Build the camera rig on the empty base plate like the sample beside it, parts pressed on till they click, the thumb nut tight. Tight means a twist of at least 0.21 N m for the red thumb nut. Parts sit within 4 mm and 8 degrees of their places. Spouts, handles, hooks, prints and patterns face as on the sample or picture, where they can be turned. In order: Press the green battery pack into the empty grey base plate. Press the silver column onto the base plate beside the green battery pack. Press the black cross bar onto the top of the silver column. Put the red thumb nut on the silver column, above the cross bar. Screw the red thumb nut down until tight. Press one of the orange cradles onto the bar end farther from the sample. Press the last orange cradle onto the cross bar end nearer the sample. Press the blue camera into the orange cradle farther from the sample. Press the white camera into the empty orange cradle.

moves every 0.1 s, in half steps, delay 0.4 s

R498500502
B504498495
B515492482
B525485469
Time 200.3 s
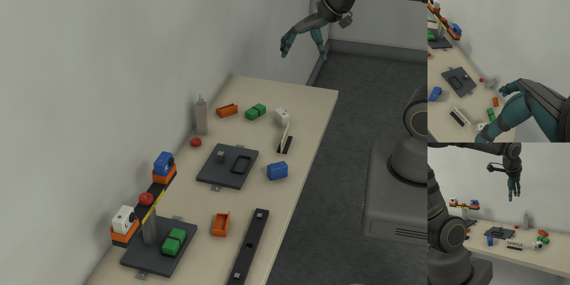C536 R548670578500600500404500527081t513490603i518589604m503590605e631618520

B528483465
B520488475
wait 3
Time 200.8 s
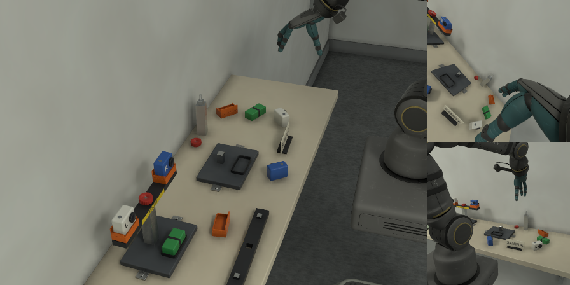C536 R546670587500600500405500532081t513490603i518589604m503590605e627618524

R500500500
hold
hold
hold
R491514509500492500500t500505501i500495501m500495500
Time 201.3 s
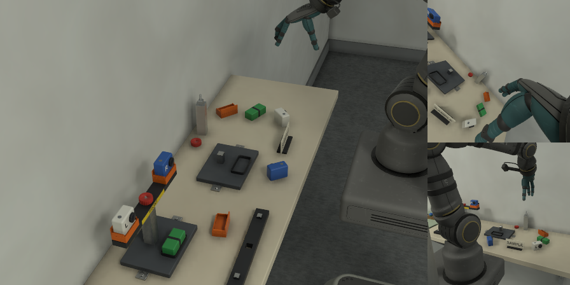C536 R546670592500600500406500535081t513490603i518589604m503590605e623618528

R482532518500480500500
R469560533500462500500m500495500
R458582544500450500500t500507501i500496501m500499500
R449600553500440500500t500501500i500499500m500499500
R444608559500434500500t500499500
R442612561502430500500i500502500
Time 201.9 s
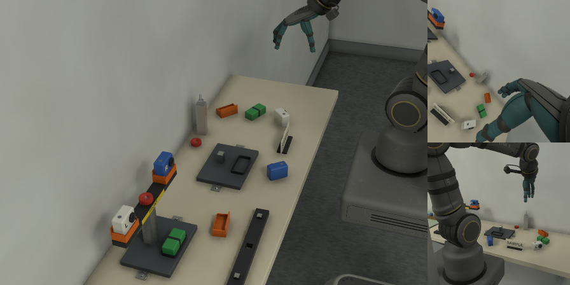C536 R544673594500600500404500528078t513494604i518584605m503585605e621618530

R442612561502430500500i500501500
R444616559502430500500
R447616555500430502500
R453616550500432502500
R460610542500438502500
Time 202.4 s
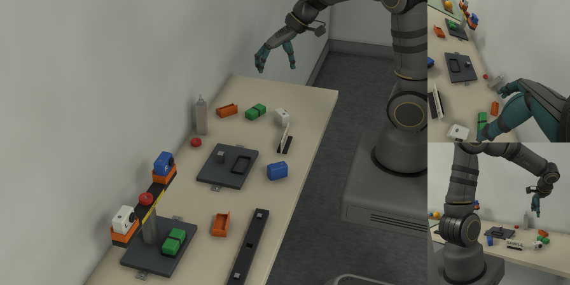C536 R533694606501600500402501482077t513495605i518584606m503584605e595617547

R473590530500454500500
R484566517500470500500
R495536506
R500516502502494500500
R500502500
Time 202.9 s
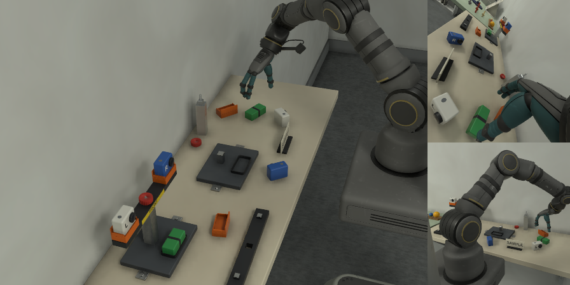C536 R522719617500600500423500437077t513495605i518583606m503584605e569637569

hold
hold
hold
R500516500t500503500i500498500m500497500
R500532500t500503501i500499500m500499500
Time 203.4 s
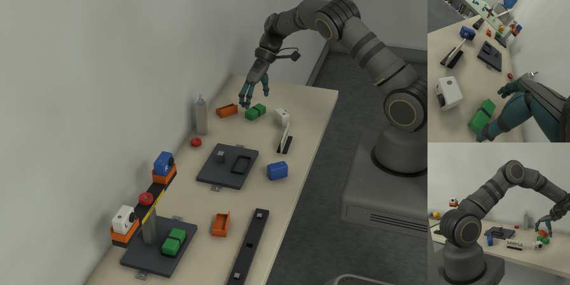C536 R521725618500600500429500429077t513495605i518583606m503584605e566645575

R500546500t500509501i500495501m500497500
R498546500t500504500i500497500m500496500
R498536500t500501499m500495500
R498522500t500500499i500499499m500495500
R500510500t500496499i500498499m500495500
Ri500497500m500495500
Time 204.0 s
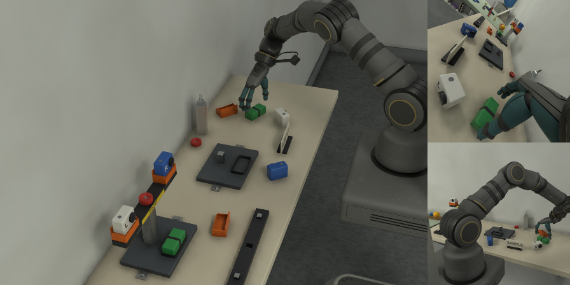C536 R521730618500600500429500429071t513499605i518581606m503582605e565647576

Ri500495500m499500500
Ri500494500m500501500
Rm500502500
Ri500495500
R500496500t500509501m500497500
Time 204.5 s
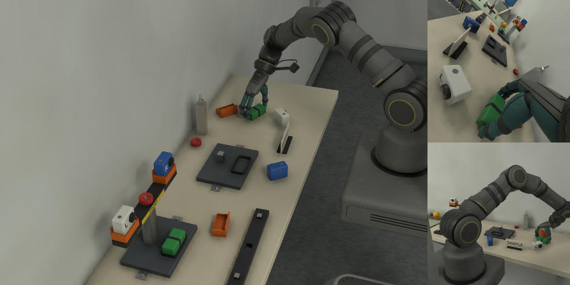C536 R521735618500600500429500429065t513499604i518577605m504575605e565649577

R500480496500498502500t500518501i500493500m500494500
R497460486500496502500t501524500i500489499m500493499
R491444451500488500500t501521500i499487499
R482442412500482500500i499485498m500493499
R476452375500476500500
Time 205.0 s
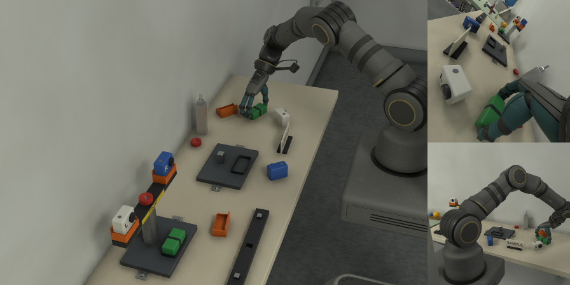C536 R521735618500600500429500429064t513497604i518571605m503575605e565649577

R473464359498474500500i500485499
R472478351498472500500e505450426
R472486351498472498500
R470492349500474500500
R470496351500474500500
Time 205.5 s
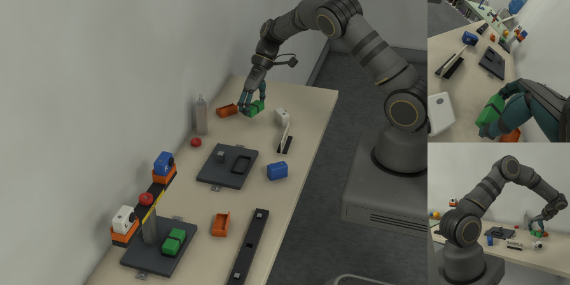C536 R518725606500600500436500423059t512501605i517572605m503572605e566639569

R471506355500474500500
R475516365498476500500
R481528402498482500500
R489532441498488500500
R496526476
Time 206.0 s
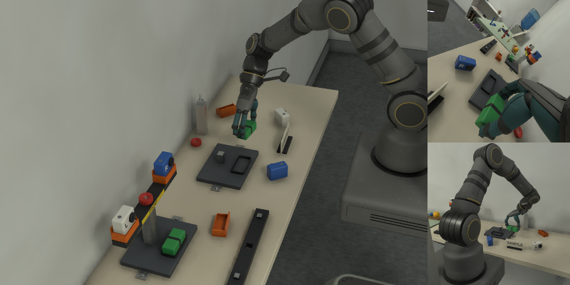C536 R512722573500600501452500412059t512501605i518572605m503572605e568630554

hold
hold
hold
hold
hold
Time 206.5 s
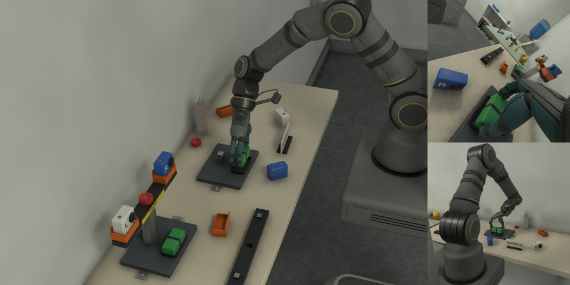C536 R508727553500600500464500407059t512501605i518572605m503572605e566630549

R500498504
hold
R500498504
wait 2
R500502498502498502500t502521500m500495500
R500506496
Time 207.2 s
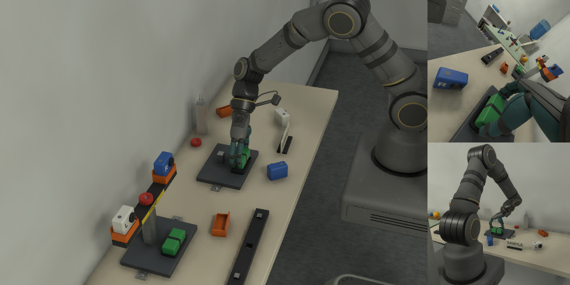C536 R508728553500600500464500407059t512501605i518572605m503572605e566630549

R500508496
R500508498
R500508500
R500508500
hold
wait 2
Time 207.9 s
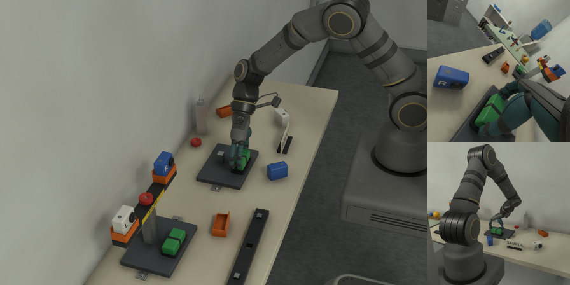C536 R508729553499600501465500406059t513501605i518572605m503573605e565631549

R500512500t502535495i499476496m501490498
R500522500t504552485i499465490m501483496
R500526500t505555483i499463489m500482496
R500528502t505556482
R498532502t504556481m500482496
R498534502t504556481e482518500
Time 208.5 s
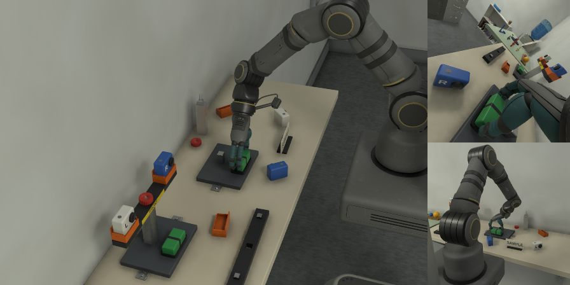C536 R508730552499600500465500406059t513501605i518571605m503572605e565631549

R498530502
hold
hold
R500516500
R500506500t503545490i499472494m500486498
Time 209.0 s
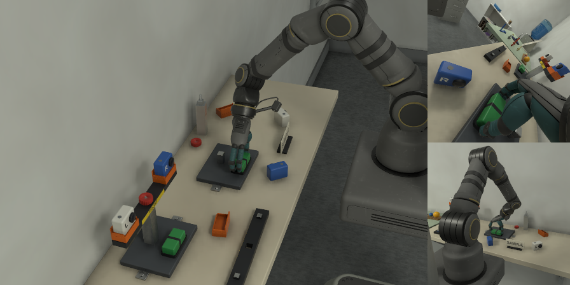C536 R508732552498600500465500406057t513501604i518571605m503571604e564632549

R500498500t501516500i500490500m500495500
R500494502t500499500i500501500m500501500
R500494500t500499500i500501500
Rt500499500i500501500m500501500
Rt500499500i500501500m500502500
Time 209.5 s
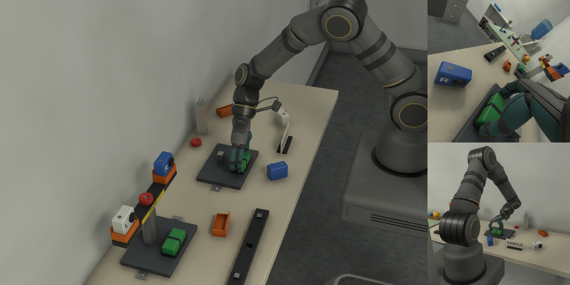C536 R508732552499600501465500406058t513501604i518571605m503572605e564632549

R500492502t500496500i500506500m500505500
R498474504500500502500t500493500i500511500m500510500
R495452512502498504500t500505500i500497500m500496500
R478428538503494512500t500513500i500489499m500488500
R461414571506492519500t500512500i500490499
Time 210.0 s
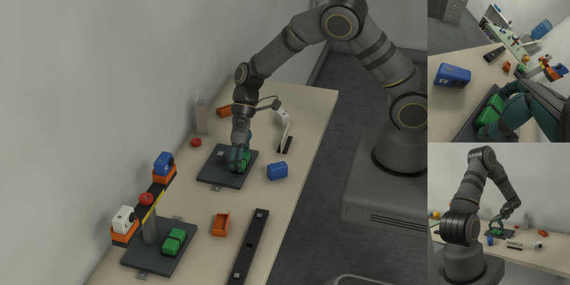C536 R508731552499600500465500406064t513498604i518574605m503574605e564632548

R446410601508490525500t500510500i500491500m500495500
R439412615510488527500t500510500m500495500
R434418622509488529500t500504500
R432424624507488529500t500504500m500497500
R432434626507488529500t500503500i500497500
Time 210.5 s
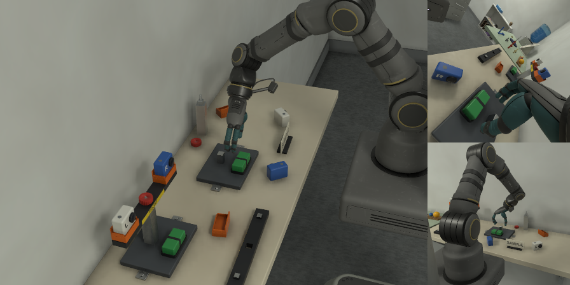C536 R503718560491600503468500405051t513506605i518570605m503568605e568629549

R434448620506490527500t500512498i499491498m500497499
R449476594506492523500t500501500i500499500m500499500
R466502563502494516500i500503500m500501500
R483512531m500502501
Rt500498500
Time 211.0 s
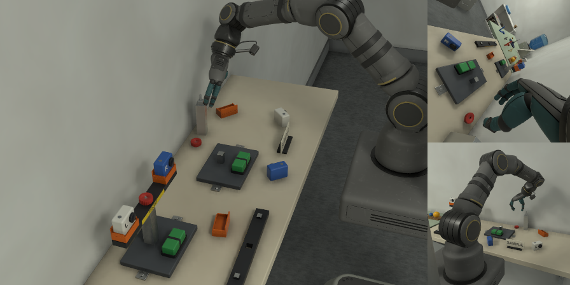C536 R489701586471595507477500403038t513514605i518563605m503564605e564636559

hold
R500500500
hold
hold
hold
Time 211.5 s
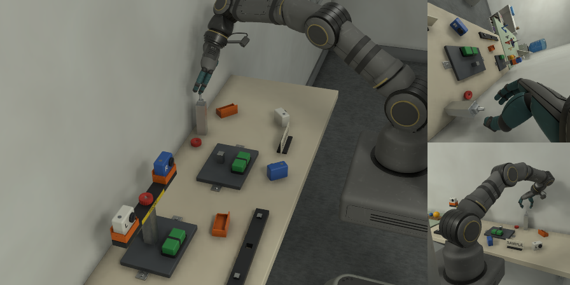C536 R483700597462592507481499402038t513514605i518564605m503565605e560647569

R500500498
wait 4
R500520502
R500542502502500500500t500503500i500498500m500497500e490508495
R500572502m500499500
R500586500t500508499i500496499m500497499
R500586500t500501500i500499500m500499500
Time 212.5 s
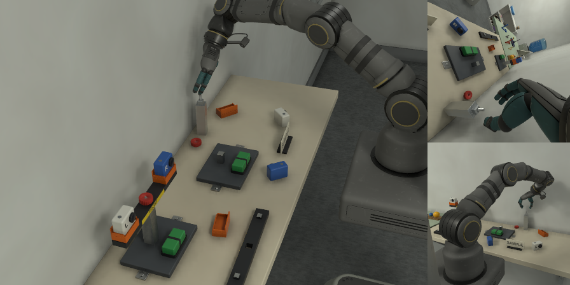C536 R482701597462592507481500402038t513514604i518564605m503565605e560646568

R502570500t500504500i500497500m500497500
R502546500t500500501i500500501m500498500
R500528500t500504500i500496500m500495500
Rt500505500i500496500m500495500
R500504500t500505500i500495500m500495500
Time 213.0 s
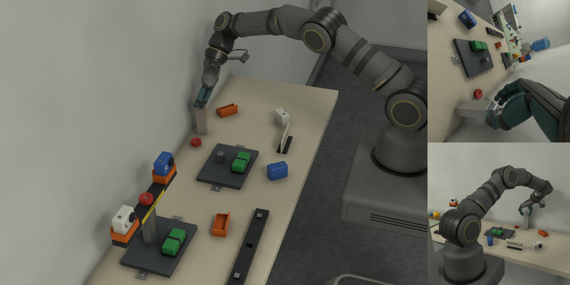C536 R482715597462592508481500402030t513519604i518561605m503562605e558650569

Rt500499500i500498500m500499500
Rt500505498i500498499m500498499
Rt501511497i500495499m500497499
Rt501515496i500493498m500496498
R500498500
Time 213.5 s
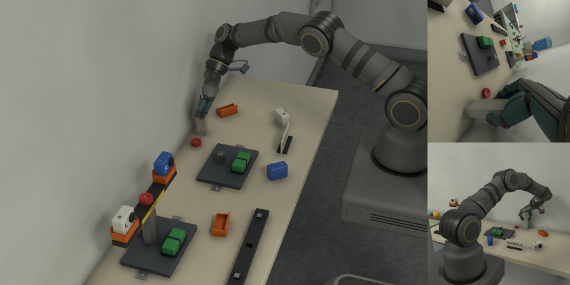C536 R482721597462592508481500402024t513522605i518558605m503557606e557652570

R500494500i499492498m500495499
R500474496m500495499
R505452486500504500500
R516430453500508502500
R530422414500512500500
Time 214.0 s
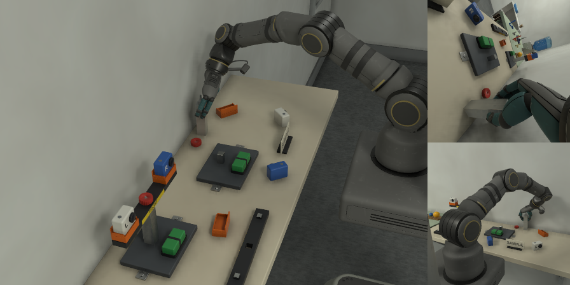C536 R482721597462592508481500402022t513523604i518557605m503557605e557652570

R542430377498514500500
R548446358498514500500
R550470352498514500500
R549488360500514500500
R538512393500510498500
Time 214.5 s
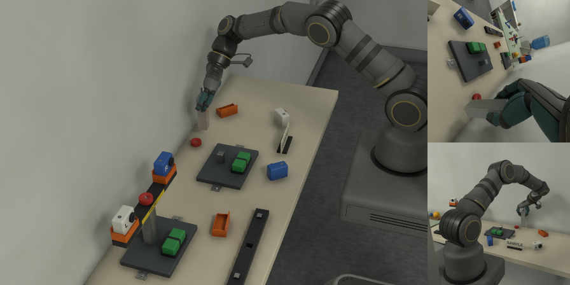C536 R484712591462592509477500403022t513523604i517557605m503557605e561641564

R524528436500508498500
R511526473
hold
hold
hold
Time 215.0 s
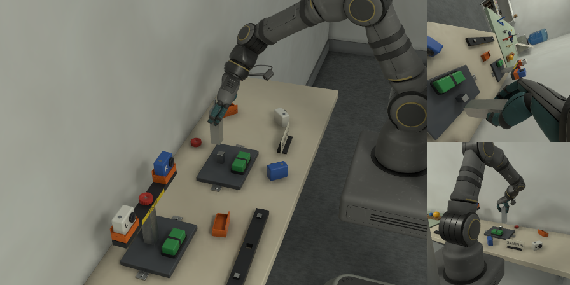C536 R494705561462592514466500406022t513523604i517557605m503557605e577623547

R500500502
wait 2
R502502502500496502500
R502506504500492502500
R502508504
R500508504
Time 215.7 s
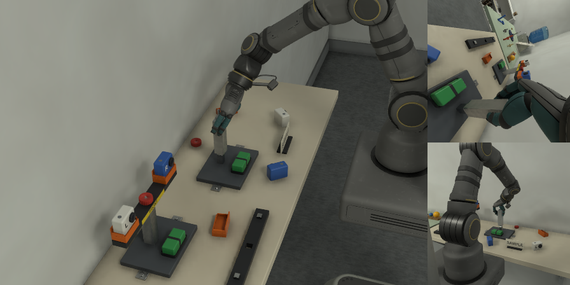C536 R496709558464592514465500406022t513523604i517557605m503557605e578622547

R500510502e492504495
R500510500
R500508500
hold
hold
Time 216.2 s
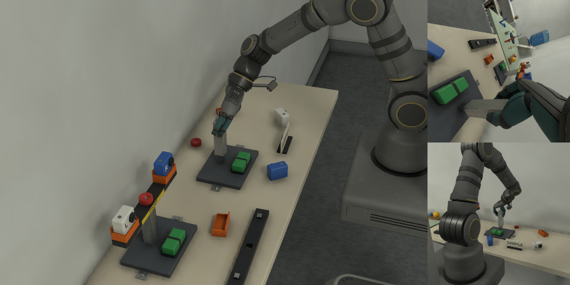C536 R496710558462592513468500405022t513523604i517557605m503557605e577623547

hold
R502508500t500517495i500489497m501493497
R502518500t502528489i500482494m501489496
R500528502t503536482i500476490m501486494
R500532502t504536482
R500532502t504537481i495476490m500485494
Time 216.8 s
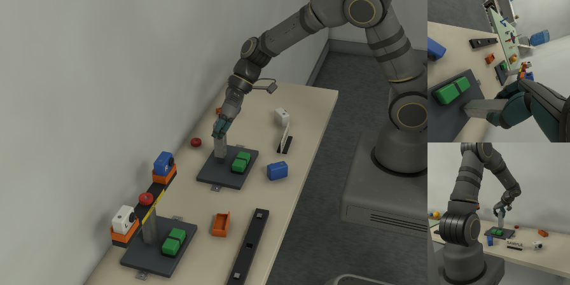C536 R496712558462592513468500405022t513523604i517557605m503557605e576624547

R504536502i490478491
R498530502t507538480i490479490m500483493
R500524502
R494528503502500500500t511536481i494476489
R491530505t511537481i497477490m501484493
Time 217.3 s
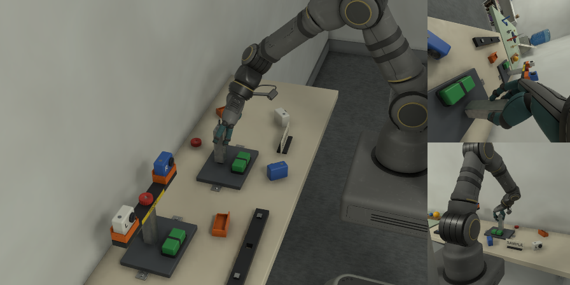C536 R496717558462592513468500405018t511525604i527553605m504557606e574625548

R489530505
hold
hold
R487516505
R487508505t509530488i497483493m500488496
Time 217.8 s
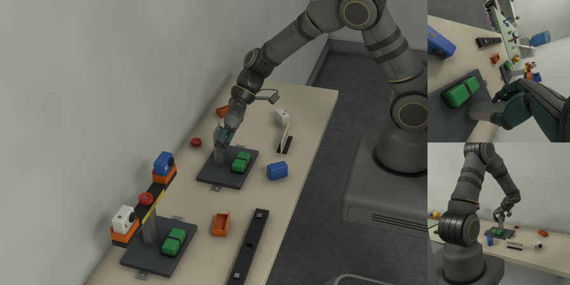C536 R497719558461591512469499405018t506525603i520553604m503557605e572626549

R487500505t503511497i499494498m500496499
R488494503t500499500i500501500m501500500
Rt500499500m501501500
Rt499499500i499502501m500502500
Rt499499499i499503500
R490492503t499497499i499505500m500503499
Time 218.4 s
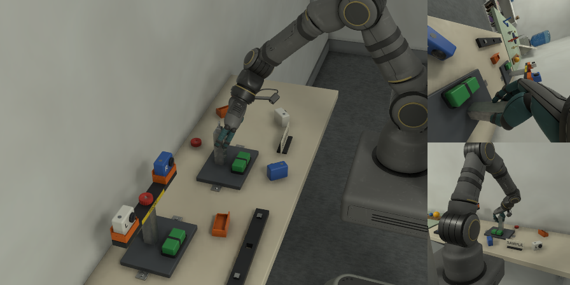C536 R497719558462592512469499405019t506524604i520553604m503557605e573626549

R492476503t503490500i499512501m500508500
R498458502t506487500i498514500m500509500
R502434502t506492501i498509500m500505500
R500422500t504498501i498502500
R503420490500492498500i499498500
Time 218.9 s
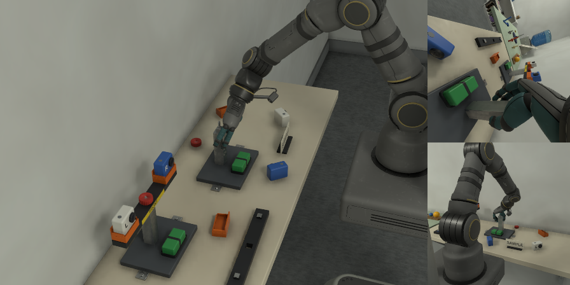C536 R496718558462592513469500405027t506520603i521558605m503560605e573626548

R504428474498482496500
R511456451499468492500
R513484429497458490500
R517510409497448486500
R518520397498442484500
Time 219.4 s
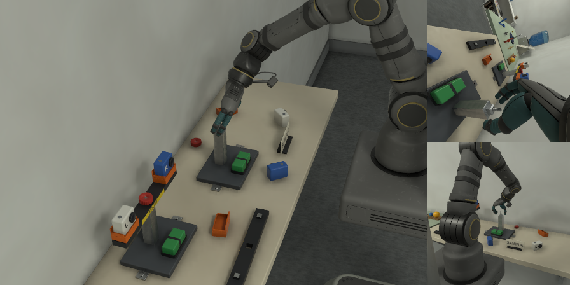C536 R496705557462592513469500405045t512511604i518568605m503567605e579622546

R521528385502436482500
R522534377502430482500
R522538372504428482500
R522540372506426482500e442538458
R522542372510426483500
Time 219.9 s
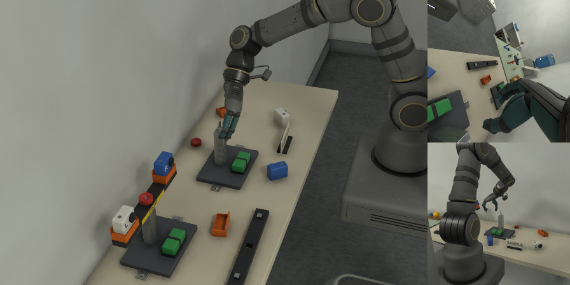C536 R499701542468595500500500400044t512511605i518567605m503567605e577622544

R522544372512426483500
R522548372511428485500
R522554373513428487500
R521562381513428489500
R520570395515432491500
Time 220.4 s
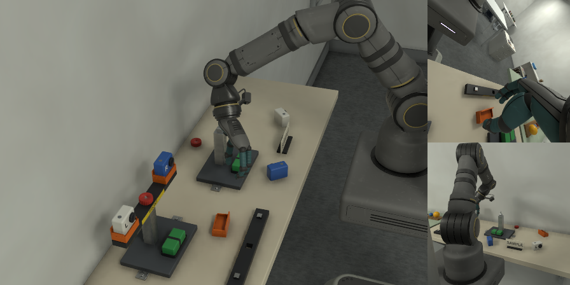C536 R504710514484598491552501414044t512511605i518567605m503567605e566629537

R515568425513446493500
R508558457508464497500
R503536484504482498500
hold
hold
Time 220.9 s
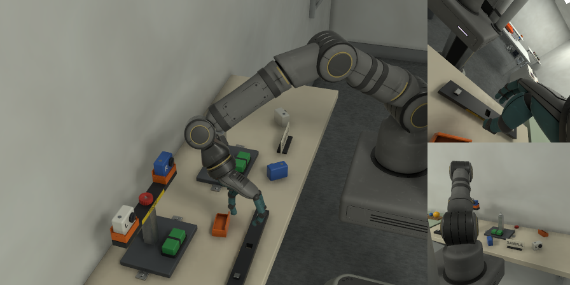C536 R509722487498600496589500454044t512511605i518567605m503567605e553645522

hold
hold
hold
hold
R500498504
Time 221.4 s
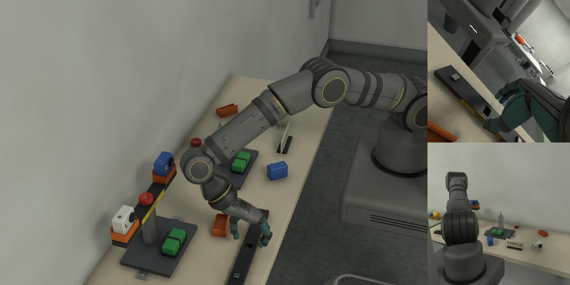C536 R510730481500600500595500469044t512511605i518567605m503567605e550654516

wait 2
R500510502t500501500
R500522502t501506500i499496500m500498500
R500532502t500502500i500498500
R500530502t500503500i500498500
R500524502t501509499i500494500m500496500
R500516500t500505500i500495500m500495500
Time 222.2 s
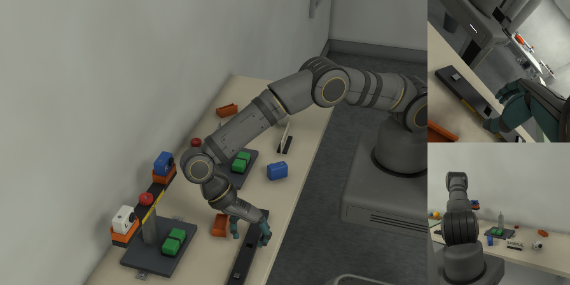C536 R510731482500600500595500469044t512511605i518567605m503567605e550654516

Rt500504500i500496500m500495500
Rt499498500i500501500m500495500
Rt500502500i500499500m500499500
Rt501511498i500494499m500498499
Rt502519495i500489498m500496499
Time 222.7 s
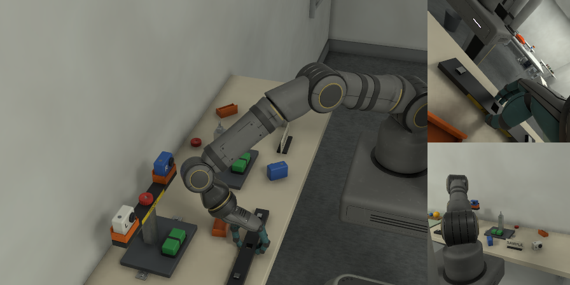C536 R510736482500600500595500469031t513519604i518561605m503562605e548657516

R502496502t502520494i499488497m500494498
R502478502500508500500t501520494i499487497m500492498
R500456502500522500500i499486497
R500430504498542500500e524440518
R499414508498560500500
R499404512500572500500
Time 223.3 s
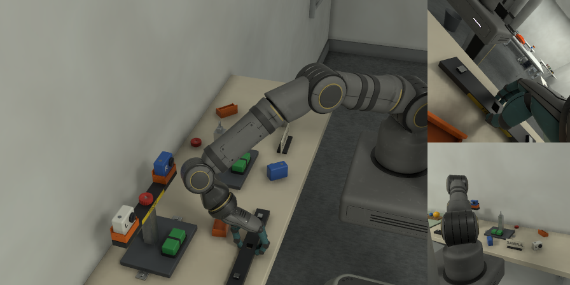C536 R510737482500600500595500469027t513521604i518560605m503561605e548657516

R499402514500576500500
R498404518500576500500
R496406522500576500500
R495408530500576500500
R493410535498576500500
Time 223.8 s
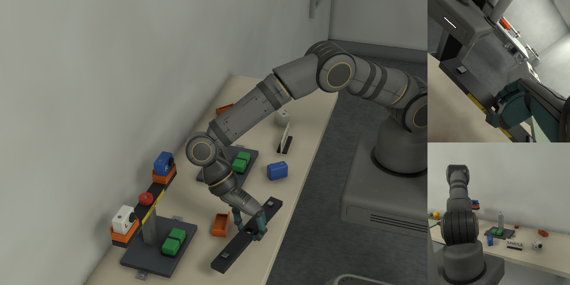C536 R510723482500600500581500441027t513521604i517560605m503560605e554644520

R492414547498574500500
R489420555498574500500
R488430565500574498500
R485440573500576498500
R482454583500576500500
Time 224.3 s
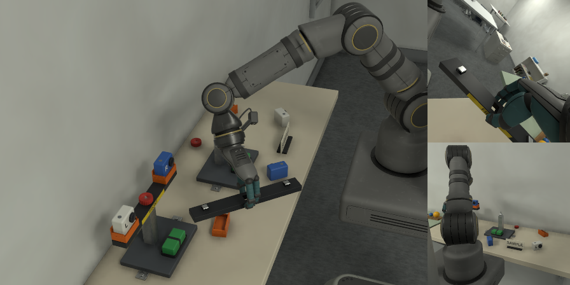C536 R509703487499600500535500406027t513521604i517560605m503560605e568628528

R482466589500576500500
R481480593500574500500
R481490595500574500500
R481500595500576500500
R481506595500576500500
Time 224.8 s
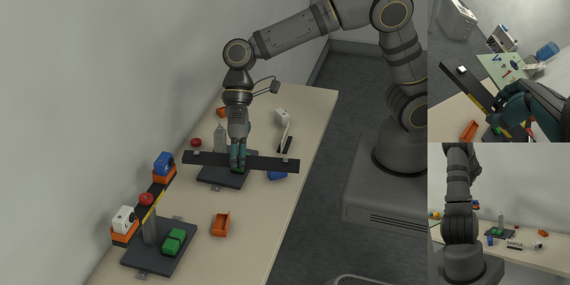C536 R506688501500600500479500402027t513521604i517560605m503560605e583620534

R481512595500576500500
R481514593500574500500
R481516595502576500500
R481518595502576500500
R479518592502576500500
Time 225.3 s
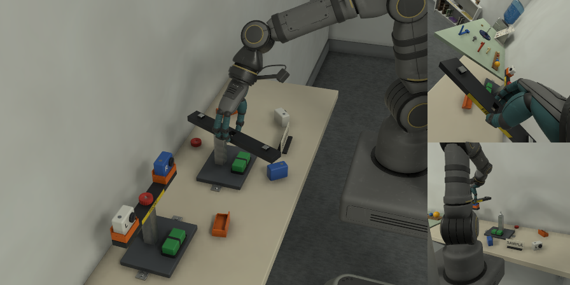C536 R502686521500600499429500429027t513521604i517560605m503560605e593617537

R479522590500576500500
R480526588500576500500
R482532585500572500500
R486538567500560500500
R490540543502544500500
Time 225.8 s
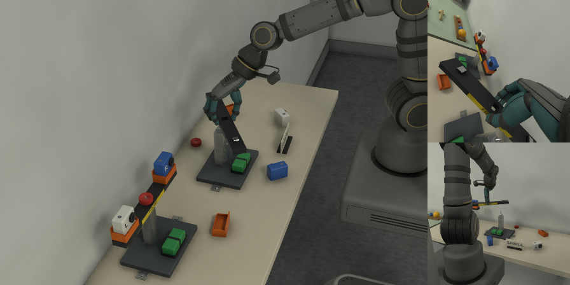C536 R498690541500600500402500479027t513521604i517560605m503560605e596616538

R494528522502526500500
hold
R500502504
hold
hold
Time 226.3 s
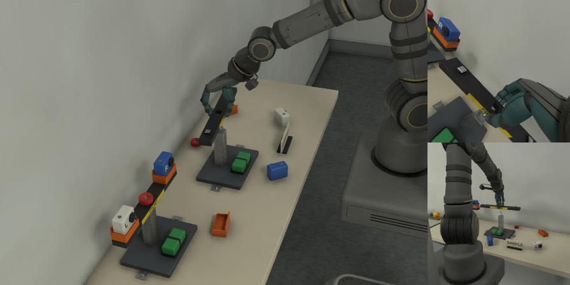C536 R495697557500600499404500528027t513521604i517560605m503560605e590617538

hold
hold
R500500500
R502502500
hold
hold
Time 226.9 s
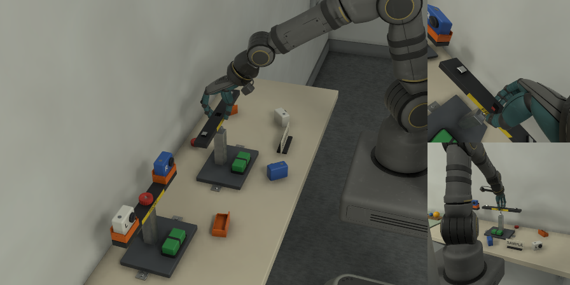C536 R494699558500600500406500533027t513521604i517560605m503560605e589618537

R500498502
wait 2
R502504502498500502500
R504512502
R504520502498498502500
R502524500
R500524500
R500522500t500519494
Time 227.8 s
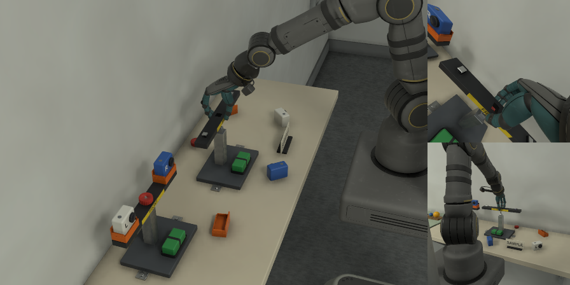C536 R495700558500600500406500533027t513521604i517560605m503560605e589618537

R500520502
R500520502
R500518502
R500516500
hold
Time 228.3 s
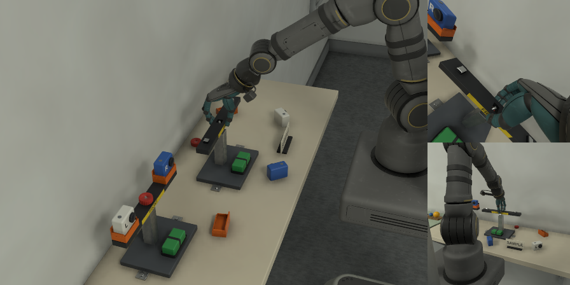C536 R495704558499600499405499532027t513521604i517560605m503560605e587618537

R500504502
R500502502
hold
hold
Rt501510498i500493499m500496499
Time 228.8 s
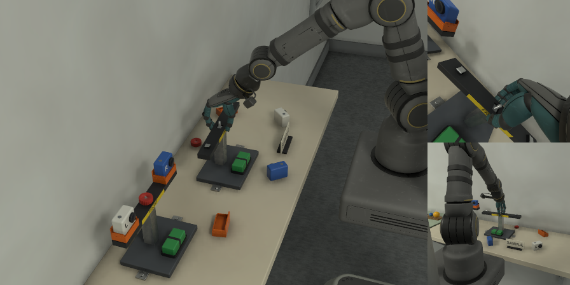C536 R495708558499600499405499532027t512520604i517559605m503560605e585619537

Rt500501500i500499500m500499500
Rt500499500i500501500m500501500
Rt500499500i500502500m500502500
Rt500498500i500502500m500503500
Rt500498500i500503500m500503500
Rt500497500m500502500
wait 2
Rt501499500m500499500
R500488502t501496500i500503500m501503500
R500468502
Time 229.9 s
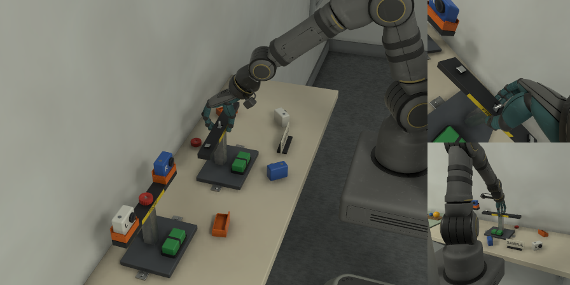C536 R495708558499600499405499532036t512516604i517564606m503564606e585619537

R498438502500508500500
R498408504498526500500
R484410523500546500500t500501500i500499500m500499500
R463440555500564500500t500501500i500499500e466510477
R444498579502574498500
R436556586500578498500
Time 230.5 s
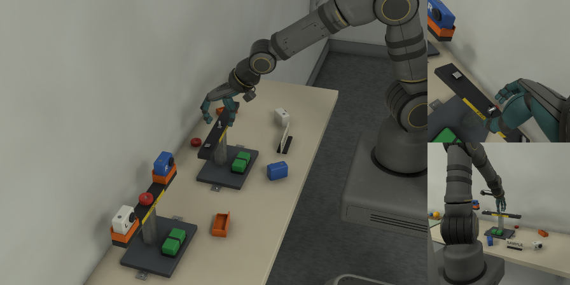C536 R495702558499600499406499534043t513512604i517567606m504567606e587618537

R440598581500576498500
R449616574500574500500
R458614560502566500500
R470602545502556500500
R479588532502546500500
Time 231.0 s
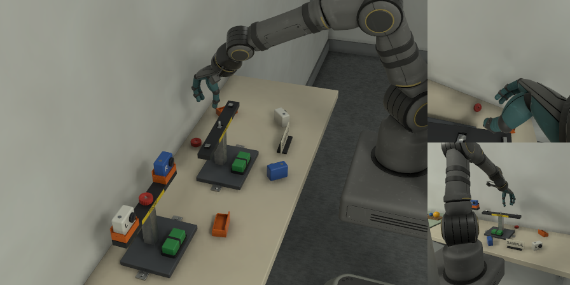C536 R486697571500600499433501574041t513513604i517566606m504566606e579621532

R486576521500538500500
R491566513500532500500
R495556508500526500500
R499542506500518500500
R502524504500510502500
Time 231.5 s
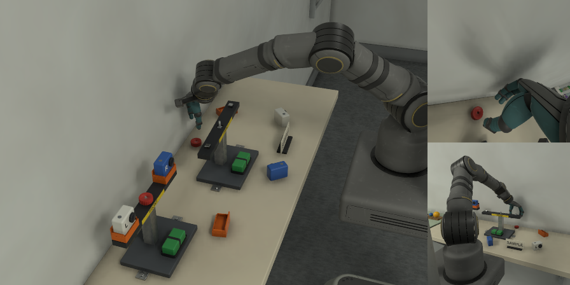C536 R478720582500600500472500596041t513513604i517566606m504566606e555640528

hold
hold
hold
R500512502t500503500i500497500m500497500
R500524502m500498500
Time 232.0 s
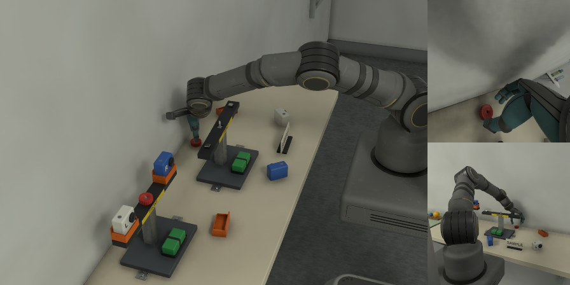C536 R477730583500600500488500599041t513513604i517566606m504566606e548650528

R500534502t500508499i500494499m500497499
R502532500t500504500i500496500m500496500
R500524500t500504500i500495500m500495500
R500516500t500503500i500496500m500495500
R500508500t500503500i500494500m500495500
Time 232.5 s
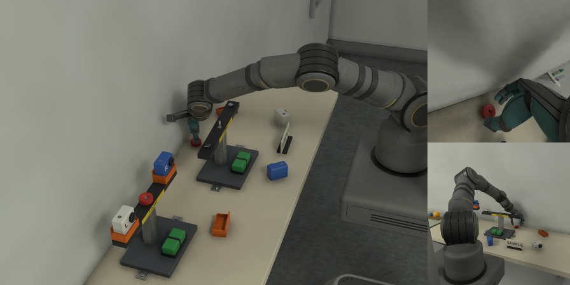C536 R477732583500600500488500599037t513515604i517563606m504564605e548651528

Rt500499500i500499500m500495500
Rt500501500i500499500m499500500
Rt500507499i500496499m500500499
Rt501512498i500493498m500499499
R500496502t501509498i500495498
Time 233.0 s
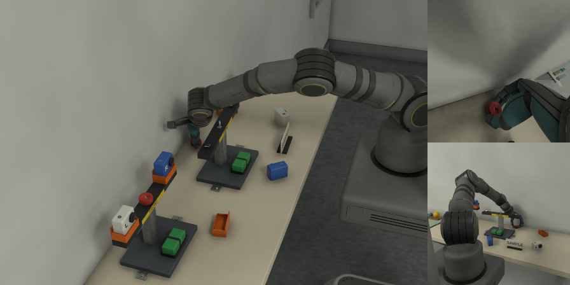C536 R477736583499600500488500599026t513519604i517557606m504558605e547654527

R500480502t501509498i500494498m500496499
R500458502
R502436500i500493499
R504420498
R507408495500500498500t500509498
R509404489500498498500t500510498i499493498
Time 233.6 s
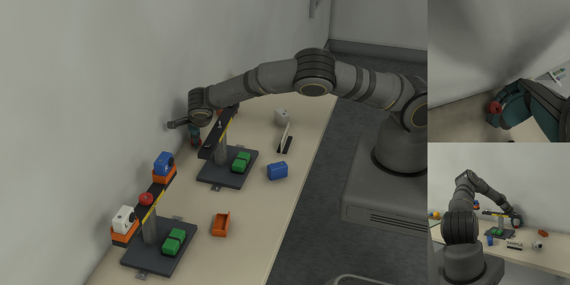C536 R477736583500600500488500599024t513521604i518557605m503558605e547654527

R512410483500484498500
R516418479500466500500t501510498
R518428478500446500500t501511497
R521438474500432500500t502512497i500492498m500496499
R523446468500424500500
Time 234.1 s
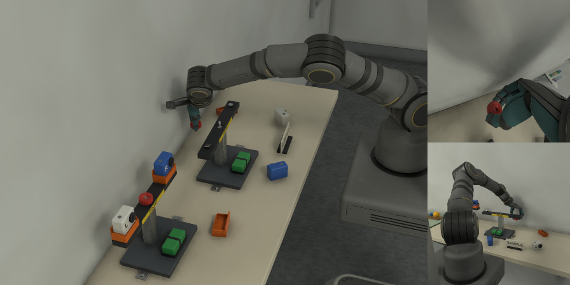C536 R478719582500600500487500599024t513521604i518556605m503557605e552645527

R528452462498420500500
R530458459498420500500t501512497i499492498
R534464455500420500500
R535472451500420500500
R537476449500420500500
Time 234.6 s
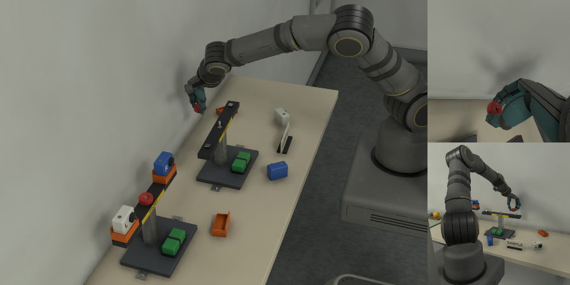C536 R482704576500600500451500587023t513521604i518556605m503557605e566630528

R537484449498420498500
R537494451500422498500
R528512460498432500500
R519526474498446500500
R509526489498468500500
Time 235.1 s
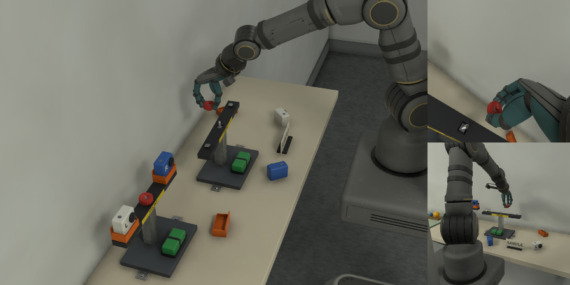C536 R489696566500600500410500544023t513521604i518556605m503557605e583619537

hold
hold
hold
hold
R500504500
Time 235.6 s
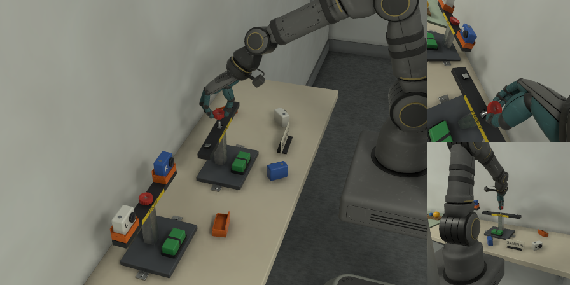C536 R494699558500600500400500499023t513521604i518556605m503557605e588618541

R500506500
R500510500502498500500
R500510502
R500510502
R500510502
hold
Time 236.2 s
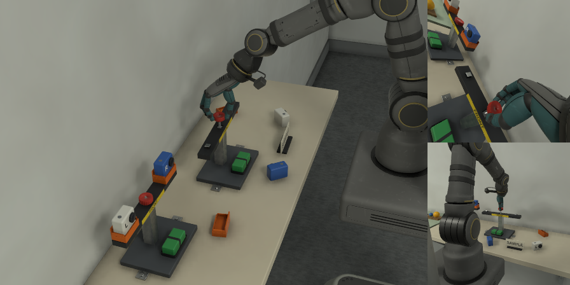C536 R495700558500600500400500497023t513521604i518556605m503557605e588618541

R500504500
hold
hold
hold
R500504502
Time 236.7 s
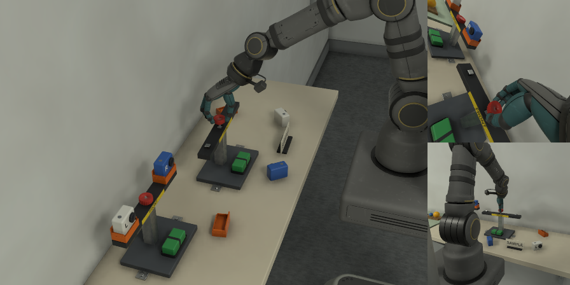C536 R495702558500600501400500496023t513521604i518556605m503557605e587618542

R500510502
R500512502
R500510500t500509498i499494498m501497499
Rt500503500i500498500m500499500
Rt500499500i500501500m500501500
Rt500499500i500501500m500502500
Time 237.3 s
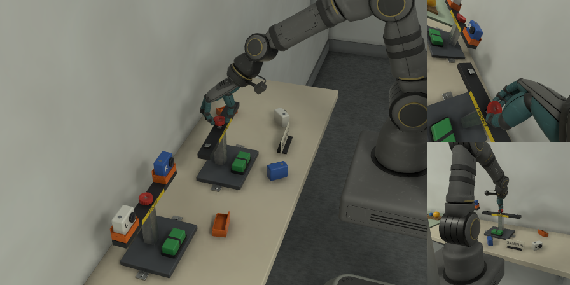C536 R495703558500600501400500496023t513521604i518556605m503557605e587618542

Rt500499500i500502500m500502500
R500500502t500498500i500503500m500503500
Rt500494500i500507500m500505500
Rt500491500i500510500m500509500
Rt500493500
hold
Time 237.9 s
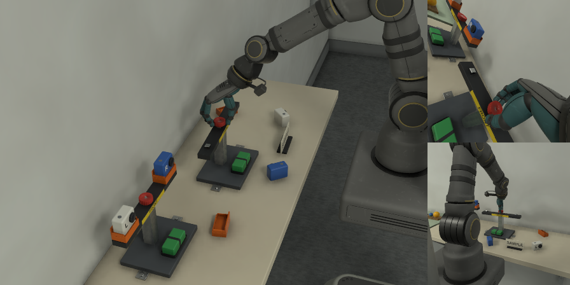C536 R495704558500600501400500496028t513519605i518558605m503559605e586619542

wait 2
R496500502
R482500502
R468500501498500500500
R467500493
R475500486
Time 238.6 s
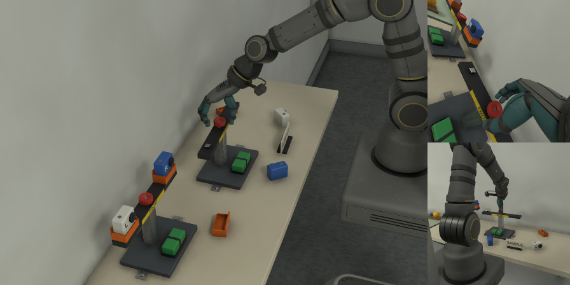C536 R495704558500600501400500496046t513510605i518568605m503569605e586619542

R478500482t500505500
R475500484t501509500
R471500493t502512500
R469500505t500515500
R472500519t498515500
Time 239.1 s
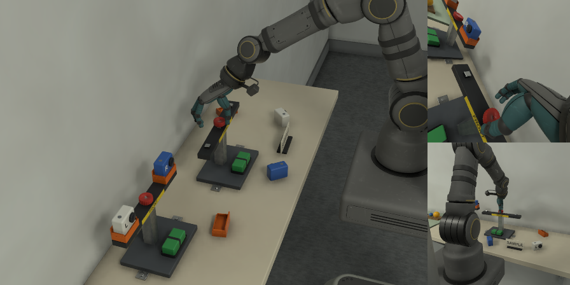C536 R490704557500600500400500496054t511503604i518568605m503569605e582620542

R481500526t495512500
R493500533t493508499
R503500532t492503499
R515500528500500500500t494497500
R522500518t495494500
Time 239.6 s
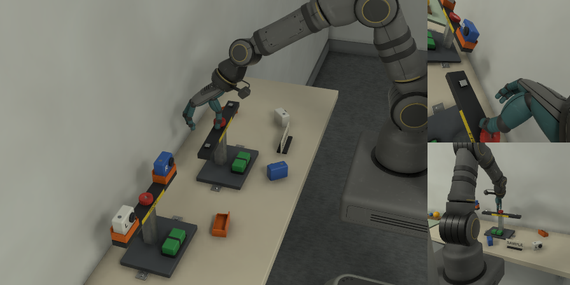C536 R485704555500600500400500496046t519510604i518568605m503569605e578622542

R528500507t498492501
R528502497t500490501
R525502486t502488501
R520502478t505488501
R509500471t508490501
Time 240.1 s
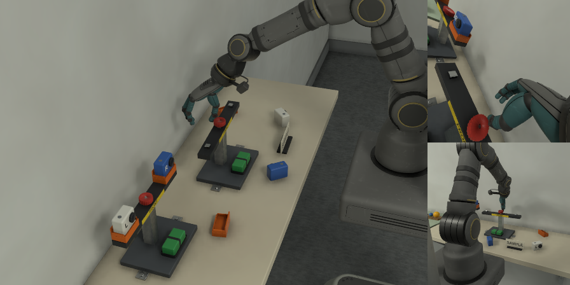C536 R485704561500600500400500496036t509520603i518568605m503569605e578622544

R499500468t511493501
R487500471t513499501
R478500478t512505501
R471500491t508508501
R470500503t504510500
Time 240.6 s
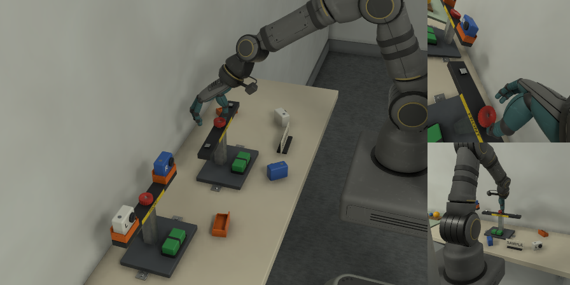C536 R490704559500600500400500496051t504506604i518568605m503569605e582620543

R476500518t500510500
R484500525t497508500
R493498529t494505500
R503500532
R515500528t491498500
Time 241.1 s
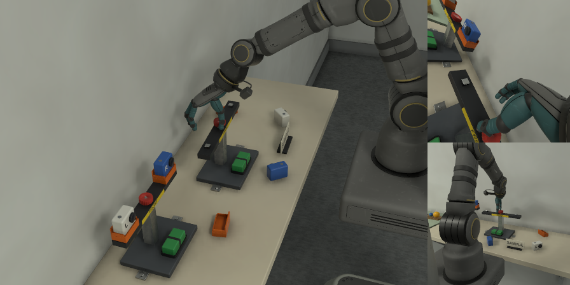C536 R486704555500600500400500496051t520505605i518568605m503569605e579621542

R524502522t489495500
R531502511t488490500
R534504499t491485501
R529504487t496483501
R520502478t501485501
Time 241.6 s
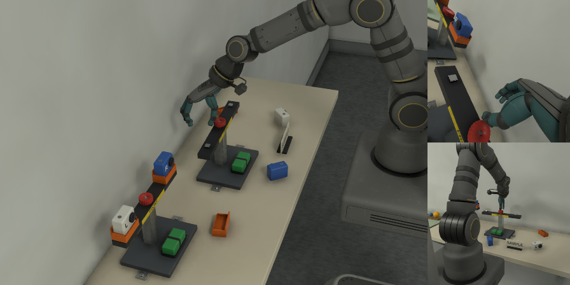C536 R484704560500600500400500497036t520520604i518568605m503569605e578622544

R509500471t505489500
R499500470t508494500
R487500473t509498501
R478500480t510503501
R471500491t509507501
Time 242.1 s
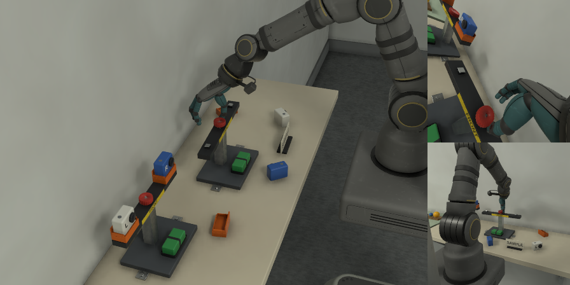C536 R489704560500600500400500496048t503508604i518568605m503569605e582620544

R470500503t506511501
R474500516t501512500
R480500522t497513500
R488500521t494511500
Rt493509500
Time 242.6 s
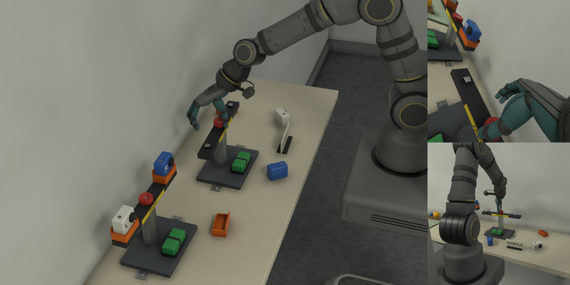C536 R487704555500600500400500496058t515499604i518568605m503569605e580621542

Rt490505500
Rt490501500
Rt491498500
R502498502t493495500
R502484504t495494500
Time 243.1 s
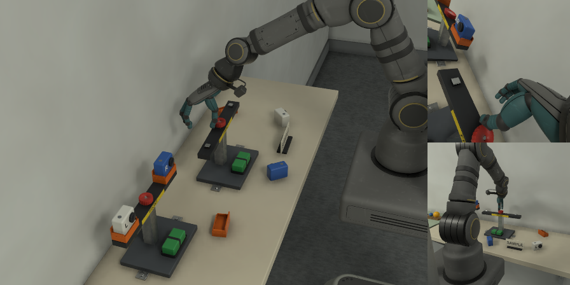C536 R483704557500600500400500497042t520514604i518568605m503569605e577622543

R504470498500502500500t496492500
R512464475500516500500t498491500
R523474444500534500500t500492500
R530500420500548500500t502495500
R532526415500552500500t504500501
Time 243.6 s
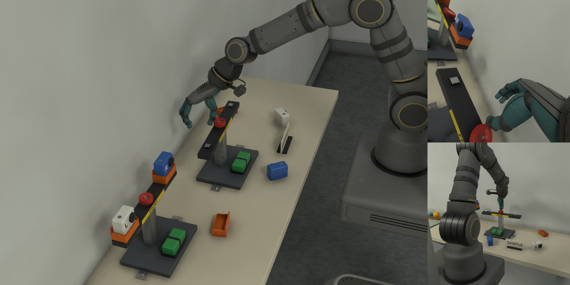C536 R483704558500600500400500496039t510517604i518568605m503569605e577622543

R522542438500540500500
R511544465500526502500t503502500
R503534490
R500524498t501502500i500497500m500497500
Rt500505500i500495500m500495500
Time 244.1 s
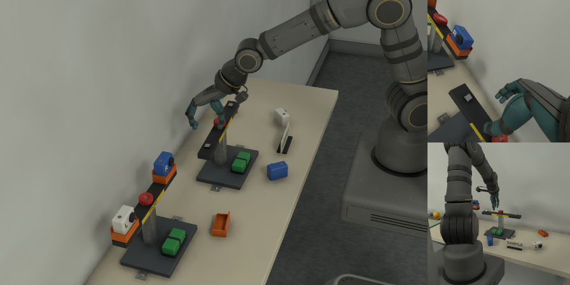C536 R488701546501600500402501520048t510508604i518568605m503569605e583619535

Rt500505500i500495500m500495500
R500500502t500505500i500495500m500495500
Rt500504500i500495500m500495500
Rt500504500i500494500m500495500
Rt500504500i500494500m500495500
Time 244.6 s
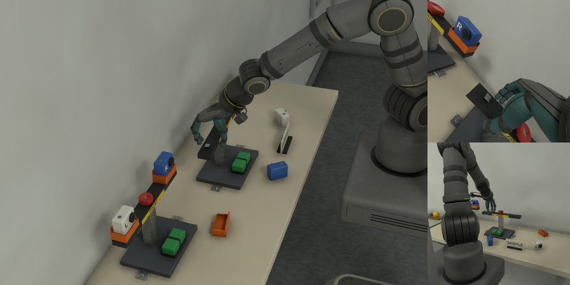C536 R489708542500600500405500531042t513511604i518566606m503566605e582620530

Rt500499500i500494500m500495500
Rt500503499i500498499m500499499
Rt501508499i500496499m500499499
Rt501513498i500495498m500498499
Ri500494498
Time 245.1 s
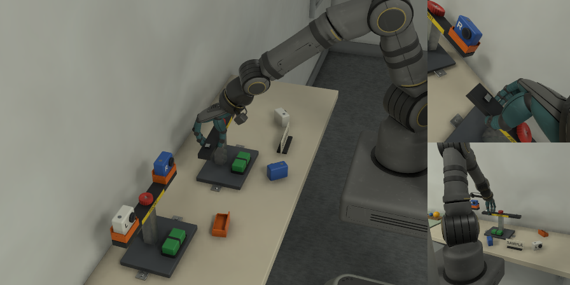C536 R489708542500600500405500531030t513517605i518559606m503559605e582620530

Rt501512498i500492498m500496499
hold
hold
R498500502500504500500
R496498504500506500500
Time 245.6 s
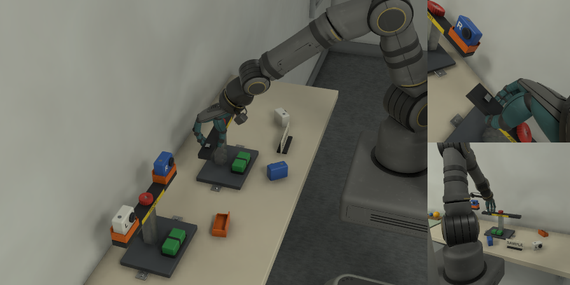C536 R489708542500600500405500531028t513518605i518558605m503558605e582620530

R496498504500506500500
R498498502
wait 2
Rt501509498i499494499m500497499
Rt500503500i500498500m500499500
Rt500499500i500501500m500501500
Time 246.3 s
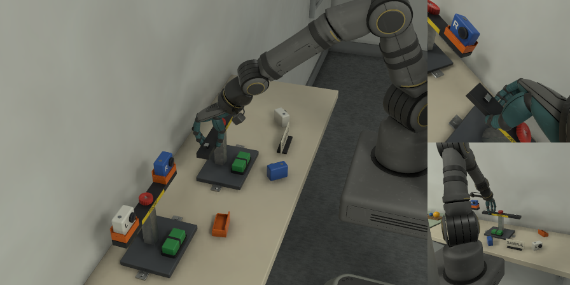C536 R489708542500600500406500534028t513518605i518558605m503558605e581621529

R500500502t500499500i500501500m500501500
Rt500498500i500502500m500502500
Rt500498500i500502500m500503500
Rt500495500i500506500m500506500
Rt500497500
Rt500499500
hold
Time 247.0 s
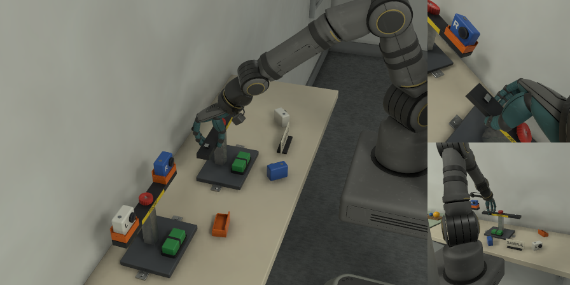C536 R489708542500600500406500534033t513515605i518560606m503560605e581621529

R500496502t500499500i500502500m500502500
R500482502i500502500
R501464506500498500500
R510452527498480498500
R519450554498458498500
R527464577500442498500
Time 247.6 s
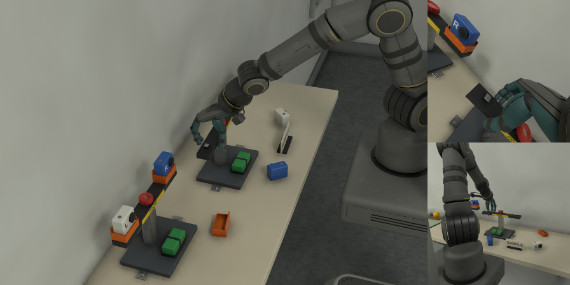C536 R489708542500600500406500534041t512512605i518566606m503566605e581621529

R530482587500438500500
R524508569500448502500
R512528543500466502500
R504534516500482502500
R502528504
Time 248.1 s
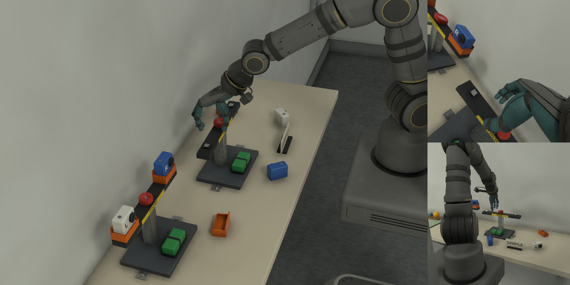C536 R491700549501600499401501516043t512512605i518567606m503567605e587618537

R502514502
hold
hold
hold
R482498500t500498500i500502500m500501500
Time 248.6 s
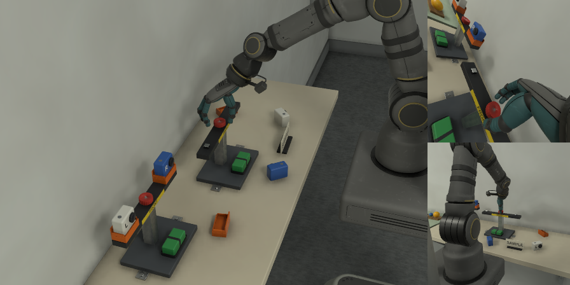C536 R494704558500600500400500491044t512512605i518567606m503567605e585619542

R468496497
R465498489
R476498482
R480498480t501505500
R476500482t502510500
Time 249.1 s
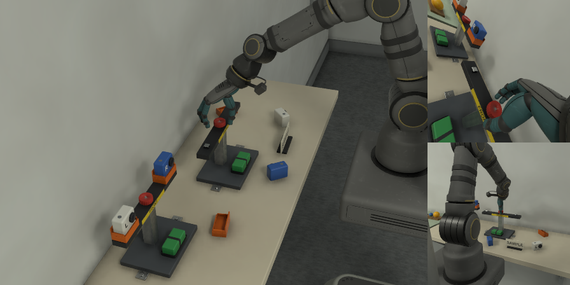C536 R493705558500600500400500490045t512511605i518568606m503568605e585619542

R471500493t502512500
R468500503t500514500
R472498517t497515500
R481500526t495511499
R491498533t493508499
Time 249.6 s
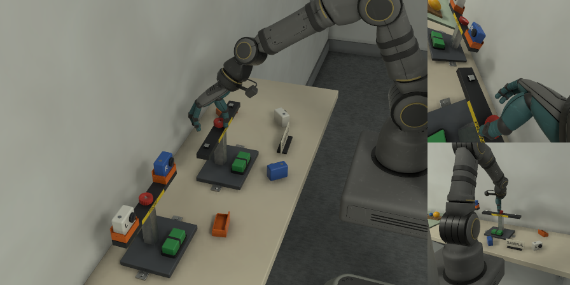C536 R488705554501600500400501490055t515501604i518569606m503568605e581621542

R503500532t493502499
R513500527t494497500
R522500520t496495501
R527502509t498492501
R530502499t500490501
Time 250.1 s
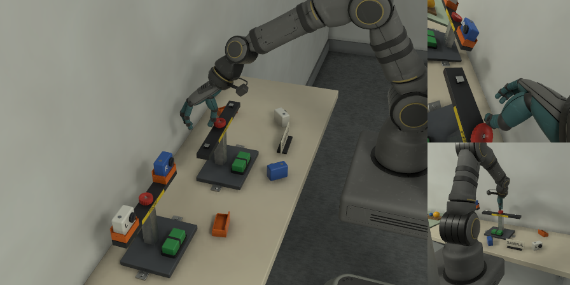C536 R484704557500600500400500491037t514520604i518569606m503568605e577623543

R527502487t502488501
R520500478t505488501
R509500471t508489501
R499500468t511494501
R489500471t512499501
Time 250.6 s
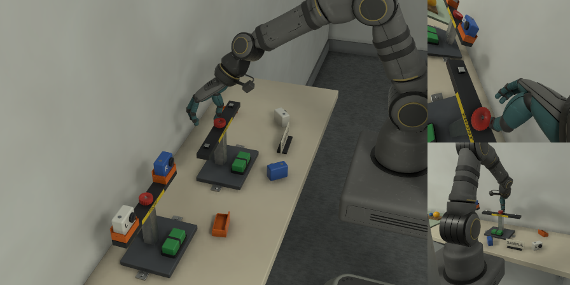C536 R488704561500600500400500491039t506517603i518569606m503568605e579621544

R478500478t511505501
R473500489t508509500
R470500501t504511500
R475500514t500512500
R480500522t497511500
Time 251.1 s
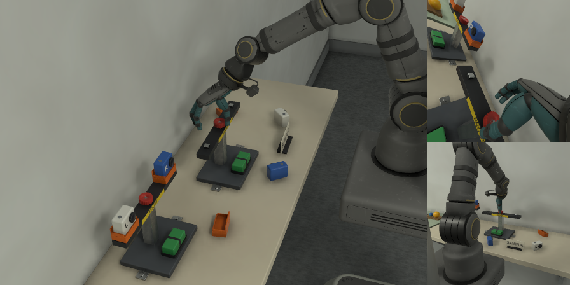C536 R489705555500600500400500490057t513499604i518569606m503568605e581620543

R489500529t495509500
R501500532t493506500
R513500531t491501501
R522502524t489496501
R529502513t488491501
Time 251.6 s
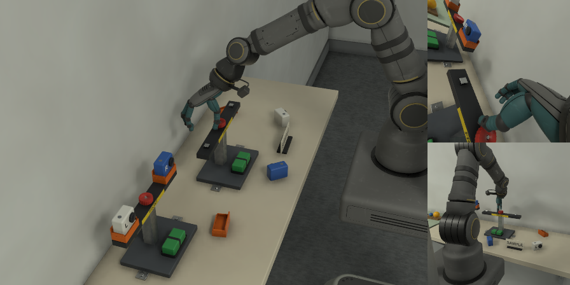C536 R484705556500600500400500491045t523512604i518569606m503568605e577622543

R532504501t491486501
R529502489t495483501
R522502480t500483501
R511500471t505486500
R501500468t509491500
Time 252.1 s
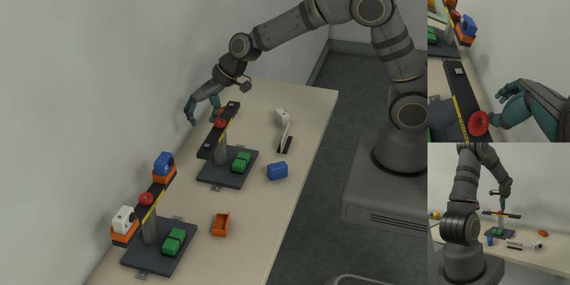C536 R486704561500600500400500491033t509523603i518569606m503568605e578622544

R488500473t511496501
R478500480t511502501
R471500489t509506501
R470500501t505510500
R473500513t501512500
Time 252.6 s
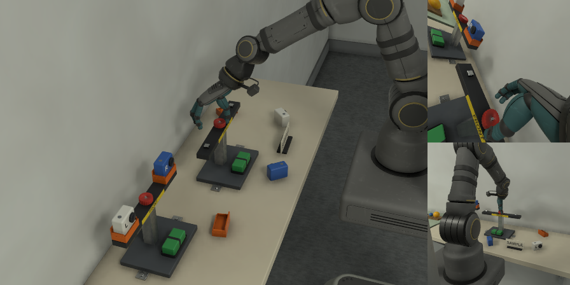C536 R490705556500600500400500490056t506500603i518569606m503568605e581620543

R480498524t497512500
R489498531t495511500
R501498534t493509500
R511500533t489505500
R521502528t486500500
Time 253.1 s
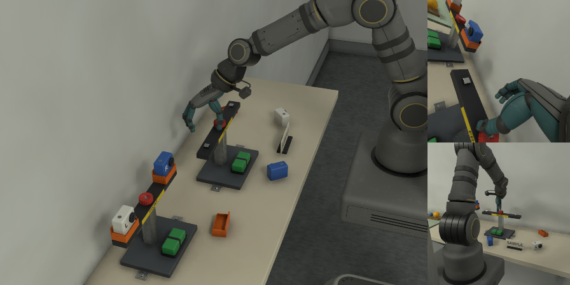C536 R485705555501600500400501490052t521504604i518569606m503568605e578622543

R529502517t486493501
R531504509t485487501
R526504502t489482502
Rt492477502
Rt499476502
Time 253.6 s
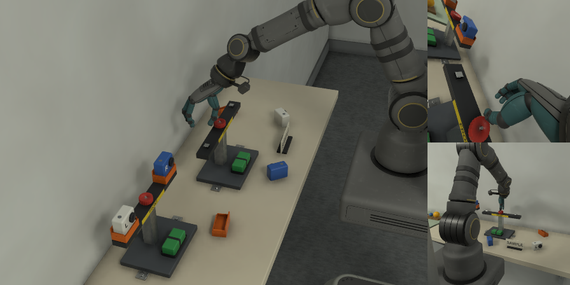C536 R485704560500600500400500491031t518525602i518569606m503568605e577622544

Rt503480500
Rt505489500
Rt507503501
Rt506509501
hold
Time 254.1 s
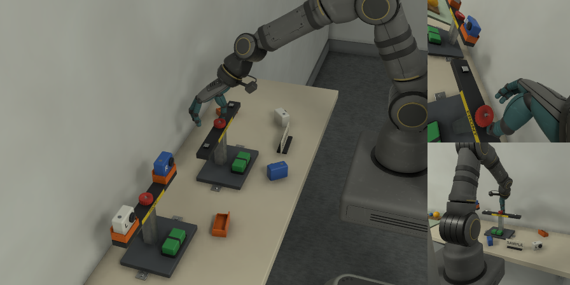C536 R489705560500600500400500490050t504506604i518569606m503568605e580621544

Rt503508500
R498500498t503509500
R501500492t504509500
R506500482t504510500
R502498474t505511500
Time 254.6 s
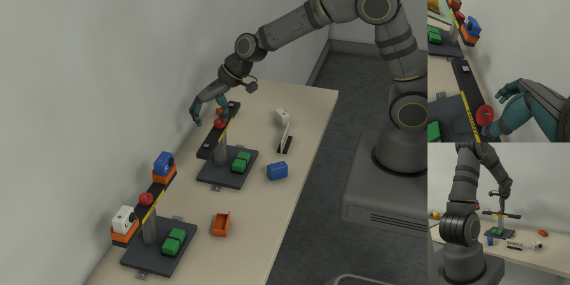C536 R489705560500600500400500490052t510504604i518569606m503568605e580621544

R497498470
R487500469t510511500
R479500470t514512500
R470500477t518514500
R467498485t521518501
R482488494t523522500
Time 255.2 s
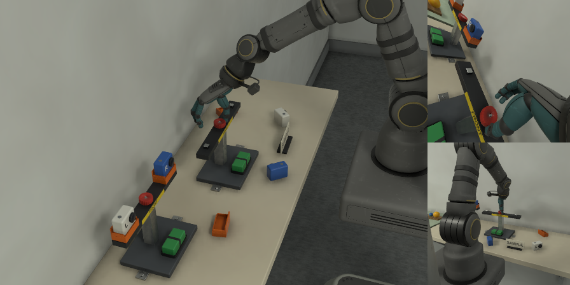C536 R490705558500600500400500490050t504506604i518569606m503568605e582620543

R504474502500500500500t525526499
R532468503500482500500t524530498
R550468501500460500500t523531496
R548484501500440498500t514523496
R527498509500432500500t495497501
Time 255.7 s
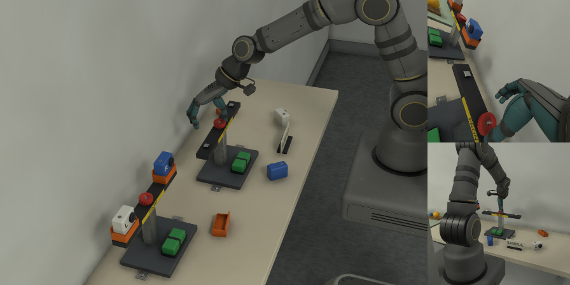C536 R488705558500600500401500490059t503497603i518569606m503568605e579621544

R507510507498436500500t488486504
R498522504498450500500t488493503i500498500m500498500
R496526500498468500500t492502501i500495500m500495500
R496522498t496504500m500495500
R496514498t499504500i500495500m500495500
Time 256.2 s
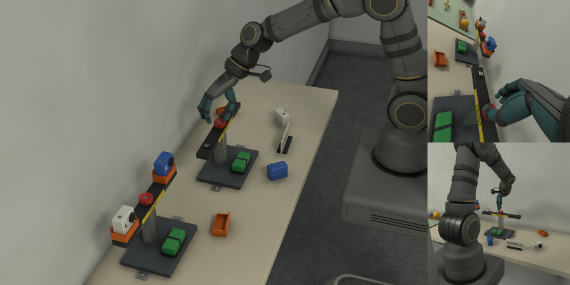C536 R495700558500600500408500461031t525526601i518569606m503568605e584620546

Rt500499500i500494500m500495500
Ri500494500m500495500
Ri500494500m500494500
Ri500493500m500494500
Ri500493500m500494500
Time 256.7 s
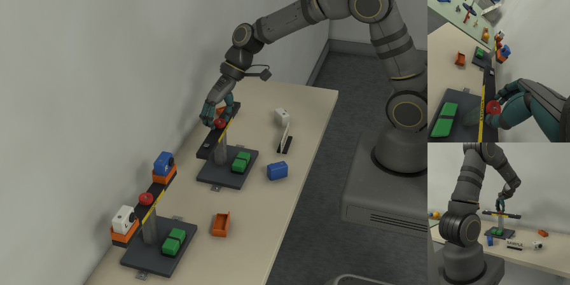C536 R495704558500600500420500440032t513519605i518564606m503563605e579623550

Ri500497500m500499500
Rt501511498i499493498m501497499
Rt502523494i499486495m501494497
Rt503532488i499479491m501490495
hold
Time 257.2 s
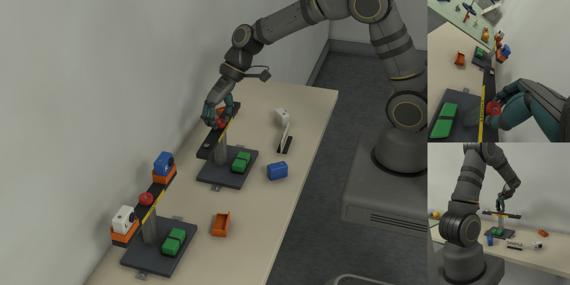C536 R494705558500600499420500440026t513517605i518556606m503555606e578623550

R500500502500508500500t504531488i498478491m500489496
R502498500500520500500m500489496
R502498500500538500500
R502498498500554500500
R502498498500566500500t507531488
R502500498500570500500
R500498500500570500500t511530488i492480491
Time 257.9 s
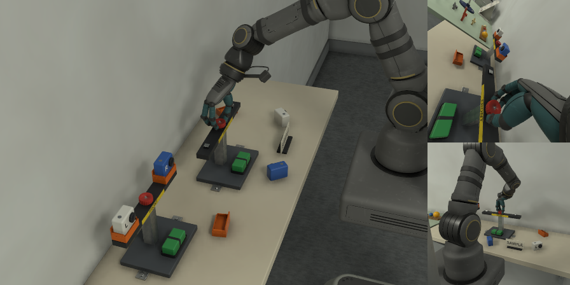C536 R494705558500600500417500444021t512520604i523554606m503553605e579622550

R500500500500570498500
R500500502502570498500t513530488m500487495
R502500504502570500500
R502498500500558502500m501489495
R502498500500544502500
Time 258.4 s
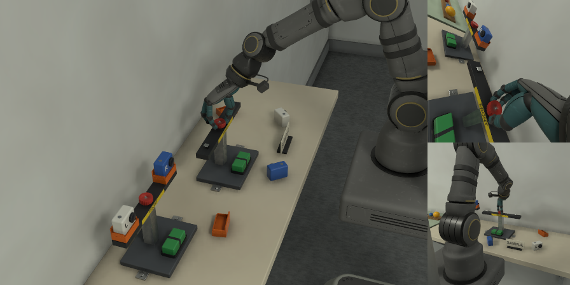C536 R495705558500600499401500486020t507521604i521553606m503555605e585619544

R502500500500532500500
R502498500500496500500
hold
R502498502
hold
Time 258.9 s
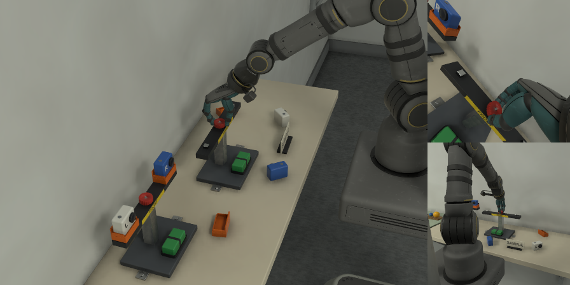C536 R494705558500600499405500530022t509521604i514555605m503554605e586618537

hold
R502498500t509524492i503482494m500492497
R502496500t503508498i501494498m500497499
Rt500499500i499500500m500501500
R502492498i499500500
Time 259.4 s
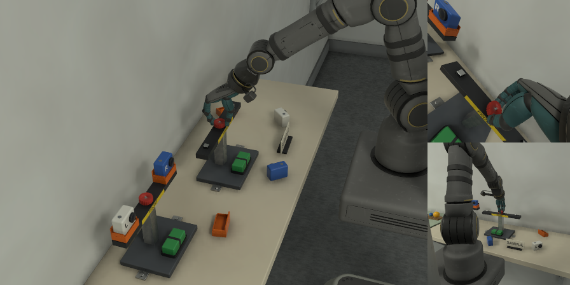C536 R494705558500600500404500528022t510521604i514555605m503554605e586618537

R502476500500498500500t501499500i499500500
R503460510500496500500t501499500i499500500m500500499
R510456547500486500500t501496500i499503499m500504499
R516466588500474500500t501492500i501509499m500510500
R520488624500464500500t502488500i501514499m500515500
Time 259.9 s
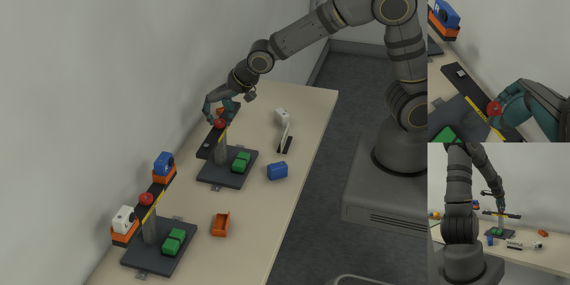C536 R495704558500600499404500529026t509519604i514558606m503557606e586618537

R521504641500458500500t502485500i503516500m501516500
R523518645500456500500t502486500i503514500m501514500
R525526645500456502500t501491500
R525534643500456502500m500505500
R523546639502456502500
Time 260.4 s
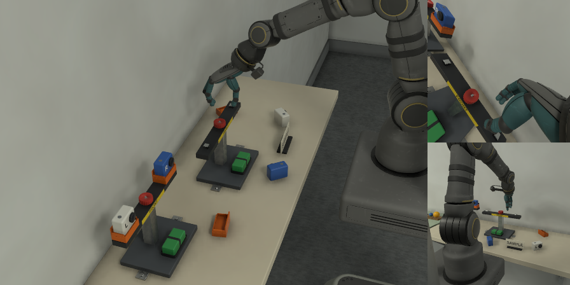C536 R498698573501600499401501513047t511509604i515569605m503568605e589618541

R519572616502458500500
R511596591502458500500
R495604576500460500500e444594585
R479594574500462500500
R474570564500470500500
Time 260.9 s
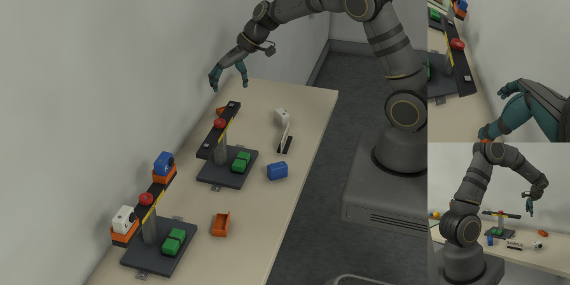C536 R503705603500600499402500480070t512498604i517580605m504580605e578625557

R480546546502480500500
R490522525
hold
hold
hold
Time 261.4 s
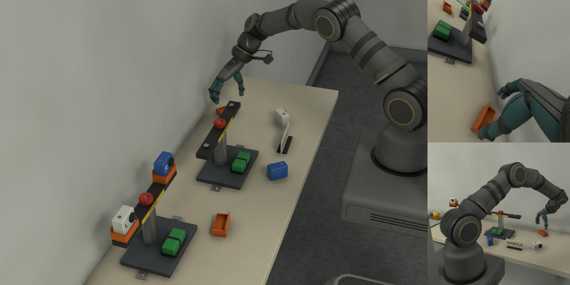C536 R501724620501600499411500454070t512498604i517580605m504580605e567646576

hold
hold
R498498500
hold
R498498500
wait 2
R500514502t500502500i500499500
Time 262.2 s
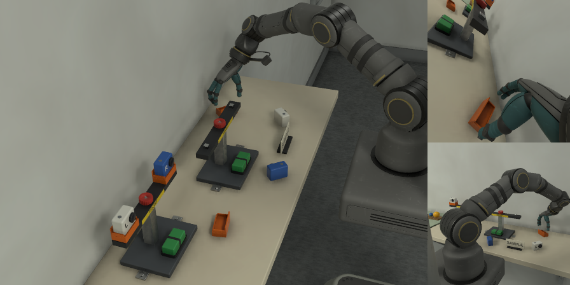C536 R500726622500600500412500452070t512498604i517580605m504580605e565651579

R500532502500498500500t500507501i500495501m500498500
R500546502t500502500i500497500
R500546500t500503500i500498500
R500534500t500509500i500495500m500497500
R500522500t500503500i500497500m500495500
R498510500t500503500i500496500m500495500
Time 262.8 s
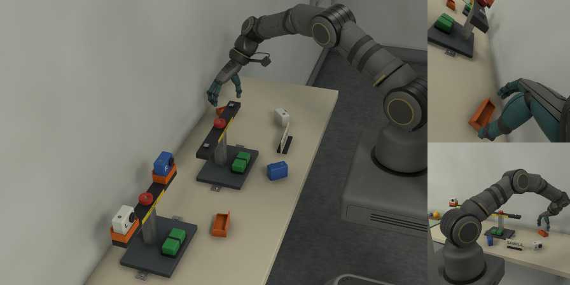C536 R499728622500600500412500452067t512500605i517579605m504580605e565652579

Rt500498500i500501500m500495500
Rm500495500
Ri501500500m499500500
Rt501509500i500495500m500499500
Rt501517499i500490500m500497500
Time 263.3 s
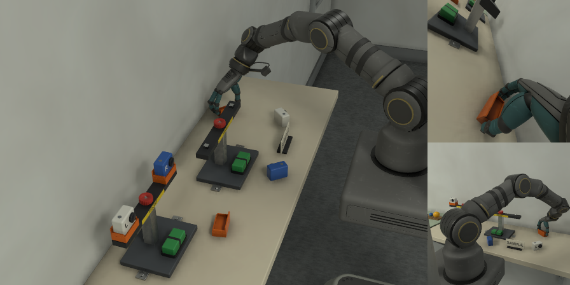C536 R499735622500600500413500452056t512506605i517574605m504575605e564656581

Rt501520498i500488499m500493499
Ri500488499
R500498500t501519498i499486499m500491499
R502486498500506500500
R503466494500518500500
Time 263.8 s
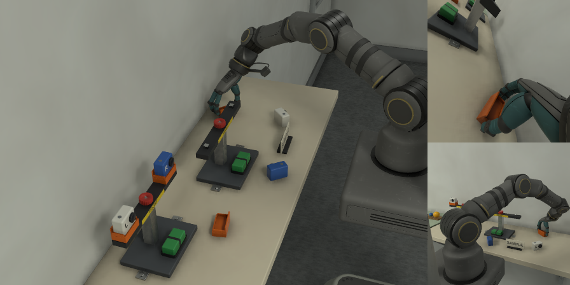C536 R499735622500600500413500451053t513507605i518572606m503573605e564656581

R501444486500538500500i500487499
R502430474500558500500
R504424462500572500500
R504422456500578500500
R504424452500580500500
R504426452500580500500
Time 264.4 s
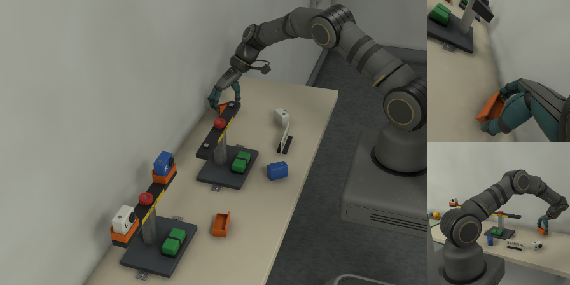C536 R499731621500600500408500460052t513507605i517572605m503572605e565650578

R505426448500580500500
R505426448500580500500
R503428448498580500500t500519498
R503428448498580500500e505484382
R503430450500580500500
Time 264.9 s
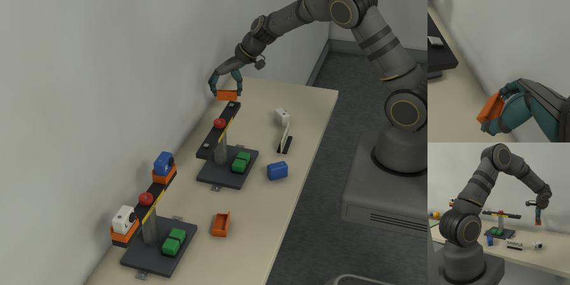C536 R500714612500600500401500516052t513507605i518572605m503572605e572630560

R503428448500582498500
R503428446502582498500
R504430440502582498500
R504446434502582498500
R505470428502582498500
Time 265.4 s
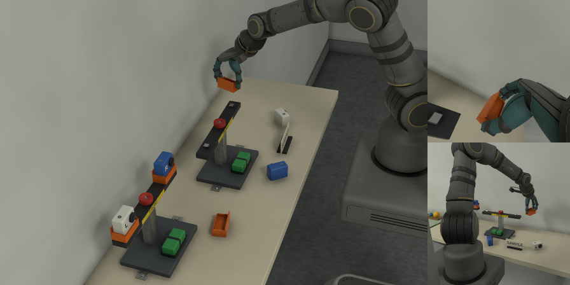C536 R501699601500600499427501569052t513507605i518572605m503572605e576623536

R504506436500582496500
R504544452500582496500
R503566472500574496500
R501572488500562498500
R500554496500542498500
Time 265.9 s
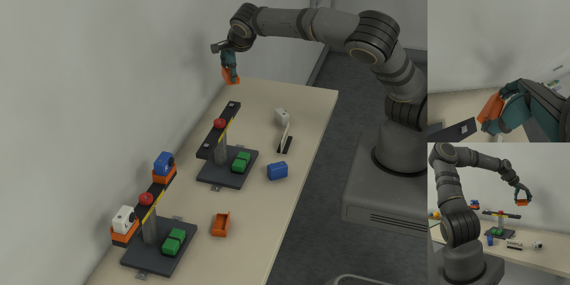C536 R502687587499600499480501598052t513507605i518572605m503572605e571630514

R502530502
hold
hold
hold
R498504502498498500500
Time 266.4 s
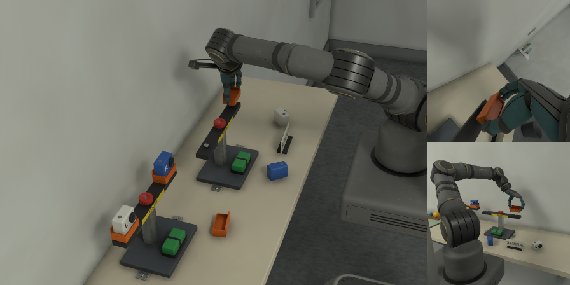C536 R503698581500600500531500595052t513507605i518572605m503572605e559645507

R498508502
R498510504
R500510502t499519498
R500510502
R500510502500498500500
R500508502
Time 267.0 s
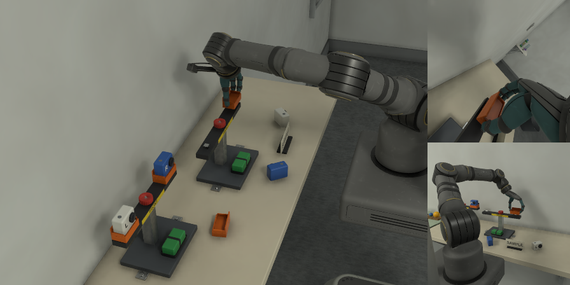C536 R503700581500600499533501594052t513507605i518572605m503572605e558646508

hold
hold
hold
hold
hold
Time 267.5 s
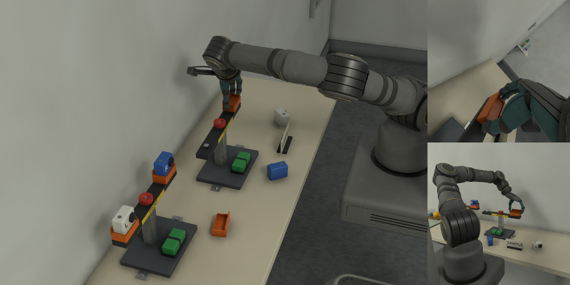C536 R502702581501600499532501595052t511507605i518571605m503572605e558646508

Rt501519498
R502500502
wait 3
R502508502t503533492i499478496m501487497
R502516502t505549481i499467491m501481495
R502524502t506552478i499465490m501480494
R502530502t506553477i500464489m500479495
R502536502i500464489
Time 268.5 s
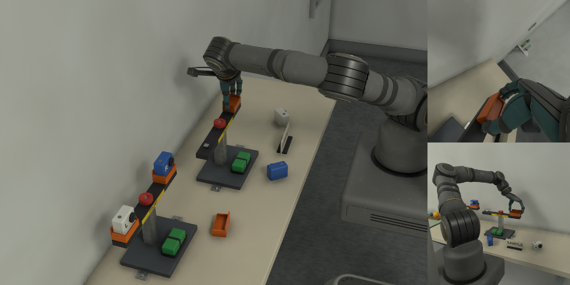C536 R502703581500600499532501595052t512507605i518571605m503572605e558646508

R500538502e490520495
R498536502
hold
hold
R500518500
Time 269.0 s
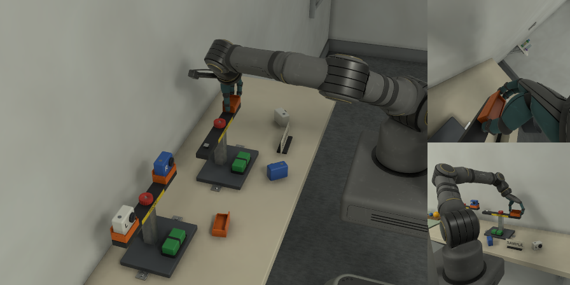C536 R503704581500600500532500595051t512507605i520570605m504571605e558647508

R502506500t505543487i499473494m501485497
R502498500t501516499i500491500m500495500
R502494500t500499500i500501500m500500501
Rt500499500m500501500
R500498502t500499500i499501500m500501500
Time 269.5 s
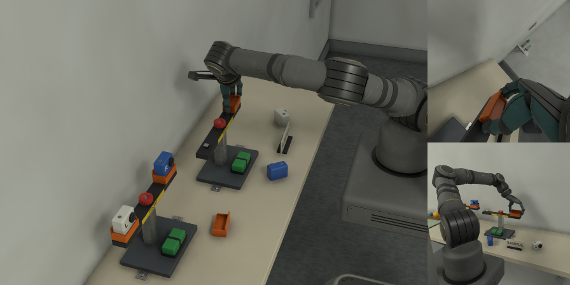C536 R502705581500600500532500595051t511507604i518569605m503570604e557648507

R500498502t500499500i500502500m500502500
R500494502t500496499i500505500m500505500
R500476502t501491499i500510500m500511500
R500456496t501493500i500509500m500510500
R498440474t501497500i500504500m500505500
R495438441500498500500i500499500m501500500
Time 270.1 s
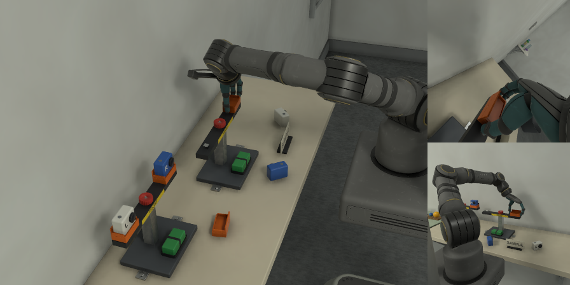C536 R503704581501600499532500595057t512504604i518572605m503573605e558648507

R489456399500494500500t500502500m500497500
R486482368500492500500
R484506348500492500500
R487520344500492500500e535522443
R487528342e531528447
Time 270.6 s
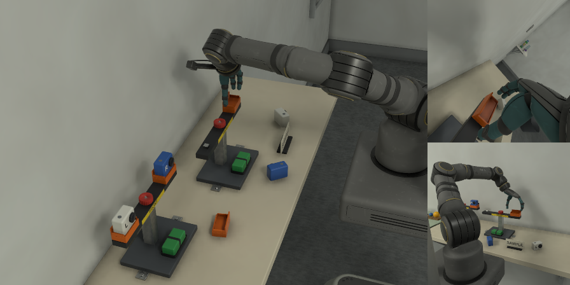C536 R502695577500600499532501595073t513497604i518581605m503583605e560645506

R487532344498492500500e524532454
R484538346498492500500
R486546350498492500500
R486558354500492500500
R487572362500492500500
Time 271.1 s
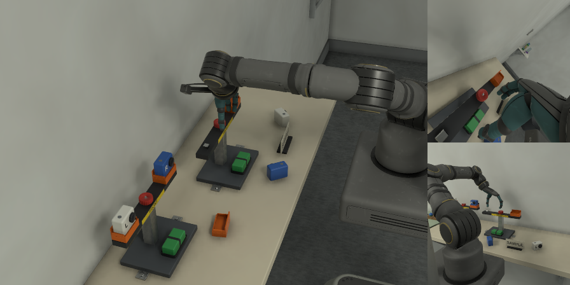C536 R499695546500600500527500596070t513498604i518580605m503580605e569647495

R489594382500492500500
R490606409498494500500
R495598443
R497576472498496502500
R499544492
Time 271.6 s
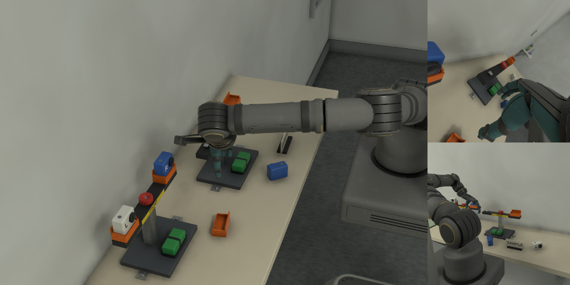C536 R496706512500600501521499598070t513498604i518580605m503580605e571656487

hold
hold
hold
hold
hold
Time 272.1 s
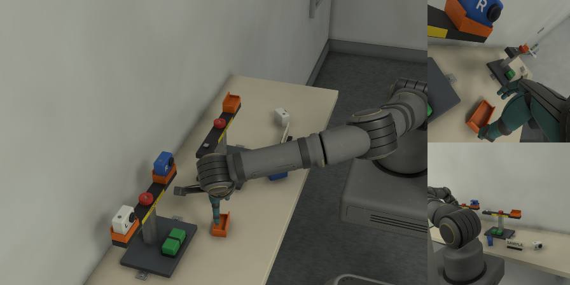C536 R494725499500600500517500599070t513498604i518580605m503580605e569665485

R500516502t500503500i500497500m500497500
R500534502t500507501m500498500
R500546502t500503500m500498500e494526495
R500544502t500506500i500496500m500498500e492528495
R500534502t500511500i499492500m500496500
R500524502t500504500i500495500m500495500
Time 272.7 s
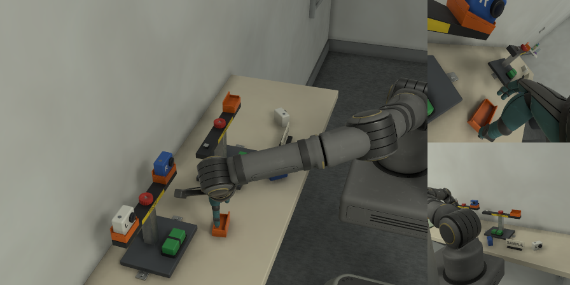C536 R494727499499600500517500599067t513500604i518579605m503579605e569665484

Rt500499500i500499500m500495500
Rt500499500m500495500
Rt500507500i500496500m500499500
Rt501516499i500491500m500498500
Rt501522498i500487500m500496500
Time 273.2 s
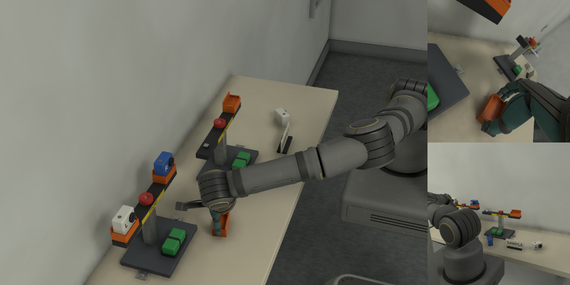C536 R494735499499600500517500599055t513507604i518574605m503574605e569670484

R500498502m500495499
R500484502500490498500t501521497i499486499m500493499
R500468504500476498500
R500452504500456500500
R500446504500440500500
R500442504500428500500
R499442508500424500500
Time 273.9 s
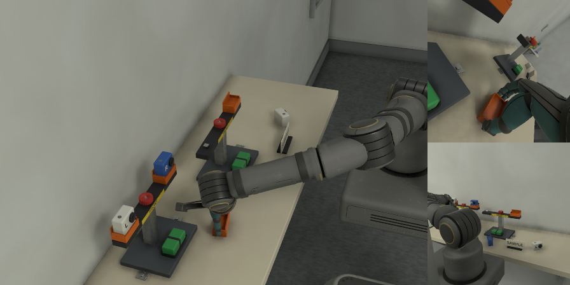C536 R494735499500600500516500599052t512508605i518573606m503573605e569670484

R499442510500424500500e562432502
R499444514500424500500
R497446514500424500500
R496446518500424500500
R496448522500426500500
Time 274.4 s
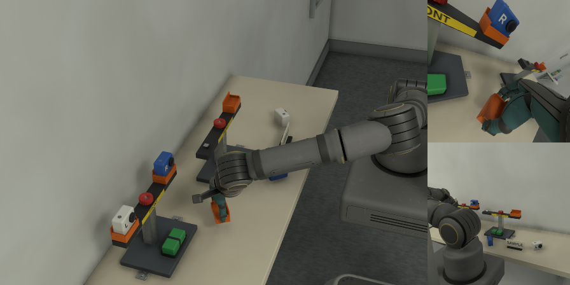C536 R494724500500600500473500596052t512508605i517573605m503573605e580658481

R496448526500426500500
R493452529500426500500
R493454533500424500500
R492458539500424500500
R492462541498424500500
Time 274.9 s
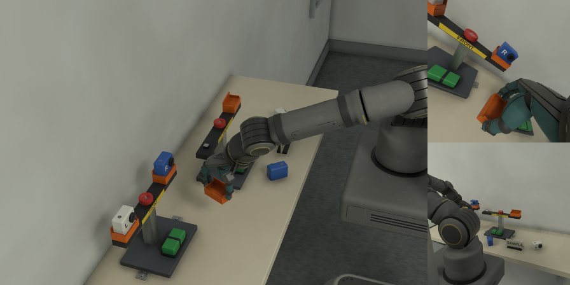C536 R494712503500600500425500566052t512508605i517573605m503573605e590641487

R492466547498424500500
R489468549500424500500
R489472553500424502500
R489476553500424502500
R487482555500424502500
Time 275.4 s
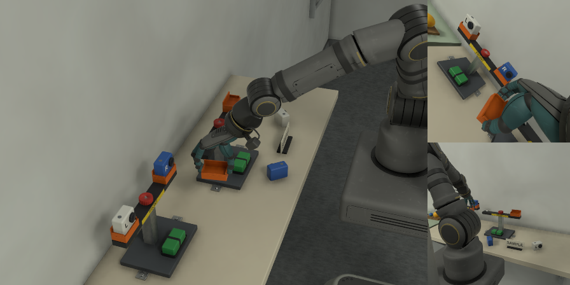C536 R492703510501600500401501515052t512508605i517573605m503573605e589623512

R487484557500422502500
R487488557500422500500e440522514
R489492557500422500500e432530514
R489500557500424500500
R489508555500426500500
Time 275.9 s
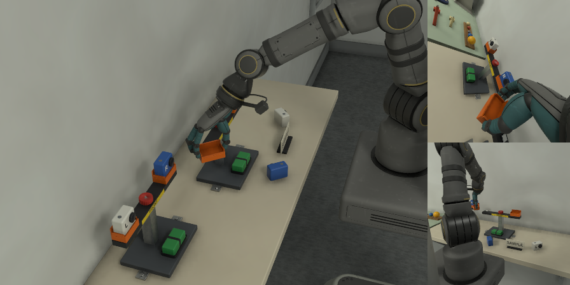C536 R490697520500600500408500460052t512508605i517573605m503573605e585619530

R492520543498436500500
R495528528498450500500
R499524512500470500500
R502512504
hold
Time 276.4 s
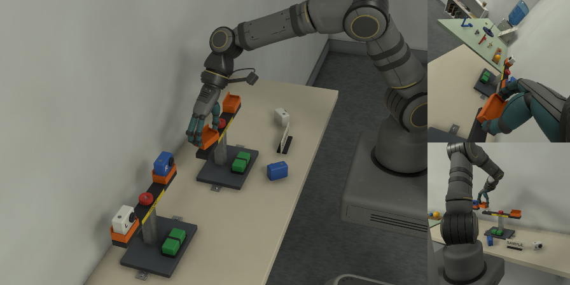C536 R487696532500600500445500417052t512508605i517573605m503573605e571626534

hold
hold
R500502504498500500500
R500506504
R500510504
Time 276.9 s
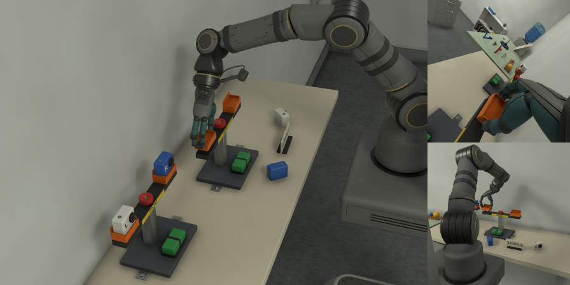C536 R487700536500600500466500406052t512508605i517573605m503573605e564631537

R500510502
R500510502
R500510502
hold
hold
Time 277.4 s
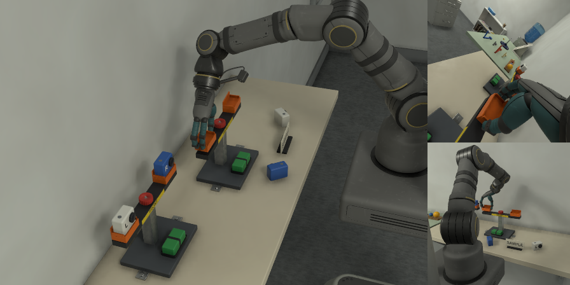C536 R487701536500600499466499406052t512508605i517573605m503573605e563631537

hold
R500508502t501526495i500482498m501491499
R500516502t503541487i500471494m501485498
R502524502t505551478i499463490m501481496
R502532500500498498500t506551477i499463489m500481496
R502536500t506552476i499462488m500479495
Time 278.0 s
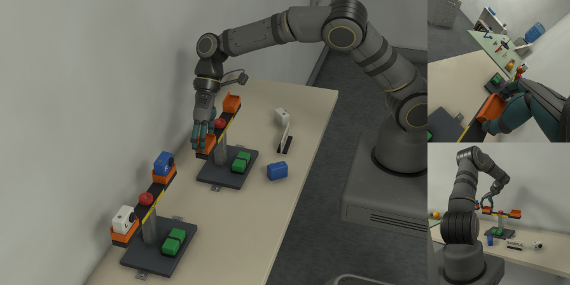C536 R487703536500600499466499406052t512508605i517572605m503573605e563632537

R500540500
hold
hold
hold
R498518504
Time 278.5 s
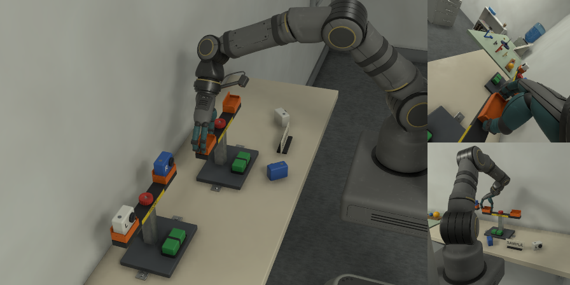C536 R487704536499600499466499406051t512509604i516572605m503572605e562632538

R498508504t505543486i504472494m501485498
R498500504t501516499i502490500m500495500
R498496504500502498500t499500500i499500500m499500500
Rt499499500i498501500m500501500
Rt499499500i498501500m500501500
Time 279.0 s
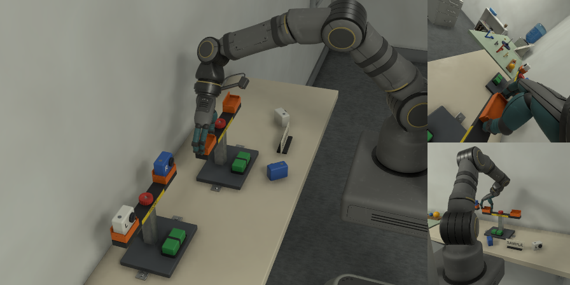C536 R487705536500600499467499406050t511508604i513571605m503571604e562632538

R500498504t500499500i499502500m500502500
R500494502t500496499i500505500m500505500
R502478502t501490499i502510500m501510500
R504460502500498500500t501492500m501509501
R518446506500492500500t501496500i502504500m501505500
R537446510500482500500i503499500m500499500
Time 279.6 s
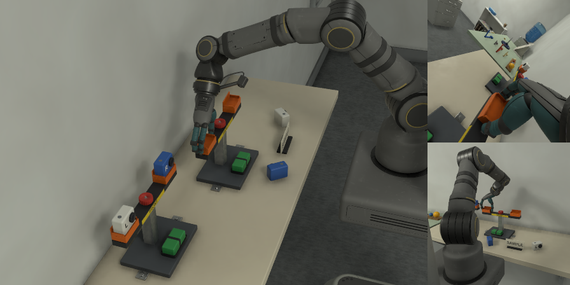C536 R487704536500600499466499406057t511505604i513574605m502574604e562632538

R571474517500470500500t500501500i503497500m500497500
R598510523500462500500t500505500i502497500m500497500e538472502
R616546527500454500500t500510500i501493500m500492500
R624566528500452500500t500514500i500488500m500488500
R624576528500450500500t500513500i500487500m500488500
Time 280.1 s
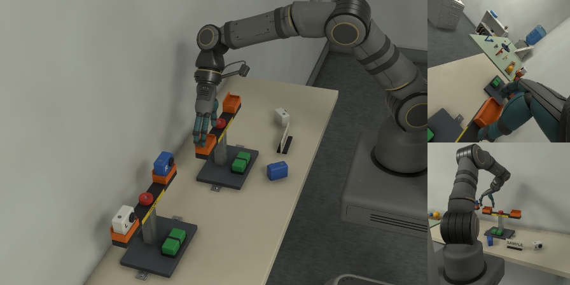C536 R489696537500600499470500405073t512497604i515582605m503583605e565629538

R624582528500450498500t500506500i500494500m500490500
R614586527500450498500t500504500i500495500m500495500
R602588524500452498500t500503500m500499500
R571578517500464500500t501517497i500488498m500496499
R541560510500476500500t500501500i500498500m500499500
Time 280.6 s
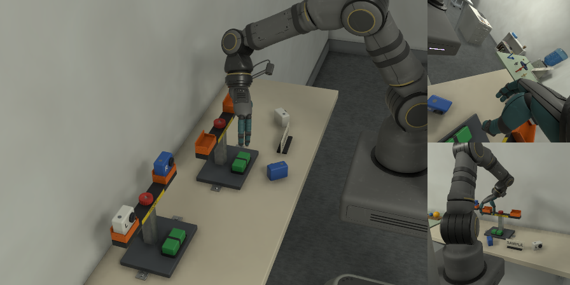C536 R513704542499600500502500400047t513510604i517569605m503571605e573624539

R518536504i500502501
R506516503500494498500m500500501
hold
hold
hold
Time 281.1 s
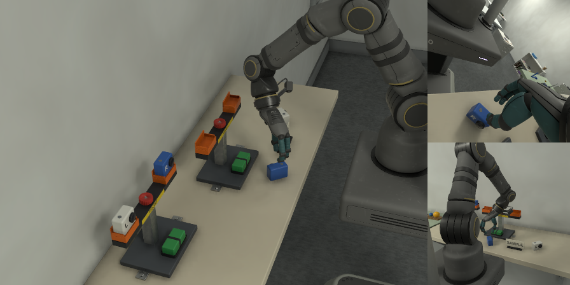C536 R532722546500600499532499405028t513522603i517559604m503564605e573624541

hold
hold
hold
R498500500
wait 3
R500512502t500502501i500497500m500497500
R502526502t501505500i500496499m500498499
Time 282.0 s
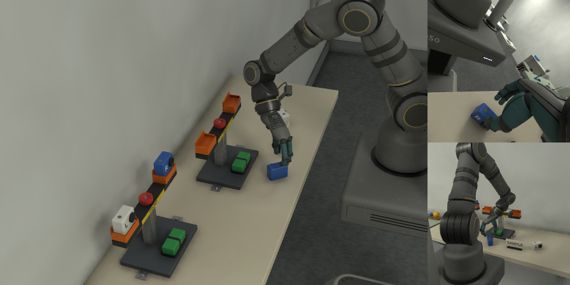C536 R533724546500600499534499406037t512515604i517564606m503564606e571625541

R502536502t500502500i500497500m500498500
R502536502502500500500t500504499i500496499m500498499
R500528502t501509498i500493499m500496499e484512495
R500518500t500504500i500496500m500496500e488508495
R500508500t500497501i500499501m500496501e492504495
Ri500502501m500496501
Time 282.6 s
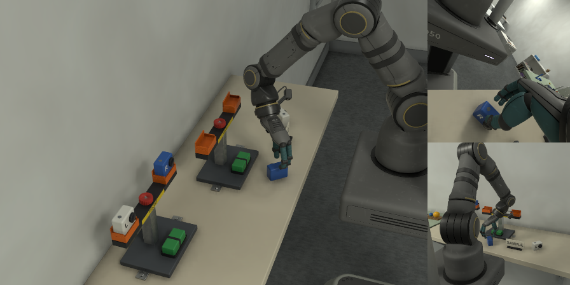C536 R533727546501600499534499406031t513518604i517561605m503562605e569627541

Ri500502500m500495500
Rt500501500i500499500m500499500
Rt500509498i500492498m500498499
R500496502500502502500t501517496i500488497m500496498
R500480502500510502500t501520494i500487496m500494497
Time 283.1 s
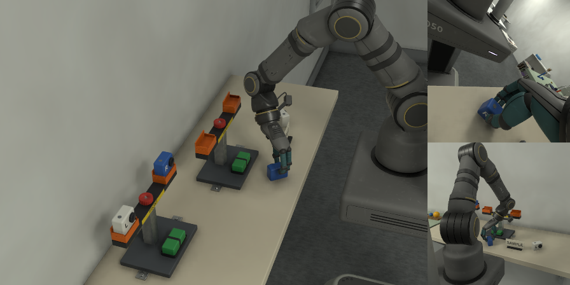C536 R533731546500600500534500406026t513519605i517558606m503557605e567628541

R500460502500522500500
R498436504498542500500m501493498
R495422506498560500500
R491414509498572500500t502518495
R489414513500574500500
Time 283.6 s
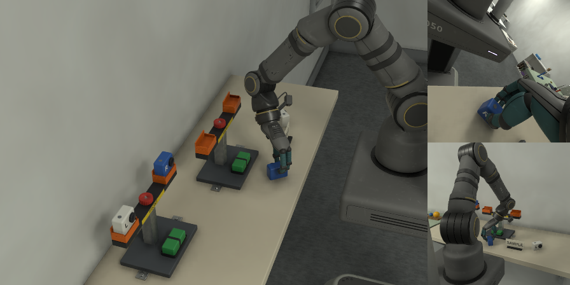C536 R533731546500600500533500406021t513521604i518555605m503555605e567628541

R484416519500574500500
R480418524500574500500
R473422530498576500500
R467426535498576500500
R462434541500576500500
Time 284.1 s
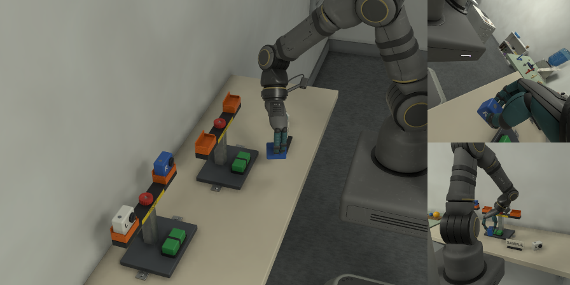C536 R531715547500600500491500400021t513522604i518555605m504555605e583620541

R458440544500574500500
R453446550500574500500
R449452553500574500500
R446458557500576500500
R444462557500576500500
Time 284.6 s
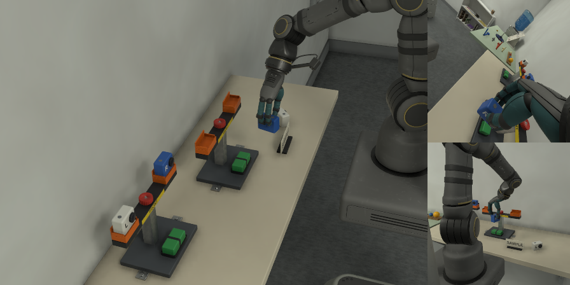C536 R526698554500600500439500421021t513522604i518555605m504555605e599616541

R444468559500576500500
R442476559500574500500
R442490561500574502500
R444504557500572502500
R460522544500562502500
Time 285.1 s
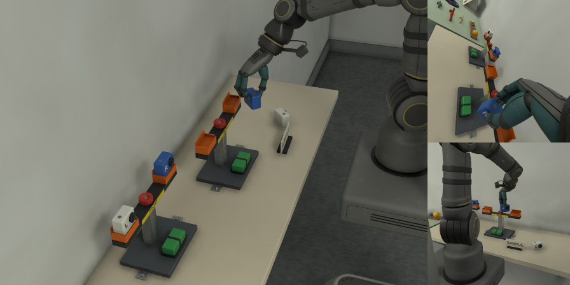C536 R515688565500600500406500466021t513522604i518555605m504555605e603615541

R475534526500546500500
R489530511500526500500
R496518504500512500500
hold
hold
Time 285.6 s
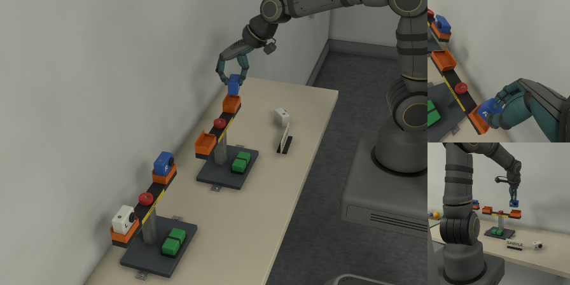C536 R503686577500600499402500519021t513522604i518555605m504555605e596616541

R502500500
hold
hold
hold
hold
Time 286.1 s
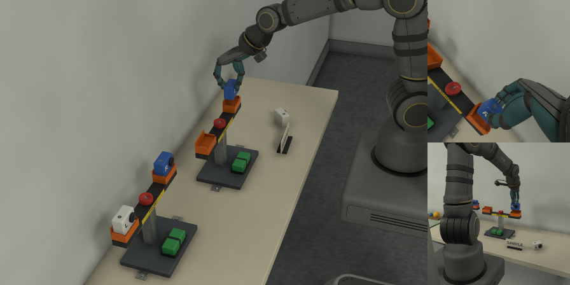C536 R502690579500600499405500531021t513522604i518555605m504555605e594616541

R502504502496498504500
R506510505493498505500t503518495m500492497
R505514507493498505500
R501516506
R498516504
R496514502
R498510504
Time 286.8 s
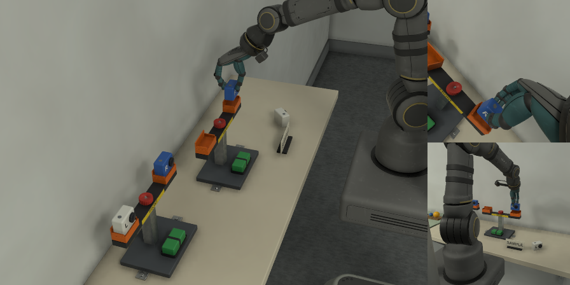C536 R502691579498600498405499530021t513521604i518555605m504555605e594616541

R497506506
R500504504506500499500
R498504500510500497500
R498506496513500495500
R496508496510500497500
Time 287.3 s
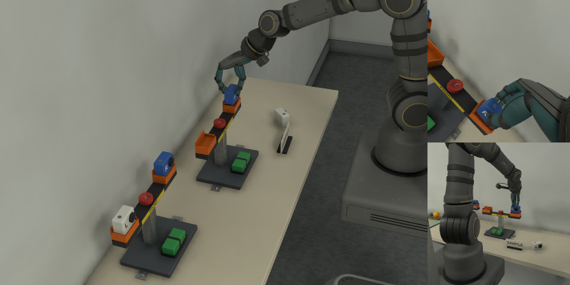C536 R502694579497600496404498529021t514521604i518555605m504554605e592617541

hold
hold
hold
R498498498
R500488498500500498500
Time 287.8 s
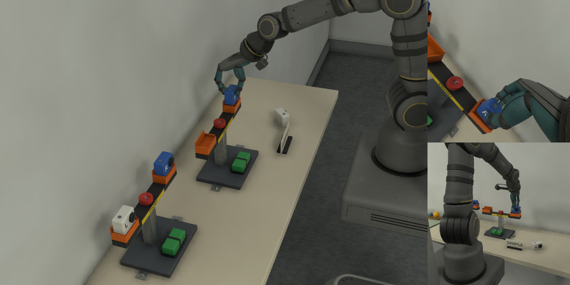C536 R502695579499600502404498529021t514521604i518555605m504554605e592617541

R500488498
Rt501519495m500493497
hold
hold
R502498502492496503500
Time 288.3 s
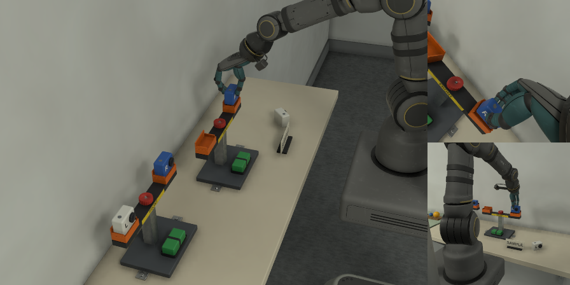C536 R502694579500600503404499529021t514521604i518555605m504554605e593617541

R502500504486494505500
R499502506486494505500
R497508506
R497506506498498500500
R499504506t500519494m500494497
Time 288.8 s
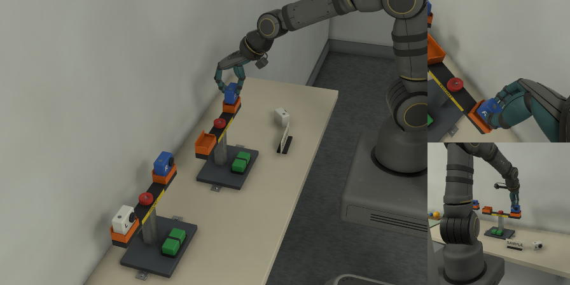C536 R502693579499600501404499528021t514521605i518555605m504554605e593617541

R500504504506500499500
R498506500510500497500
R498506496514500495500
R496506496
R498504498506500499500
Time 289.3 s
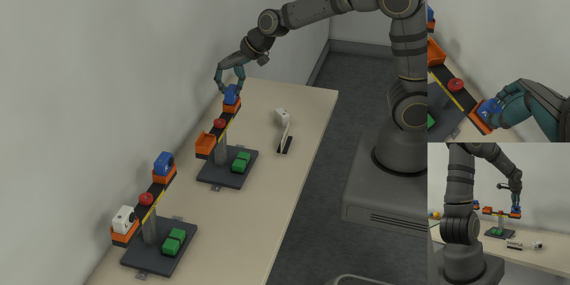C536 R502694580498600496403499526021t514521605i518554605m503554605e592617542

hold
hold
hold
R500506500t501529488i499482493m501490495
R500514500t504539480i499475489m501486494
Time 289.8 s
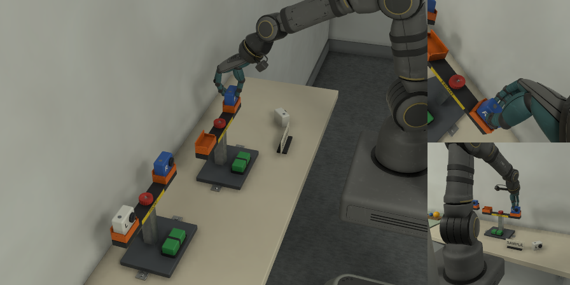C536 R502695579500600504403499526021t514521605i518555605m503554605e592617541

R500524500t504540479i499474488m500485493
R500530502t504540479i499473488m500484493
R500534502500500498500
R500538502t505540478i500473487m501486494
R500538502
hold
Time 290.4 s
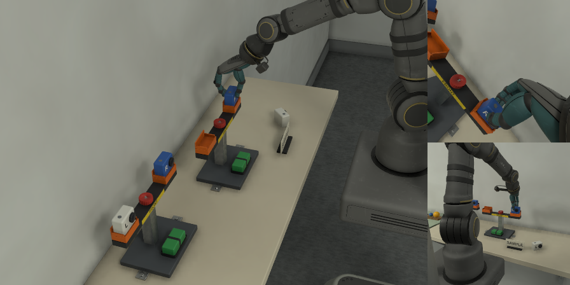C536 R502696579499600504403498526020t513522604i516554605m503554605e591617541

hold
hold
R502520500
R502506500t503533486i499480492m501490497
R502498502t501512497i500493498m500497499
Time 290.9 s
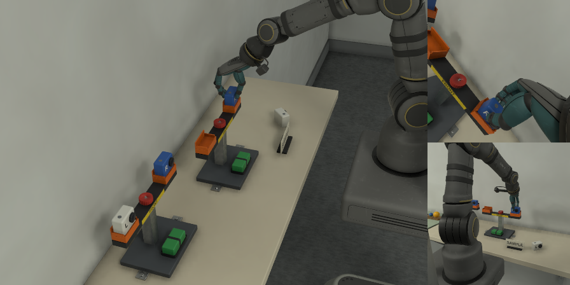C536 R502697579499600505404497526019t513521604i518553604m503553603e590617541

R502494502t500499500i501500500m500500499
Ri501501500m500501500
Rt500499500i500501500m500501500
Rt500499500i500501500m500502500
R500494500t500495500i500505500m500505500
R500480500t499494500i500509500m500509501
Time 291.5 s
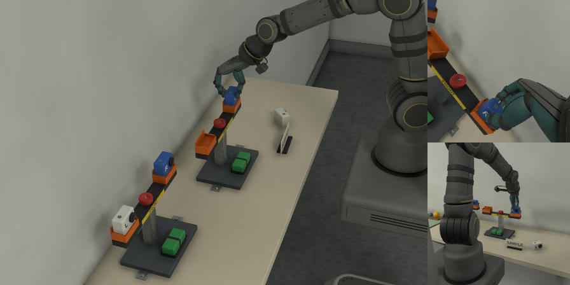C536 R502696579500600504403499526022t514520604i518554605m502554604e591617541

R504462504500496500500t499496500m501507501
R528452521500486500500i500504500
R556454541498474500500
R587480562498466500500t500501500
R603510576496460500500
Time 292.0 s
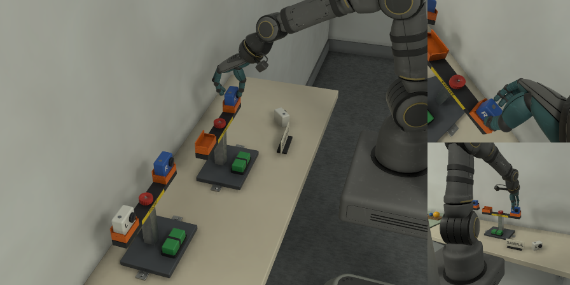C536 R502694579500600504403499526036t513514604i518562605m502562605e592617541

R611540583496456500500
R613560583498454500500
R603584576498452498500
R592604567498452498500e413528550
R569622553498454498500e396544565
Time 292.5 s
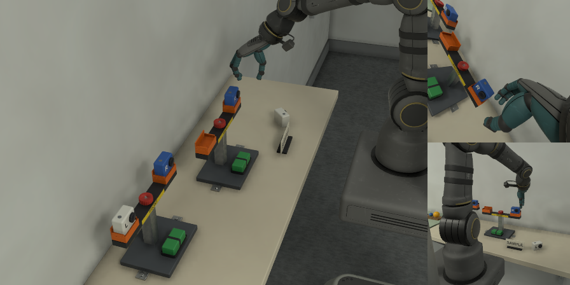C536 R517690589500600502400499505038t513514604i518564605m503564605e599616542

R547628539500458500500
R526610521500466500500
R511584509500476498500
R504546502
R500520500500494498500
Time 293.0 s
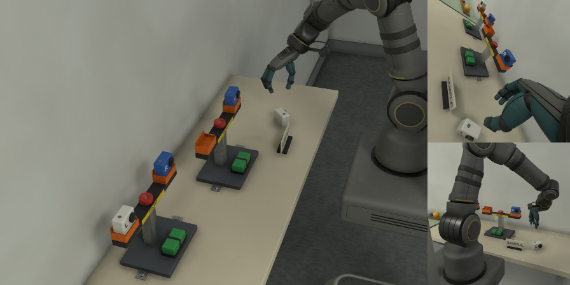C536 R537710604499600500404499471038t513514604i518564605m503564605e586620551

hold
hold
hold
R500514500i500499500
R500528500t500506499i500497500m500499500
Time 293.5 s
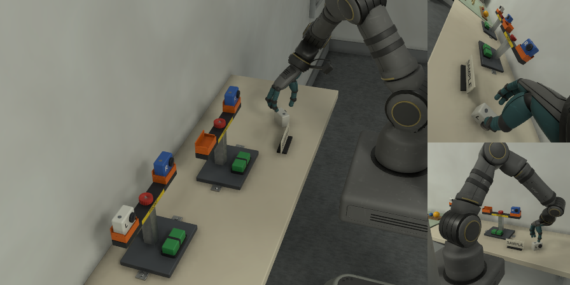C536 R540724606500600500409500458038t513514604i518564605m503564605e576628560

R500538500t500502500i500499500m500498500
R500534502t500502500m500499500
R500526500t500507499i500496500m500498500
R500518500t500504500m500496500
Rt500503500
Rt500502500i500496500m500496500
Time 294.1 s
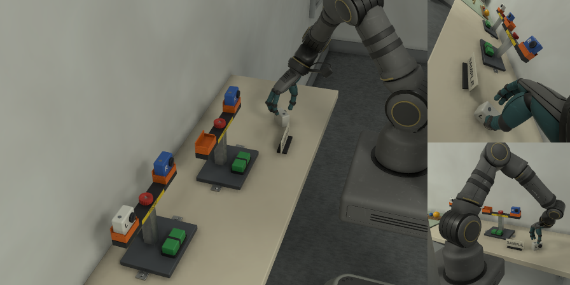C536 R540727606500600500409500458033t513517604i518563605m503563605e574629562

Rt500503500m500496500
Rt500498500i500498500m500496500
Rt500502500m500499500
Rt501511498i499494499m500498499
R500498502t502518495i499490497m500497498
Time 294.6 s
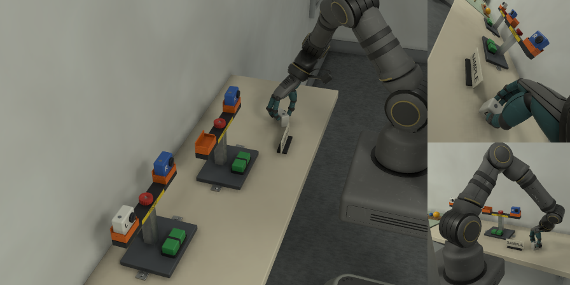C536 R540731606500600500409500458025t513521604i518558605m503558605e573631564

R498494502t501518494i499489497m500496498
R498478502500502500500t501518494i500488496m500493498
R498454500500506500500t501517495i500487496
R497418494500514500500
R493386487500520500500
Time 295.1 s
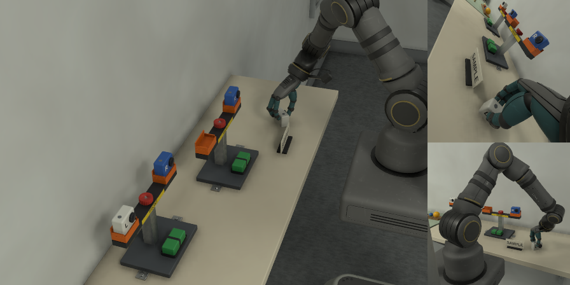C536 R540731606500600500409500458022t513523604i517557605m503557605e573631564

R482366476500524500500
R473360465500526500500
R461368448500528500500
R448378431500528500500
R436396416500528502500
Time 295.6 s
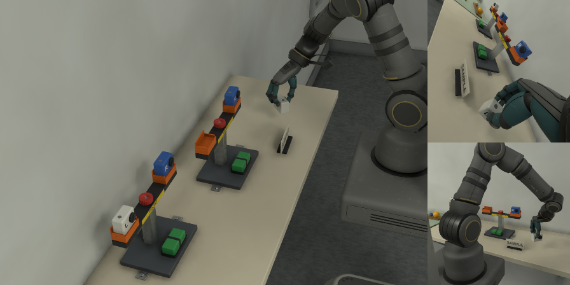C536 R539716604500600500406500466021t513523604i518556605m503557605e579625557

R427412405498528502500
R420432394498528502500
R414448387498528500500
R411464383500528500500
R409476381500528500500
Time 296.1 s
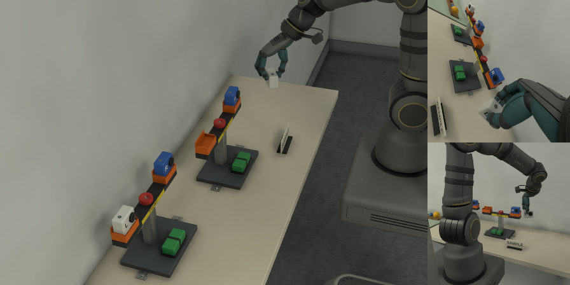C536 R529690591500600501401500485021t513523604i518556605m503556605e601616543

R409484381498528502500
R409492379498528502500
R409498379498528502500
R409508381498528502500
R414526389498528502500
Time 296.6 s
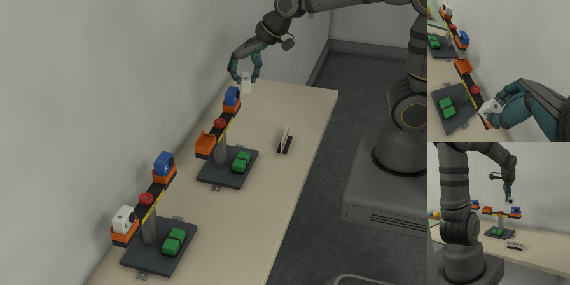C536 R510680566501600501400501506021t513523604i518556605m503556605e607615539

R425544403500526502500
R448554433500520502500
R473552463500514502500
R491534489
hold
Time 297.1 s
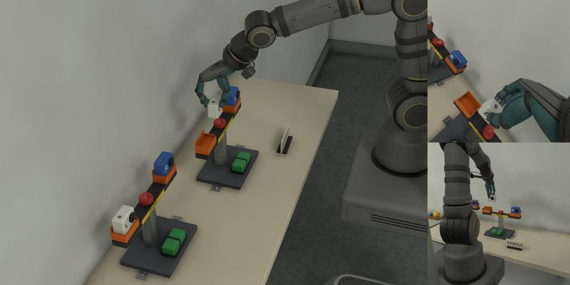C536 R491682541500600500403500526021t513523604i518556605m503556605e595616537

hold
hold
hold
hold
R502500504
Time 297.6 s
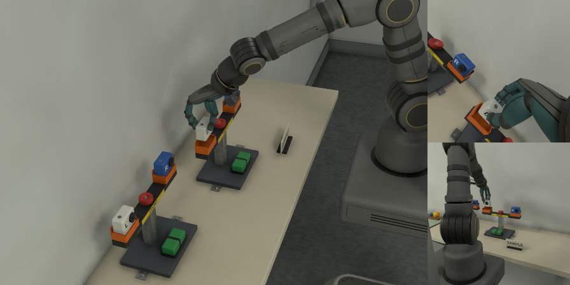C536 R485690534500600500406499534021t513523604i518556605m503556605e585619535

hold
hold
R500498504
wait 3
R504504500492498501500
R506510501488498503500
R506514503488498503500
R502516502
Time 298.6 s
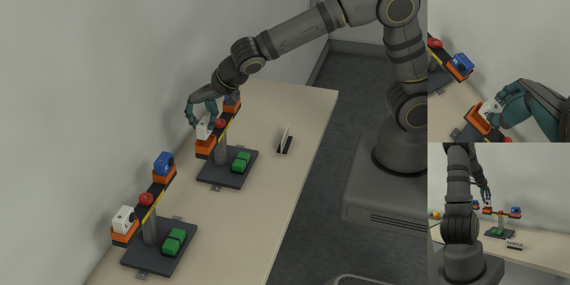C536 R485690534499600500406499534021t513523604i518556605m503556605e585619535

R498516504
R496514504
R497508506
R499504506
R500504504506500499500
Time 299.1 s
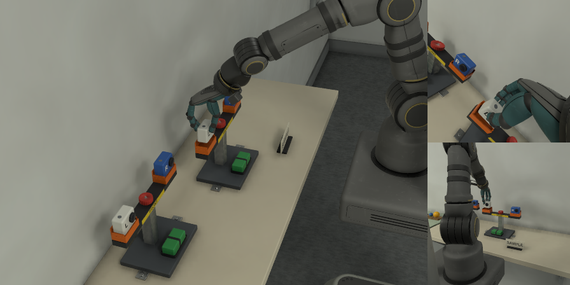C536 R486692534498600494406500533021t513523604i518556605m503556605e586618536

R498504500510500497500t501518494i499489497
R498506496513500495500
R498506498510500497500
hold
hold
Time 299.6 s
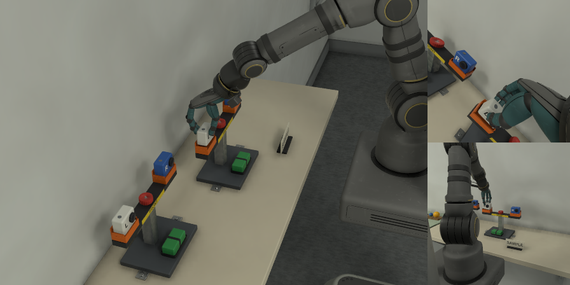C536 R486694535498600495406500533021t513523604i518556605m503556605e585619536

R500500502
hold
hold
R500506502t502522492i500486495m501492497
R500514500t504534484i499477491m501488495
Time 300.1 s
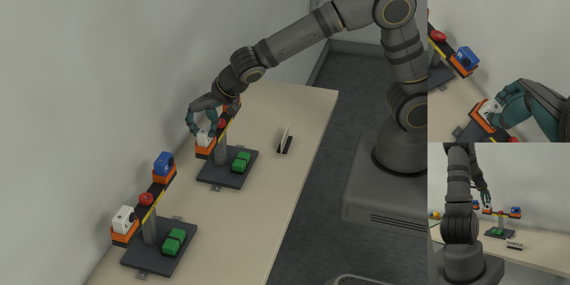C536 R486696534500600502405500533021t513523604i517556605m503557605e584619535

R500522500t505538479i499474488m501486494
R502530502t505539478i501473488m500485494
R502536504
R500538504
R500538504
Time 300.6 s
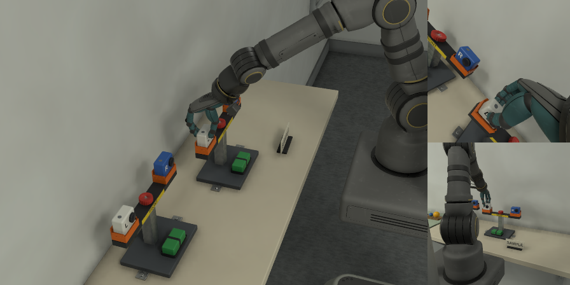C536 R486696534500600501405499533020t513523604i516556605m504556605e583619535

hold
hold
R500520504
R500506504t504531486i500480492m501490496
R500498504t501511497i500493498m500496499
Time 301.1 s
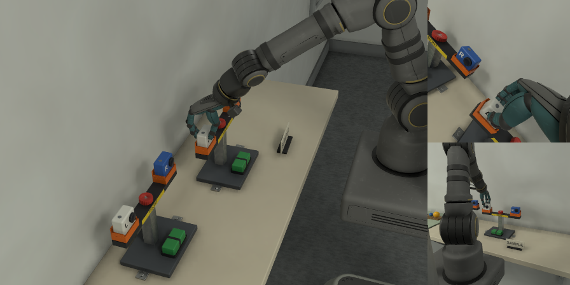C536 R486697534498600501405498532020t512524603i517555605m503556604e583619535

R502494504t500500499i501500500m499500500
Rt500499500i501501500m500501500
Ri500502500m500502500
Rt500499500i500502500m500502500
R500492502t500494500i500506500m500506500
R500474502t500493500i500507500m500507500
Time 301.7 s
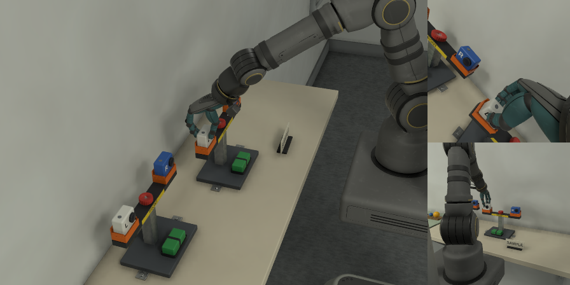C536 R486696534500600501405500533022t512522604i516556605m503556604e583620535

R506452499t500495501i501505501m501504501
R531432491i501501501
R562422480i501500500
R594434467
R608454462m500501500
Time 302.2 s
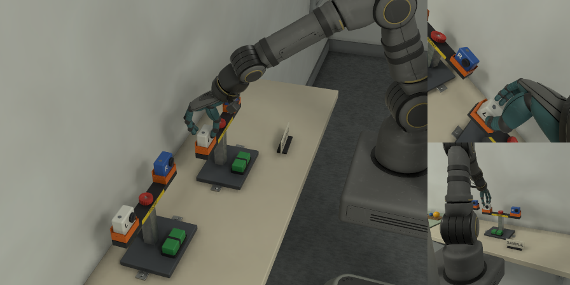C536 R486694534500600501405500533036t512515604i517564605m503563605e584619535

R598476465
R575486475
R543494486
hold
hold
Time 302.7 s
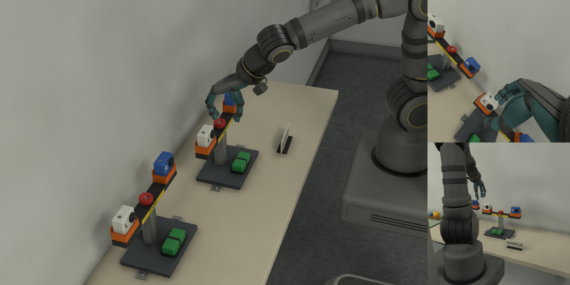C536 R502681528500600501405499533038t512514605i518564605m503564605e600616536

hold
hold
hold
hold
R498500500
hold
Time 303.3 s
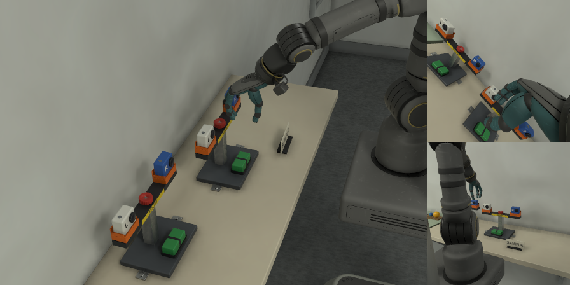C536 R509679525500600501405500533038t512514605i518564605m503565605e609616536

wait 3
R492508517500486500500t500497500i500503500m500503500
R484516537500470500500
R474526558498452498500
R469532573498440498500
R466536581498434500500
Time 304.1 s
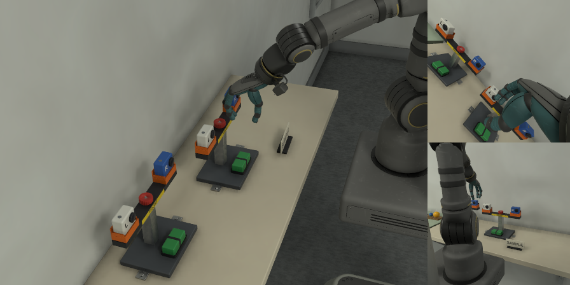C536 R509679525500600501405500532038t512514605i518564605m503565605e609616536

R464536583500432502500
R464538583500432502500
R462542583500430502500
R462548579500426502500
R465556575498426504500e375538508
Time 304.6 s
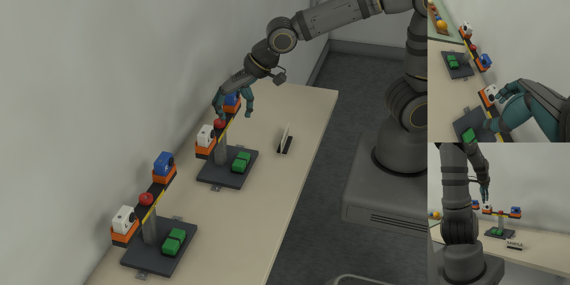C536 R504686538501600500400501494044t512511605i518567605m503568605e605615538

R475560556498436502500
R485562535498454502500
R493550515500474502500
R497534506t501502500i500499500m500499500
R500516500t501506500i500495500m500495500
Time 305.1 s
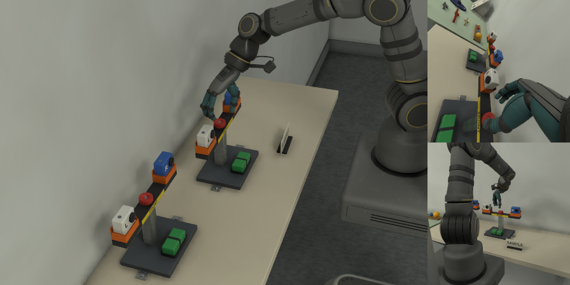C536 R496696555501600500417501445044t512511605i518567605m503568605e584619539

hold
Rt500505500i500495500m500495500
Rt500504500i500496500m500495500
Rt500504500i500496500m500495500
Rt500504500i500496500m500495500
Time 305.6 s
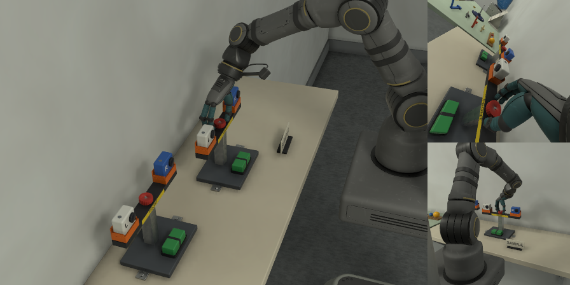C536 R495705558500600500426500432038t513514605i518564605m503565605e572625541

Rt500499500i500496500m500495500
Ri500496500m500494500
Rt500503499i500499500m500499499
Rt501515496i500494498m500497498
Rt502525492i499488496m500494497
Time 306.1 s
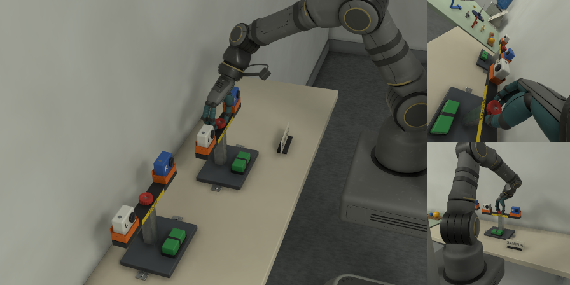C536 R495705558500600500426500432027t513519605i518558605m503557605e572625541

Rt503530489i499483494m500491496
Rt503528490
hold
Rm501491497
hold
hold
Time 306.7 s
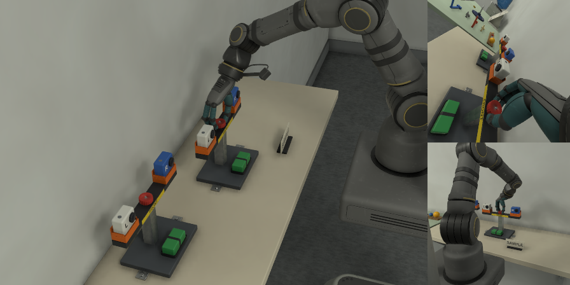C536 R495705558500600500426500432022t512521604i518556605m503555605e572625541

Rt504529489i499483494
R500498502500502500500
R500498502500512500500t504530488i499482493m500490496
R500498500500524500500
R500498500500536500500
R498498502500544500500
R498498502500548500500
R498498502500550500500
R498498502500548500500t510530488
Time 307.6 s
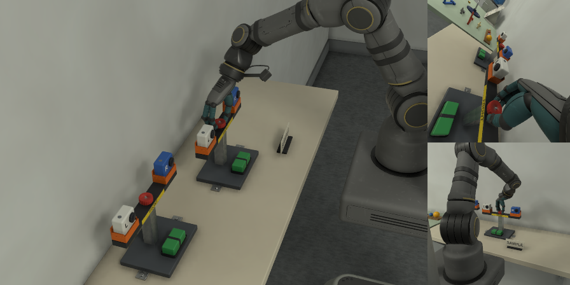C536 R495705558500600500421500439022t511521604i517556605m503555605e574624541

R498498504500544500500
R497498506500534500500t512530488i499484494
R497498506500524500500
R497498506500516500500t513530488
R499498508502514500500
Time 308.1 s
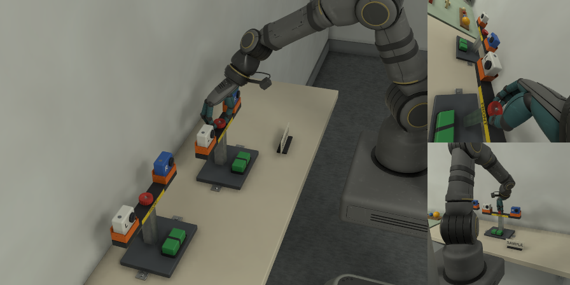C536 R495705557500600500405500469022t507521604i518554604m503556605e580621538

R500500502500496500500t514530488i499485495
hold
hold
hold
Rt513530487i499485494m501488495
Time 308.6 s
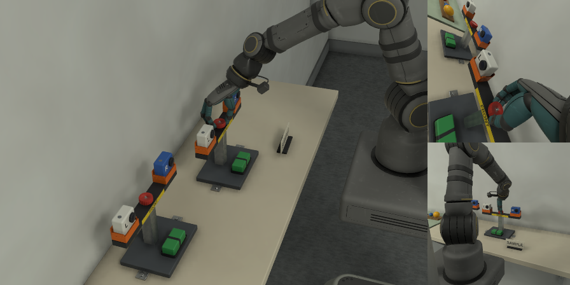C536 R495705557500600500401500483021t507521604i518554604m503556605e582620537

R497500506t507516496i499492498m501494498
R497498508t499500500i499500500m500499500
R497496510t499499500i500501500m500501500
R497496508t500499500i500502500m499502500
R499486506t500499500i500502500m500503500
R500472504t500498500i500502500m500503500
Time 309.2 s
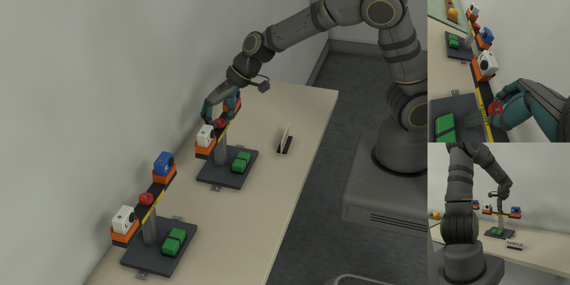C536 R495705557500600500402500478023t510521604i518554605m503557605e582620538

R510450499t501492500i499508500m500508500
R527430492t503493500i500509500m500507500
R550426481t503495500i500506500m501505500
R573436475t502499500
R577456471
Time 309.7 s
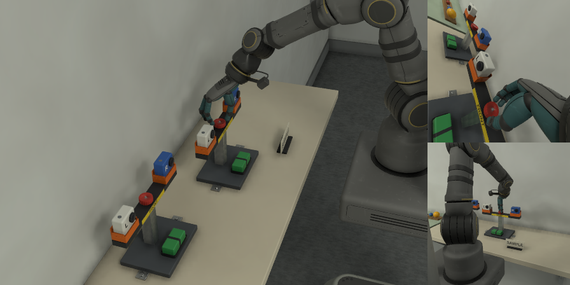C536 R495702558500600500402500479030t509517604i518559605m503560606e582620538

R567474476
R544486484
Rt501500500i500501500
hold
hold
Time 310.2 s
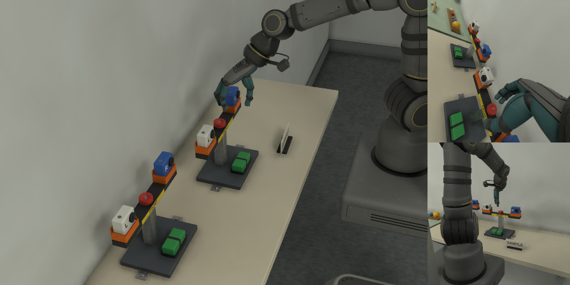C536 R507689554500600500402500479042t512512604i518566605m504567606e600616540

hold
hold
hold
hold
hold
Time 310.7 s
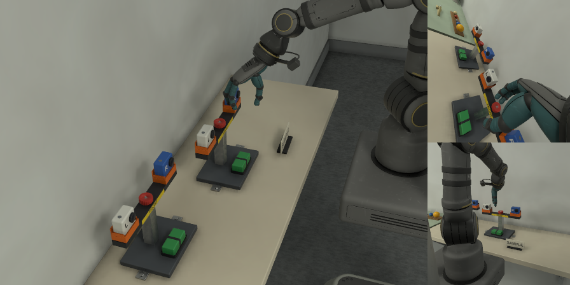C536 R511688552500600500402500479043t513512604i518567605m504567606e608615542

hold
hold
hold
hold
hold
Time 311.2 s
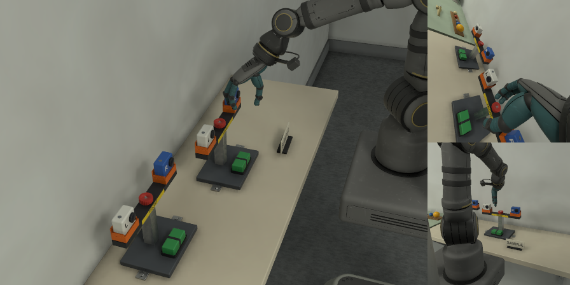C536 R511688552500600500402500479043t513512604i518567605m504567606e607615542

done
